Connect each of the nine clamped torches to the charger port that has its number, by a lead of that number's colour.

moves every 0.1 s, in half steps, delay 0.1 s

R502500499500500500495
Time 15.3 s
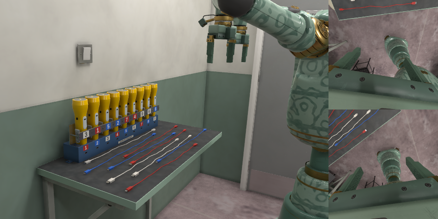C514 R587520591500600500575500566110e656463615 L553515517499600501575500566110e546469445

R504498507501500502500
R509496519505502506487 L502498499
R516496536511504509500
R525494555518504514484
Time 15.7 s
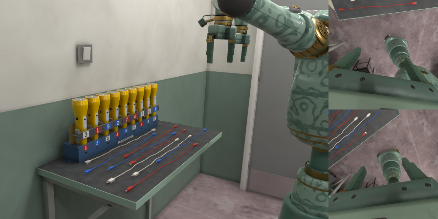C514 R588520594498600503576500565092e658462616 L552515517499600501575500566110e546470445

R532490570522504518500
R535490579523506520484
R536490583526508520500
R536490583527508519484
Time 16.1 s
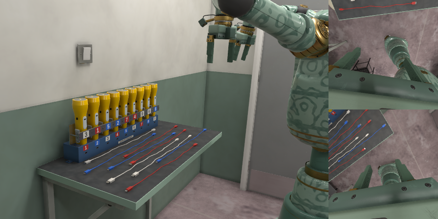C514 R595518610484597519579501562060e670460623 L553515517499600501575500566110e546470445

R537492582527506519500
R537490582527506519487
R536490577526506517500
R531490571523506517495
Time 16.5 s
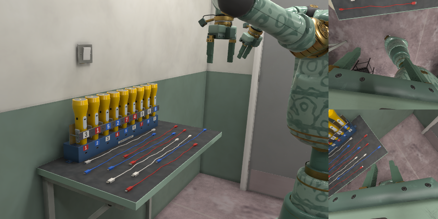C514 R603516629472588539582500558031e686459628 L553515517499600501575500566110e546470445

R525494555519506513500
R517496538512504508500
R510496520507502505500
hold
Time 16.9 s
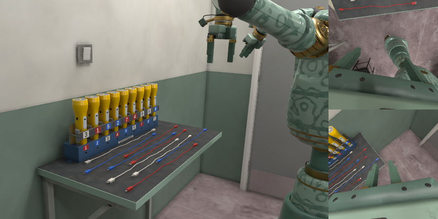C514 R608515640466579550583501555026e695460631 L553515517499600501575500566110e546470445

hold
hold
L500500500
L498500504501500502500
L494498508504502505500
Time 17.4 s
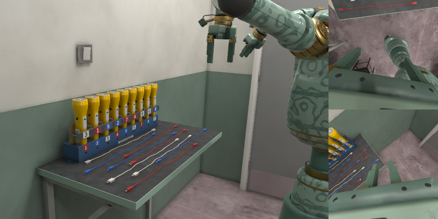C514 R608515640466579551583500555026e696460631 L552515517499600501575500566110e546470445

L489498512505504506500
L486498518507506508500
L481498524509508511500e500494506
L477496531513508515500e501492504
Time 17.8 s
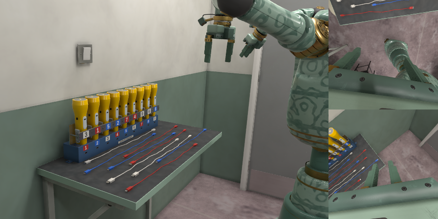C514 R608515640466579551583500555026e696460631 L550515520495600504577501564110e545469446

L472492535515510517500e500494506
L469490541517514520500e498496507
L464488547518518524500e498494507
L460482554519520528500e498492510
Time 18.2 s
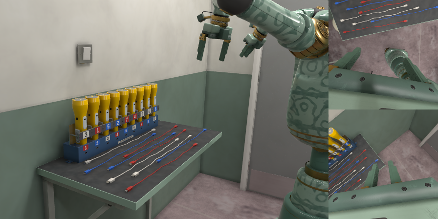C514 R608515640466579551583500555026e696460631 L544513528484597516581504558110e545468447

L459474560521524530500e498492510
L458468564522528534500e498492510
L459460568522532540500e498492513
L461450574523536544500e496496514
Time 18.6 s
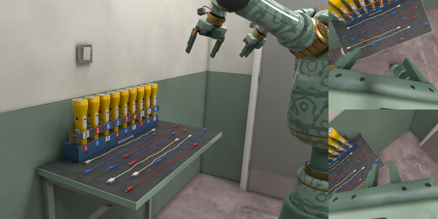C514 R608515640466579551583500555026e696460631 L535508541467588534588517544110e545465450

L468442579522540550500e496494514
L475434581522544555500e499490517
L485426583519548561500e498492515
L498420582517550565500e497492518
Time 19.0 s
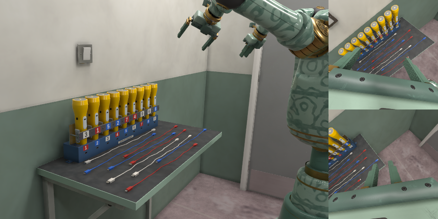C514 R608515640466579551583500555026e696460631 L527496558452566558587545521110e544463454

L512418580515552569500e497492518
L531416577514554576500e496494520
L548418572510556581500e496496520
L565426568509558586500e496496522
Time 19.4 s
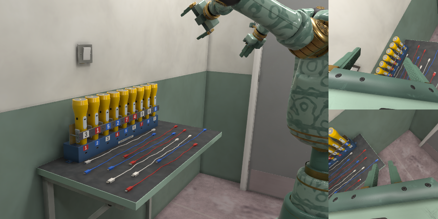C514 R608515640466579551583500555026e696460631 L530478576454533583556583498110e543461459

L580436560507560590500e496496522
L595450550505558594500e496496522
L604468539505558597500e496498525
L611488530505558600500e496498525
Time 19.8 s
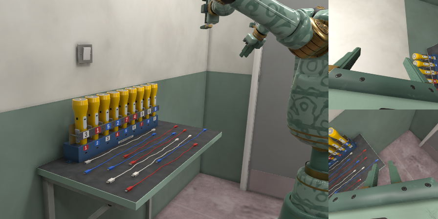C514 R608515640466579551583500555026e696460631 L546464589481506598487599491110e543459464

L612508518504558601500
L609530508502558602500
L598548499502558602500
L583564491502556599500
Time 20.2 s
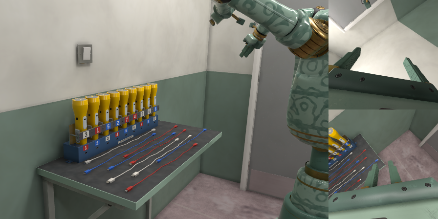C514 R608515640466579551583500555026e696460631 L570466594522506597422561513110e542458470

L568580483502554599500
L550588478499554599500e498502528
L530592476497554596500
L507592478498550592500e500500527
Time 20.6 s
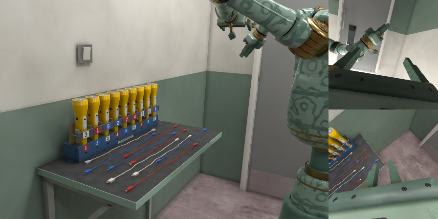C514 R608515640466579551583500555026e696460631 L585483591545533583414493550110e542457476

L490590477496550589500e500500527
L475582477493546586500e500500527
L460574479492544582500e501500526
L450564483492540579500e503500524
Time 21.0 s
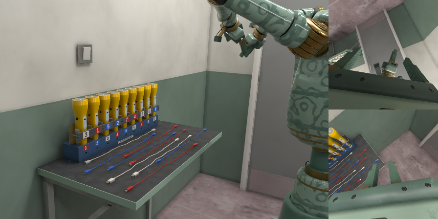C514 R608515640466579551583500555026e696460631 L584503587538566565460449576110e542458482

L443552486490536573500e503500524
L438540490489534569500e503498524
L438528493490530565500e503498521
L438520493489526560500e502500520
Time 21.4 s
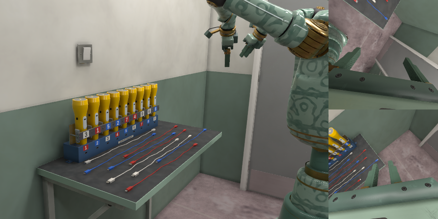C514 R608515640466579551583500555026e696460631 L571515584511585551515447584110e542458487

L441512496488522556500e503500521
L443504499490518552500e503500519
L448498501491516545500e503502516
L454494503492514539500e503500516
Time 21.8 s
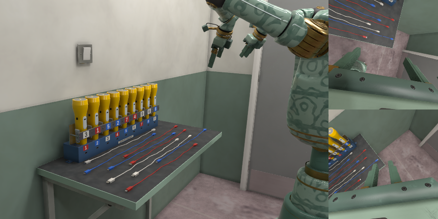C514 R608515640466579551583500555026e696460631 L558518583482588544548468582110e542459491

L462492502491512535500e502500514
L466490501492508531500e502500511
L472490501496506525500e502500509
L479490500496506520500e501502507
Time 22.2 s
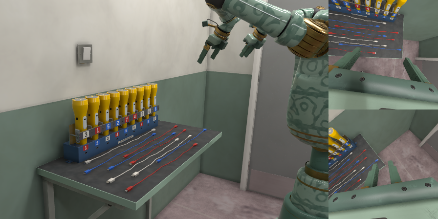C514 R608515640466579551583500555026e696460631 L548517583463583541562489578110e543459494

L484492500496504517500e501502507
L490496501496502511500e501500507
L494498500498500507500e501500504
L499498498500500503500
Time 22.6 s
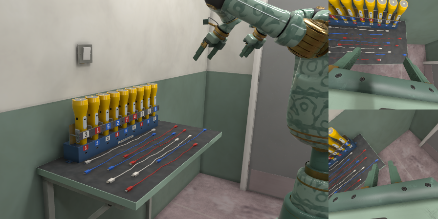C514 R608515640466579551583500555026e696460631 L544515584454579540565499576110e543459496

L502498499
hold
hold
hold
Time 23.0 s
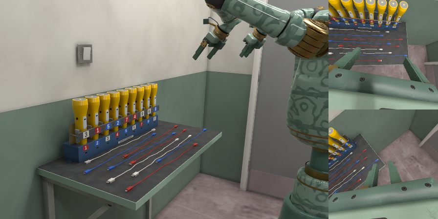C514 R608515640466579551583500555026e696460631 L544515584453579540565500576110e543459496

R500506500 L500506500
R500514500e498516504 L500514500e498512501
R500524500e498526504 L500524500e497524500
R501534502e498532504 L500534500e497532500
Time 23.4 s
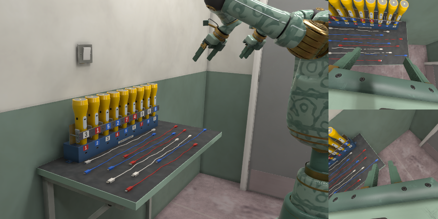C514 R608517640466579551583500555026e696462631 L544518584453579540565500576110e543460496

R500542500e497536505 L500542500e496538501
R500548500e495540507 L500548500e493542504
R500544500e495538507 L500544500e494538502
R500538500e497536505 L500538500e494536502
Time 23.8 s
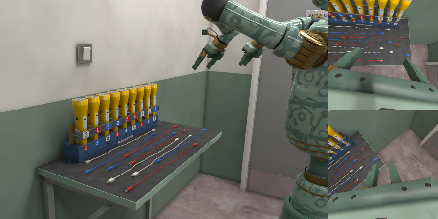C514 R608528641466579551583500555026e695470632 L544528584453579540565500576110e542469497

R502534499e497534505 L502532499e496534501
R500532500e497534505 L502532499e496534501
R500536500e497536505 L500536500499500498500e494536502
R500538500e497538505 L500538500e494538502
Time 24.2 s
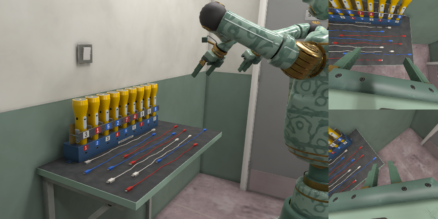C514 R608536641466579551583500555026e695478633 L544536584453579540565500576110e540477497

R500542500e497542508 L500542500e493542504
R502540499499500498500e497542508 L500540500e493542504
R502540499e497540508 L500540500e493540504
R500540500e497540508 L502540499e493540504
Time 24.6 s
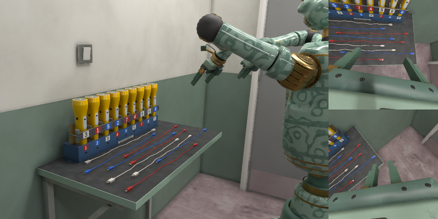C514 R608545641466579551583500555026e694487635 L544545584454579539565500576110e539486498

R500542500e497542508 L502540499e491542505
R500544500e495542510 L500544500e491544505
R502542499e495542510 L500542500e491542505
R502540499e496542511 L500540497e491542505
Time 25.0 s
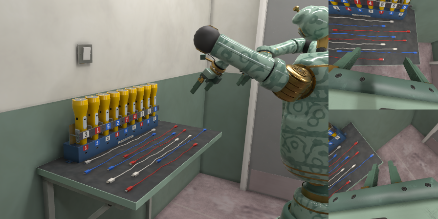C514 R608555641466580551583500555026e693496637 L544555584454579540565500576110e537495499

R502538499e495540510 L500540497e491540505
R502540499e495540510 L502540499e491540505
R502542499e495540510 L502540499e490542506
R500538500e495538510 L500536500e490540506
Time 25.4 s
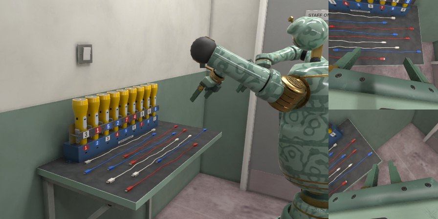C514 R608564641466579551583500555026e692505639 L544564584454579540565500576110e535504500

R502530499501500502500e497536508 L502530499e491534505
R503520497e498530507 L503522497501500502500e494530502
R503510497e500518503 L502512499e496520501
L502502499
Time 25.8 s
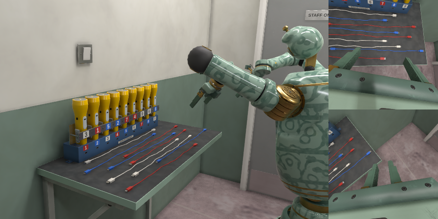C514 R608570640466579551583500555026e692513641 L544570584453579540565500576110e533512501

hold
hold
hold
hold
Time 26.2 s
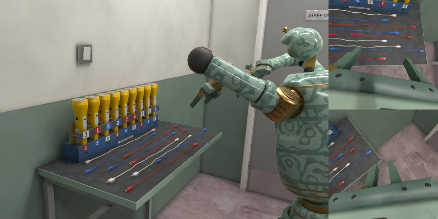C514 R608570640466579551583500555026e692514641 L544570584453579540565500576110e533513501

hold
B502501501
B504503503
B506505506
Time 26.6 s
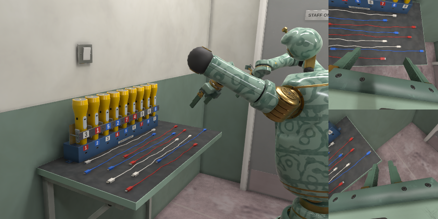C514 R608570640466579551583501555026e692514642 L544570584453579540565500576110e532513501

B508506508
B511507509
B513509511
B515511513
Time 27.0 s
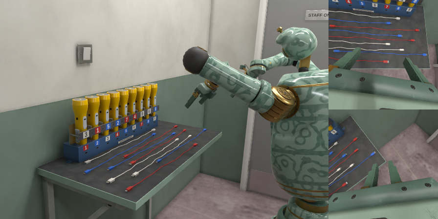C514 R600570640464579550582500557026e685514643 L537570582452579539563500578110e528513499

B517512515
B518513516
B519514517
B521515519
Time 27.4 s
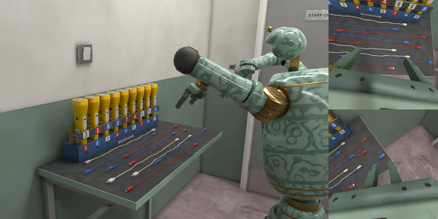C514 R584570639462579548579500561026e670514646 L524570578450579536559500581110e520513495

B522516520
B523516520
B524517520
B524517521
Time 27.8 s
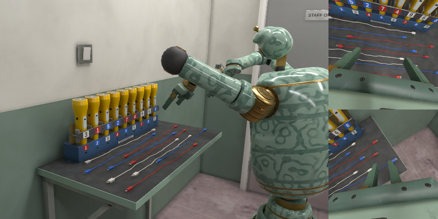C514 R565570636459579546575500566026e650514649 L509570572448579533554500584110e510513489

B524517522
B524518522
B524518521
B523517521
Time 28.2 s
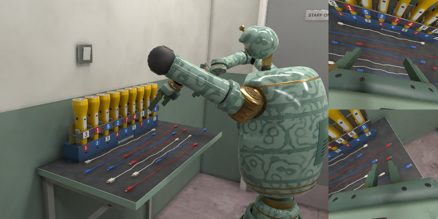C514 R543570632456579543571500571026e628514650 L492570564446579530548500588110e499513481

B523516520
L502498499 B522516519
B521515518
B520514518
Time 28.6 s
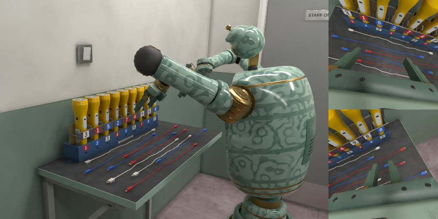C514 R524570627454579540566500575026e607514650 L477570556444579526543500590110e489513474

B518513516
B516512514
B514510512
B512508511
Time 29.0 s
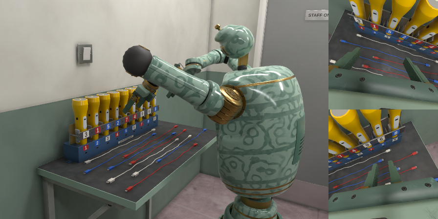C514 R509570622452579538562500578026e590514649 L466570549443579524538500592110e481513467

B510507510
B508506507
B506504505
B504503503
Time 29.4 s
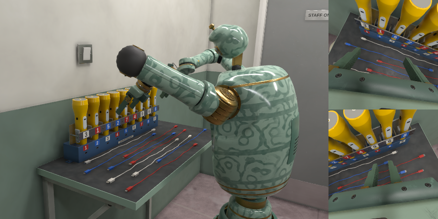C514 R502570619451579537560500580026e581514648 L460570545443579522536500593110e477513463

hold
hold
hold
R503506503501506502500 L496508495501494502493
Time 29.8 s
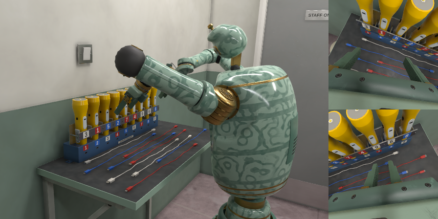C514 R500570619451579537560500580026e579514648 L459570544443579522536500593110e476513462

R501516507500514503500 L491520489500486503477
R501528510500524506500 L484532482501476504500
R502538514501532507500 L480542477501468507484
R502540514502534506500 L478546474501466507500
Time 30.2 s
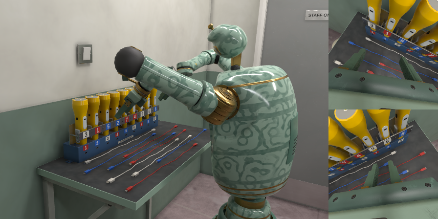C514 R501575621454577543570502571026e576515648 L456576541438577514522500597074e475514464

R500542516502534506497 L478548474501464507483
R500540516504534507497 L478550474499464508500
R503540516504534507500 L476550476499464508484
R503542516504534507500 L473552476498464507500
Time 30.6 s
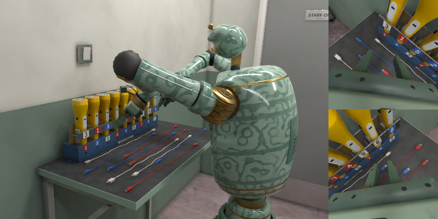C514 R501584625463574556587505550023e567517644 L451587536432573496495500600041e473517472

R500542516502536506500 L467556478498464507488
R497546518504536505500 L456564486498466507500
R492550521505534506500 L446570497498472507497
R480560526504532505500 L440568505498478504500
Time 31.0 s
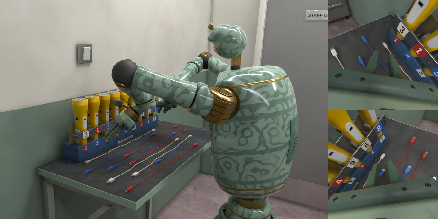C514 R500595629477571567597508525023e558522640 L442601532432570477468500595023e470525481

R468568533504528505500 L441562512500484503500
R459568536504522505500 L451550514500492503500
R455562534503516503500 L465532512
R463548527501508502500 L481514506500500500500
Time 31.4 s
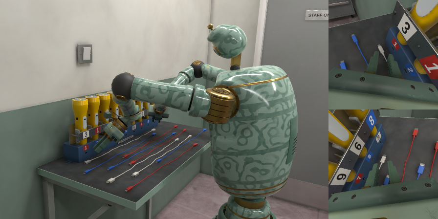C514 R493610636490568573599510505023e548533635 L430614534434568469458500591023e469537490

R473532518500504500500
R485514510
hold
hold
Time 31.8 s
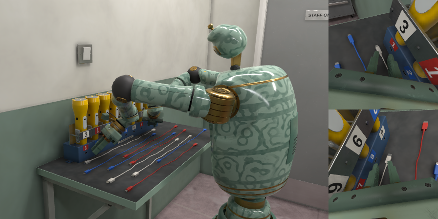C514 R488616640493568573599510501023e544541633 L428615535434568469458501591023e469539491

R502498499
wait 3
R502498499
L502498499
hold
hold
R498506507501494489496e500508500 L494506502500500500497
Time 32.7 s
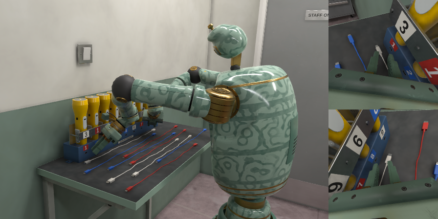C514 R488616640492568573599510501023e544541633 L428615535434568469458500591023e468538490

R495514512501490480500 L487512506
R495522510501492486500 L490518504
R500524503 L497522500
R500532503 L500528500
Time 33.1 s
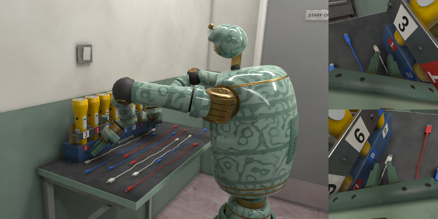C514 R487619641494568573600501507019e543543632 L426618535434568469458500591020e468541492

R498534501 L501532502
R500522500 L501522502
R502506499 L502506499
R502504499 L502502499e499506496
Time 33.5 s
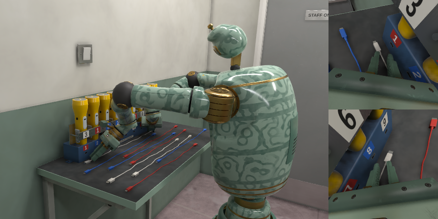C514 R487624642495568573600501507019e542547631 L426623535434568469458500591021e468545493

Le499506496
R502504499499500498500
R502504499499500498481 L500502500500500500480
hold
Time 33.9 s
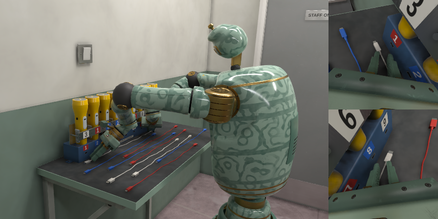C514 R487624642495568573600500507019e542547631 L426623535433568469458500591020e468545493

hold
hold
hold
hold
R508488493 L510486494
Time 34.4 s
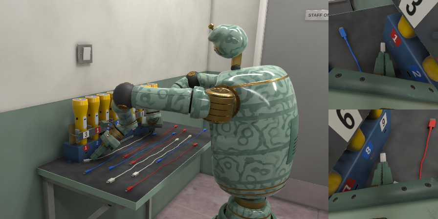C514 R487624642496568573600499506002e542547631 L426623536433568469458500591002e468546493

R517472485 L522470489
R532456479498502501500 L535454485502496499500
R547450477498506501500 L548450485500492497500
R561452481497512500500 L558452484500488497500
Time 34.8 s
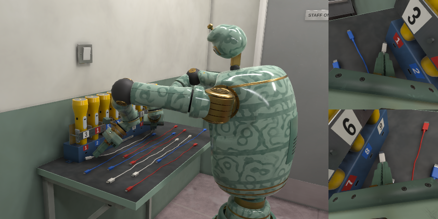C514 R491619639495568573600500507002e544542633 L431618534434568469457500590002e468540490

R570458483496518498500 L565458483502482496500
R576464481493520498500e528474523 L569462482503480495500
R581468480494520500500 L575466482502478493500
R586476480494522500500 L579476481502476493500
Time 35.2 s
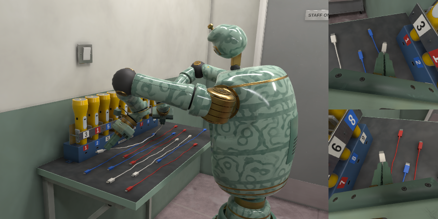C514 R505610634503571570600501496002e550533637 L445608530440571464448499585002e469532489

R592486477493524498500 L583486480503476495500e502496506
R595492478493524501500 L586490480503474495500e500506506
R596496476493524501500 L588494479503474495500
R596496476493524501500 L588496479503474495500
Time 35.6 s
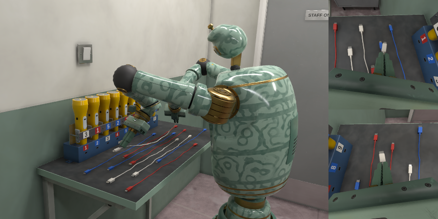C514 R525606630513574565598501480002e558530643 L463605526450575456433500574002e470530489

R594496476493524501500 L588498479506474495500
R594500476493524501500 L588500479506474495500
R589506477493522501500e539528527 L582506478503476495500e499520511
R570528483496518501500 L563526484502482496500e499532517
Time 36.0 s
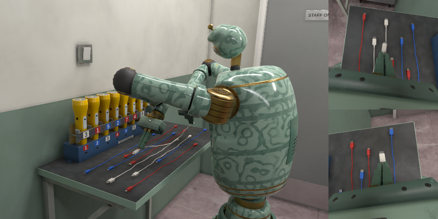C514 R545606624523578558593501463002e566532649 L482604521462578451420499560002e469533491

R548550487497512500500 L545548490503486497500
R525558492497506500500 L524560494
R510556496 L510558496
R506552498 L506550498
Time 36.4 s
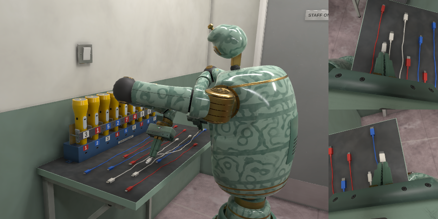C514 R556615622528580554589500454002e569542652 L492614519469580448414500552002e469542494

R503542497 L504542499
R500522497 L503524500
R500506500500500500513 L500506500500500500513
hold
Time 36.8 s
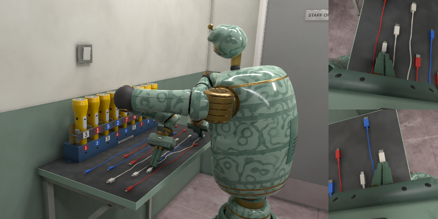C514 R557624621528580554589500454002e567548651 L492623519469580448414500552002e469549495

hold
hold
R502496499 L502496499
R500482500 L500482500
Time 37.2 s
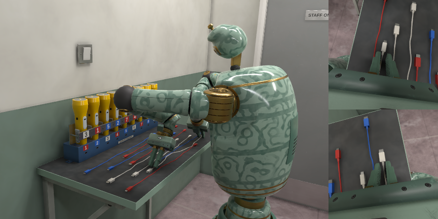C514 R557624621528580554589500454015e567548651 L492623519469580448414500552015e469548495

R498464501 L498466501
R491452505 L491452505
R484446509 L484446509
R482450510 L482452510
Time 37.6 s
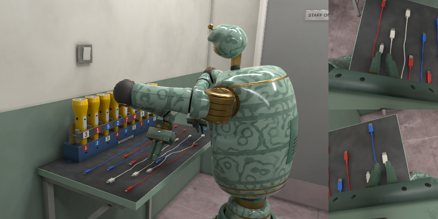C514 R555616622527580553589500454015e569543652 L491614519469580448415500552015e469543494

R485462508 L484462509
R491480505 L491478505
R498492501
R500498500
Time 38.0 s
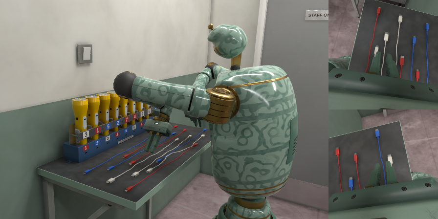C514 R553609624528580553589500454015e570536652 L488608521469580448414500552015e469536493

hold
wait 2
R482496500 L480496496
R457492500500498500504 L458492492502500499503e495492467
R429486501 L431490486e493488450
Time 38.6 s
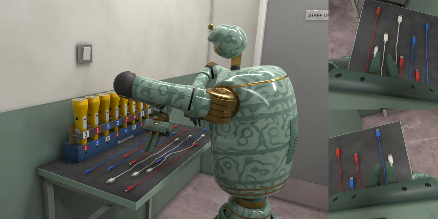C514 R551609624528580553589500454015e569536651 L487607521469580448414500552015e469535492

R408482501498498501507e460492476 L411488480503498500505
R399480504e456492472 L402486480503498500500
R398482505498496501503 L401484481502498499507
R396484503 L401486481
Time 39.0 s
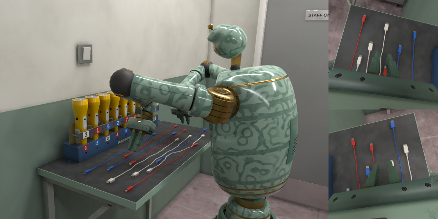C514 R532606625527580553589499455022e561534646 L468605517470581449414500551020e468532480

R398488502497496503500 L401490478501498502500
R398498502 L401498478
R401514502500496503503 L404510478503500500503
R412538503 L415532479
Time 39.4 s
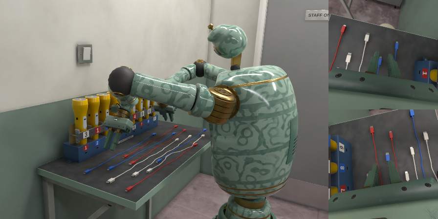C514 R509603625526581552590499457025e549533637 L446603512472581449413500549022e469530474

R425554502 L428548478501500502500
R448554501498498501500 L451550484
R470544500e484544482 L474542488501500502500
R490524501 L490524495
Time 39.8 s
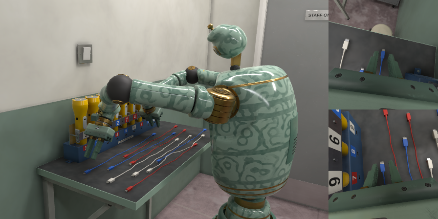C514 R493613626525582552591499458028e539541627 L430612508472582450413501549025e467537473

R498508501
hold
hold
R504506502501504502496
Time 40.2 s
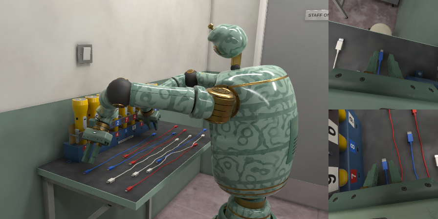C514 R491617626524582552591500459028e539545626 L429615507472582450413500549025e467539473

R507514502500508500500 L502500499500500500496
R504518502500506500500 L504512499500496500500
R503520500 L509528498500494500500
R502526499 L506536498
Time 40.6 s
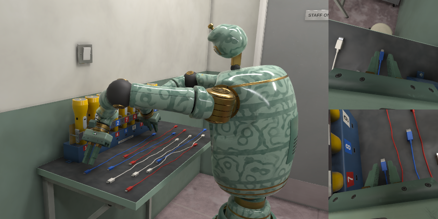C514 R492620626526582552589500455024e538547626 L429617507473582449412500547021e467540473

R500530500 L503536497
R500520500 L503524500
R502508499 L501510502
R502502499
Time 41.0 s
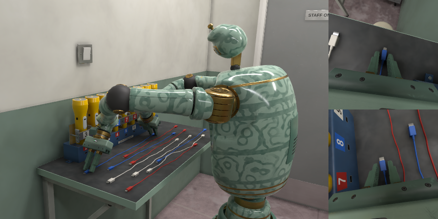C514 R492625626526582552589500455024e538551625 L430624507473582449411500546021e467544474

hold
R502502499500500500477 L500500500500500500479
hold
hold
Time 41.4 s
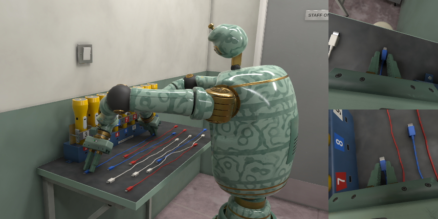C514 R492625626526581552589500455014e538551625 L430624507473582449411500546011e467545475

hold
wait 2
R506488495 L509486498
R515472487498498501500 L517468495500502500500
R521456476500492500500 L526452499500508500500
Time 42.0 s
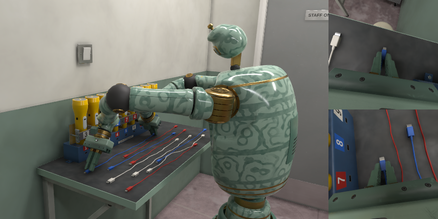C514 R493623625525582552590500456014e538550625 L431622506473582449412500547011e467544474

R522450467500484500500 L531446505499516498500
R509460465500474500500 L526456514499524498500
R498474467500468497500 L521466521500530500500e504480486
R493482468500464497500 L518470524500534500500
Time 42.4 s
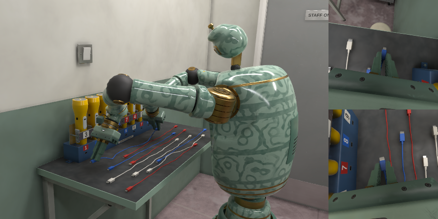C514 R496614618517582555595501470014e540542628 L436612509466582454420500559011e468536470

R492482467500464500500 L518472524500534500500
R492480467501464502500 L520472525500534500500
R494482466500464500500 L521472527502534499500
R494482466500464500500e502488499 L520470525502534499500
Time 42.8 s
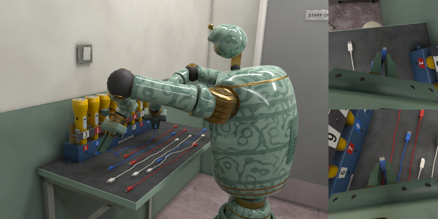C514 R494610611501581558600500498014e540537626 L441605514454582465438500579011e469531468

R494480466500464500500e502488499 L520470525500534500500
R494480466500464500500e502486499 L522472526500534500500
R492482467500464500500 L522472526500534500500
R492482467500464500500 L520472525500534500500
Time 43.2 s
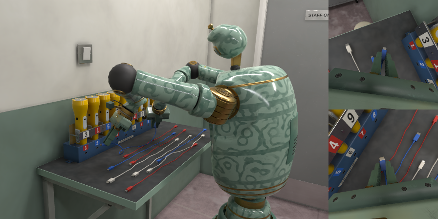C514 R492606603485581556597500526014e540534626 L445599520447582478461500592011e470527466

R494480466500464500500 L520470525500534500500
R494480466500464500500 L521470527500534500500
R494482466500464500500 L522472526502534499500
R494482466500464500500 L522472526502536499500
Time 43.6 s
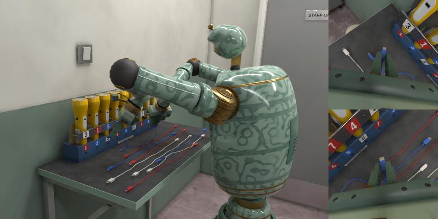C514 R490602596470581550586500552014e541530626 L450593526443582493487500599011e472523463

R492480464500464500500 L521472527500536500500
R494482466500464500500 L521470527500534500500
R492484467500464500500 L522470526500534500500
R485490471500464503500 L522470526500534500500
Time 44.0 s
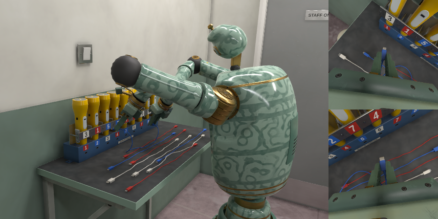C514 R489598588458581540568500573014e542527626 L454586532443582508514500599011e473520460

R475504477500466503500 L521474524500532500500
R460530497500474500500e498538513 L514480519502524499500
R446552518500486500500 L508488512502514499500
R443558529500494500500 L504496505500506500500
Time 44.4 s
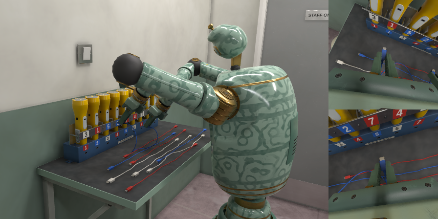C514 R481602585449581529550500587014e543530628 L458581537446582520535500594011e475519457

R447552531
R453544528 L502498499
R456536526
R463526522
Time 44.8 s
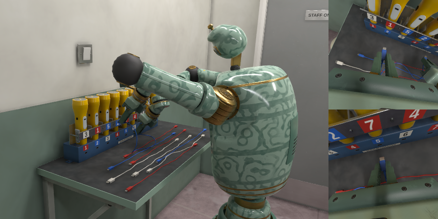C514 R470613592449581528548500588014e540540628 L458581537446582521536500593011e475519456

R472520517
R485510510
R495502504
hold
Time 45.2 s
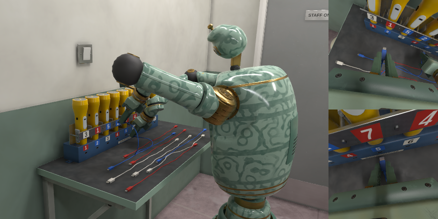C514 R464617595449581529549500587014e539544627 L458581537446582521536500593011e475519456

hold
R496500498499500498500
R492502499
R489500502
R488498505
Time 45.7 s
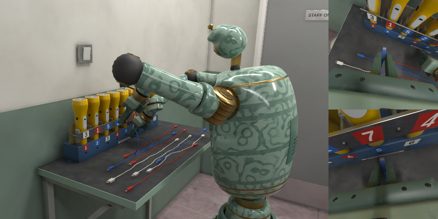C514 R463618595450582528549500587014e539545626 L458581537446582521536500593011e475519456

R488498508
R488500508
R488500508
R487498509
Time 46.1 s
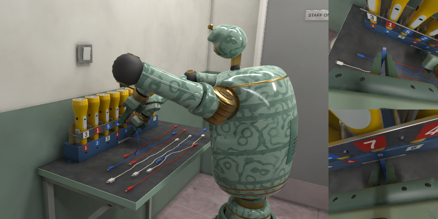C514 R460618596450582528549500587014e538546626 L458581537446582521536500593011e475519456

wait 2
R491498505
hold
R490498506
R484498509
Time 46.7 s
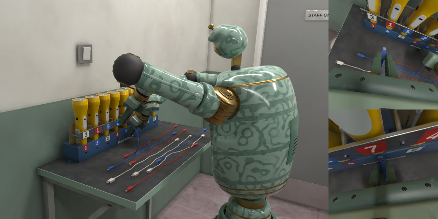C514 R460618597451582528549500587014e538546625 L459581537446582521536500593011e475519456

R477498513
hold
R482498510501500504500
hold
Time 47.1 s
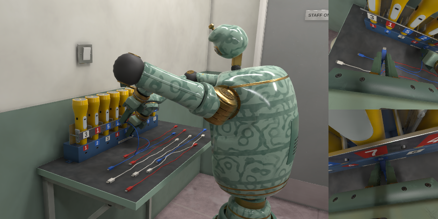C514 R459618597451583527549500587014e538546625 L459581537446582521536500593011e475519456

hold
R494498502
R504498499
R506498498
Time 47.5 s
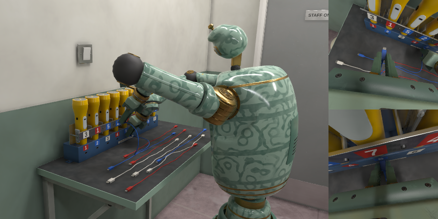C514 R459618597450582528549500587014e538546625 L458581537446582521536500593011e475519456

R505498496
hold
hold
R505498496500500500512
hold
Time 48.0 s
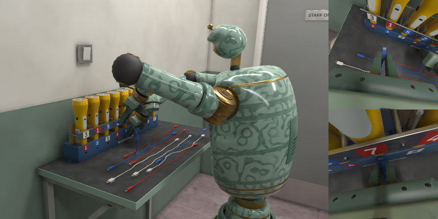C514 R459618597449582528549500587014e538546625 L458581537446582521536500593011e475519456

hold
hold
R503496500 L500498503
R512486495 L499492514500504500500
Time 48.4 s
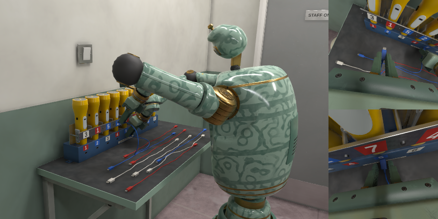C514 R459618597449582528549500587026e538546625 L458581537446582521536500593011e475519456

R523472487 L497484530500508500500
R538458483500502500500 L493474549501512502500
R551448482500504500500 L487468567501514502500
R561442484499510498500 L481474572501514502500
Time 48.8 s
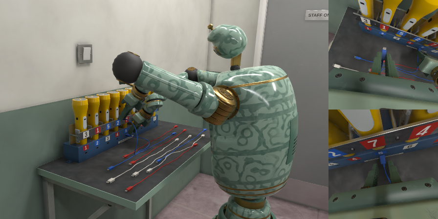C514 R464612594449582528549500587026e540541627 L457578544447582524541500591011e474517461

R570440489499516498500 L476488569501512502500
R574436496502520499500e521448508 L470506556501508502500
R573430507502526499500e525448510 L465518542
R564428521499532498500 L466518528
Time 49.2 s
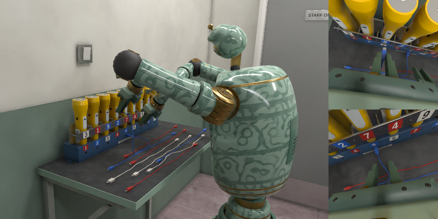C514 R479598592453582533558501581026e544529630 L451575558449582528549500587011e473517472

R555430532500536497500 L471512518
R546434537502534499500 L484504509
R539440535500532500500 L496502501
R529454527500524500500
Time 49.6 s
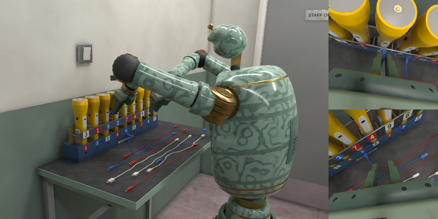C514 R491583598462582544576501565026e551518632 L445578563449581528549500587011e472520476

R519470518502516499500
R508486509
hold
R502498499500502500500
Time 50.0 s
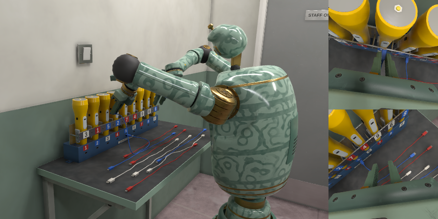C514 R495576603468582548584500555026e554513632 L445579563449581529549500587011e472520476

R502498499
hold
L498498501
L495500504
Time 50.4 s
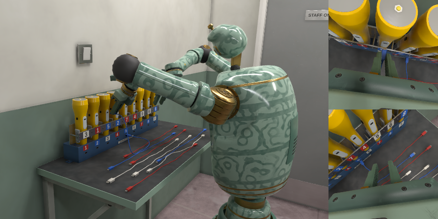C514 R495576603469582548584500554026e554513632 L445578563449581529549500587011e472520476

L495500504
L494498502
L491498505
L488498508
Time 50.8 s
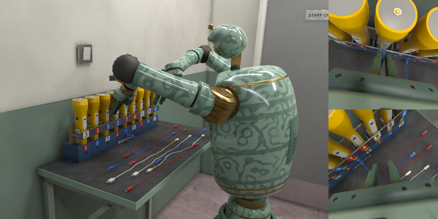C514 R495576603469582548584500554026e554513632 L444579564449581528549500587011e471521477

L485498508
L487498506
L487498506
hold
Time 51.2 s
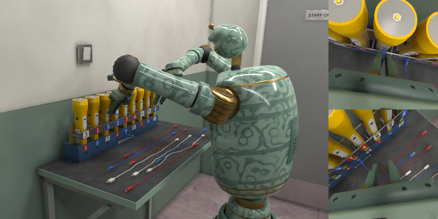C514 R495576602469582548584500554026e554513632 L442579565450582528549500587011e471521478

hold
L484498509
L479498513
hold
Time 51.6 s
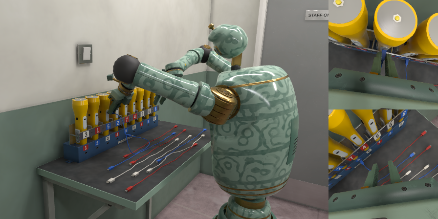C514 R495576602469582549584500554026e554513632 L442579565451582528549500587011e471521479

L484498509
hold
hold
L495498504
L504498499
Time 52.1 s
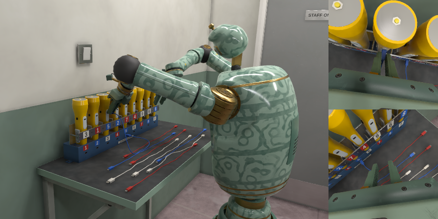C514 R496576602469582549584500554026e554513632 L441579565451583527549500587011e471521479

L506498498
hold
hold
L506498498500500500515
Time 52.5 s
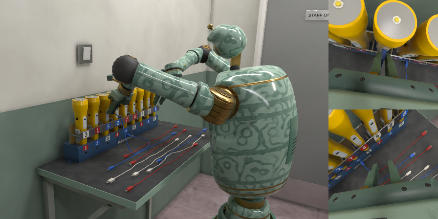C514 R495576603469582548584500554026e554513632 L441579565449581528549500587011e471521478

hold
hold
L500498500
R504500507500502500500 L506492498
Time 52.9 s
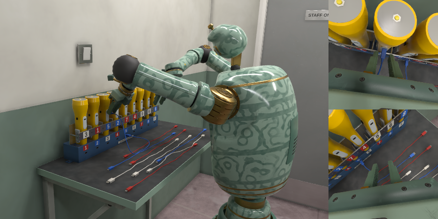C514 R495576603469582548584500554026e554513632 L442579565449581528549500587026e471521478

R509500519500508500500 L519478491
R519500537500518500500 L532464482500496500500
R527500558500528500500 L541458471500488500500
R534502572500534500500 L543464467500480500500
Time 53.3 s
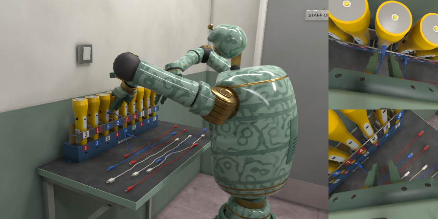C514 R497576607472582550588500548026e556513634 L446574563449581528548500588026e472518476

R536502577500536500500 L537478470500470500500
R536502580500536500500 L529492472499464498500
R536502580500538500500e535512531 L523498475499462498500
R535502579500538500500e530512525 L517502477497462500500
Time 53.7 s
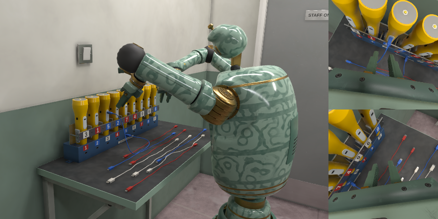C514 R505577624486582556597500523026e564513640 L454569556444581517529500596026e476511476

R536502577502536499500 L511504479498462501500
R536500577502536499500 L507506483500464500500
R536500577500538500500 L504510486500464500500
R536508577501538502500 L499512487499464498500
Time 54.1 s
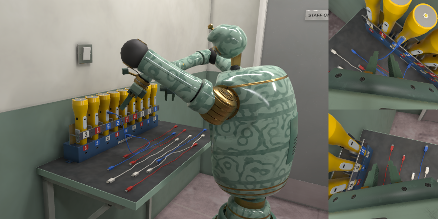C514 R512578642503582557600500494026e571515645 L456570552442581500500500600026e477508482

R535518576501536502500 L496512490499464498500
R531538569500534500500 L496514490500462500500
R526562557502530499500 L498514491500464500500
R519580542502522499500 L498514491500464500500
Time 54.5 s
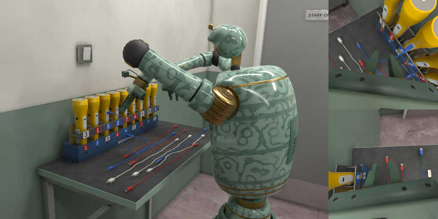C514 R520583658519582554594500467026e576519650 L456573549445582484472500596026e478509489

R513588526500516500500 L498516489500464500500
R508592515501510502500e486562512 L499524487500464500500
R504594507501506502500 L501534489500464500500
R501582504498504501500 L505548490500464500500
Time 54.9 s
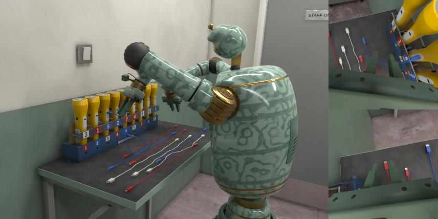C514 R523602666527582551589500454026e574531653 L455578547452582469446500584026e478511495

R500560503498504501500 L506564489500464500500
R501536502 L506578489500468500500e484558525
R502514499 L509586489500472500500e482568519
L512590492500474500500
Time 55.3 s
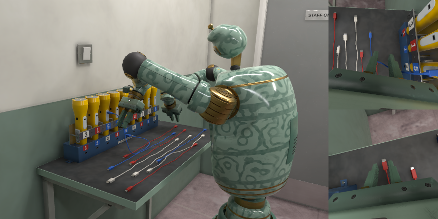C514 R523616667528582550587500451026e572540653 L456592545462582457425500567026e475521501

L512588492501476502500
L510576494500482500500
L507556496500488500500
L505532496501492502500
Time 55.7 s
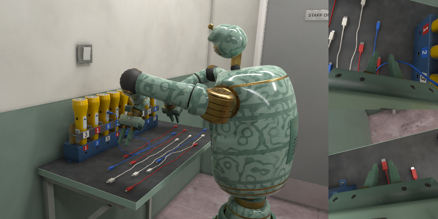C514 R523617666528582550587500451026e572540653 L458611544470582451415500552026e473536505

hold
L502500499
hold
hold
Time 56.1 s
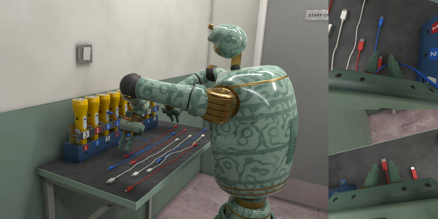C514 R523617666528582550587500451026e572540653 L459615543472582450413500549026e473539506

L502506496500496500494
L506514492500492500500
L505518493500492500500
L502520499
L502524499
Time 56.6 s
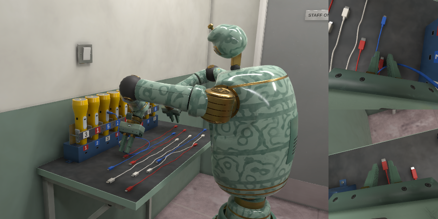C514 R523617666528582550587500451026e572540653 L459618542474582449411500545020e473541505

R503500500500500500497 L503522500
R506506500500496500497 L505514509
R507514502500492500500 L510504518
R506518500500494500500 L514500522
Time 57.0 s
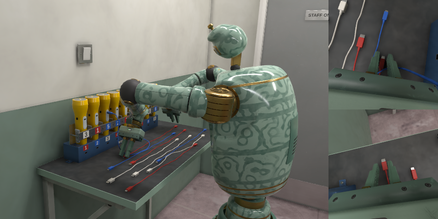C514 R524617666527582550588500452023e572540653 L460623543474582448410500544020e473544507

R503520500 L512500519
R500526500 L505504512
R500532500 L501506504
R502522499
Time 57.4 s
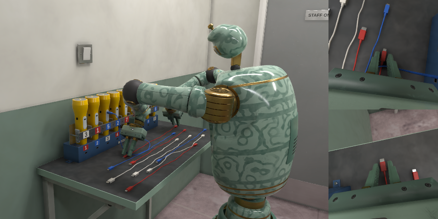C514 R524622667526582551589500455023e572543654 L462623547474582449410500545020e475545511

L502502499
hold
R500504500
R500504500500500500477 L502502499499502498480
hold
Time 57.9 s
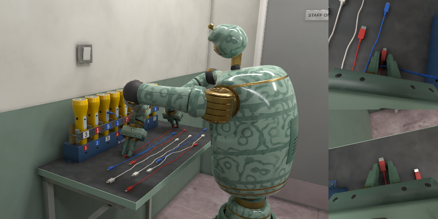C514 R524625667526582551589500455023e571545653 L462624547474582449410499545020e475546511

hold
R498504501
hold
hold
R505486496 L506484498
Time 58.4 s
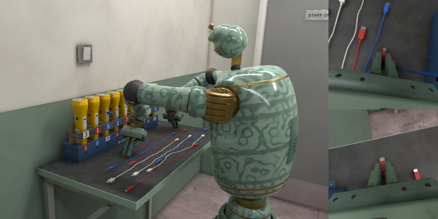C514 R525625667527582551589500454014e571545653 L462624547474582449411500545011e475546511

R512464489 L513464497
R525440480 L525440492
R538426474 L536426484e494452476
R549418470 L545420476500500500500
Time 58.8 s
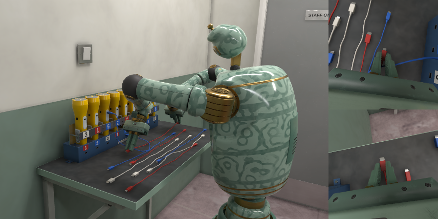C514 R528616664525582551589501455014e575540655 L466614546474582449411500546011e474540509

R554416468 L550418472500502500500
R556412470 L550412472
R553408472 L546408473499502498500
R548406473500504497500 L544408474
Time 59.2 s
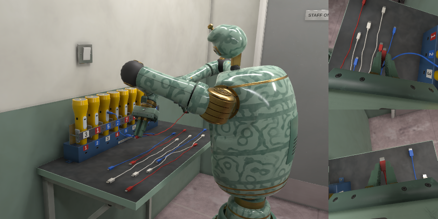C514 R540597657525582551589501455014e587528656 L476596540473582450412499547011e474527503

R548404473 L543406476
R547404472 L543406476497502500500
R546404473e549456483 L543406476e524436476
R547404475 L543404476500502500500e527440471
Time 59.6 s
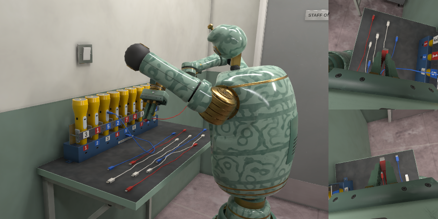C514 R549576651526582551589500454014e598516654 L486575535472582450413500549011e478512497

R546406473 L541408477500502500500e533440474
R536414471502498499500 L536416484497506500500
R522432470502490499500 L527430492499512498500
R493468471500478497500 L508466509500522500500
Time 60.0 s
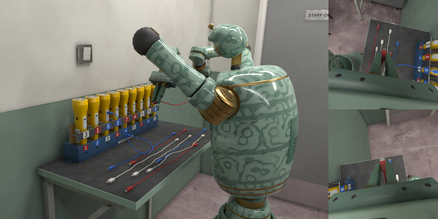C514 R558557645525582552590501456014e609507649 L494556531470582451415500553011e486499491

R463504474500468500500 L490500525500530500500
R452522476500462500500 L479516534500534500500
R452522476500462500500 L479516534500534500500
R454520472500462500500 L485516532500536500500
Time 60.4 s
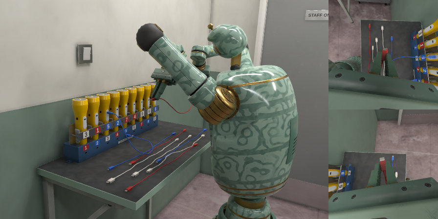C514 R550557640512581557598500480014e605505647 L492556537460582459429500571011e489495492

R451522471498462501500 L485516532502536499500
R451522474498462501500 L482516531503534500500
R452522473500460500500 L481516533501534502500
R454522472500460500500 L484514533500534500500
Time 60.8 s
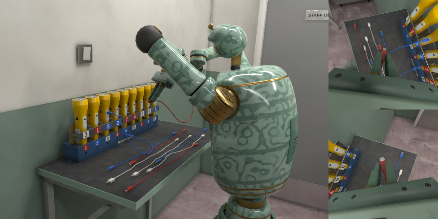C514 R540562634496581558600499508014e598506648 L488559544450582472451500587011e488497494

R452522473498462501500 L485514532500534500500e486518502
R452522473498462501500 L485516532502536499500e486518499
R451522471501462502500 L484516533502536499500e487516498
R452520470501462502500 L484514533500534500500
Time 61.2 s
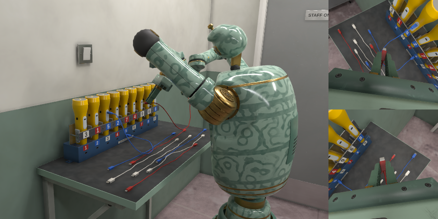C514 R529567628479581554593499537014e591508649 L484563551445582486476500597011e486500495

R454520472498460501500 L485514532500534500500
R454522472498460501500 L484516533503534500500
R454522472500462500500 L484516533503534500500
R454520472500462500500 L485516532500534500500
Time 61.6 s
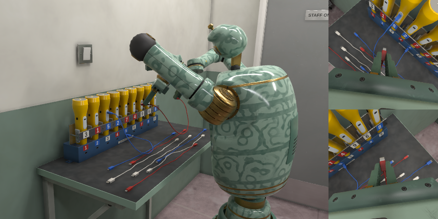C514 R518572621464581545578500563014e586512649 L480567559443582501502500600011e483503495

R452524473498462501500 L485514532500534500500
R448538477500464503500 L487514533500534500500
R444554482501466502500 L488512529502532499500
R446572497500474500500 L490510519502522499500
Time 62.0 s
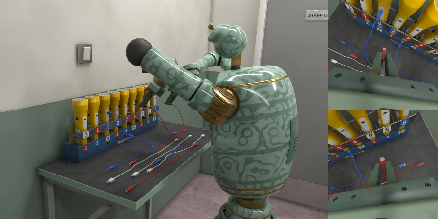C514 R507580616452581534557500582014e580517650 L477570566445582515528501596011e480508493

R451582508498486501500 L495504512501512502500
R459586517498494501500 L500500506501506502500
R463586522
R462582523
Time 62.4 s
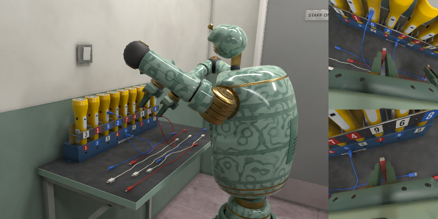C514 R496598618449581528548500588014e573528651 L476571569446582521536500593011e478510492

R460572524
R460560527 L500500500
R460544527
R462530523
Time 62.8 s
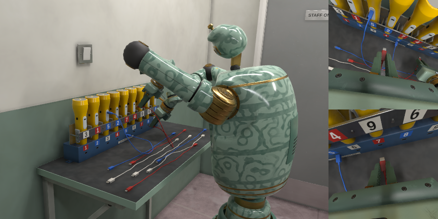C514 R487613623449581528548500588014e567538650 L476571569446582521536500593011e478510492

R469520519
R484512512
hold
hold
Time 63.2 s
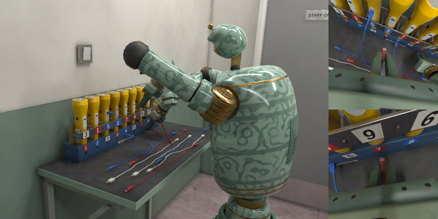C514 R482617626449581528548500587014e563542649 L476571569446582521536500593011e478510492

hold
R497498503
R493500504500500497500
R490500504
R488498505
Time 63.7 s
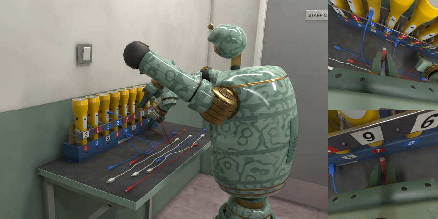C514 R481617627450582528549500587014e563542649 L476571569446582521536500593011e478510492

R487498506
R487500506
R488500508
R488498508
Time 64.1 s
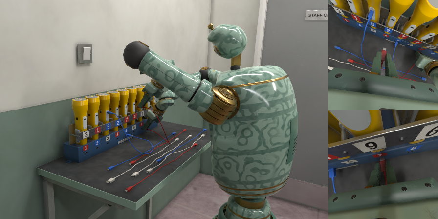C514 R478618628450582528548500587014e561543648 L476571569446582521536500593011e478510492

R488498508
hold
hold
R485498510
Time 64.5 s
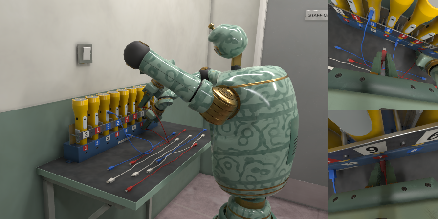C514 R477618628451583528548500587014e561543647 L476571568446582521536500593011e478510492

R478498514
R479498513
hold
hold
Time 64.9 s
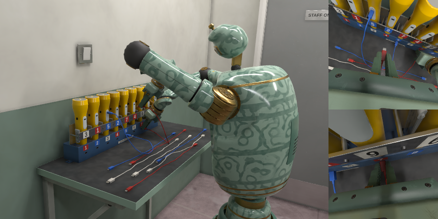C514 R476618629451583527548500587014e560543647 L476571568446582521536500593011e478510492

R495498504
R504498499
R506498498
hold
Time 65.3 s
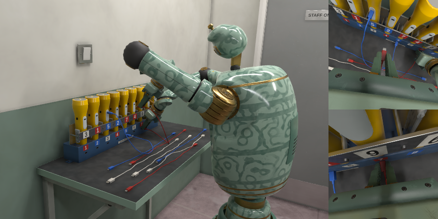C514 R476618629450582528548500587014e561543647 L475571569446582521536500593011e478510492

hold
R505496496500500500512
hold
hold
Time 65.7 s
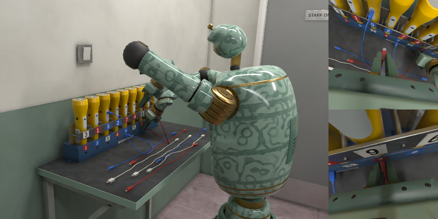C514 R477618628450582528548500588026e561543648 L475571569446582521536500593011e478510492

R501500502
R506492498 L501500507500502500500
R518480490 L499500520500506500500
R531466486500502500500 L493502541500510500500
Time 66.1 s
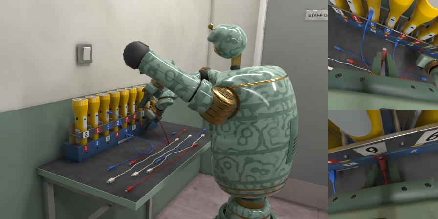C514 R477617628450582528548500588026e561542648 L476571569446582521537500593011e478510492

R544454483500504500500 L489504563501514502500
R556446482500506500500 L483508574501516502500
R566440484499512498500 L478514572501514502500
R573436492499518498500 L473518561503510503500
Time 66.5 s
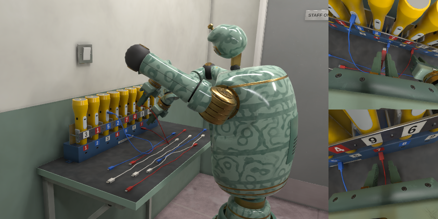C514 R487607625450581530551500586026e567536650 L473573582449582526545500589011e479513500

R575434501500524500500 L467522548
R569430511502530499500 L467520535
R558428526500534497500 L467514523
R549432534499534498500 L477508513
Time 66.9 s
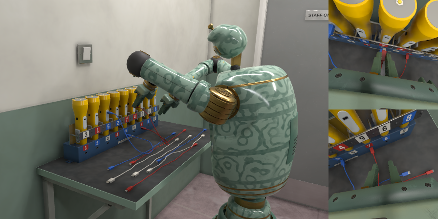C514 R502592625456581538565500576026e576525652 L466577593449581528549500587011e479519507

R542436535500534500500
R532446530500528500500 L500500500
R523462523500520500500
R515478514502512499500
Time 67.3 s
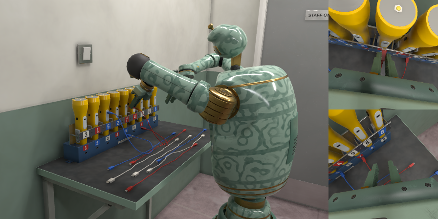C514 R511579632466582546581501559026e584518652 L463578595449581529549500587011e479521508

L500498500
R500498500500502500500
hold
hold
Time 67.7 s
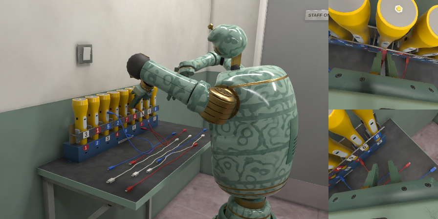C514 R513576634469582548584500554026e586517652 L463578595449581529549500587011e479521508

L498500501
L495500504499500498500
L491500505
L491500505
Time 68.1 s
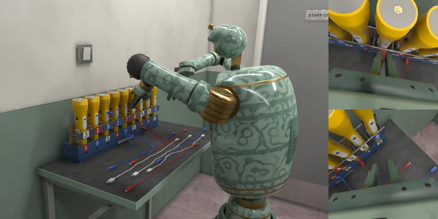C514 R513576634469582548584500554026e585517652 L462579595449581528549500587011e479521509

L491500505
L490498506
L488498508
L485498508
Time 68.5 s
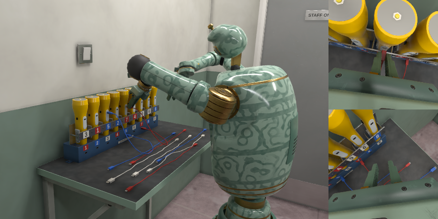C514 R513576634469582548584500554026e585517652 L460579596450582528549500587011e479522510

L484498509
hold
hold
L482498510
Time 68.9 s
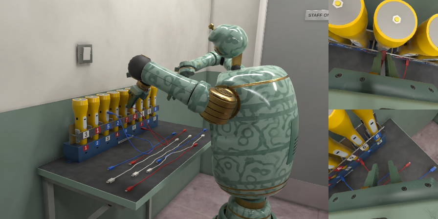C514 R513576634469582548584500554026e585517652 L459579597451583527549501587011e479522511

L478498514e496516501
L481498512e496514501
Le499504498
hold
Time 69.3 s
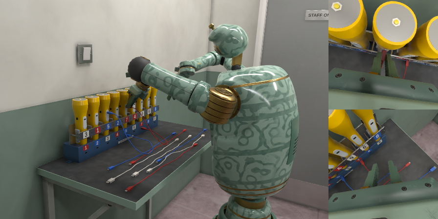C514 R513576634469582548584500554026e585517652 L459579597451583527549501587011e479524511

hold
L495498504
L504498499
L506498498
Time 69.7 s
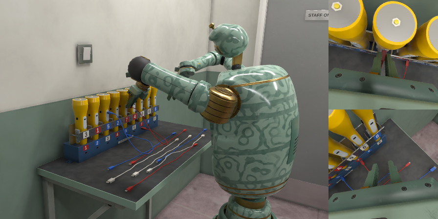C514 R513576634469582548584500554026e585516652 L459579597450582527549501587011e479523511

L506498498
hold
hold
L506498498500500500515
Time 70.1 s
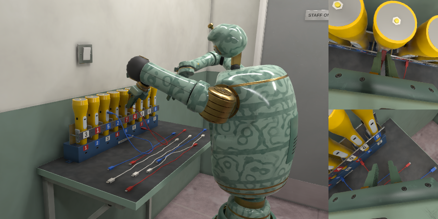C514 R512576634469582548584500554026e585516652 L459579597449581528549500587011e479523510

hold
hold
hold
L502496499
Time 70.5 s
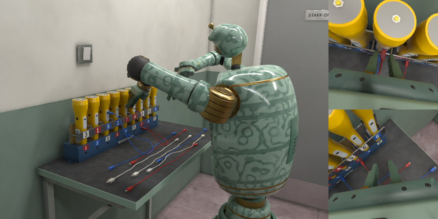C514 R513576634469582548584500554026e585516652 L459579597449581528549500587026e479523510

L513484494
L525470483
R504498499500508500500 L531462465500494500500
R504500499500516500500 L530460449500486500500
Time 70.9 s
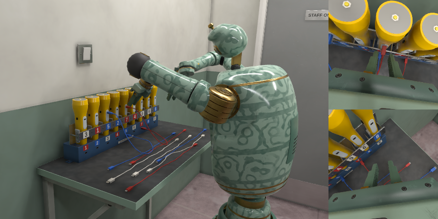C514 R513576634469582549585500553026e585516652 L463574594449581528548500588026e479520509

R506502498500526500500 L517470432500474500500
R507502496500534500500 L504486419499466498500
R507502496500536500500e463500485 L497494418499462498500
R507502496500536500500e467500487 L494498417500462500500
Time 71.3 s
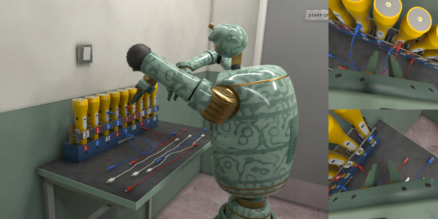C514 R514577634480582554594500534026e580515649 L466569579445581517530500596026e479512501

R509504498500536500500 L488502420500462500500
R509502498500536500500 L482504422499462498500
R509504498500536500500 L478510426497462500500
R507508496500538500500 L473512430498462501500
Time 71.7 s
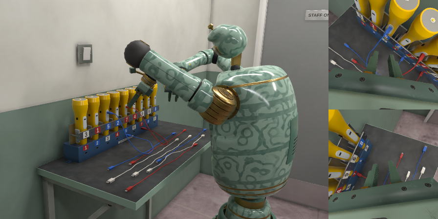C514 R516578633496582557600500506026e573514646 L463570561442582501501499600026e479509493

R507518496500538500500 L472514432500462500500
R507530496500536500500 L472514432499462498500
R509552495500534500500 L472514432499462498500
R507572496500534500500 L473514430498462501500
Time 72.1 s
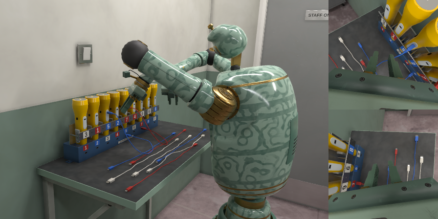C514 R517583632512582556597500478026e566516643 L456573546445582484472500596026e477509486

R506584498500528500500 L473514430498462501500e490512471
R506590498500522500500 L473516433500462500500
R504592499498518501500 L477526438500464500500
R503588497498514501500e483570505 L482538441499464498500
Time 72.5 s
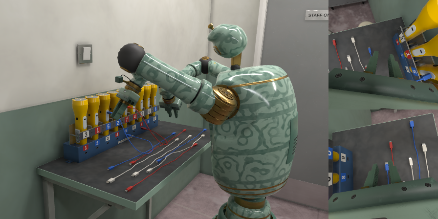C514 R518603632525582552591500458026e559528643 L450577531451582469446499584026e475512479

R503570497500510500500 L489556448499464498500
R502548499500508500500 L496574456498464501500
R502522499 L503584468498468501500
L510590475500474500500
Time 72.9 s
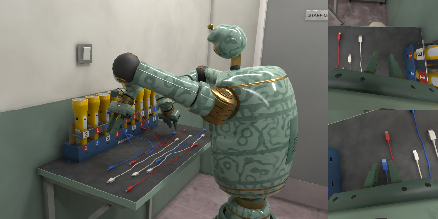C514 R519617632529581550587500451026e556540644 L448592520462582457425500566026e472519476

L513590481500476500500
L511584485501478502500
L509566489501484502500
L508544493500490500500
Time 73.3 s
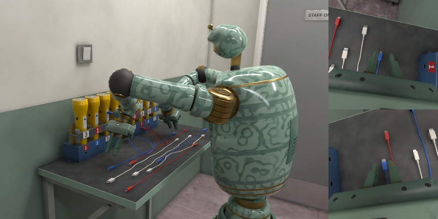C514 R519617632528582550587500451026e556541644 L450611516470582450414500551026e468532479

L506522498
hold
hold
hold
L502504499502506499495
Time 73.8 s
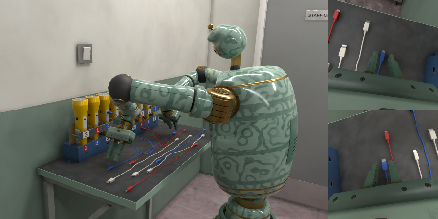C514 R519617632528582550587500451026e556541644 L451616516472582450413500549026e467537480

R500502500500500500497 L503512500502512499500
R504514502500502500497 L503518500500510500500
R507528502500504500500 L502522499e498518501
R505536503 L500528500e497528500
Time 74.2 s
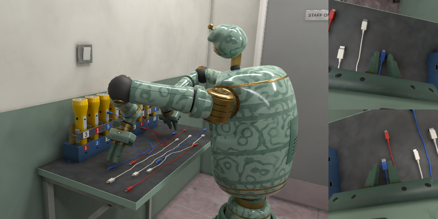C514 R519618632529582550587500451023e556542644 L451618516469582452416500554021e467538479

R501536502 L500532500e498526504
R500524500 L502522499
R502508499
R502504499 L502504499
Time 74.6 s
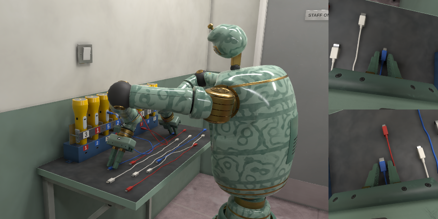C514 R520625632529582550586500449023e555546643 L451624516469582451416500554021e467542480

hold
R502504499498500501477 L502504499500500500479
hold
hold
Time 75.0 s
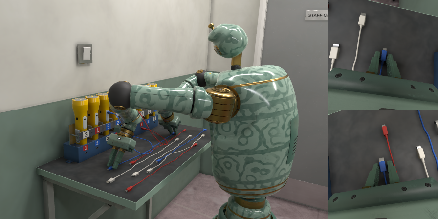C514 R520625632530582550586500449014e555546643 L451624516468582452416499554011e467543480

hold
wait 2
R500486497 L509484498
R505464493 L514464495
R516438488 L522440491
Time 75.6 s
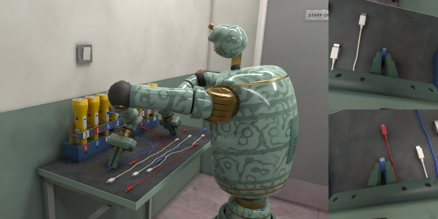C514 R520624632529582550586500450014e555546644 L451623516468582452416500554011e467542480

R527424482 L531424486500498500500
R535416477502498499500 L539416481
R540410476e524446506 L545412476499496498500
R541406477 L544408474
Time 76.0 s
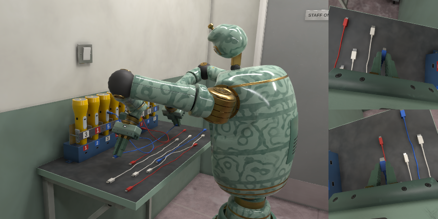C514 R525608628528582550587501451014e559535645 L458607513469582452416499554011e468531475

R538404480500500497500 L541406477
R537402481500498497500 L540404478
R535402480 L537402478497496500500
R535404480 L537404478
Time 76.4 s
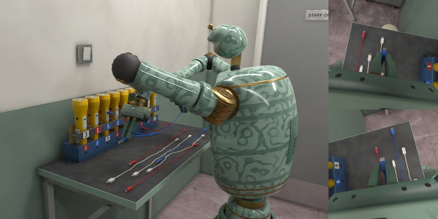C514 R533587624527582550588501452014e566521645 L467587508470582452415500553011e473517467

R534402481 L538404480e535446470
R534402481502500499500 L538404480500498500500
R532406479502498499500 L534406481
R516424475500490500500 L525422489499506498500
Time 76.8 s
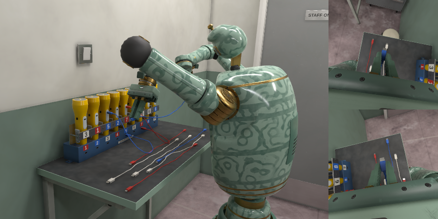C514 R540566619527582551588501452014e575506642 L475566504470582451414500552011e481505461

R495450470500482500500 L511446498497514500500
R469484468500472497500e472488477 L492478509498522501500
R451510466502466499500 L480504517500530500500
R446520465500464500500 L473516521502534499500
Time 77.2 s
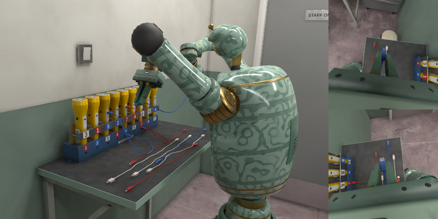C514 R539555613520582554594500465014e576498636 L478554503465582454420500560011e488497458

R447522464500464500500 L473516521502534499500
R447520464498462501500 L476514521500534500500
R447520464498462501500 L476514521501534502500
R446522465500464500500 L477516523501534502500
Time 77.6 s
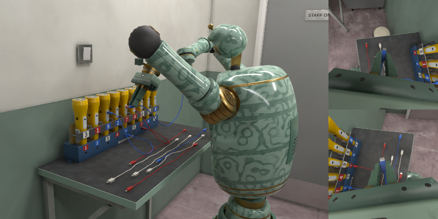C514 R527559605505581558600500492014e566500631 L472557508455582464438501579011e486499457

R444522464500464500500 L476516521500534500500
R446522463498462501500 L476514521502532499500
R447520464500462503500e467522487 L476514521502532499500
R447520464501462502500 L477514523500534500500
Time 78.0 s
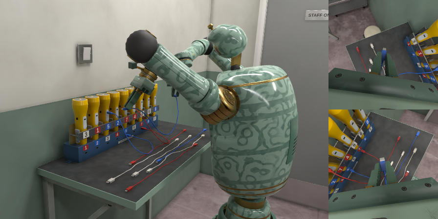C514 R515564597489582557598499520014e557502626 L466561513448582477460500592011e484503455

R446520463500464500500 L477516523501534502500
R446520463498464501500 L476514521501534502500
R449520463498462501500 L476514521500534500500
R449520463500462500500 L477514523502532499500
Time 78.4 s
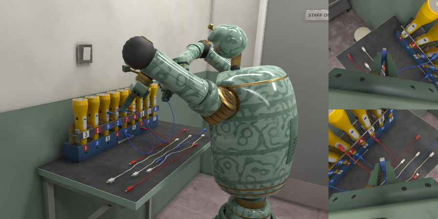C514 R503569589473581551588500547014e550507623 L460564518443582491485500599011e483507452

R447520464501464502500 L477514523502532499500
R447522461500462503500 L479514521501534502500
R449520463498462501500 L479514521501534502500
R450520464500464500500 L479514521500532500500
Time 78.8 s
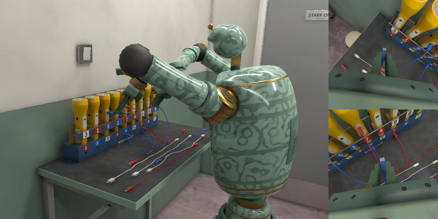C514 R491574580459581542571500570014e545511620 L455568523443582506511500599011e481512448

R451518466500466500500e479532494 L480512520502530499500
R462514472498474501500 L485510516503524500500
R476508481498482501500 L491506511501516502500
R489504494 L497502505500508500500
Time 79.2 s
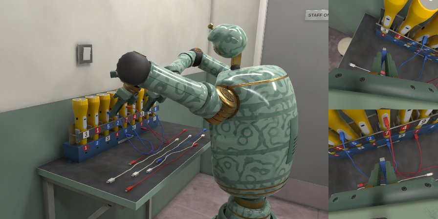C514 R480578573450581531552500585014e541517618 L450571527446582519533500594011e480517445

hold
hold
hold
hold
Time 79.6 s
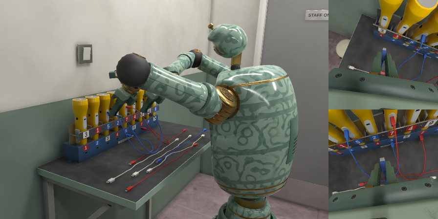C514 R479579572449581528549500587014e541518619 L450571528447582521536500593011e480518444

hold
B500501500
B500506500
B499515500
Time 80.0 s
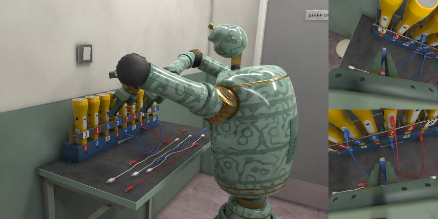C514 R479579572449581528549500587014e541518618 L450571528447582521536500593011e480518444

B498526500
B497536501
B497542501
B497545500
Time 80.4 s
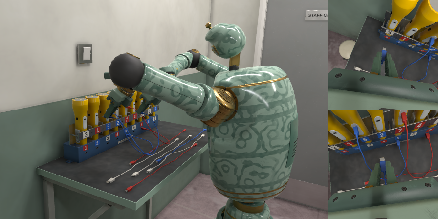C514 R474579562449581528549500587014e536518609 L445571518446582521536500593011e475518435

B497546500
B497544500
B497539501
B497532501
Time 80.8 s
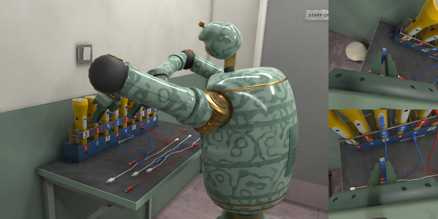C514 R466579544449581528549500587014e528518590 L437571499447582521536500593011e467518416

B498522500
B499511500
L503498503
hold
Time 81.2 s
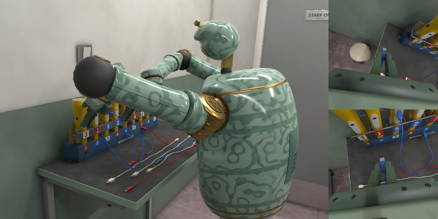C514 R461579534449581529549500587014e523518581 L432571489447582521536499593011e463518406

hold
hold
hold
hold
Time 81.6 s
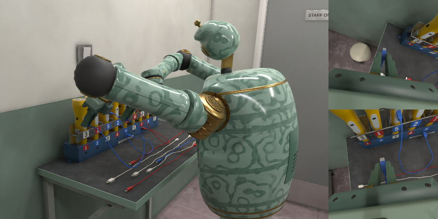C514 R461579534449581528549500587014e523518581 L433571490447582521536500593011e463518406

hold
hold
hold
R493518504
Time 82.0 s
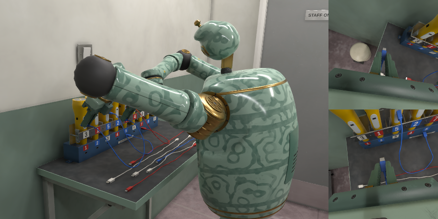C514 R462579534449581528549500587014e523518581 L433571490446582521536500593011e463518406

R482538510
R474560515 L498500501
R466576519
R463584522 L498500501
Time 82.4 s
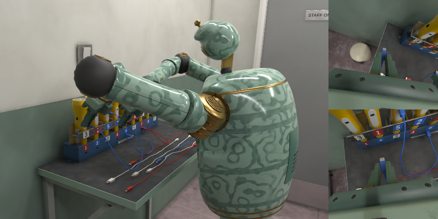C514 R458587536449581528549500587014e521523581 L433571490446582521536500593011e463518407

R463584522 L498498501
R460578522 L498498501
R459570523e490562498 L498500501
R457558524
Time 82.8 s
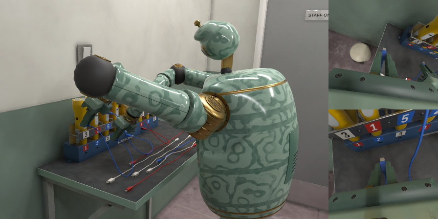C514 R449605541449581529549500587014e518536581 L432571490446582521536500593011e463518407

R459544523
R465530520
R471520518 L502498499500502500500
R482508510
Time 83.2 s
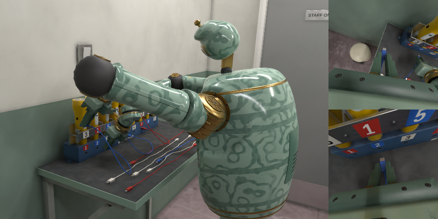C514 R440616547449581528549500587014e516546579 L432571490447582521536500593011e463518407

hold
R502498499
hold
R500498500
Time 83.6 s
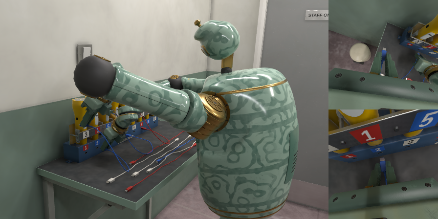C514 R438617548449581528549500587014e516548579 L432571490447582521536500593011e463518407

R496500498
R490500498499500498500
R489498502
R488498505
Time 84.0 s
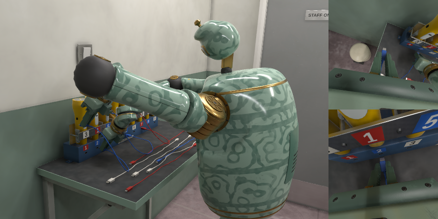C514 R436618548450582528549500587014e515548578 L432571490447582521536500593011e463518407

R488498508
R488498508
R487500509
R487498509
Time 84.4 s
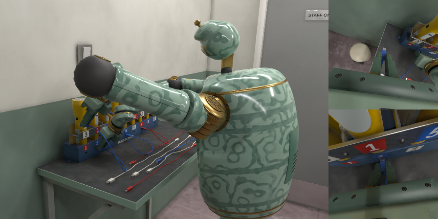C514 R434618549450582528549500587014e515549577 L432571490447582521536500593011e463518407

hold
L498500501
R491498505503500503500
hold
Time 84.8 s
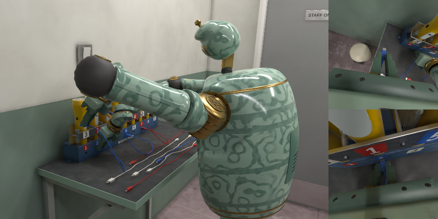C514 R433617550451583527549500587014e515549576 L432571490447582521536500593011e463518407

R491498505
R485498508
R479498513
hold
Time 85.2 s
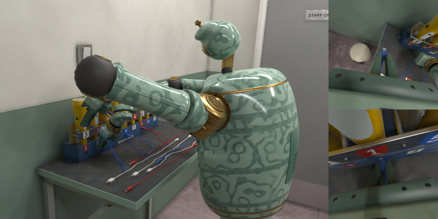C514 R432617550451583528549500587014e514549576 L432571490447582521536500593011e463518407

hold
hold
R495498504
R504498499
R506498498
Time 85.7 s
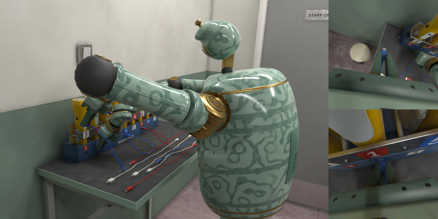C514 R432618550451583528549500587014e514549576 L432571490447582521536500593011e463518407

hold
hold
R506498498500500500512
hold
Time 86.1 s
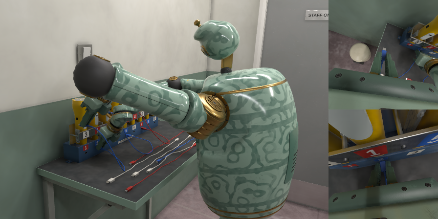C514 R432618550449581528549500587014e515549576 L431571490447582521536500593011e463518407

hold
R502498499
R505492496
R516480491
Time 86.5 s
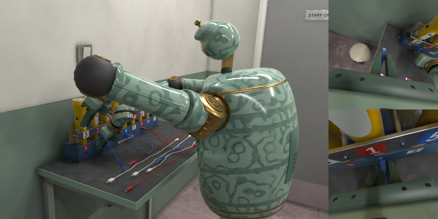C514 R433617550450582528549500587026e515549576 L432571490447582521536500593011e463518407

R529464485
R539448481500502500500
R547436480500506500500
R551426482499510498500e511444509
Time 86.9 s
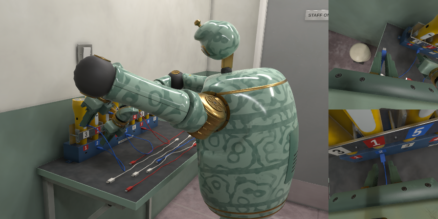C514 R440608546449581529549500587026e516542579 L432571490447582521536500593011e463518407

R553420485500512497500e515444511
R555418489502514499500e517436504
R559422504500516500500e526436514 L506498510
R565430525499516498500 L514500528
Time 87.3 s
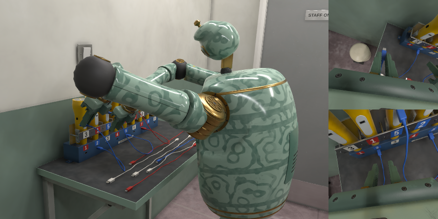C514 R451591544452581533557500582026e519529581 L432571491447582521536500593011e463518407

R565450552499516498500 L524500554498502501500
R562470573500514500500 L533500580498504501500
R560484583502512499500 L538500595501506502500
R557490586502512499500 L541500598503506500500
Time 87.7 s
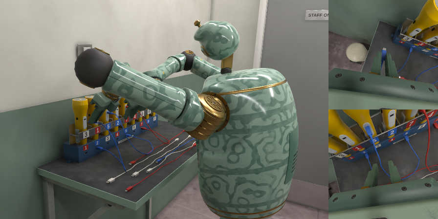C514 R465582556456582538565500576026e529519590 L437572505447582521538501592011e460515419

R554492586500512500500 L541500598502506499500
R553492587499512498500e570504558 L541500598500506500500
R554492588500512497500e572508554 L541500598501506502500
R555492587502512499500 L539498599501506502500
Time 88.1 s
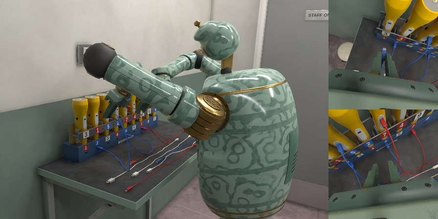C514 R477580575460582541572500570026e544518604 L446572527448582524542501591011e458512442

R556490584500512500500 L541498598501506502500
R556492584500512500500 L542500599501506502500
R554492586502512499500 L540500600503506500500
R553492584502512499500 L539500599503506500500
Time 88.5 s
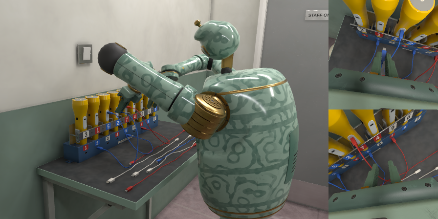C514 R489578594464582544577500563026e562520614 L455572549448582526545501589011e463512464

R553492584500512500500 L534502596501506502500
R553492581500512500500 L524506591501506502500
R545492569500510500500 L506512580
R532494552502508499500 L482522561
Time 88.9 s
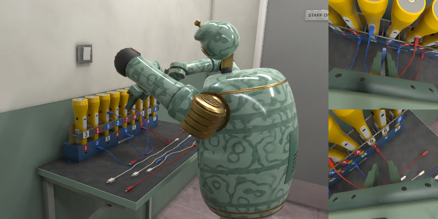C514 R501577613467582547583501556026e581524619 L462574570449582528549500587011e472516483

R518498529 L463524543
R506498510 L459518529
L469508516
L486502505
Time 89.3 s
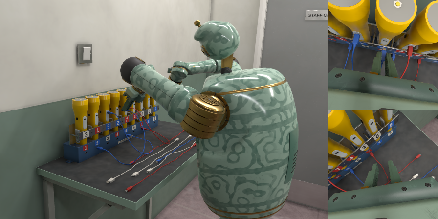C514 R504577619469582548584500554026e588526620 L455579579450582528549500587011e476523491

hold
L497498497
hold
hold
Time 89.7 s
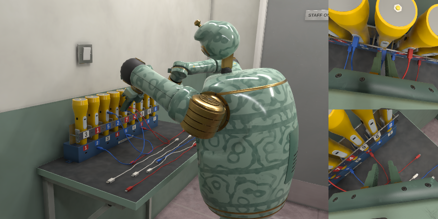C514 R504576619469582548584500554026e587526620 L454579579449581528549500587011e476524492

L496498501
L491498502
L491500502
L493500504
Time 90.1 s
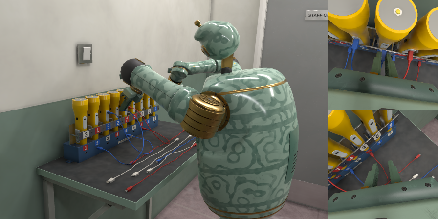C514 R504576619469582548584500554026e587526620 L453579580449581528549500587011e476524492

L491498505
L488498505
L487498506
L484498509501500502500
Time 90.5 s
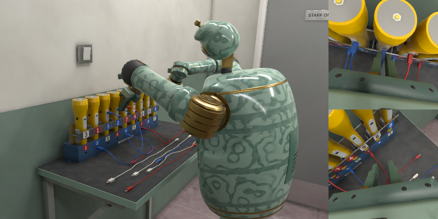C514 R504576618469582548584500554026e587526620 L451579581450582528549500587011e476525493

hold
L485498508
hold
hold
L480498510
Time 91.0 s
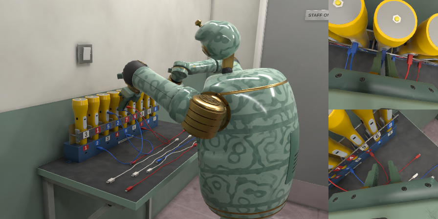C514 R504576618469582548584500554026e587526620 L451579581451582527549500587011e477526494

L474498513
L477498513
hold
hold
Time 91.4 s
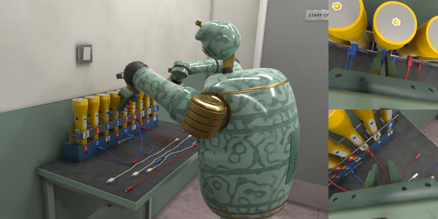C514 R504576618469582548584500554026e587526620 L450579581451583527549500587011e477527495

L493498504
L502498499
L505498496
hold
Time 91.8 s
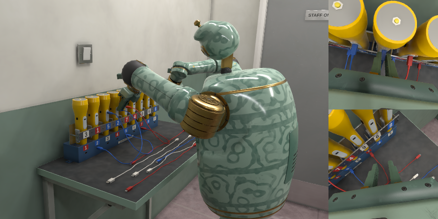C514 R504577619469582548584500554026e587526620 L450579581449581528549500587011e476526494

hold
L503498497500500500515
hold
hold
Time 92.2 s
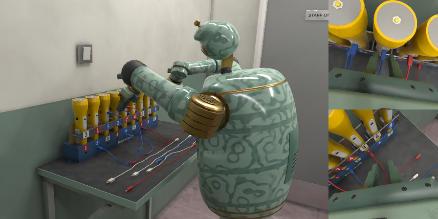C514 R504576619469582548584500554026e587526620 L450579581449581529549500587026e476526493

L502498499
R501498502500502500500 L503496497
R509498508501508502500 L513484494
R517500517501514502500 L524472484
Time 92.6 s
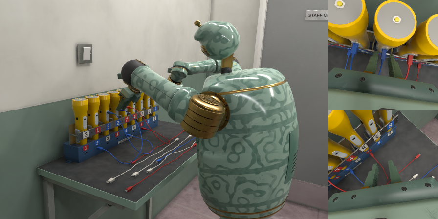C514 R504576619470582549585500553026e587526620 L451578581449581529549500587026e476525493

R531502529500524500500 L533460471500492500500
R540502539500532500500 L538458458500484500500e501460480
R543502542500536500500 L530470449500474500500
R542502545500538500500 L521486445499466498500
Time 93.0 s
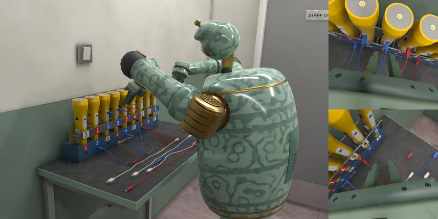C514 R511577626480582554594500535026e590527620 L458570574447581525542499591026e476518489

R542504545500538500500 L513496446497462500500
R544504544500538500500 L509500447497460500500
R544502544500538500500 L509502450500462500500
R544504544500538500500 L506506449500462500500
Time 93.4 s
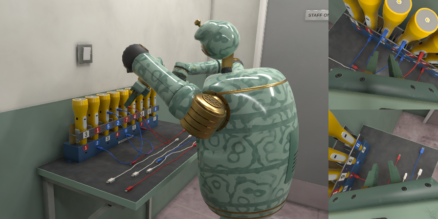C514 R521578636496582557600500507026e593528620 L461569562442581509515500599026e478512487

R543514540500538500500 L502510451499462498500
R539528538502536499500 L502512453499462498500
R536550532502536499500 L499512453500462500500
R531570526500534500500 L499512453498464501500
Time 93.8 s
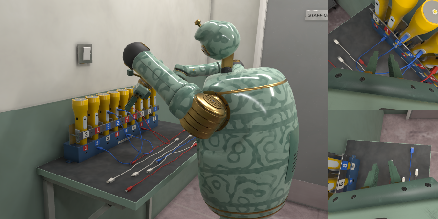C514 R530583645513582556598500478026e595530620 L461572551443582492486500599026e478511487

R523584517500528500500 L500514455497464500500
R515592508500522500500 L500514455499462498500
R510594502500518500500 L500516455500462500500
R509590498500514500500 L500518455500462500500e483516493
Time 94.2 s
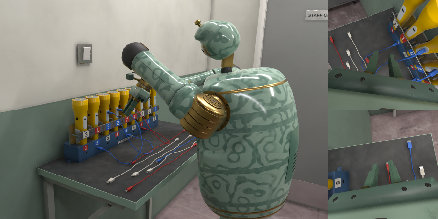C514 R534602649525582552591500458026e591536622 L461575541447582476458500591026e477511486

R506572498500510503500 L504528456500464500500e482520495
R504546499500508503500 L507542459499464498500e483526499
R504522499 L511558461499464498500
L513572467500464500500
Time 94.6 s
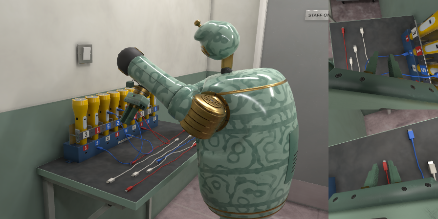C514 R536617649528582550587500451026e587542623 L462583532457582462434500575026e474515485

L516582473500468500500
R500498500 L518590478500474500500
L518590484500478500500
L518584487500478500500
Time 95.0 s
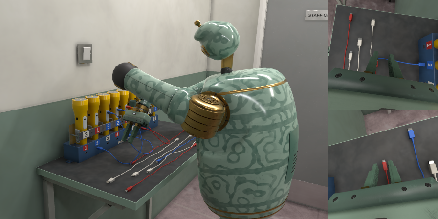C514 R536617649528582550587500451026e587542623 L465602527466582453419500558026e470527487

L515566490500484500500
L509544492502490499500
L505520496
L502506499500498500500
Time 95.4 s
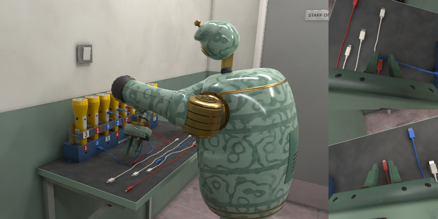C514 R536617649528582550587500451026e587542623 L468615525472582450413501549026e468539489

hold
hold
L503512500501498502496e496516495
L503526500
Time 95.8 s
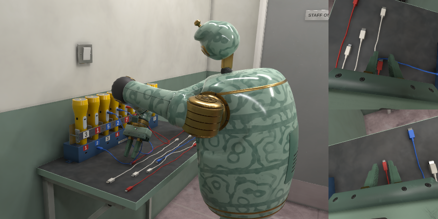C514 R536617649528582550587500451026e587542623 L468616525472582450412500548025e468540489

L503534500500498500500
L504530502
L508516509
R502502499500500500495 L512506519
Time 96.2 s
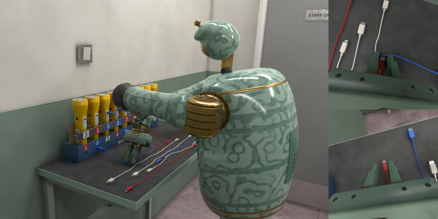C514 R536617649528582550587500451026e587542623 L468623525473582449412500547022e469545490

R502514499500498500500 L514502525
R504526499500496500500 L514502525
R504536499 L508504515500500500497
R502538499 L504506505502500499509
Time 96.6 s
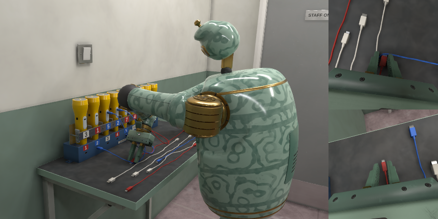C514 R536621649527582551588500453021e586544623 L471623530473582449412500547022e473547494

R500524500 L501508502
R500510500 L501508502
hold
R500506500499500498479 L501508502500500500490
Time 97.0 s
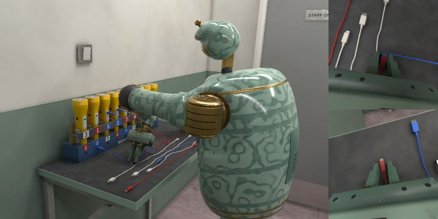C514 R536625648527582551588500452021e585546623 L471623530473582449412500547021e473547494

L501508502500500500490
L500508503503500500492
L500508503503500500492
L500508503503500500493
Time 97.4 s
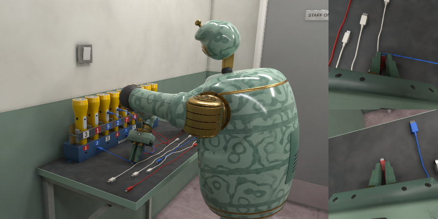C514 R537625648528581551588499452011e585546623 L471623530473581449412500547014e474547495

L500508503503500500493
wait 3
L498508501
hold
hold
L498504501502498499510
L498498501502498499507
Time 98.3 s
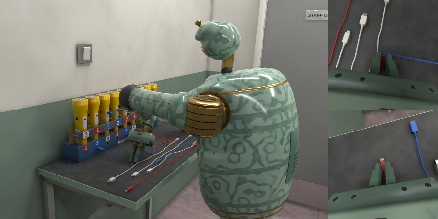C514 R537625648528581551588499452011e584546623 L471623530473582449412500548014e473547495

L500484500
L500468497501500502500
L494454487
R498504504 L494446476
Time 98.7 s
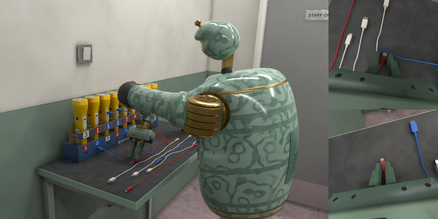C514 R537625648528582550588499452011e585546623 L471618530473582450412500547021e472544494

R501494507 L520452469
R505486514 L550462466499500498504
R514484522 L570476476
R522490531 L574492491e512510516
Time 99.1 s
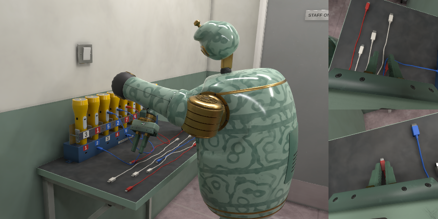C514 R537623651528582550588499453011e586545623 L478609523473582450412500548025e469536488

R519496534 L558518521498500501500
R515498529501500502500 L537536545500502500500
R509498516 L521534545
R504498505 L512524532500502500500
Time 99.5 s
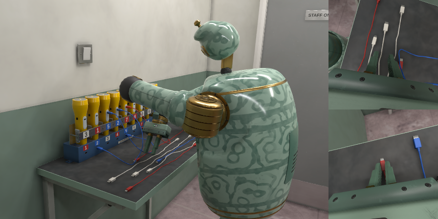C514 R541622657527582550588500452011e591545623 L489613529472582450412500548025e474540495

L503514516
hold
L500500500
hold
L500500503
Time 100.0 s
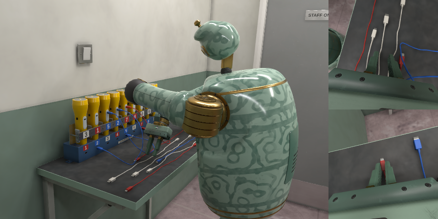C514 R541622657527582551588500453011e591545623 L490616532472582450413500549025e478543499

L493506514500498500500
L486510526500494500500
L476514537500492500500
L468516542500492500500
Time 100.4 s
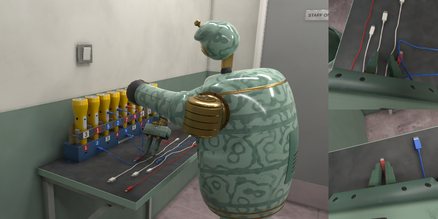C514 R541622657527582551588500452011e591545623 L488617535473582449412500547025e480544500

L461512532
L458506516
L465502496
L474502483
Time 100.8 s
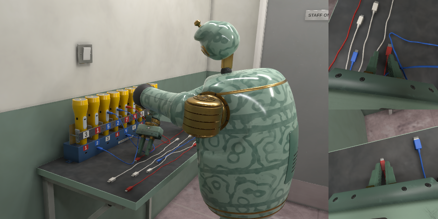C514 R541622657527582551588500453011e591545623 L480620542475582448410501543025e485548504

L485500486
hold
hold
hold
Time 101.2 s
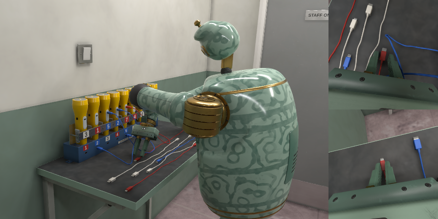C514 R541622657527582551588500452011e591545623 L476620540475582448410500544025e482547502

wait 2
L499502498500502500500
L499508498500504500500
L500516497
L502522499
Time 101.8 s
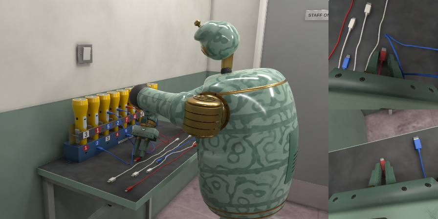C514 R541622657527582551588500452011e591545623 L476621540474582449411500545025e482547502

L502516499
L502506499
hold
L500502500502502499475
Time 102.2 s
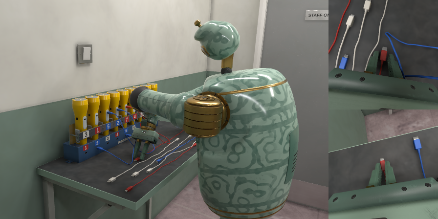C514 R541622657527582551588500452011e591545623 L476624540474582448411500545025e482550502

hold
hold
hold
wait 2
R510492499 L516488500
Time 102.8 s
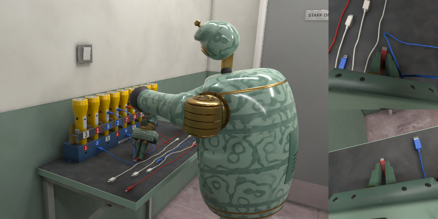C514 R541622657527582551588500452011e591545623 L475624540473582449411500546014e482550502

R521482497 L528472499
R532466488 L536452490
R535452477 L538442477
R521434463 L524428463e472450474
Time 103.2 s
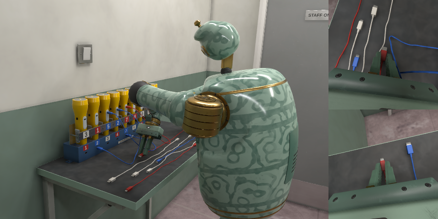C514 R546617656527582551588501453011e597545622 L482616539474582450411500546014e481545501

R503418452 L504416454497500500500
R493410450 L490410453497502500500
R490406453 L489408454
R493404456 L491406457
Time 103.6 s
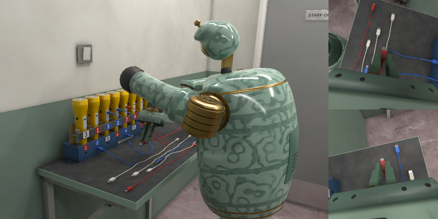C514 R547599646526582551588501453011e603541621 L482598529473582450412500548014e475531494

R493404458e490454495 L491404460500502500500
R493402458 L490402461
R493402458 L490404461
R493404458 L491406463497500500500e509436452
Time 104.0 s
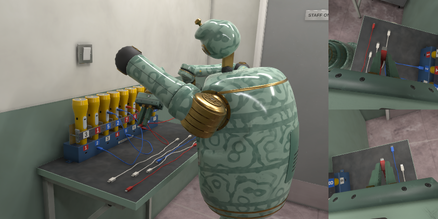C514 R545578637526582551588501453011e602532620 L480577520472582451413500549014e473514483

R491402460 L491404463497502500500
R491402460e485418474 L491404463
R490406458500498497500 L492408464498504501500
R473438454502488499500 L484440476498514501500
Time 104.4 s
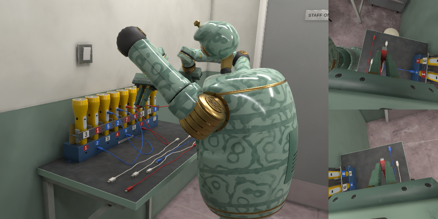C514 R543556628527582551588500453011e599518616 L478556512472582451413500550014e476499472

R450474456500478500500 L473476494500526500500
R436500461500470500500 L466502506500534500500
R433514460500466500500 L465514512500536500500
R433518458498466501500e450500501 L468518512500536500500
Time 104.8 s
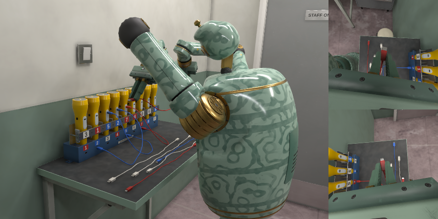C514 R532552618518581555595500469011e591510613 L472552511462582457426500567014e478493465

R433518458498466501500 L469518514500538500500
R430520457498466501500 L467518513501538502500
R430520457498464501500 L467518513501536502500
R432520459500464500500 L469518514500536500500
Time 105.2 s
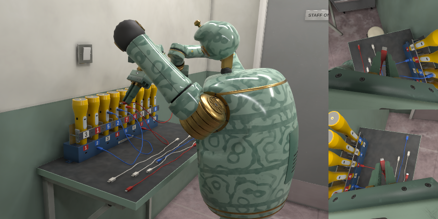C514 R517556609504582557600499495011e580510613 L465556514451581470448500585014e475495463

R432518459500466500500 L471518512500538500500
R432518456498466501500 L469518514500538500500e473520476
R432520456500464503500 L469518514500536500500
R430520457500464503500 L469518514500536500500
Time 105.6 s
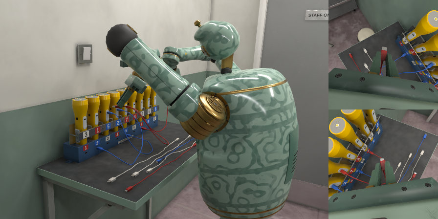C514 R502560600489582556598499521011e568511611 L458560518444581484474501597014e470499459

R432518459498466501500 L469516514500538500500
R433518458498466501500 L471516512503538500500
R432520456500464500500e454526493 L469518514503536500500
R432520456500464500500e455526491 L469518514500536500500
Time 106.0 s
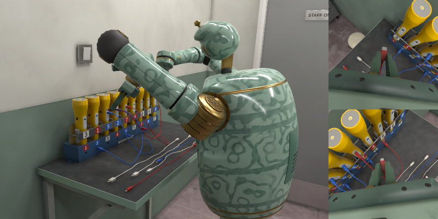C514 R487564590474582551589499545011e557514609 L451564521442581501503500600014e465503452

R430518457500466503500 L469518514500536500500
R432518456500466503500 L471518512500536500500
R435518456498466501500 L471524512501538502500
R437516459498468501500 L474546513503534500500
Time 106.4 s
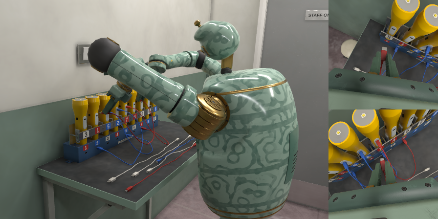C514 R472568581462582543575499567011e547518606 L443569524444581517530501595014e460508446

R444514464500470503500 L477568513502530499500
R463510476501480502500 L481582509500520500500
R482506489500490500500 L488590505501510502500
R493502495 L496594501
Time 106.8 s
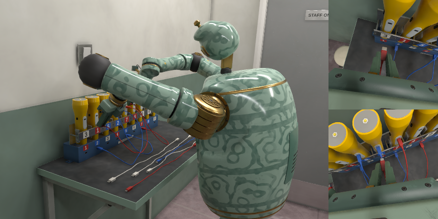C514 R462571574455582536562499579011e541522603 L438585526449581528548500588014e455519442

R499500498498498501500 L497594500500502500500
L493588504
L484578509
L475564514
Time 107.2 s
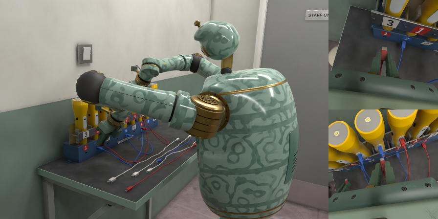C514 R461571574454582534560500580011e540523603 L436605527449581528549501587014e452531445

L468548518
L468532518
L472520517
L484508509
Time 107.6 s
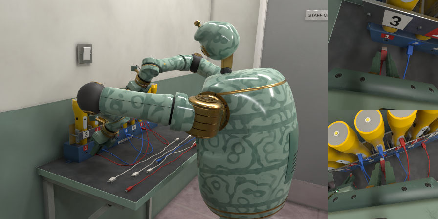C514 R461571574454582534560500580011e541523603 L429615531449581528549501587014e451539450

hold
L502498499
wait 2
L498498501
L494498502502500499500
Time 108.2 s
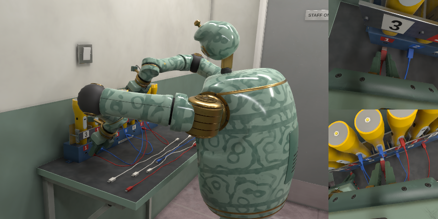C514 R461571574454582534560500580011e541523603 L428616532449581528549500587014e451541451

L493500504
L493500504
L491498505
L490498506
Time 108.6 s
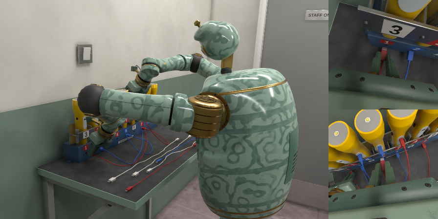C514 R461571574454582534560500580011e541523603 L426616533449581529549500587014e451541451

L488498508
L488498508
L490498506
L491498505
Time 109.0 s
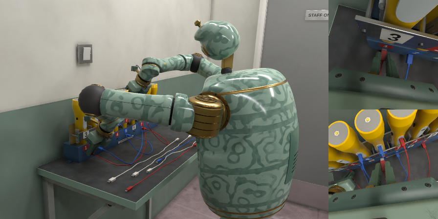C514 R462571574454582534560500580011e540523603 L424616534450582529549500587014e451542452

hold
hold
L485498508
L481498512
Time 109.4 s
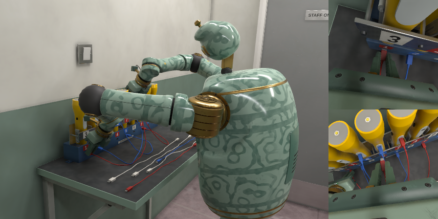C514 R462571574454582534560500580011e540523603 L424616534450582528549500587014e451542452

L482498510
hold
hold
L494498502
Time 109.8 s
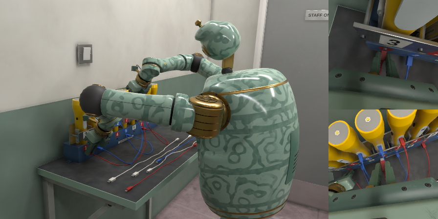C514 R462571574454582535560500580011e541523603 L423616534451582528549500587014e451542453

L504498499
L506498498
L506498498
hold
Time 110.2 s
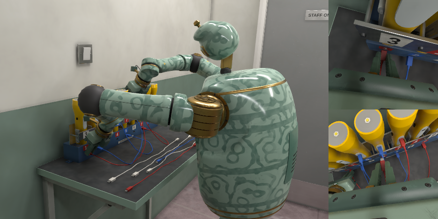C514 R461572574454582534561500580011e540523603 L423616534449581529549500587014e451542452

hold
L506498498499500498512
hold
hold
hold
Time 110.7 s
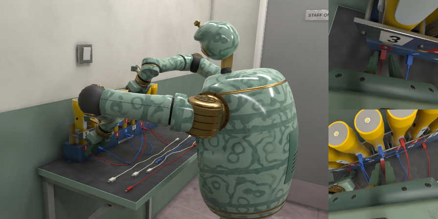C514 R461571574454582534560500580011e541523603 L424616534450581529549500587026e451542452

L502498499
L512486495
L522472489
L531460478500498500500
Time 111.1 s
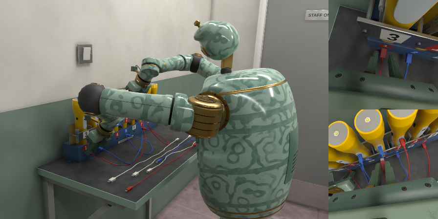C514 R461572574454582534560500580011e541523603 L426614533450581529549500587026e451541451

R500498497 L536452465500496500500
R494498484500498500500 L539450450500492500500
R488500465501496502500 L537448436500486500500
R478500442501492502500 L529448427499482498500
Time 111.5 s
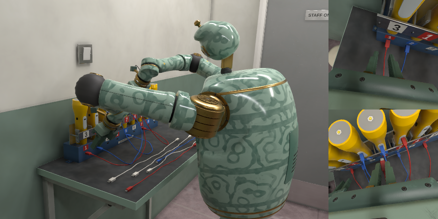C514 R460571572454582534560500580011e540523602 L433604524448581527545499589026e451533445

R469502423501488502500 L520448423499480498500
R464504414500488500500e448508450 L507446420499476498500e509466441
R463504415500488500500 L495444419497474500500e514472437
R459512427501490502500 L484446421497472500500e517474440
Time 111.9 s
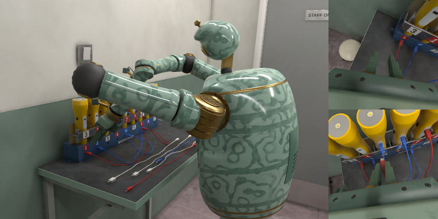C514 R453572555451582531553500585011e530523593 L437592507445582518530499595026e454524432

R455520443500490503500 L475446423499472498500e521474442
R452526473 L472448429499472498500
R455528500 L476454436498474501500
R461524513 L480466451498480501500
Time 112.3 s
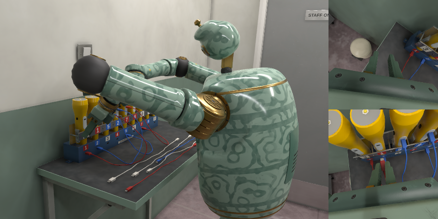C514 R443577545449581528549500587011e521526583 L431580491443582506510499599026e458519419

R469514516 L488476468499488498500
R484504512 L494488484499494498500
hold
L502498499
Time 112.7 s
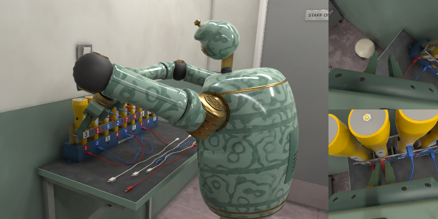C514 R437580548449581528548500588011e519530581 L429576485443582501502500600026e460517413

hold
hold
R496500501500500497500
R490502501
R489502502
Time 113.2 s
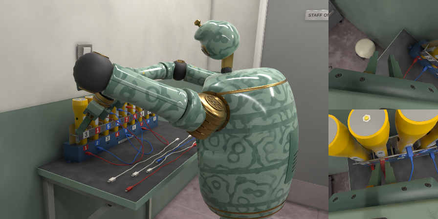C514 R437580548449582528548500587011e519530580 L429576485443582501502500600026e460517413

R487500506
R487498509
R488498508500500500500
R487498506
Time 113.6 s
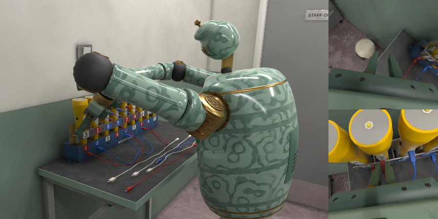C514 R434580549450582528548500588011e518531579 L429576485443582501502500600026e460517413

R485498508
R487498509
hold
hold
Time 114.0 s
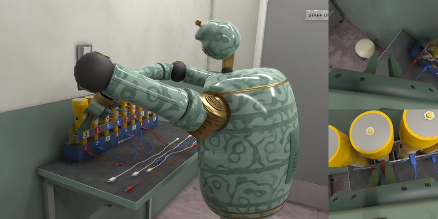C514 R433580550451583528549499587011e517531578 L429576485443582501502500600026e460517413

hold
R488498508
R482498510
hold
hold
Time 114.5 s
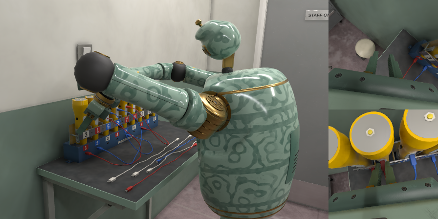C514 R432580550452583528549499587011e517532577 L430576485443582501502500600026e460517413

hold
R493498504
R502498499
R504498499
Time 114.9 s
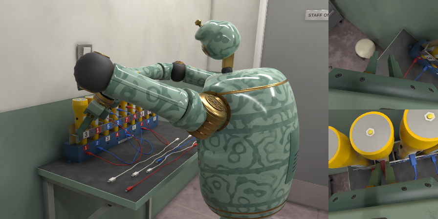C514 R432580550451583528549499587011e517531578 L429576485443582501502500600026e460517413

hold
hold
hold
R502498499500500500515
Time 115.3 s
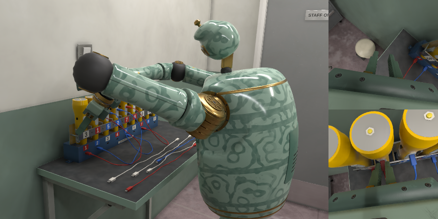C514 R432580550450582528548500587011e517531579 L429576485443582501502500600026e460517413

hold
hold
hold
R504496499
R513484494
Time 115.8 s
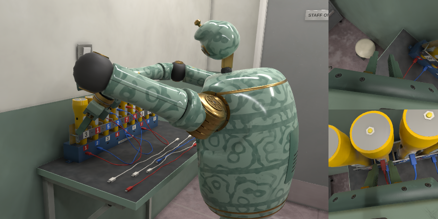C514 R433580550450582528548500587026e518531578 L429576485443582501502500600026e460517413

R526470487500502500500 L503498500
R546462492500506500500 L510500499500494500500
R561458502500514500500e523468523 L521502497500486500500
R572468530500524500500 L537504497498476501500
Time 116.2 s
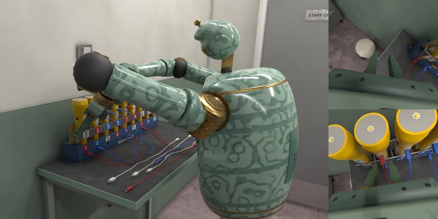C514 R438575548450582529550500587026e520526580 L430577485443582500500500600026e460516414

R579482553499532498500 L547506496498468501500
R584490562499538498500 L553506496500464500500
R585494561500538500500 L554508495500464500500
R588500558502538499500 L556508494500464500500
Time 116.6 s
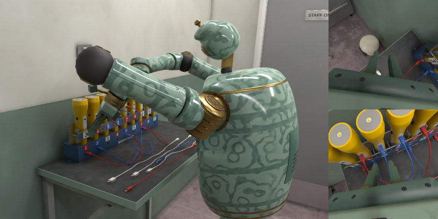C514 R455570558458582539568500573026e528520589 L439578484444582487478500598026e459513422

R593508557500538497500 L554508495500464500500
R594512553499538498500 L554508495499464498500
R596516551500538500500e544502541 L555508496499464498500
R595520550502536499500 L555510496500464500500
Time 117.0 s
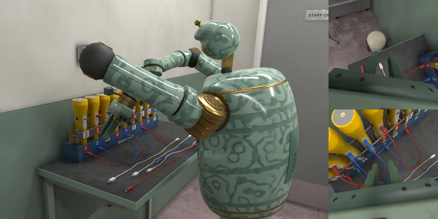C514 R475571570470582549586500552026e538516597 L451580483450582473452500588026e458512433

R596520549500536497500 L553514496500464500500
R596518549499536498500 L547530496500464500500
R596518549499536498500 L541552496499464498500
R596520549500538497500 L529572496499470498500
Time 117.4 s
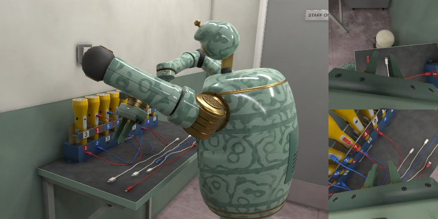C514 R496575581484582555596501527026e549517606 L463584483459582460430500571026e457515443

R595520547502538499500 L517586498500474500500
R596520546500536500500e566504527 L506590500500478500500e481578524
R596524546499536498500 L492586507500482500500e486574518
R584538541499538498500 L469570519500488500500e493554517
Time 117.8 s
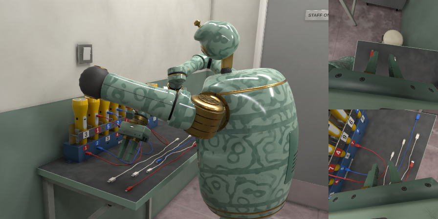C514 R516580591499582557600501500026e563518613 L467603482469582451416500554026e452530450

R570556534502538499500 L450552531501494502500
R548574524502536499500 L447530531503498500500
R527586516500532500500 L459514523
R515592511500530500500 L478504511
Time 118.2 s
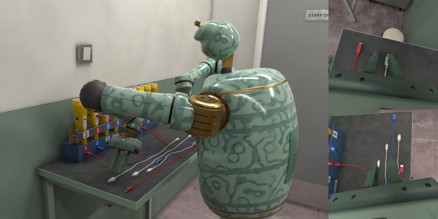C514 R531592599516582555596500472026e571526618 L458615488472582449412500548026e452539454

R505590512500528500500 L493500504
R479576521500520500500
R454560530498512501500
R450538528498506501500
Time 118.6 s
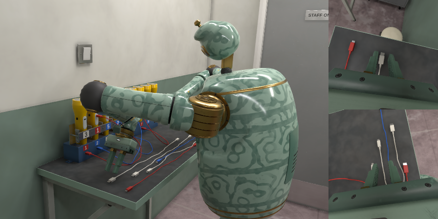C514 R531611603527581551588500453026e566538620 L455616490472582450413500549026e452539454

R460518522
R478504511
R493498504
hold
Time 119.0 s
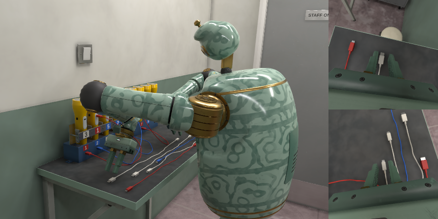C514 R523617608529582550587500451026e561542618 L455616490472582450413500549026e452539454

hold
L507506508500500500497
R500502500500500500495 L510514515
R504514502500502500500 L506518510
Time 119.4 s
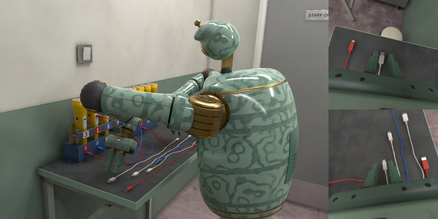C514 R523617608528582550587500451026e561542618 L455616490472582450413500549023e452540455

R507526505500506500500 L503520503
R505534503 L500528500
R503538500 L500532500
R500524500 L502522499
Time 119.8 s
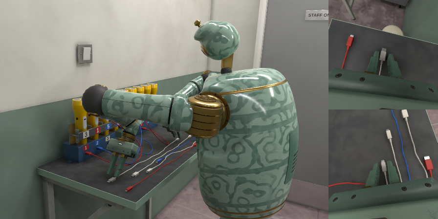C514 R524622608530582549586500449021e561545619 L456621492472582450413500549023e452543458

R499508498
hold
hold
R499506498498500501479 L500504500499500498477
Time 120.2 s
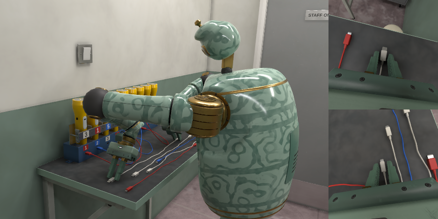C514 R524625608530581550586500449021e560547618 L456624492472582450413499549023e452545458

hold
L502504499
hold
hold
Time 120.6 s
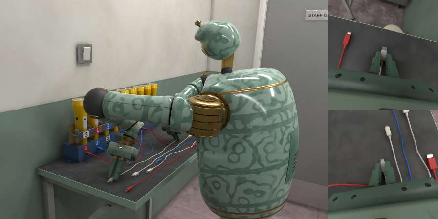C514 R524625608530582549586500448011e560547618 L456624492471582450413499549014e452545459

hold
R500486500 L504484499
R502462496 L507460499
R509434489500498500500e517466504 L513434497
R517416485 L523418490500500500500
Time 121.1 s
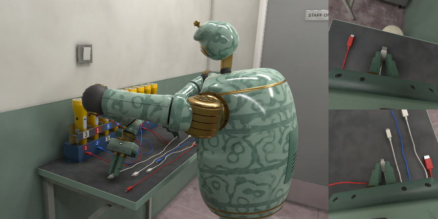C514 R524619608529582549586500449011e561544619 L457618492472582450413500549014e452542458

R522406486 L528408486e504442480
R526402485502498499500 L529404485e507440478
R528398483 L526400485e513436481
R526396485 L526398485
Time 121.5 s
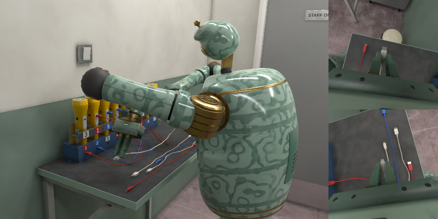C514 R528598604528582550587501451011e567533619 L463598489472582451413500549014e453529453

R526398487500500497500e535424485 L525398486
R523396487500498497500 L523398487498502501500
R522396486 L525398486
R523396487 L525398486
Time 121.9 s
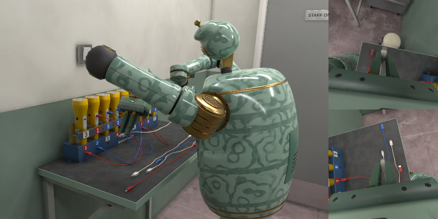C514 R534576601527582550588500452011e575517616 L468575486471582451414499550014e458514448

R523396487502498499500 L523400487499500498500
R518404487502494499500 L520408493499504498500
R496442493500484500500 L509448511500518500500
R473486497500472500500 L495494531500530500500
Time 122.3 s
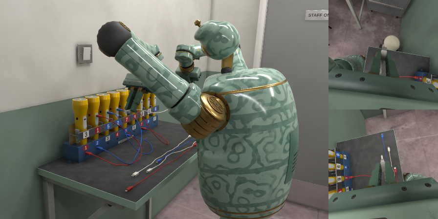C514 R537554599525582551590500455011e584504610 L473554484470582452415500553014e467498443

R462510502502466499500 L487516543498536501500e497508530
R459514502500466500500 L487522543500538500500
R462514499500466500500 L490522540500538500500
R462514499500466500500 L490520540501538502500
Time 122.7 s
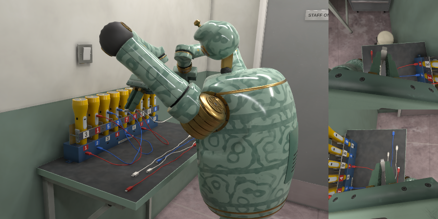C514 R529556599512582556598500479011e582503609 L471558493458582461433501574014e468498448

R463516500500466500500 L489522542501538502500
R462516499498466501500 L487522543502538499500
R462514499500466503500e493524514 L489522542502538499500
R462514499501466502500 L490522540500538500500
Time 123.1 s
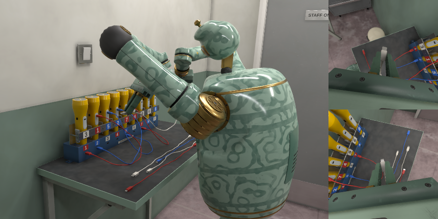C514 R520560599497582557600500505011e579506611 L468563503448582475457500590014e467500452

R462514499500466500500 L490522540500538500500
R462514499500466500500 L489520542501536502500
R462514499500466500500 L490520540503536500500
R463514498500466500500 L492522542502538499500
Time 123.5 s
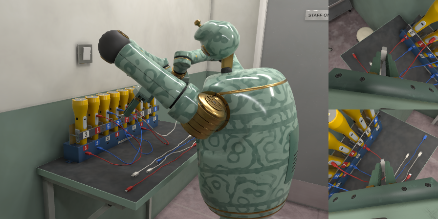C514 R512563599482582555595499531011e578510613 L465568512442581491485500599014e465503455

R463514498498466501500 L489522542500538500500
R462516499498466501500 L490522540500538500500e484526500
R462514499501466502500 L492520542503538500500e483530499
R463514498501466502500 L492522542503538500500e483528496
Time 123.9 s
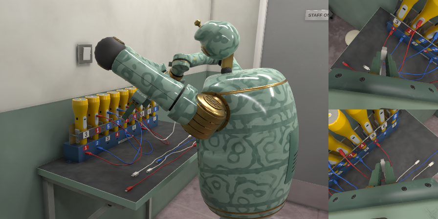C514 R503567599469582548584500555011e578515615 L463573522442581508514501599014e463508456

R463514498500466500500 L490526543500538500500e483530499
R463514498500466500500 L486536544500536500500
R470512497500472500500 L480554544503530500500
R479508497500480500500 L478572541503524500500
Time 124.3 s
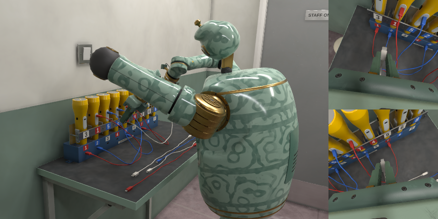C514 R495570598458582539567500574011e578519617 L460580532447581524541500591014e459515456

R486502499498486501500 L475580535500514500500
L476580527500506500500
R500500500 L477578525
R502500499 L478574527
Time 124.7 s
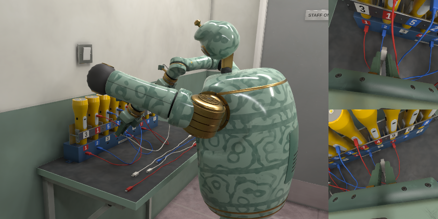C514 R492571598454582534561500580011e578521618 L454598539449581528549500587014e456527460

L484562536
L488548547
L495534555
L499524557
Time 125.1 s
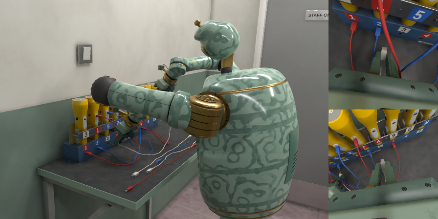C514 R492571598454582534561500579011e578522618 L451611549449581528549501587014e456537468

L494518553
L485516550
L479512543
L477508528
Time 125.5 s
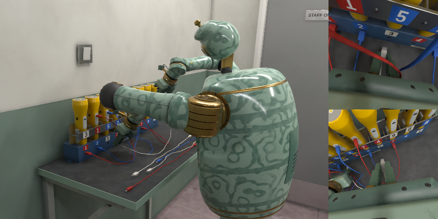C514 R492571598454582535561500579011e578521618 L448615560449581528549501587014e461543478

L485504513
L495500504
hold
hold
L497500503
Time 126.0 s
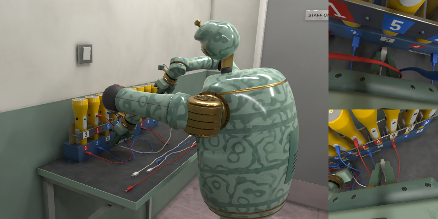C514 R492571598454582534561500580011e578522618 L445616563449581529549500587014e462546480

L493500504
L493498504
L493498504
L491500505
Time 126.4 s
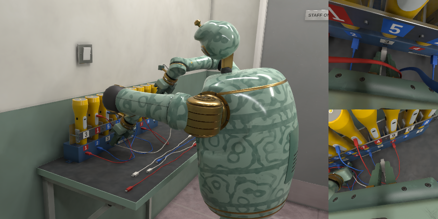C514 R492571598454582534561500579011e578522618 L444616564449581529549500587014e462546481

L488500508
L487498509
L485498508
hold
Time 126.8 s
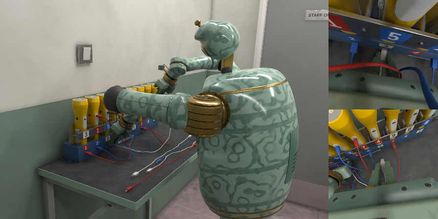C514 R492571598454582535561500579011e578522618 L442616565450582528549500587014e463547482

L490498506
hold
L493498504501500502500
hold
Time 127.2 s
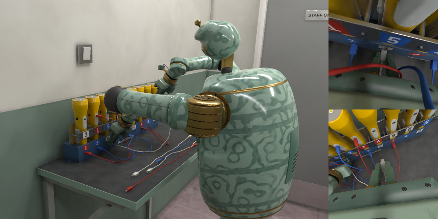C514 R492571598454582535561500580011e578522618 L441616565450582528549500587014e463547482

hold
L487498506
L481498512
L482498510
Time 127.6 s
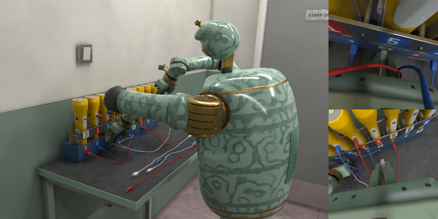C514 R492571598454582535561500579011e578522618 L441616566450582528549500587014e463547482

hold
hold
hold
L493498504
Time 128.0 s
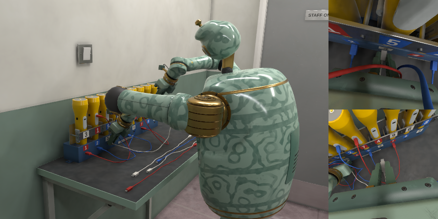C514 R493571598454582535561500580011e578522618 L441616566451583527549500587014e463547483

L502498499e493504492
L504498499
hold
hold
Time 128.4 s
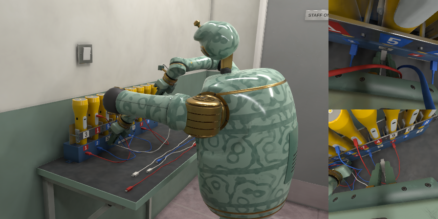C514 R492571598454582534561500579011e578522618 L441616566449581528549500587014e462548482

hold
hold
hold
L504498499500500500512
hold
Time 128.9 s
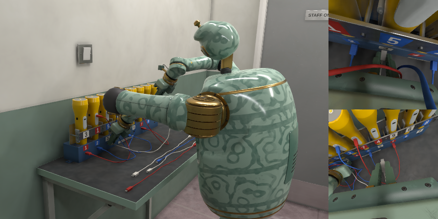C514 R492571598454582534561500579011e578522618 L441616566449581528549500587014e463548482

hold
hold
L500498497
L513492491
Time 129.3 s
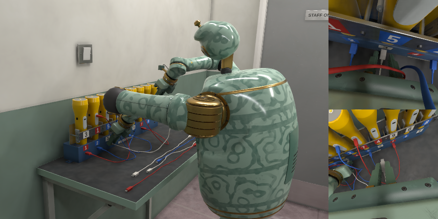C514 R492571598454582534561500579011e578522618 L442616565449581528549500587026e463548482

L528484483
L536478471
L539476460
L532478443
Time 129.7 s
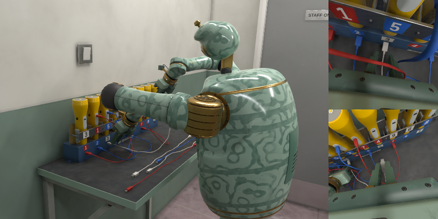C514 R492571598454582534561500580011e578522618 L448612561449581529549500587026e461544479

L519480428
L511476421
R499498496 L508466421499496498500
R488498481 L505444437499490498500
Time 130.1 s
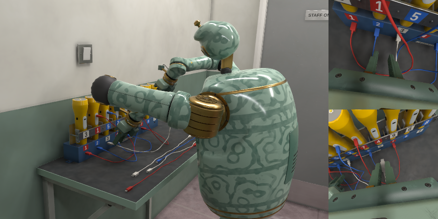C514 R492571598454582534561500580011e578522618 L452607545449581529549500587026e456537468

R474500464501498502500 L503422452500486500500
R457500442501496502500 L496412459497484500500
R445500423500494500500 L489412457497482500500e505446461
R437500414500494500500 L477430440499482498500
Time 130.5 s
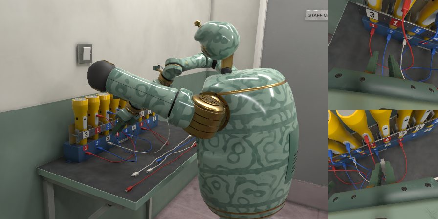C514 R485571588453582534559500581011e569519615 L452590535446581523539500592026e456524459

R436500412500494500500 L465450424500482500500
R436500412500494500500 L459470414500482500500
R437500414500494503500 L458484409499484498500
R437500414500494503500 L456490408499486498500
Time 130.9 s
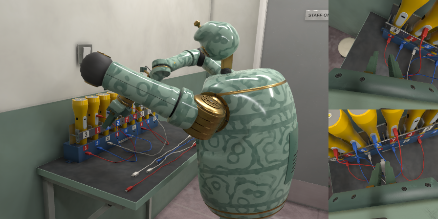C514 R470572569453582533556499583011e548515605 L444581518444582516527500596026e456518444

R436500412500494503500 L455490409500486500500
R436500412501494502500 L455490409498486501500
R437500414500494500500 L458490409498486501500
R436498415498494501500 L459490411500486500500
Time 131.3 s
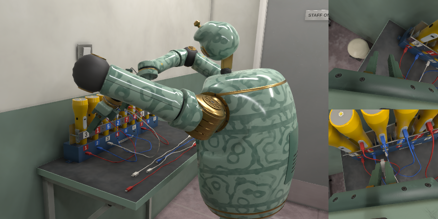C514 R456572550451581531553499585011e531515589 L434579497443582510517500599026e457518424

R436500418500494503500 L459490411499486498500
R437506425500494503500 L456490411497486500500
R436514439 L459490417498486501500
R438524469501496502500 L469492437500490500500
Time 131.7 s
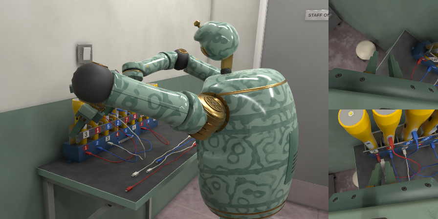C514 R442574532450581529550500587011e519517571 L424577477443582504507500600026e462522406

R444530496 L480496459500494500500
R451524514 L491496481498496501500
R462516520
R481506514
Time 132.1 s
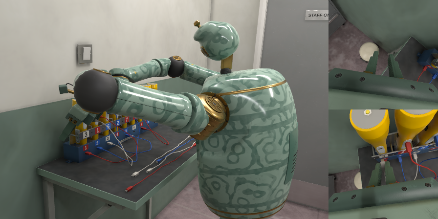C514 R430580531449581529548499587011e513525562 L420576469443582501502500600026e465525398

R495500507
hold
hold
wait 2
R501498502
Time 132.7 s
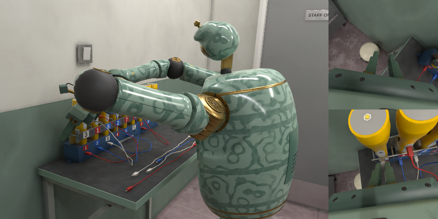C514 R429580532449581529548500588011e513526561 L420576469443582501502500600026e465524398

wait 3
R496500501497500500500
R491500502496502498500
R493500504
R494498502
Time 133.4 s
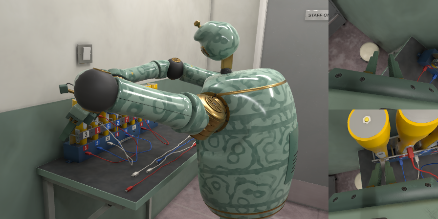C514 R427580532450582528549501587011e512527561 L420576469443582501502500600026e465524398

R493498504
R490500506
R488500508
R488498508
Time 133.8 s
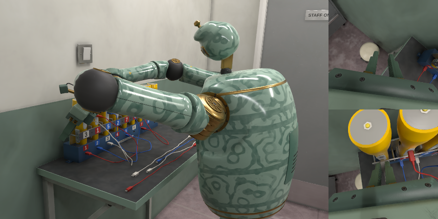C514 R425580534450582528549501587011e512528560 L420576469443582501502500600026e465524398

R491498505
L500500500
hold
hold
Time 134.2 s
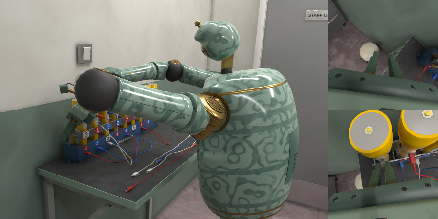C514 R424580534451583527549501587011e511529559 L421576469443582501502500600026e465524398

R488500508
R484500512
R485500510
hold
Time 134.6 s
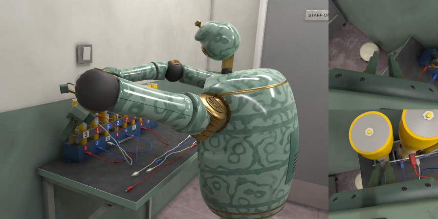C514 R424580534451583527549501587011e511529558 L421576469442582501502500600026e465524398

hold
R485500510
hold
R487500509
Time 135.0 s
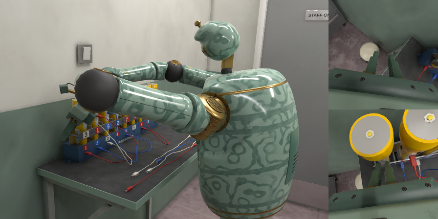C514 R423580535451583527549501587011e511529558 L421576469443582501502500600026e465524398

hold
hold
R485500510
R484500512
hold
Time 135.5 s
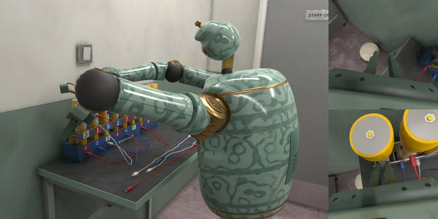C514 R423580535451583527549500587011e511530558 L421576469442582501502500600026e465524398

hold
R494500505
R503500500
R506500500
hold
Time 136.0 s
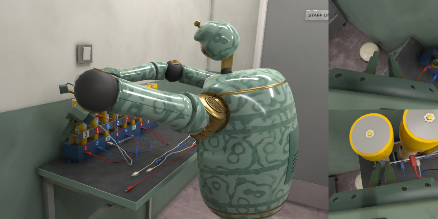C514 R423580535450582528549501587011e511529559 L420576469443582501502500600026e465524398

hold
hold
R504498499500500497515
hold
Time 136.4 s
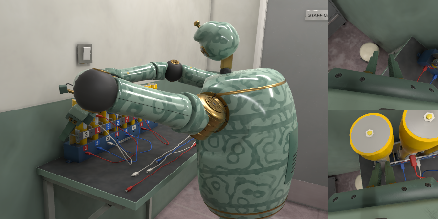C514 R423580535449582528549501587011e511529559 L420576469443582501502500600026e465524398

hold
hold
R503498500
R513486494
R528470489e509478513
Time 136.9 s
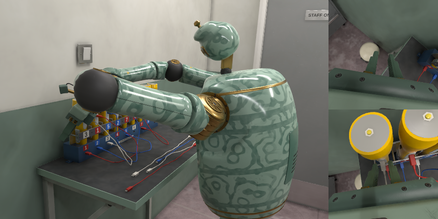C514 R424580535450582528549500587026e512528559 L420576469443582501502500600026e465524398

R547458496501506502500e515470526
R562458510500512500500e523456535
R571472539500520500500e530458549
R577486563500526500500
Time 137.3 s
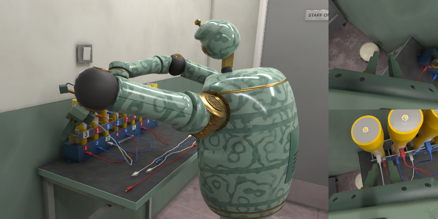C514 R433572534451582530552500585026e515521564 L420576469443582501502500600026e465524398

R580490576499528498500
R583492576499530498500 L504498502
R583494573500530497500 L514500507500494500500
R582498572500530497500 L526500517500486500500
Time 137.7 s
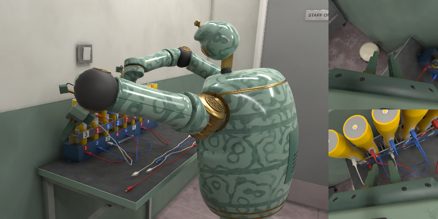C514 R450570549457582539569501573026e524514579 L420576470443582501502500600026e465524398

R585504572502530499500 L545500533500476500500
R588508569500530500500 L562502544500468500500
R589512568499528498500 L571502550500464500500
R589514565500528497500e553498552 L575502551498464501500
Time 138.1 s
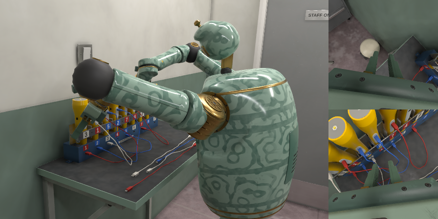C514 R468570564467582547583501556026e535510590 L430577476443582492485500599026e461519410

R589514565502530499500e552502547 L576502553498462501500
R588514564502530499500e557502546 L576502553500462500500
R590516562499528498500 L576502553502462499500
R590516562499528498500 L576504553500462497500
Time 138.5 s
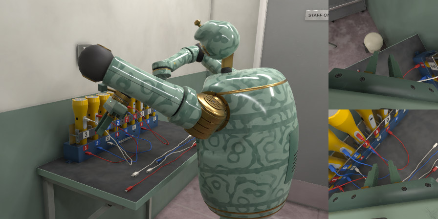C514 R488573579477582553593501538026e547510601 L446577488447581475457500590026e458513434

R591514564502528499500 L575512551499462498500
R590514562502528499500 L574524547500462500500e507530598
R590514562499530498500 L567546540500464500500e499548581
R590516562499530498500 L558568529500468500500e497564569
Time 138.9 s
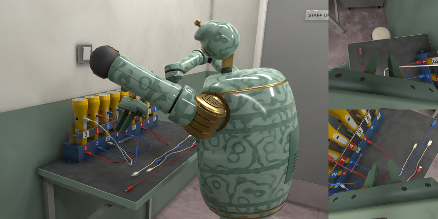C514 R507577592489582557598501518026e563512610 L463581500457582461433500574026e459515457

R590516562500528497500 L543582515500474500500e494578553
R590514562502528499500 L531590505500478500500
R588518561502530499500 L523594499502482499500
R583528558502530499500e582548518 L519590497503484500500
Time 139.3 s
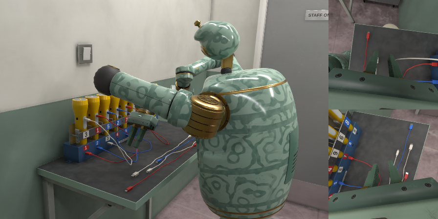C514 R526580606501582557600501497026e583517617 L473598504467581452418500558026e458531470

R569550548500532497500e556562518 L516572497501488502500
R556572539500534497500e528554513 L511550498500492500500
R535586528502532499500 L504526499
R520590517500530500500
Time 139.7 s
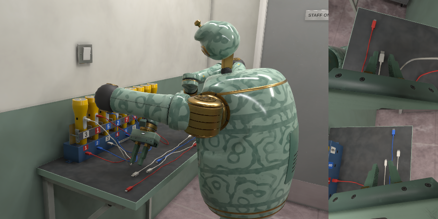C514 R542591617515582555596500474026e595529620 L477615504472581449413500549026e458545473

R509592513500528500500
R500586516500524500500
R489566515500514500500
R482542513498506501500
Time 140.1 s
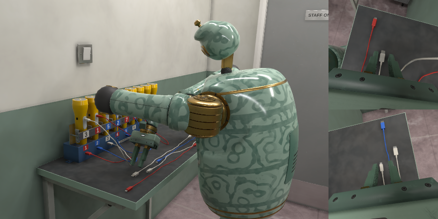C514 R544611621527582551588500453026e589537622 L477616504472582450413500549026e458545473

R485518508
hold
hold
R502498499
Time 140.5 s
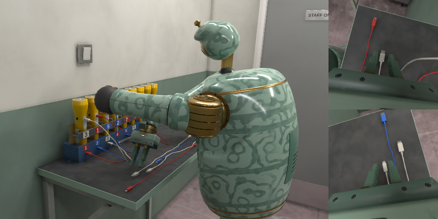C514 R541617623529582550587499451026e585539622 L477616504472582450413500549026e458545473

hold
hold
R502512499500498500495 L501514502500500500497
R502528496500496500500 L502530506500500500497
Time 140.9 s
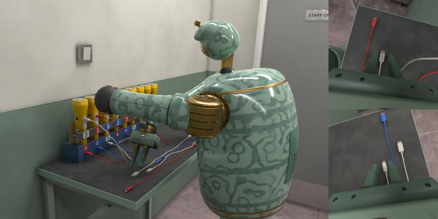C514 R541617623528582550587500451026e585539622 L477616504472582450413500549026e458545473

R502538496 L503538503
R502538499 L503538500
R500524500 L502524499
R500508500 L500508500
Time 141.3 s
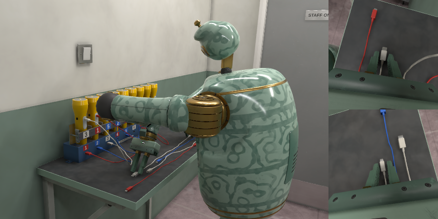C514 R542625623528582550588499453021e583543623 L477624505472582449413500549023e458551474

hold
hold
R500506500500500500479 L500504500502500499477
hold
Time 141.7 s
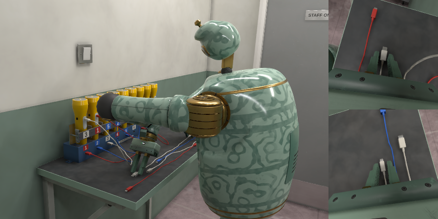C514 R542625623528582551588499453021e582543623 L477624505472582450413500549023e459551475

hold
hold
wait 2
R496486501 L500484503
R492466499500498503500 L498462507499502498500
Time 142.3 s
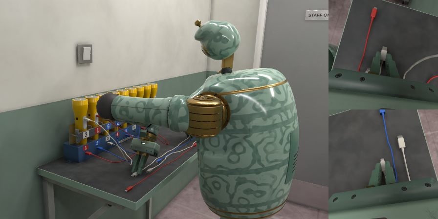C514 R542625623528581551588499452011e582543623 L477624505472582450413499549014e459551474

R483440493500492503500 L493440517500510500500
R475426490500482500500 L494428524500518500500e507446508
R465424488502474499500 L492426531500528500500
R460426485502470499500 L491430538498534501500
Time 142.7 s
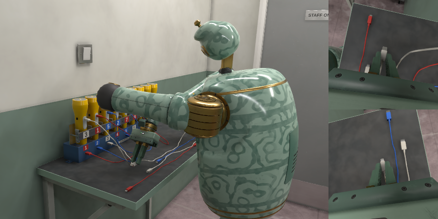C514 R538613622523582552591500459011e584537622 L476612508469582452417500555014e459542475

R460426485500468500500 L491432538498536501500
R460428485500468500500 L491434538500536500500
R460438485502468499500 L491442538500536500500
R457448485502468499500 L490452540500536500500
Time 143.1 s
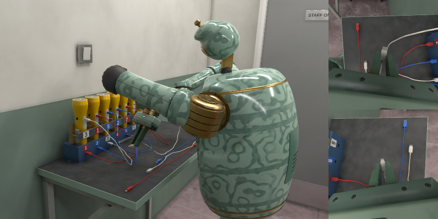C514 R529597618510582557598500482011e583528620 L473597517457582462435500576014e463528478

R457458485500466500500 L490464540500538500500
R460466485500466500500 L492474539501538502500
R460472485500468500500 L493482538501536502500e506488500
R459476483500468500500 L492484539500536500500e502496499
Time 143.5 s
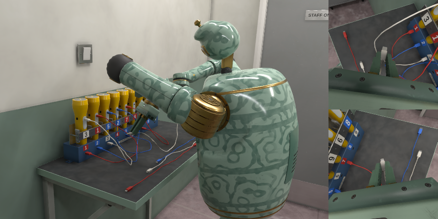C514 R519587615496582558600500508011e582523619 L471589526447581476459500591014e467520479

R457478485498468501500 L492486539500536500500
R459478483498468501500 L492488539500536500500
R459476483501466502500 L493488538502536499500
R459478483500466500500 L493486538503536500500
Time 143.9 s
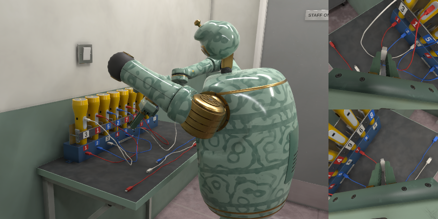C514 R510582611482582554595500532011e580521618 L469585535443581491486501599014e467519479

R459478483500468500500 L493486538501538502500
R460478482500468500500 L493486541500536500500
R460476482500466500500 L493486541502536499500
R459478483501466502500 L495486539502538499500
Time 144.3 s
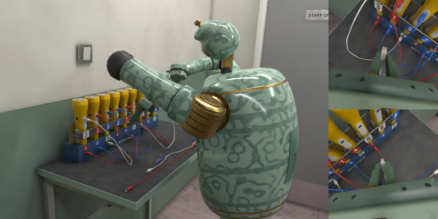C514 R500578608469582548583500555011e579520618 L468582543442581508514501599014e467518478

R459478483500468503500 L495486537501536502500
R461478483498470501500 L494488535501534502500
R470482487500476500500 L495490528500528500500
R481488490500482500500 L499492520500520500500
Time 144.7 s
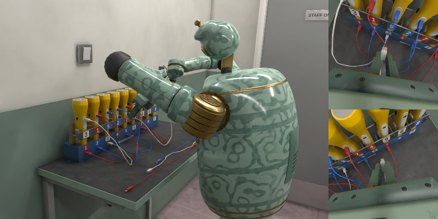C514 R491573604457582538567500574011e578520617 L466580552446581524541500591014e465519475

R490492495500490500500 L501496510
R499498498 L500498503
hold
hold
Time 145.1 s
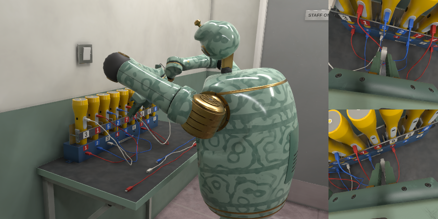C514 R488571603454582535560500580011e577520617 L466579555449581528549501587014e465519475

hold
hold
R502500499
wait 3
B500498500
R502498499 B499491500
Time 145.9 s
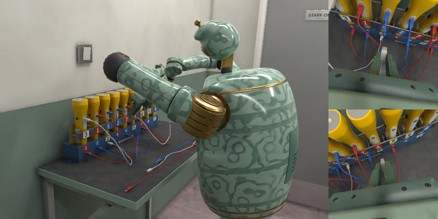C514 R488571603454582535561500580011e577520617 L466579555449581528549501587014e465519475

B498482500
B496473500
B495465500
R503500500 B495459500
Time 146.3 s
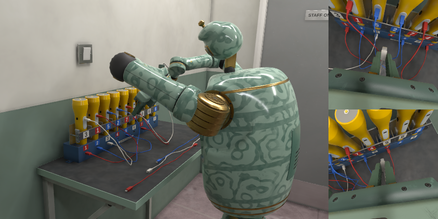C514 R494571610455582535561500580011e582520623 L471579562449581528549500587014e469519481

B495455500
B494452500
B494452500
B494454500
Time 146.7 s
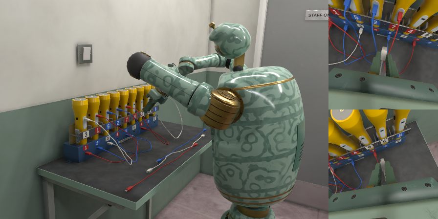C514 R506572627454582535561500580011e593520639 L483579579449581528549501587014e481519497

B494458500
B495464500
B497471500
B498479500
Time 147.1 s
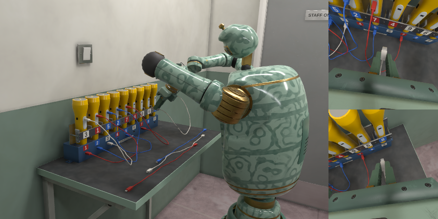C514 R517572642454582535561500580011e604520655 L494579594449581528549501587014e492519512

B498488500
hold
hold
hold
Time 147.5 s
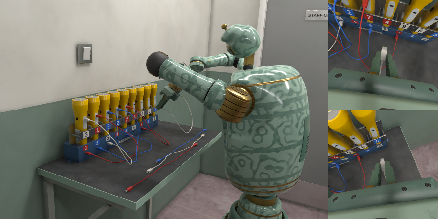C514 R519571645454582535561500580011e608520660 L497579597449581528549501587014e496519517

hold
hold
hold
hold
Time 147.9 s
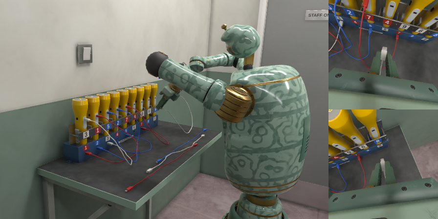C514 R519571645454582535561500580011e608520660 L496579597449581528549501587014e495519517

hold
hold
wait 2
L493516504
L482538510
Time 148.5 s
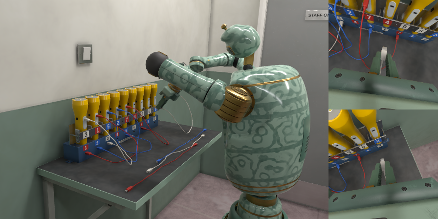C514 R519571645454582535561500580011e608520660 L496579597449581528549501587014e495519517

L472558517
R498498501 L465574520
R498498501 L460582522
L460582522503502500500
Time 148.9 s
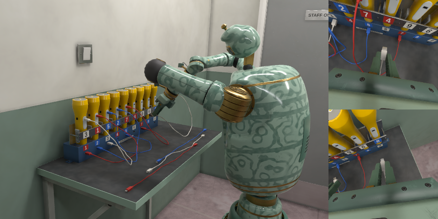C514 R519571645454582535561500580011e608520660 L490591601449581528549501587014e494527520

R500498500 L460576522
R500498500 L459566523
L457552524
L457540524
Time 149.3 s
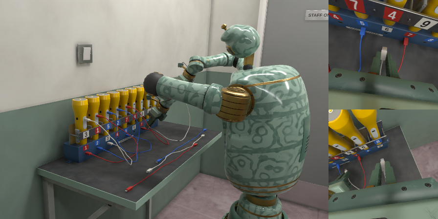C514 R519571645454582535561500580011e608520660 L481608606449581529549500587014e493540523

L465530520
L471520515
L484510509
L495502504
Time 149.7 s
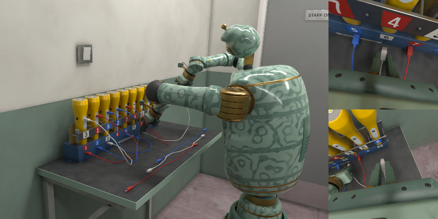C514 R519571645454582535561500580011e608520660 L473616610449581529549500587014e495547526

hold
hold
L496498498
L492498499499500498500
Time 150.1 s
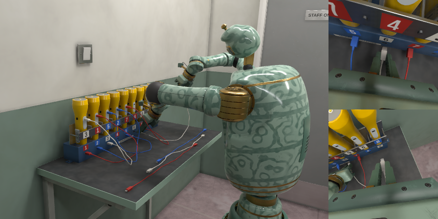C514 R519571645454582535561500580011e608520660 L472616611449581529549500587014e495548526

L491498502
L493498504
R500498500 L491498505
L490498506
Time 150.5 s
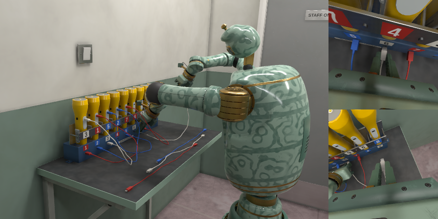C514 R519571645454582535561500580011e608520660 L470616611449582528549500587014e496548527

L487498506
L484498509
L485498508
L488498508503500503500
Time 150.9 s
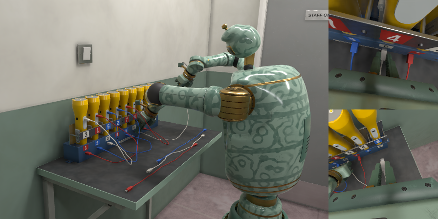C514 R519571645454582535561500580011e608520659 L468616612451582527549500587014e496549528

hold
L490498506
hold
L482498510
L477498513
L477498513
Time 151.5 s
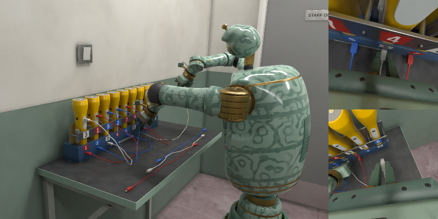C514 R519571645454582535561500580011e608520659 L468616612451583527549500587014e497549528

L482498510
hold
hold
L493498504e495506491
L503498497
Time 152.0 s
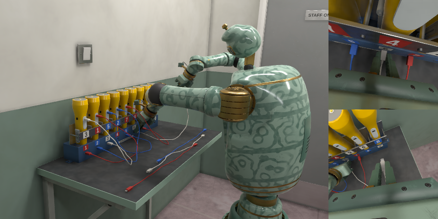C514 R519571645454582535561500580011e608520659 L467616613451583527549500587014e497550529

L506498498
hold
hold
hold
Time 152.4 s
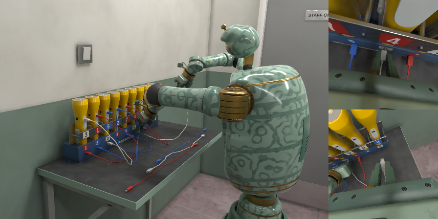C514 R518571646454582535561500580011e608520660 L467616613449581528549500587014e496550528

hold
L506498498500500500512
hold
hold
hold
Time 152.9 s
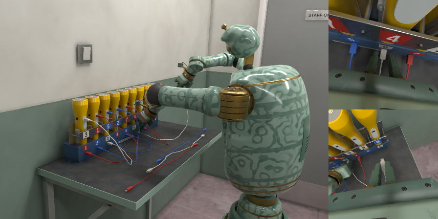C514 R519571646454582535561500580011e608520660 L468616612449581529549500587026e496550527

L502496499
L512484492
R500498497 L524468484
R488500492500496500500 L534452475500498500500
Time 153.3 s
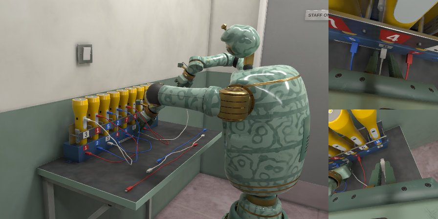C514 R519571646454582535561500580011e608520660 L469615612449581529549500587026e495549527

R472502487500492500500 L541440471500496500500
R450504480501488502500 L543428467499492498500
R432506474500486503500 L544418462499486498500
R428512476500486503500 L540414454499482498500
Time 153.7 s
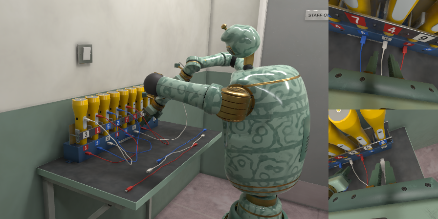C514 R512572643453582532556500583011e602520658 L478602606448581527546500589026e493537522

R432520483501488502500 L534416448499478498500
R441526496501492502500 L522426440499472498500
R450528507 L507440432499466498500e503452473
R460522512 L494456433497464500500e499466472
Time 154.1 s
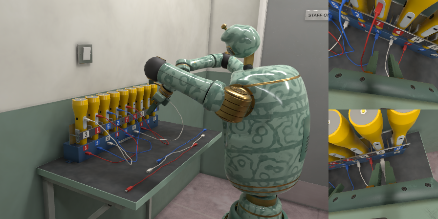C514 R497577640450582529549500587011e589522655 L484584595445582519531499595026e494522517

R471512512 L487470437497464500500
R485504508 L486480451500470500500
L492488467500480500500
R500498500 L498494483
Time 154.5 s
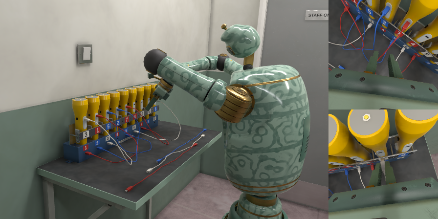C514 R490580642449581528549500587011e584524654 L482577582443582504507499600026e494516511

L500498494
hold
hold
R497500500
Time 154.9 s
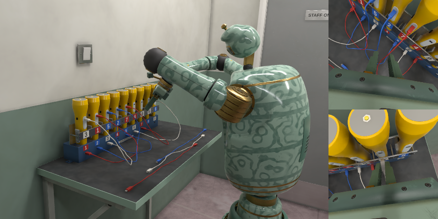C514 R490580642449581528549500587011e584524654 L482576580443582502503500600026e494515511

R493500501499500498500
R490500504
R488500505
R487500506
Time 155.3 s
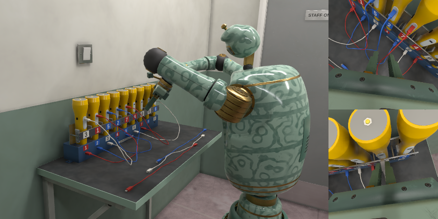C514 R488580643450582528549500587011e583524653 L482577580443582502503500600026e494515511

R488498508
R488498508
R485498508
hold
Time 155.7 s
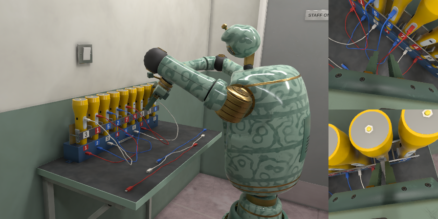C514 R486580644450582527549500587011e581525653 L482576579442582502503500600026e494515511

hold
hold
R485500510
R481500512
R481500512
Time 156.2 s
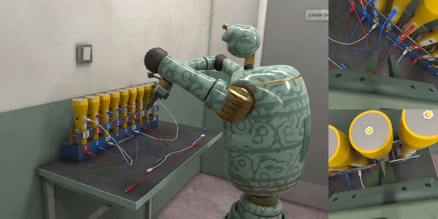C514 R486580644451583527549500587011e580525652 L482576579442582502503500600026e494515511

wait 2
R485498510
hold
R482498510
hold
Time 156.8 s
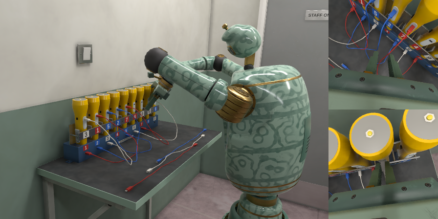C514 R485580645451583527549500587011e579525652 L483576579442582502503500600026e494515511

hold
R495500504
R504500499
R506498498
R505498496
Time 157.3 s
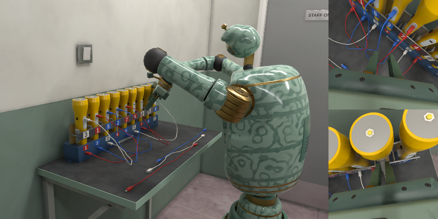C514 R485580645450582528549500587011e580525652 L482577580443582502503500600026e494515511

hold
hold
R505498496499500498515 L502498499
hold
hold
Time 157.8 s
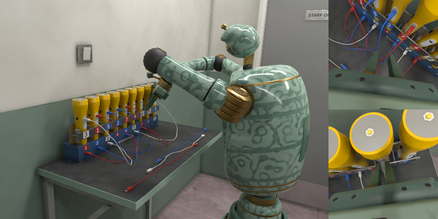C514 R485580645450582528549500587012e581525653 L482577580443582502503500600026e494515511

hold
R502498499 L500500497500498500500
R513484494 L502504485500494500500
R528470486 L503508468500486500500
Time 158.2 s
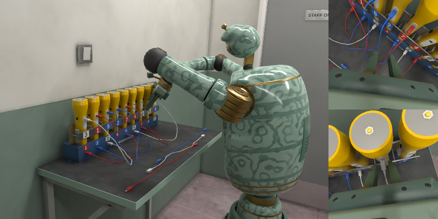C514 R486580644450582528549500587026e581525653 L482577579443582501502500600026e494515511

R542460481500508500500 L505512445500476500500
R552456481500518500500 L506518425500468500500
R553468485500528500500 L507524414500464500500
R550482493500534500500 L507524411497462500500
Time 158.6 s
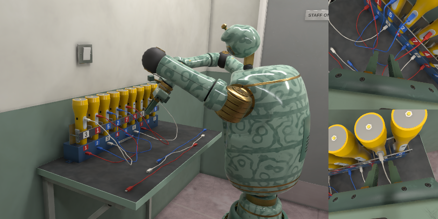C514 R494572641451582531554500584026e586519653 L483580568443582492485499599026e492515506

R550494496500538500500 L507526408497460500500
R551502495502538499500 L509524410500462500500e480518456
R553510491500538497500 L509524410500462500500e482518455
R556518491499540498500 L509526410499460498500e484516455
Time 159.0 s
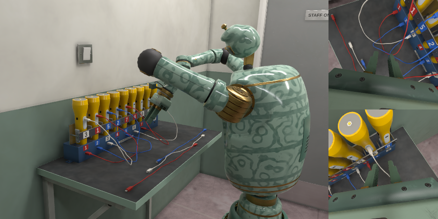C514 R505570639461581543575500566026e588514652 L484585549448582476458499591026e488517497

R559528491500538500500 L510534411499460498500e483526456
R562534488500538500500 L510544414498462501500
R560536487499538498500 L511556421498464501500
R562536488499538498500 L513568430499466498500
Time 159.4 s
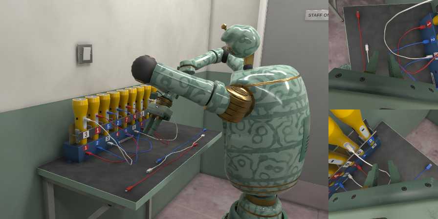C514 R518576637475582552591501542026e587513651 L486593529457582462433499574026e485522487

R562536488500538500500 L514576440499470498500
R562536485500538500500 L512576450500474500500
R562538485500538497500 L509562465500482500500
R562540485499538498500 L507542478500488500500
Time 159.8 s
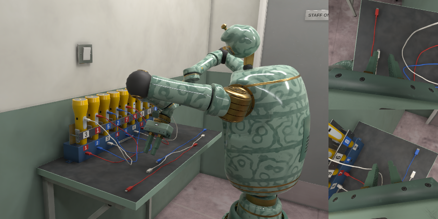C514 R531584634491582557599501513026e585514650 L488610515468582453418500557026e482535480

R562548485499538498500 L505520490
R562556485499538498500
R561566484500536500500
R559574482500536500500
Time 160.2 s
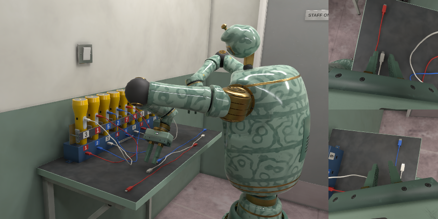C514 R545595631509582557599500484026e582521651 L489616513470582451415500552026e481539479

R555576484500534500500
R548572485498528501500
R535556488497520500500
R525538492499514498500 L502500499
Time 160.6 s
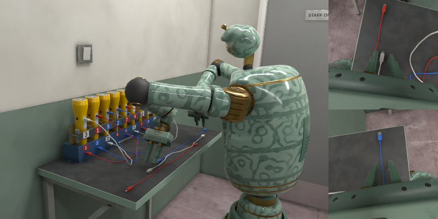C514 R557611628523582553592501460026e579534654 L489616513470582451415500552026e481539479

R512518495500508500500
hold
hold
hold
R500514500500502500497 L500514503500502500493
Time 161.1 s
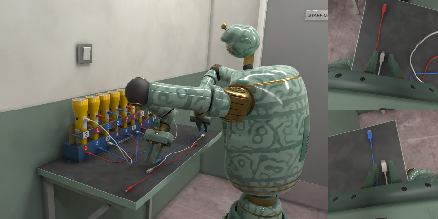C514 R560617627527582551589500454026e578538654 L489616513470582451415500552026e481539479

R499530498500504500497 L500528506500504500500
R499538498500504500500e494536500 L501536504500504500500
R500536500 L501536502
R503522500 L502524499
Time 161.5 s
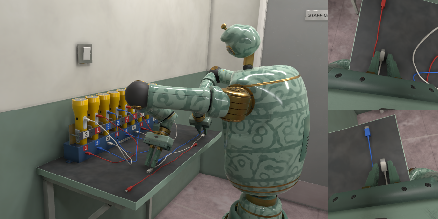C514 R560622627528582550588500452023e577543654 L489621513469582452416500554019e481542481

R500508500 L502510499
R500506500
R500506500498500501477 L500504500500500500481
hold
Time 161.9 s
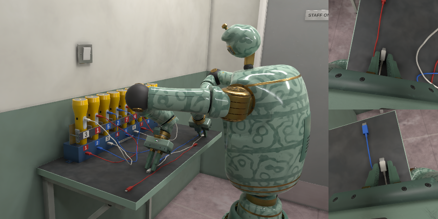C514 R560625627528581551587500452023e577545654 L489624513468582452416499554019e481544482

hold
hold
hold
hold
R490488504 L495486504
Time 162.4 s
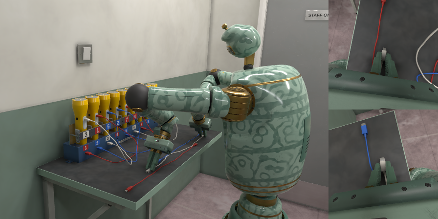C514 R560625626529581550587500451014e577545654 L489624513468582452416499554011e481544482

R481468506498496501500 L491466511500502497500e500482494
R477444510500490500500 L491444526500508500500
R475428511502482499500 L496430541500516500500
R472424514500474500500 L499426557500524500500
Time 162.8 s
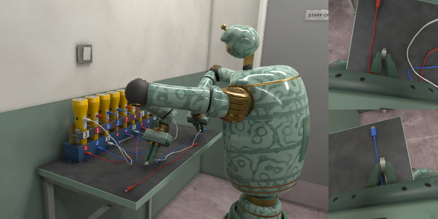C514 R556616628525582551590500456014e577540654 L488615518467582453418500558011e481540482

R472426514501466502500 L502428565500530500500
R474426515503464500500 L504428568500532500500
R474428515502462499500 L505430570500532500500
R472440514502462499500 L504440568500532500500
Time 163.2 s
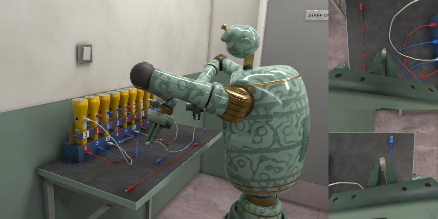C514 R549599631511582556598500481014e582525653 L488599532457582462434500575011e484527491

R474456515500464500500 L505448570500532500500
R472474514500464500500 L505458570500532500500e516476534
R472488514501462502500 L505466570501534502500
R472498514501462502500 L504474568501534502500
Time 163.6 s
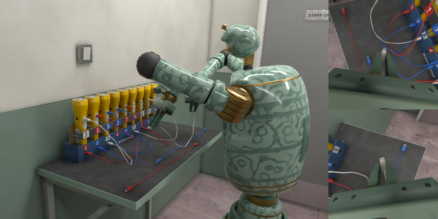C514 R543591635495582557600500510014e589517653 L489588548449582473454501589011e488519500

R472502514501462502500 L504476571502532499500
R474504513500462500500 L505478570502532499500
R472504511500462500500 L505478570501534502500
R474504513501464502500 L505478570501532502500
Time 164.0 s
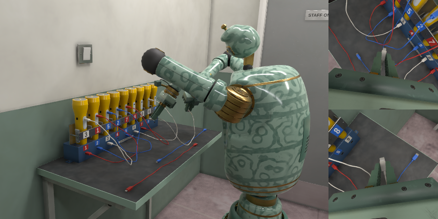C514 R537592638478582553592500538014e594518656 L490583564444582487478500598011e492516507

R474506513501464502500 L507478568502532499500
R472506514500462500500 L507478568502534499500
R472504514500462500500 L505476570501534502500
R474504513501464502500 L507476571501532502500e509506522
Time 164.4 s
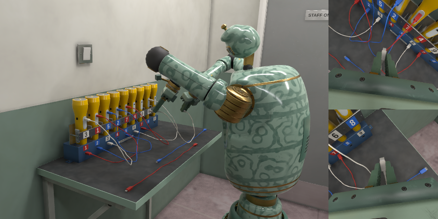C514 R530593641464581545578500563014e601521659 L491578579443582502504500600011e496514513

R472506511501464502500 L508478570502532499500
R464514516500462500500 L507478568502534499500
R456526523500464500500 L506480564501532502500
R447544528498474501500 L504484547501522502500
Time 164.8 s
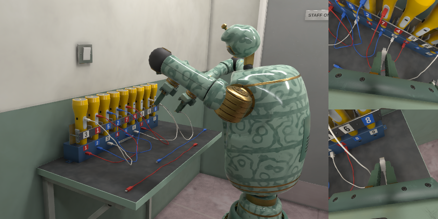C514 R523596644452581533557499582014e607525661 L493573595445582516528500596011e498515518

R443558532498486501500 L504490526500512500500
R443558532 L501496510502506499500
R444554530
R449546527
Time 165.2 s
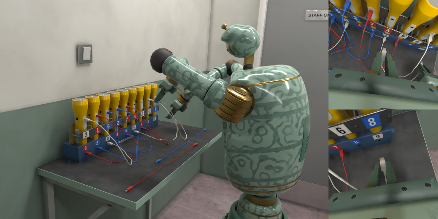C514 R510609652449581528548500588014e600532662 L493571600447582521537500593011e499516521

R455536524
R462526520
R469520516
R483510507
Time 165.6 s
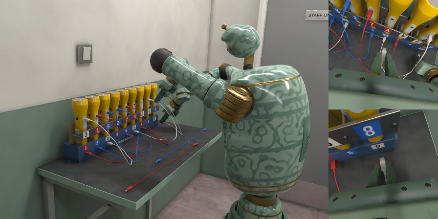C514 R501616657449581528548500588014e591538660 L493571600447582521537500593011e499516521

hold
R500498500
hold
hold
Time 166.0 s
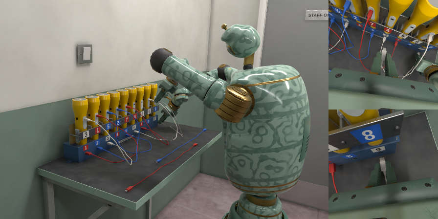C514 R499617658449581528549500587014e589539659 L493571600447582521537500593011e499516521

R496500498
R492500499499498498500 L502498499
R489500502
R488498505
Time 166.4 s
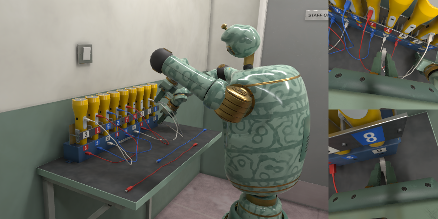C514 R498618658449582527548500588014e588539659 L493571600447582521537500593011e499516521

R487498506
R488498508
R488498508
R485498508
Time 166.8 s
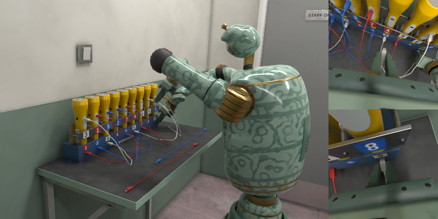C514 R495618659450582527548500588014e586539658 L493571600447582521537500593011e499516521

R487498506
hold
R491498505
hold
R491498505
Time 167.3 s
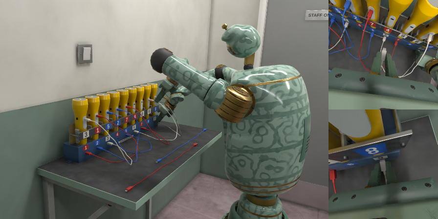C514 R495618660450582527548500588014e585539658 L494571600447582521537500593011e499516521

R485498508
R480498510
R481498509
hold
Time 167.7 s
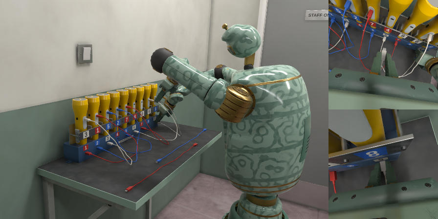C514 R494618660451583527548500588014e584539657 L494571600447582521537500593011e499516521

hold
R494498502
R503498497
R505498496
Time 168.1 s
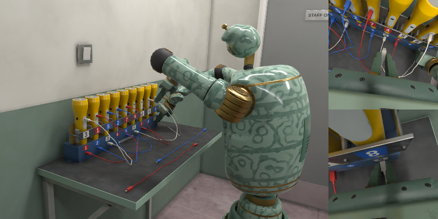C514 R494618660450582527548500588014e584539657 L493571600447582521537500593011e499516521

hold
hold
hold
hold
R503498497500500500512
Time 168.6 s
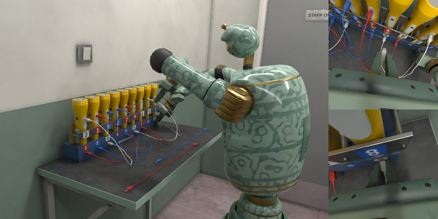C514 R494618660449582528548500588014e585540658 L493571600447582521537500593011e499516521

hold
hold
hold
R503496497 L501500502
R512484492 L499500514500502500500
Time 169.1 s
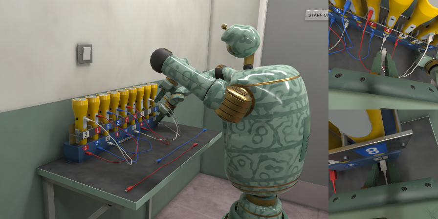C514 R494618660449582528548500588026e585539658 L493571600447582521537500593011e499516521

R523472487 L497500530498508501500
R538460483500502500500 L492504552500512503500
R549448480500504500500 L487506570503516503500
R563442484500510500500 L481512572504516502500
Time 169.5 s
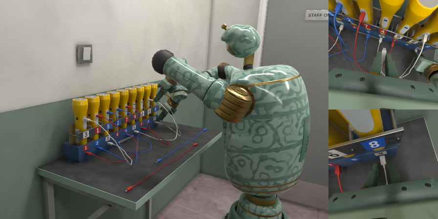C514 R499612657449582528549500587026e590536659 L492572607447582523541501591011e501518525

R572440488499516498500 L476516566503512500500
R574434496500522497500 L470520553501506502500
R572430509502526499500 L466522540
R564430521500530500500 L467518529
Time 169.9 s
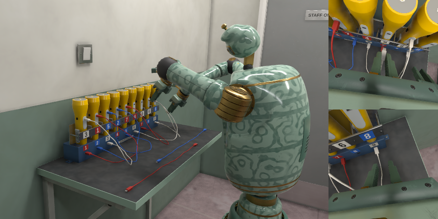C514 R514598655453582534558500581026e603528661 L487576622449582528549500587011e506525534

R555430532499534498500 L472512519
R546434537499536498500 L484504509
R536440535500532500500
R527454527500526500500e513490497 L500498500
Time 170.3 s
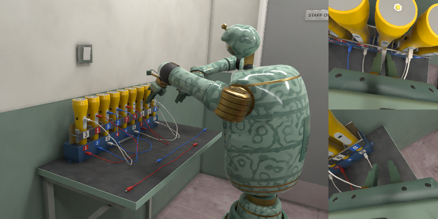C514 R526583661462582543576501565026e614523661 L481579626449581528549500587011e508530538

R519470518500518497500e508498501
R509484511
hold
R502498499
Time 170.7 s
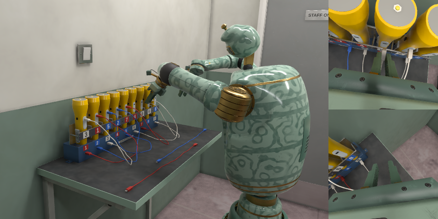C514 R530576666469582548584500554026e616522661 L480579626449581528549500587011e508530538

hold
hold
L497500500
L494500500
L493498501502502499500
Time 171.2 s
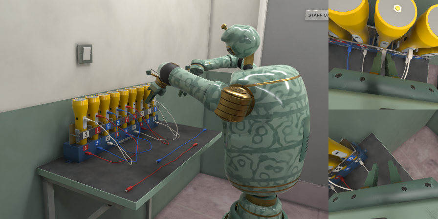C514 R530576666469582548584500554026e616521661 L480579626449581528549500587011e508530538

L494498502
L493498504500500500500
L490498506
L487498506
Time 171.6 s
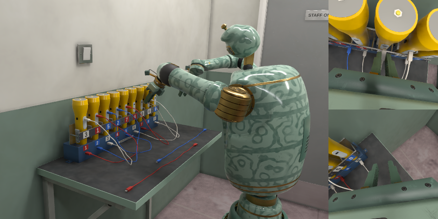C514 R530576666469582548584500554026e616521661 L478579627450581529549499587011e509531539

L487498506
L487498506
hold
hold
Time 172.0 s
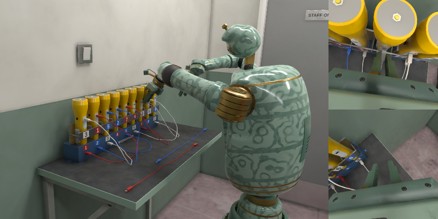C514 R531576665469582548584500554026e616521661 L478579628451582528549500587011e510532540

L481500509
L475500511
L474500513
hold
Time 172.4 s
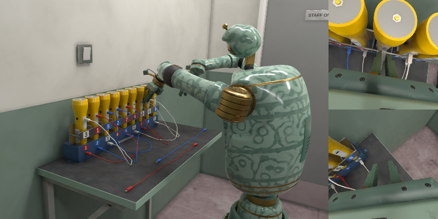C514 R531576665469582548584500554026e616521661 L477579628451583528549500587011e511533541

hold
L482498510
L481498512
hold
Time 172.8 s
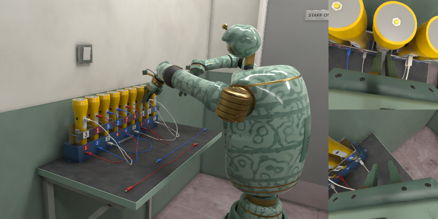C514 R531576665469582548584500554026e616521661 L476579628451583528549500587011e512533542

hold
L493500504
L503500497
L505498496
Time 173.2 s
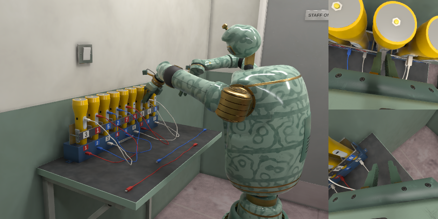C514 R531576666469582548584500554026e616521661 L476579628450582528549500587011e511533541

L506498498
hold
hold
L506498498499500498515
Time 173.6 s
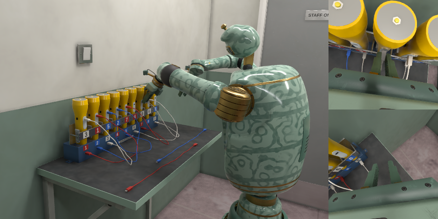C514 R530576666469582548584500554026e616521661 L476579628449581529549500587011e510532540

hold
hold
hold
L502498499
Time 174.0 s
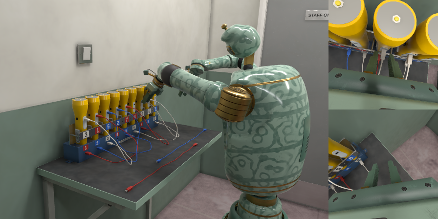C514 R530576666469582548584500554026e616521661 L477579628450581529549500587026e510532540

L512486492
L522470483
L526460463500494500500e479464468
L524460442500488500500e471460459
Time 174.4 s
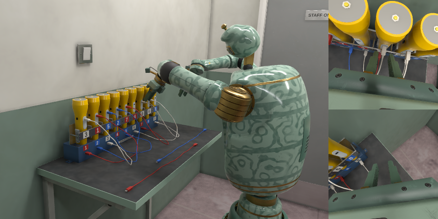C514 R530576666469582548584500554026e616521661 L480575625449581529549500587026e509529538

L505472418500478500500
R502498496 L489486400500470500500
R502504485501506502500 L480496392499468498500
R503508470501512502500 L477498392499468498500
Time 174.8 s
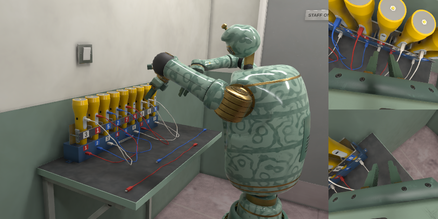C514 R531576665469582548584500554026e616521661 L481570607445581520533499594026e501520526

R508512448500520500500 L481502391497466500500
R512516428500528500500 L483508390497466500500
R514520416500534500500 L486514390499468498500
R514522410499536498500 L488522393499468498500e476498439
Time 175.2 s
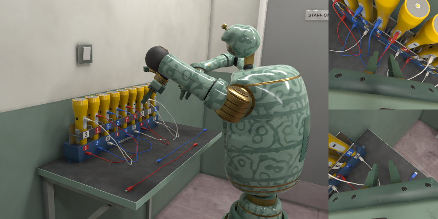C514 R532580653478582554593500538026e607518659 L477571583442581506509499600026e495514512

R516524409497536500500 L491526393497468500500e477504440
R516524409498536501500 L491528393497468500500
R516522406500536500500 L494528393499468498500
R516524406499536498500 L494528393499468498500
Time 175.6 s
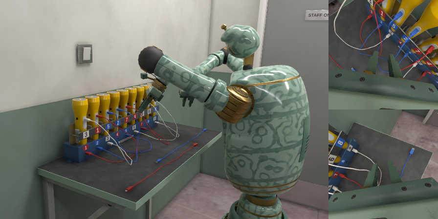C514 R536585632493582558599501511026e588514652 L475576560442581493486499599026e490514498

R514526407497536500500 L493528395499470498500
R516528409497536500500 L493526395497470500500
R516538412499536498500 L493526395497468500500
R516550419500534500500 L494528396500468500500
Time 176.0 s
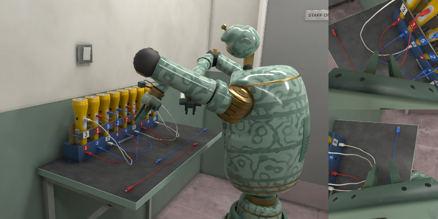C514 R539591612510582557599500483026e568518641 L473582537446582480464500593026e487515483

R516562427498530501500 L494528396500468500500e496522426
R517568434497528500500 L494528396499470498500e501526425
R516572446497526500500 L498532398499470498500
R514572456498522501500 L499538402498470501500
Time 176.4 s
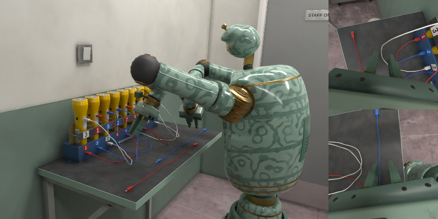C514 R543605596523582553592500461026e554532631 L471589514453582468444500583026e487520466

R511558467500516500500 L499544408498470501500
R507538478500510500500 L503548412499470498500
R504518489 L507554417499472498500
R503506497 L508558424500474500500
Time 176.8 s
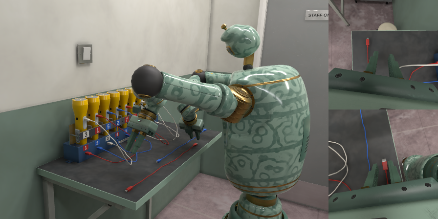C514 R544616590528581551587500451026e549545626 L471600494461582458426500568026e489526452

L510560430500474500500
L510558435498476501500
L507546451498482501500
L505530466500488500500
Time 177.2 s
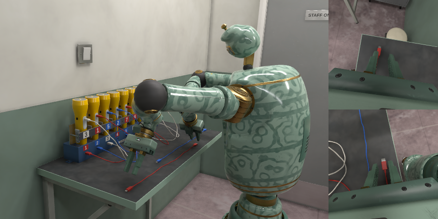C514 R545617590528582550587500451026e549545626 L473613479470582451415500553026e492535442

L502514485500494500500
L502504496
hold
hold
L502506499500504500495
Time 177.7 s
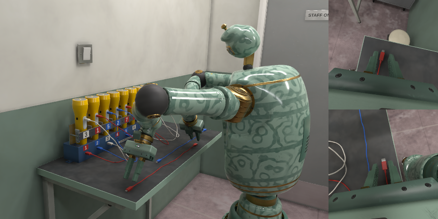C514 R545617590528582550587500451026e549545626 L473616476472582450413500549026e493538439

R501500502500500500497 L503512497500508500500
R503514503500502500497 L502516499500506500500
R505528503500506500500e504530507 L500520500
R504536505 L500528500
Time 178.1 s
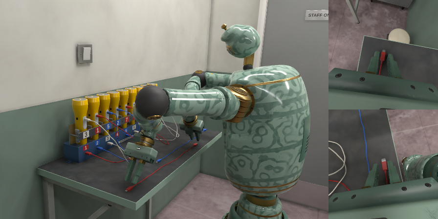C514 R545618590528582550587500450023e550546626 L474618475470582451415500552021e493539439

R501538502 L500532500
R502524499 L502522499
R502508499
hold
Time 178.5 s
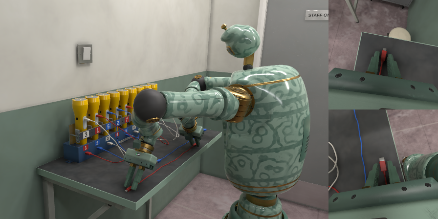C514 R545625591530582550586500449023e550552627 L473624475470582451415500552021e492541441

R500506500498500501478 L500506500502502499479
hold
hold
hold
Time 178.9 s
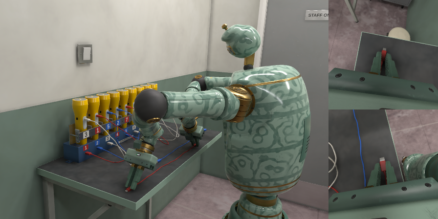C514 R546625590529582550586500449014e550552627 L474624475469582451415499553011e492541440

hold
hold
R490488504 L494488505
R481468506498498501500 L488468511
R474444504500492500500 L483444520500506500500
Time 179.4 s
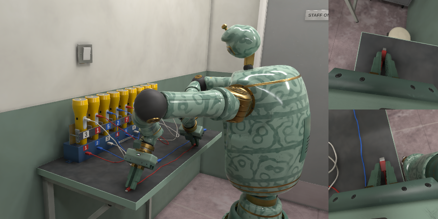C514 R545624591529582549586500449014e550551627 L473623476469582452415500553011e492541440

R469430501502482499500 L483430526500514500500
R462426496502472499500 L481428530500524500500
R458426494500466500500 L481430533500530500500
R458428494500464500500e503432479 L481430536498532501500
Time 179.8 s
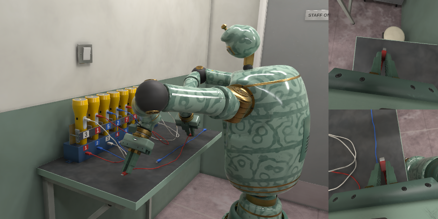C514 R537610591523582553592500460014e549538624 L469609481465582455421500562011e493534440

R458432494500464500500e507440483 L482434534498532501500
R456438496501464502500e507446481 L482440534500532500500
R457448493503462500500 L482448534500530500500
R458460492503462500500 L482456534500530500500
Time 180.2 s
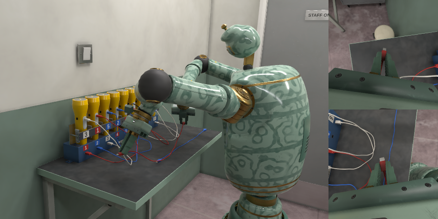C514 R528595590507582557599500487014e550524620 L465595489454582465439500579011e495527440

R458470494500464500500 L484464536500532500500
R458480494500464500500 L484472536500532500500
R457484493500464500500 L484478536501532502500
R458486492501462502500 L482480534501532502500
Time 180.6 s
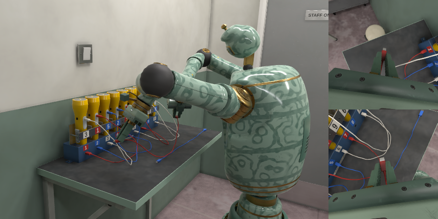C514 R518588588491582557599499516014e552517617 L461586497448582477460501592011e496523440

R458486492500462503500 L484478533502532499500
R458486492498464501500 L484476536502532499500
R458486492500464500500 L484478536500532500500
R458486492500462500500e505502512 L485478534501532502500
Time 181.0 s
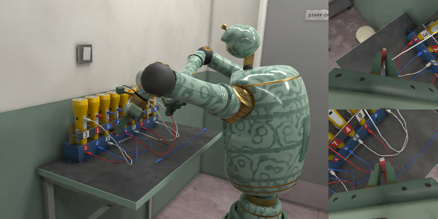C514 R508585586475581552590500543014e553514618 L457582505444582491484500599011e497523439

R458486492500462500500e506504516 L485478534501532502500
R458486492501464502500e506504516 L486478536500532500500
R458488492501464502500 L484478536500532500500
R455494491498464501500 L484478536503532500500
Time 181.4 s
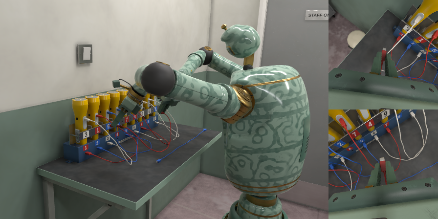C514 R498582584461581543574500567014e554515620 L453577513443582505509500600011e497523439

R452504494498464501500 L485478534503532500500
R449530500500468500500 L490482528500526500500
R447556504500476500500 L492486521500520500500
R454572506500486503500 L495492512500512500500
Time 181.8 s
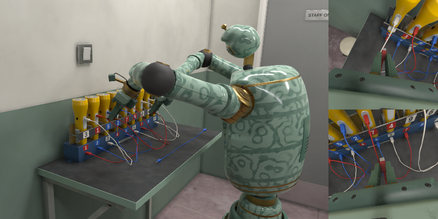C514 R487584583451581531554500584014e554519623 L450572520445582518531500595011e497523440

R461576507 L498496504
R466576506
R467572502500500500500
R461562492
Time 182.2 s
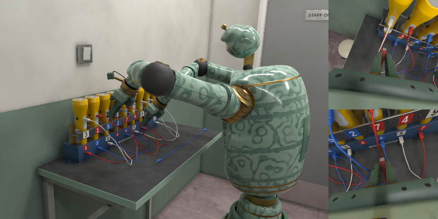C514 R478601585449581528548500588014e549531622 L449571522447582521536500593011e496523440

R457548482
R455536473
R455528470
R452522476
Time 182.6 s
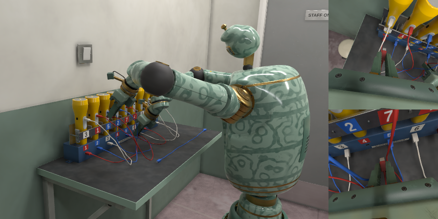C514 R468612582449581528548500588014e544541614 L449571522447582521536500593011e496523440

R451520484
R456516496
R466510503
R480504504
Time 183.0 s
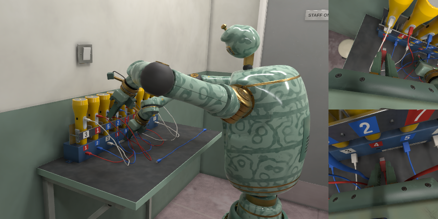C514 R458617579449581528548500588014e541548604 L449571522447582521536500593011e496523440

hold
hold
hold
hold
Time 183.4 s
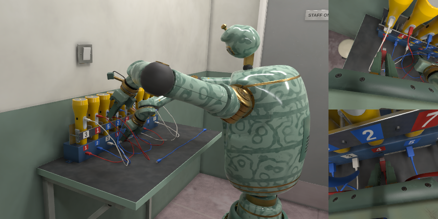C514 R455617579448581528548500588014e540550602 L449571522447582521536500593011e496523440

R497498500499502498500
R493498501497502497500
R490500504
R490500506
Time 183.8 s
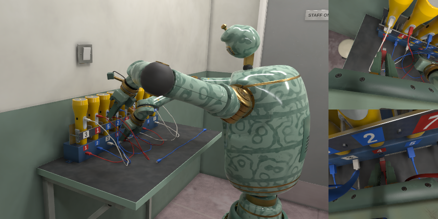C514 R454617579450582528549500587014e540550601 L449571522447582521536500593011e496523440

R488498508
R488498508
R488498508
R487498509
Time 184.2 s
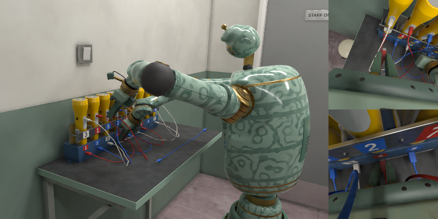C514 R451618581450582528549500587014e540552599 L449571522447582521536500593011e496523440

hold
hold
R491498508
hold
R488498508
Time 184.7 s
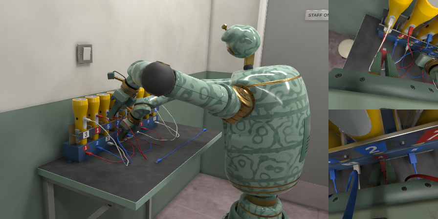C514 R451618581451583527549500587014e540552598 L449571522446582521536500593011e496523440

R481498512
R476498516
R476498516
hold
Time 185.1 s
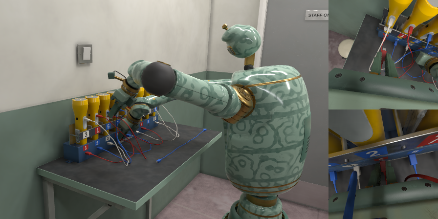C514 R450618582452583527549500587014e540553596 L450571522446582521536500593011e496523440

hold
hold
hold
R495498504
R504498499
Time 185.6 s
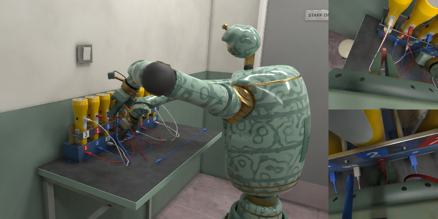C514 R450618582452583527549500587014e539553596 L450571522446582521536500593011e496523440

R506498498
R506498498500500500500 L503498500
hold
hold
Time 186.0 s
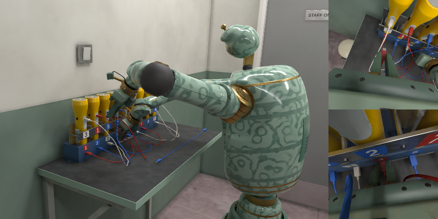C514 R450618582450582528549500587014e540552598 L449571522447582521536500593011e496523440

R506498498500500500512
hold
hold
hold
R503498500
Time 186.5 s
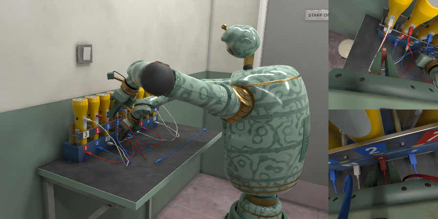C514 R451617581450582528549500587026e540552599 L449571522447582521536500593011e496523440

R515490492
R529484485e504484523
R545480482
R556476488
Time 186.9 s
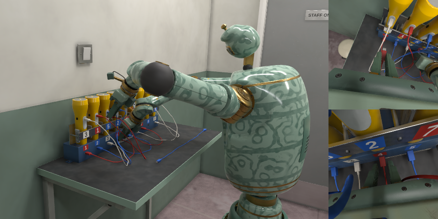C514 R454616580450582528549500587026e540550601 L449571522447582521536500593011e496523440

R566478506
R572478522
R575474530500502497500
R570464534500504497500 L503498503
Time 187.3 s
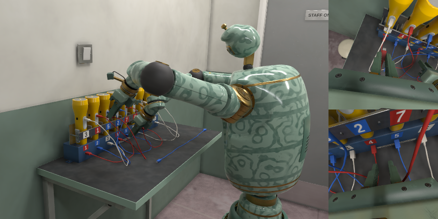C514 R467611580449582528548500587026e544541613 L449572522447582521536500593011e496522440

R556442528499508498500 L509498519500502500500
R541420522500514500500 L519498539
R531410526502518499500 L528500566500504500500
R528410532500518497500e526444514 L536502586
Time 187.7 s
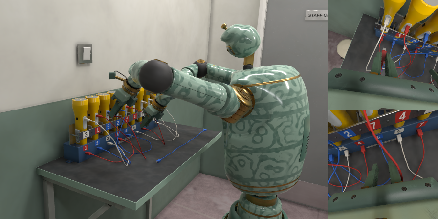C514 R480598586451582530554501584026e550529623 L451571526447582521537500593011e495521444

R536426550499518498500e536456532 L541500598501504502500
R548446570500518500500e548464548 L542500599501506502500
R554468580500516500500 L542498599501506502500
R556484584502516499500 L542500596500506500500
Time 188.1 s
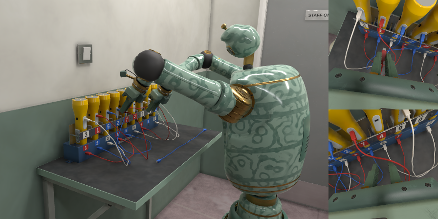C514 R488582597456582537564501577026e558519630 L459572547447582523540500592011e490515463

R555490587502516499500 L541502598500506500500
R555490587500514500500 L540500600501506502500
R555490587500514500500 L541500598501506502500
R557490586502514499500 L541498598503506500500
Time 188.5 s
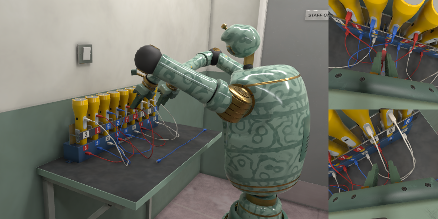C514 R500580616460582541572501569026e572516643 L468572569448582525544501590011e489513485

R557492586502514499500 L541500598503506500500
R554490583500514500500 L539500596501506502500
R554490583500514500500 L531504593
R552490580502514499500 L517508586501504502500
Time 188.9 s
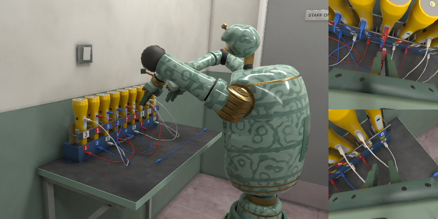C514 R512578635465582545579501561026e588516653 L477573591449581527547500588011e493513506

R540492561502512499500 L493518570
R527494540500508500500 L471526552
R512496519 L461522534
L463512522
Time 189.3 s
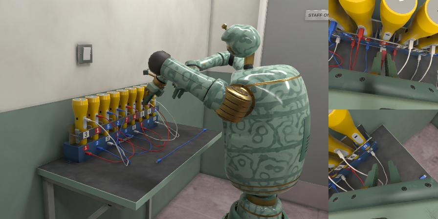C514 R521576649468582548584501554026e601517657 L477577607449581528549500587011e498519521

L477504510
hold
hold
hold
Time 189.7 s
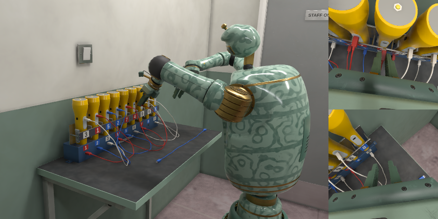C514 R521576650469582548584500554026e601517657 L472579611449581529549500587011e498523523

R502500499
hold
hold
L497498500
L491498502500502500500
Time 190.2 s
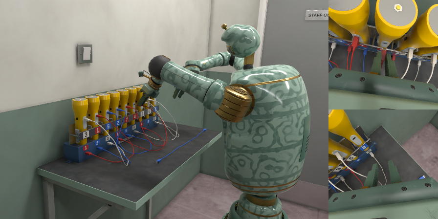C514 R522576650469582548584500554026e601518657 L472579611449581529549500587011e498522523

L490498504
L490498504
L490498506
L488498508
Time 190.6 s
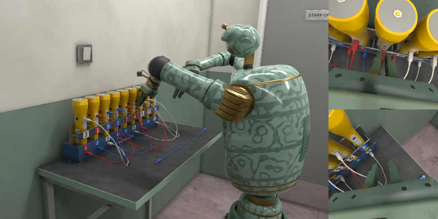C514 R521576650469582548584500554026e601518657 L469579611449581529550500587011e498523524

L488498508
L484498509
hold
hold
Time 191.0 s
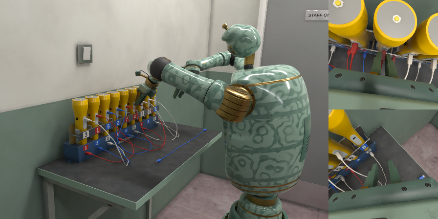C514 R522576650469582548584500554026e601518657 L468579612450582528549500587011e499525525

hold
L480498510
L477498513
L480498510
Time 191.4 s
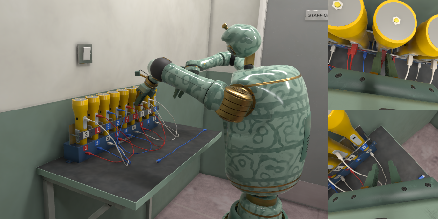C514 R522576650469582548584500554026e601518657 L467579613451582528549500587011e499525526

hold
hold
L493498504
L503498497
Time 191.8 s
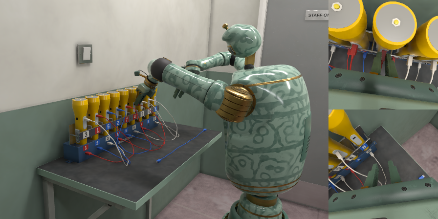C514 R522576650469582548584500554026e601518657 L467579613451583528549500587011e499525526

L505498496
hold
hold
hold
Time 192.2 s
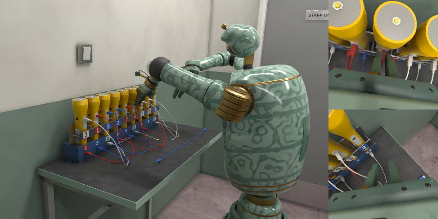C514 R521577650469582548584500554026e601518658 L467579613449581529550500587011e498524525

L504498499500500500515
hold
hold
hold
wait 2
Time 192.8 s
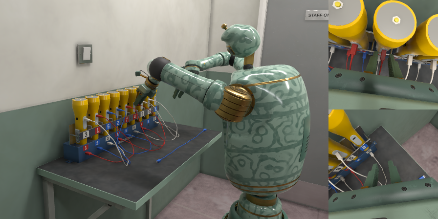C514 R522576650469582548584500554026e601518657 L468579613449581529550500587026e498524525

R503500500500502500500 L503496497
R511504501500508500500 L513484491
R523508501500514500500 L525470483500498500500
R538514504500524500500 L533460468500490500500
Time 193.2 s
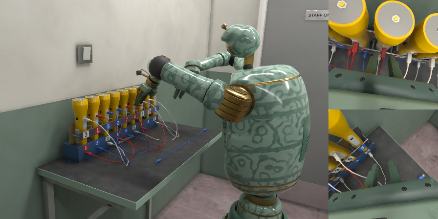C514 R523577650471582549586500550026e601518658 L470576611449581529550500587026e498523524

R551520506500534500500 L537460454499482498500
R555522508500538500500 L529472445499472498500
R556522506500538500500 L518488442500464500500
R556524506502538499500 L514498440500462500500
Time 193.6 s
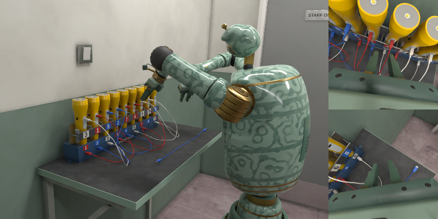C514 R534582652484582555596501527026e602518658 L477570601445581521535500594026e499514519

R555524505502538499500 L515506439499462498500
R556524504500538500500 L517512437499460498500e502490493
R555526505499538498500 L517520437497460500500e499498496
R556534506499538498500 L518528436497460500500
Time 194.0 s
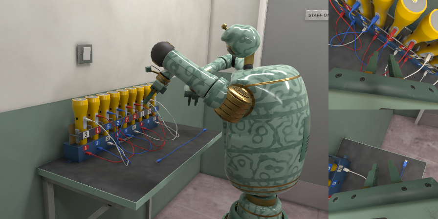C514 R546587653501582558600500498026e603519659 L480572588442581504506499600026e500510516

R555544505500538500500 L518534436499460498500
R555558502500538500500 L521534436500460500500
R551572500500536500500 L520534437500462500500
R545580500500532500500 L520536437499462498500
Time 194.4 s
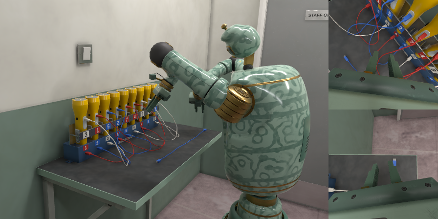C514 R558599654518582555595500469026e605525661 L484579574443581487476499597026e499510515

R537582500500526500500 L520536437499462498500
R527566497500518500500 L521536436497462500500
R516544497498512501500 L522538438497460500500
R509520498 L522544440500460500500
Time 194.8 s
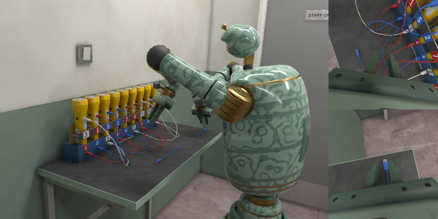C514 R566615654527582551588500452026e603535663 L488587560450582471449500586026e496513513

L525552441500462500500
R499500498500500500500 L526562442500462500500
L528570444500462500500
L527574449499466498500e472566487
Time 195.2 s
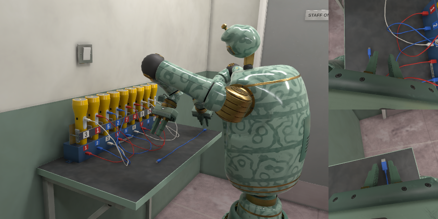C514 R566617654528582550587500451026e603537663 L494600547461582458426499567026e492521511

R502498499 L528572456499470498500
L522556467500478500500
L514536480500486500500
L508518491500492500500
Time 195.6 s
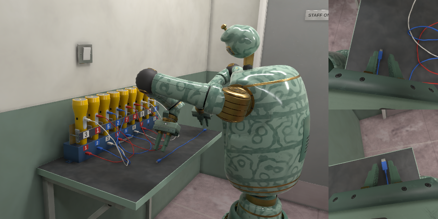C514 R566617654528582550587500451026e603537663 L499614539470582450414500551026e487534509

hold
hold
L502498499
R500500500500500500497 L500500497502500499495
R501514502500500500497 L499514498502502499500
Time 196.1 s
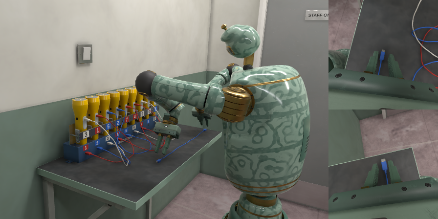C514 R566617654528582550587500451026e603537663 L499616538472582450413500549026e487536509

R505528503 L499528498500504500500
R504536502 L500536497
R501536502 L500536497
R500524500 L500524500
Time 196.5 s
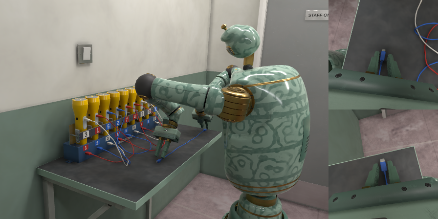C514 R567622654528582550587500451023e602540663 L499621538471582450414500550021e486540509

hold
L501504502
R502506499499500498477 L501504502502502499479
hold
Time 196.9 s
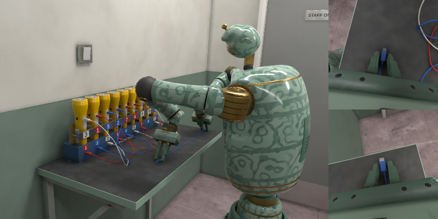C514 R567625655528582551587500451023e601542663 L499624538471582450413500550021e486542510

hold
L502504499499500498500
hold
hold
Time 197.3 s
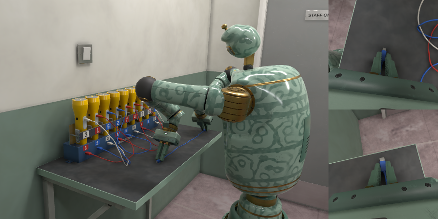C514 R567625654529581550587500451014e600542663 L499624538470582451414499551011e486542510

R494488502 L500486503
R486466502498498501500 L495466507
R478442493500490503500 L488442511502508499500
R471428483501482502500e493462492 L484430509500516500500
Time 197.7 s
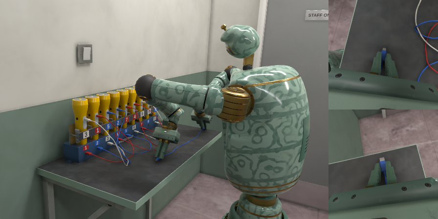C514 R565622655528582550587500452014e601540663 L498621539471582450414500551011e487539510

R463424474502474499500e486456491 L481426506500524500500
R458426468502466499500e480452486 L480428507500530500500e507438478
R455426465502464499500 L480430507500532500500e509442476
R457428463500464500500 L478432506498534501500e513444475
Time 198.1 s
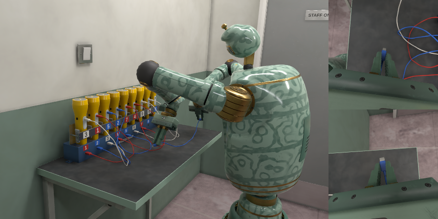C514 R557606649517582555595500470014e599530661 L494605541463582457424500565011e488526506

R457438463500464500500 L478438506498534501500
R458448462500462500500 L480446507500532500500
R456462462500462500500 L480460507500532500500
R454474463500462500500 L480468507500534500500
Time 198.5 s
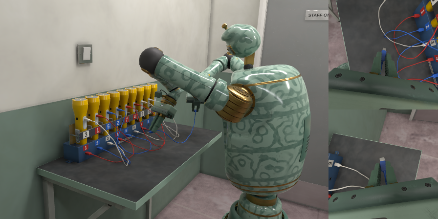C514 R548592641501582558600500498014e595520657 L489591542453582468443500582011e491514500

R457482463500464500500 L480474507500532500500
R458484462501464502500 L480476507500532500500
R457486463501462502500 L480478507500534500500
R456486462500462500500 L480478507501534502500
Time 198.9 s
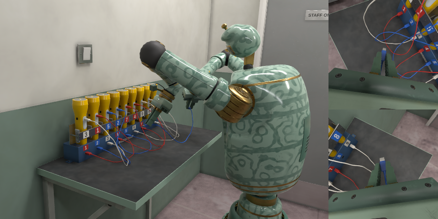C514 R538587633485581556597500526014e590517654 L485585544446582480466500594011e492509493

R457486460500464500500 L480478507503532500500
R457486460500462500500 L480478507502532499500
R457486460500462500500 L481478506500534500500
R457486463498464501500e489506496 L481476506500534500500
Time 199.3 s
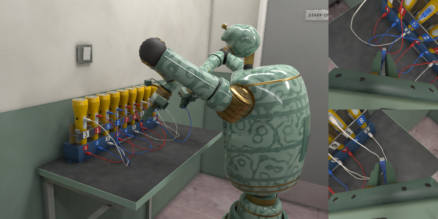C514 R528584624470581550585499553014e586515651 L480580546443582495491500600011e492507484

R458486462498464501500e490508498 L483478507500532500500
R458486462501462502500e489506496 L481478509500532500500
R458486462501462502500 L481478509500532500500
R460486463500466500500 L483478507503530500500
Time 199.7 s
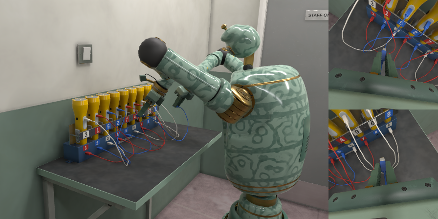C514 R518581616457581539567500575014e583516650 L476575547444582510517500598011e492507475

R469490471500474500500 L487484503501524502500
R480494480498482501500 L491488502500516500500
R491496489498490501500 L497492503500508500500
hold
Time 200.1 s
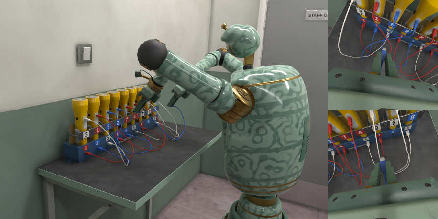C514 R511579609449581529550500587014e581516649 L472572548446582520535500594011e492508468

hold
hold
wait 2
B501496500
B503485500
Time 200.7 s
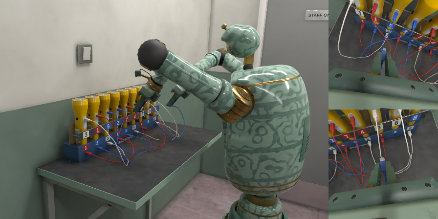C514 R510579609449581528549500587014e581517649 L472571549446582521536500593011e492508468

B505471500
B507458501
B508449501
B509446501
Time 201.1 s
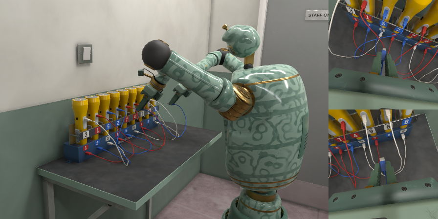C514 R514579620449581528549500587014e585517660 L476571559446582521536500593011e496508479

B509450501
B507458500
B505470500
B503485500
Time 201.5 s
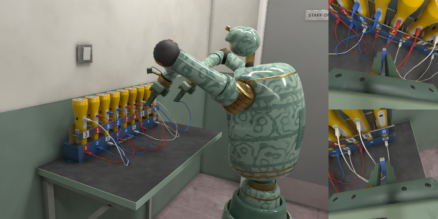C514 R521579642449581528548501588014e592517682 L483571581446582520536500593011e503508500

hold
hold
L500500497
hold
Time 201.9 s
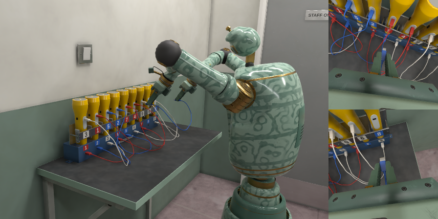C514 R522579644449581528548500588014e593517685 L484571584446582521536500593011e505508503

hold
hold
hold
hold
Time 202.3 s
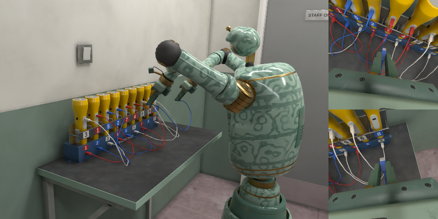C514 R522579645449581528548500587014e593517685 L484571584446582521536500593011e504508503

R494516502
R486536505
R478554509
R474566510 L500500503
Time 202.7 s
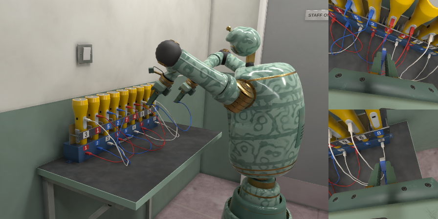C514 R521583645449581528548500587014e591519685 L484571584446582521536500593011e504508503

R471572510
R470574511 L501498502500502500500
R467570505
R465564499
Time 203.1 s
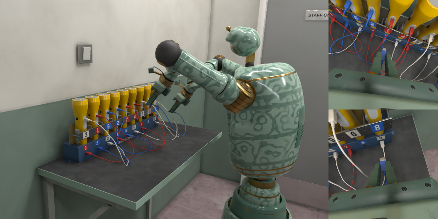C514 R514599648449581528549500587014e585528685 L484571585446582521536500593011e504508503

R461552489
R457540479
R455530473
R455522473
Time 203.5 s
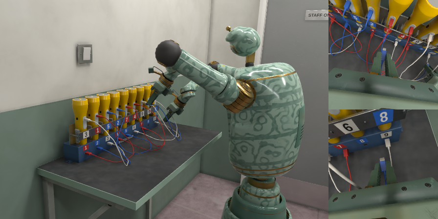C514 R505611646449581528549500587014e577537680 L484571585446582521537500593011e504508503

R455518479
R454516487
R460514497
R467508505
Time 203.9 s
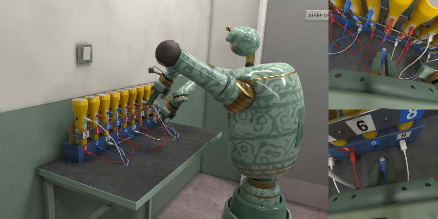C514 R495616641449581528549500587014e569542673 L484571585446582521537500593011e504508503

R481502506
hold
hold
hold
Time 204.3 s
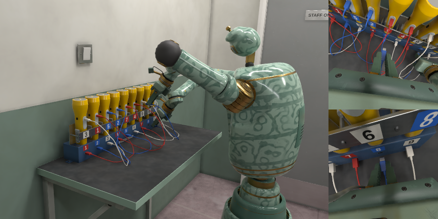C514 R490617642449581528548500588014e568544671 L484571585446582521537500593011e504508503

R496500501
R490500501500500497500
R489500502
R488498505
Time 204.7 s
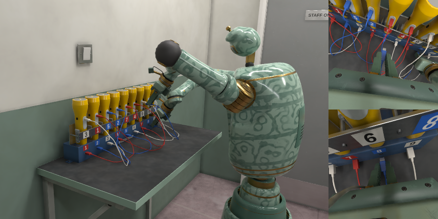C514 R489618642450582528548499588014e567544670 L484571585446582521537500593011e504508503

R488498508
R488498508
R488498508
R487498509
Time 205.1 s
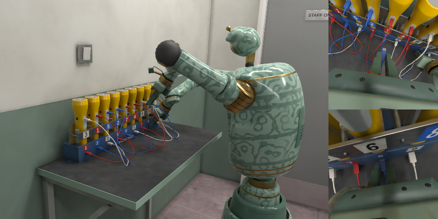C514 R486618644450582528548499588014e566545670 L484571585446582521537500593011e504508503

R487498509
hold
hold
R482498510 L498500501
R478498514
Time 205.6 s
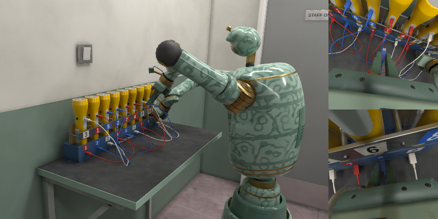C514 R486618644451583528548499587014e566545669 L485571584446582521537500593011e504508503

R478498514501500504500
R481498512
hold
hold
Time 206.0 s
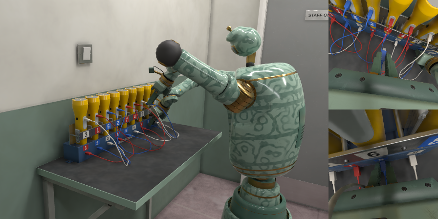C514 R485618644452583527548500587014e566545669 L485571584446582521537500593011e504508503

R495498504
R504498499
R506498498
hold
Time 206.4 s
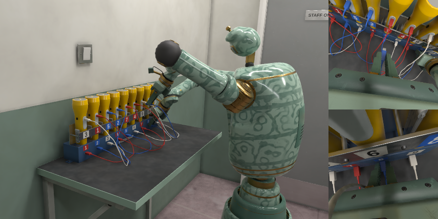C514 R485618644450582528548500587014e566545669 L484571585446582521537500593011e504508503

hold
hold
R505498496500502500512
hold
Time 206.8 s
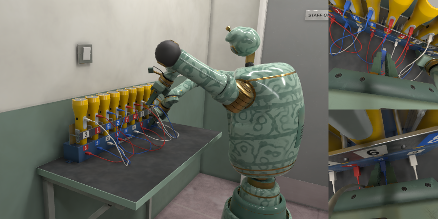C514 R485618644450582528548500588014e566545669 L484571585446582521537500593011e504508503

hold
hold
R504498499
R515492492
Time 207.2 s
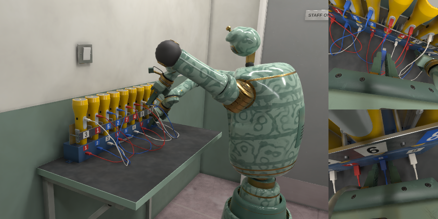C514 R486618644450582528549500587026e566545669 L484571585446582521537500593011e504508503

R528484486
R544480483
R553476488
R564478503e532478533
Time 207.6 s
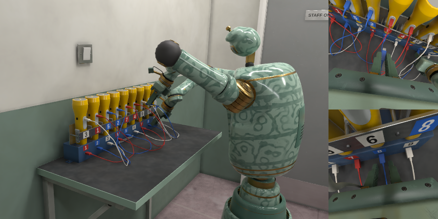C514 R491615642450582528549500587026e568541671 L484571585446582521537500593011e504508503

R571480520e544480544 L503498503
R573480532e549482547 L507500517
R571478539499502498500e557476546 L515500538500502500500
R566468548500508497500e561468542 L523500562500504500500
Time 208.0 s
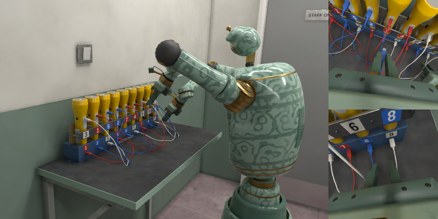C514 R506610645449582528549500587026e577537680 L485571586446582521537500593011e504508505

R562454555502512499500e563470538 L532500581500506500500
R557450562500516500500e566472535 L535500592501506502500
R551446567500518500500 L535502594501506502500
R548444570500520500500 L535500594501506502500
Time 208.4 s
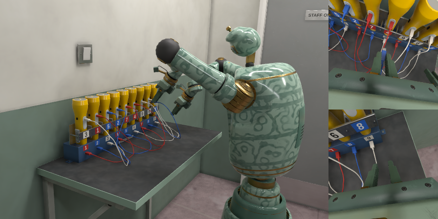C514 R520601656452582532556500583026e591530689 L491572603447582523540500592011e504507523

R551446573500522500500 L537498593501508502500
R552452574502522499500 L537500593501508502500
R552458574502522499500 L535500594503506500500
R553458576500524500500 L534500596503506500500
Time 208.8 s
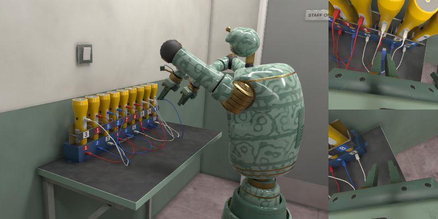C514 R531590672457582539568500573026e608525695 L499572624448581525544501590011e509508543

R553456576500524500500 L531502593501508502500
R553458573502522499500 L523506586
R548462567502520499500 L509512580501504502500
R535472552500516500500 L487520564501504502500
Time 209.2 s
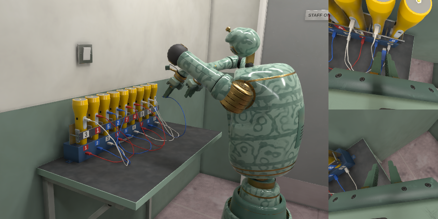C514 R542581689465582546579500561026e625524697 L505573645449581527547500588011e517512561

R523480535500510500500 L469524546
R512488516502506499500 L463518530
L466512519
L478506509
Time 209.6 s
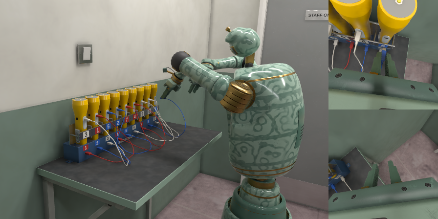C514 R548576697469582548584500554026e632525698 L501578656449581528549500587011e520520570

hold
hold
hold
L496498501502500499500
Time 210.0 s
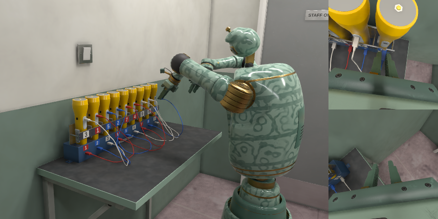C514 R548576697469582549584500554026e632525698 L498579657449581529549500587011e520522571

L493498504
L491498505
L491498505
L491498505
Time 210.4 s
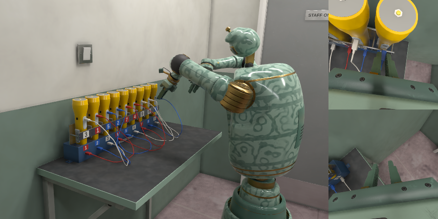C514 R548576697469582549584500554026e632525698 L496579658449581529549500587011e520523571

L490498506
L487498509
L484498509
hold
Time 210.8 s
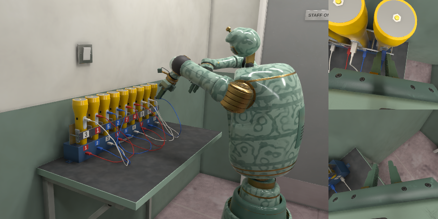C514 R548576697469582549584500554026e632525698 L495579659450582528549500587011e521524572

hold
hold
hold
L480498510
L472498514
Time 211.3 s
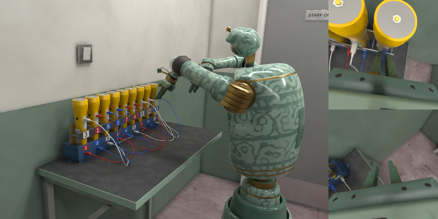C514 R548576697469582549584500554026e632525698 L495579659451582528549500587011e521525572

hold
hold
hold
hold
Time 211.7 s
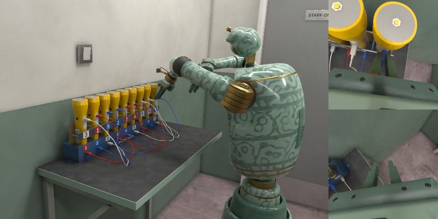C514 R548576697469582549584500554026e632525698 L494579660451583528549500587011e522525573

hold
L493498504
L503498497
L506498498
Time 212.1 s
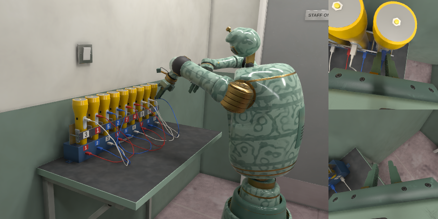C514 R548576697469582549584500554026e632525698 L494579660450582528549500587011e521525573

hold
hold
hold
L505498496499500498515
hold
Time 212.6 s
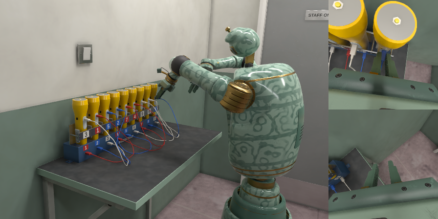C514 R548576697469582549584500554026e632525698 L494579660449581529549500587011e521524572

hold
hold
R500500497500500500503 L502496499
R498496486500496500500 L512484492
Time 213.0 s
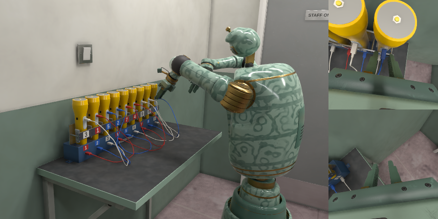C514 R548576697469582549584500554026e632525698 L494579659449581529549500587026e521524572

R496488469500490500506 L524470484
R494480444501484502500 L529460464
R490474429504480502506 L528460444501498502504
R488472417504476502500 L510472424501496502500
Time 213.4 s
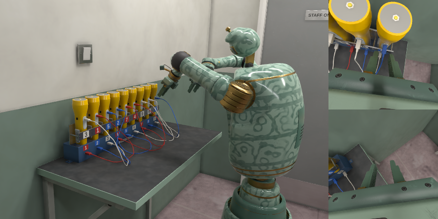C514 R547574690465581547580500560035e630523697 L499573656449581529549500587026e520518568

R486472414503476503506 L496486408500496500503
R485472417503476503500 L488492401500496500500e459472417
R489474421501476502503 L487494400498494501503e463480418
R492480440500482503500 L489494400498494501500e471480419
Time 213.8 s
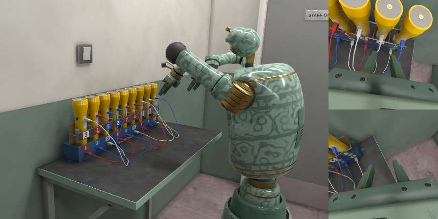C514 R544568672456579542568499573047e624517695 L499569637448580529547499588033e513509552

R495488461500490503500 L488494401500494500503e478478415
R498494480500494500500 L488494401500494500500e483482414
L488494401498494501503
L488494401
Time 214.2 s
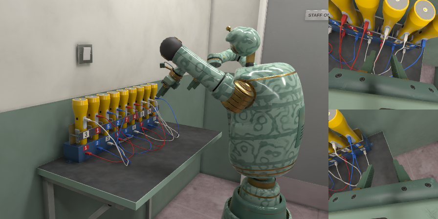C514 R543565662451579538561500579050e620513693 L496568615446580527543499590039e507505533

L488494401497496500503
L487494400498494501500
L488494401500494500503
L488496401500494500500
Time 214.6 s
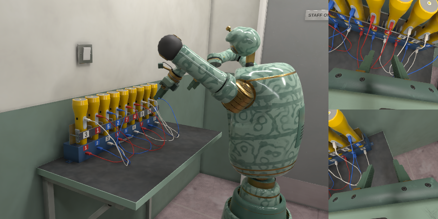C514 R543565662451579537561500580050e620514693 L494566594444579525541500591045e506503512

L489496406498494501500
L491496423
L494496444498496501500
L496498471
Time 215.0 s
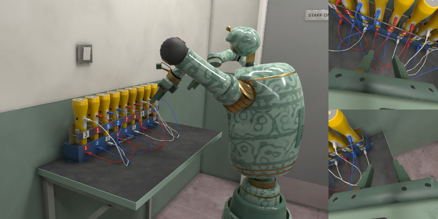C514 R543565662451579537561500580050e620514693 L491565574443579524538500593048e509506492

L501500492499498498503
L502500499
L500498500500500500500
hold
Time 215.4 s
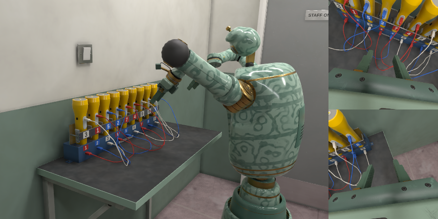C514 R543565662451579537561500580050e620514693 L491565571443579522536500593051e510507488

hold
hold
hold
hold
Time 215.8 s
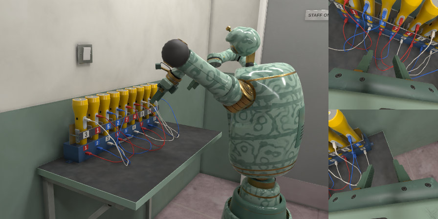C514 R543565662451579537561500580050e620514693 L491565571443579523537500593051e510507488

hold
hold
hold
hold
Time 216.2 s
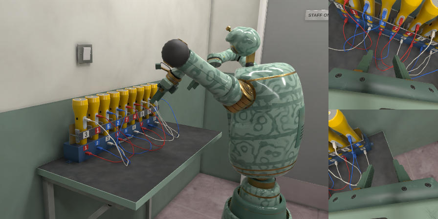C514 R543565662451579537561500580050e620514693 L491565571443579523537500593051e510507488

done
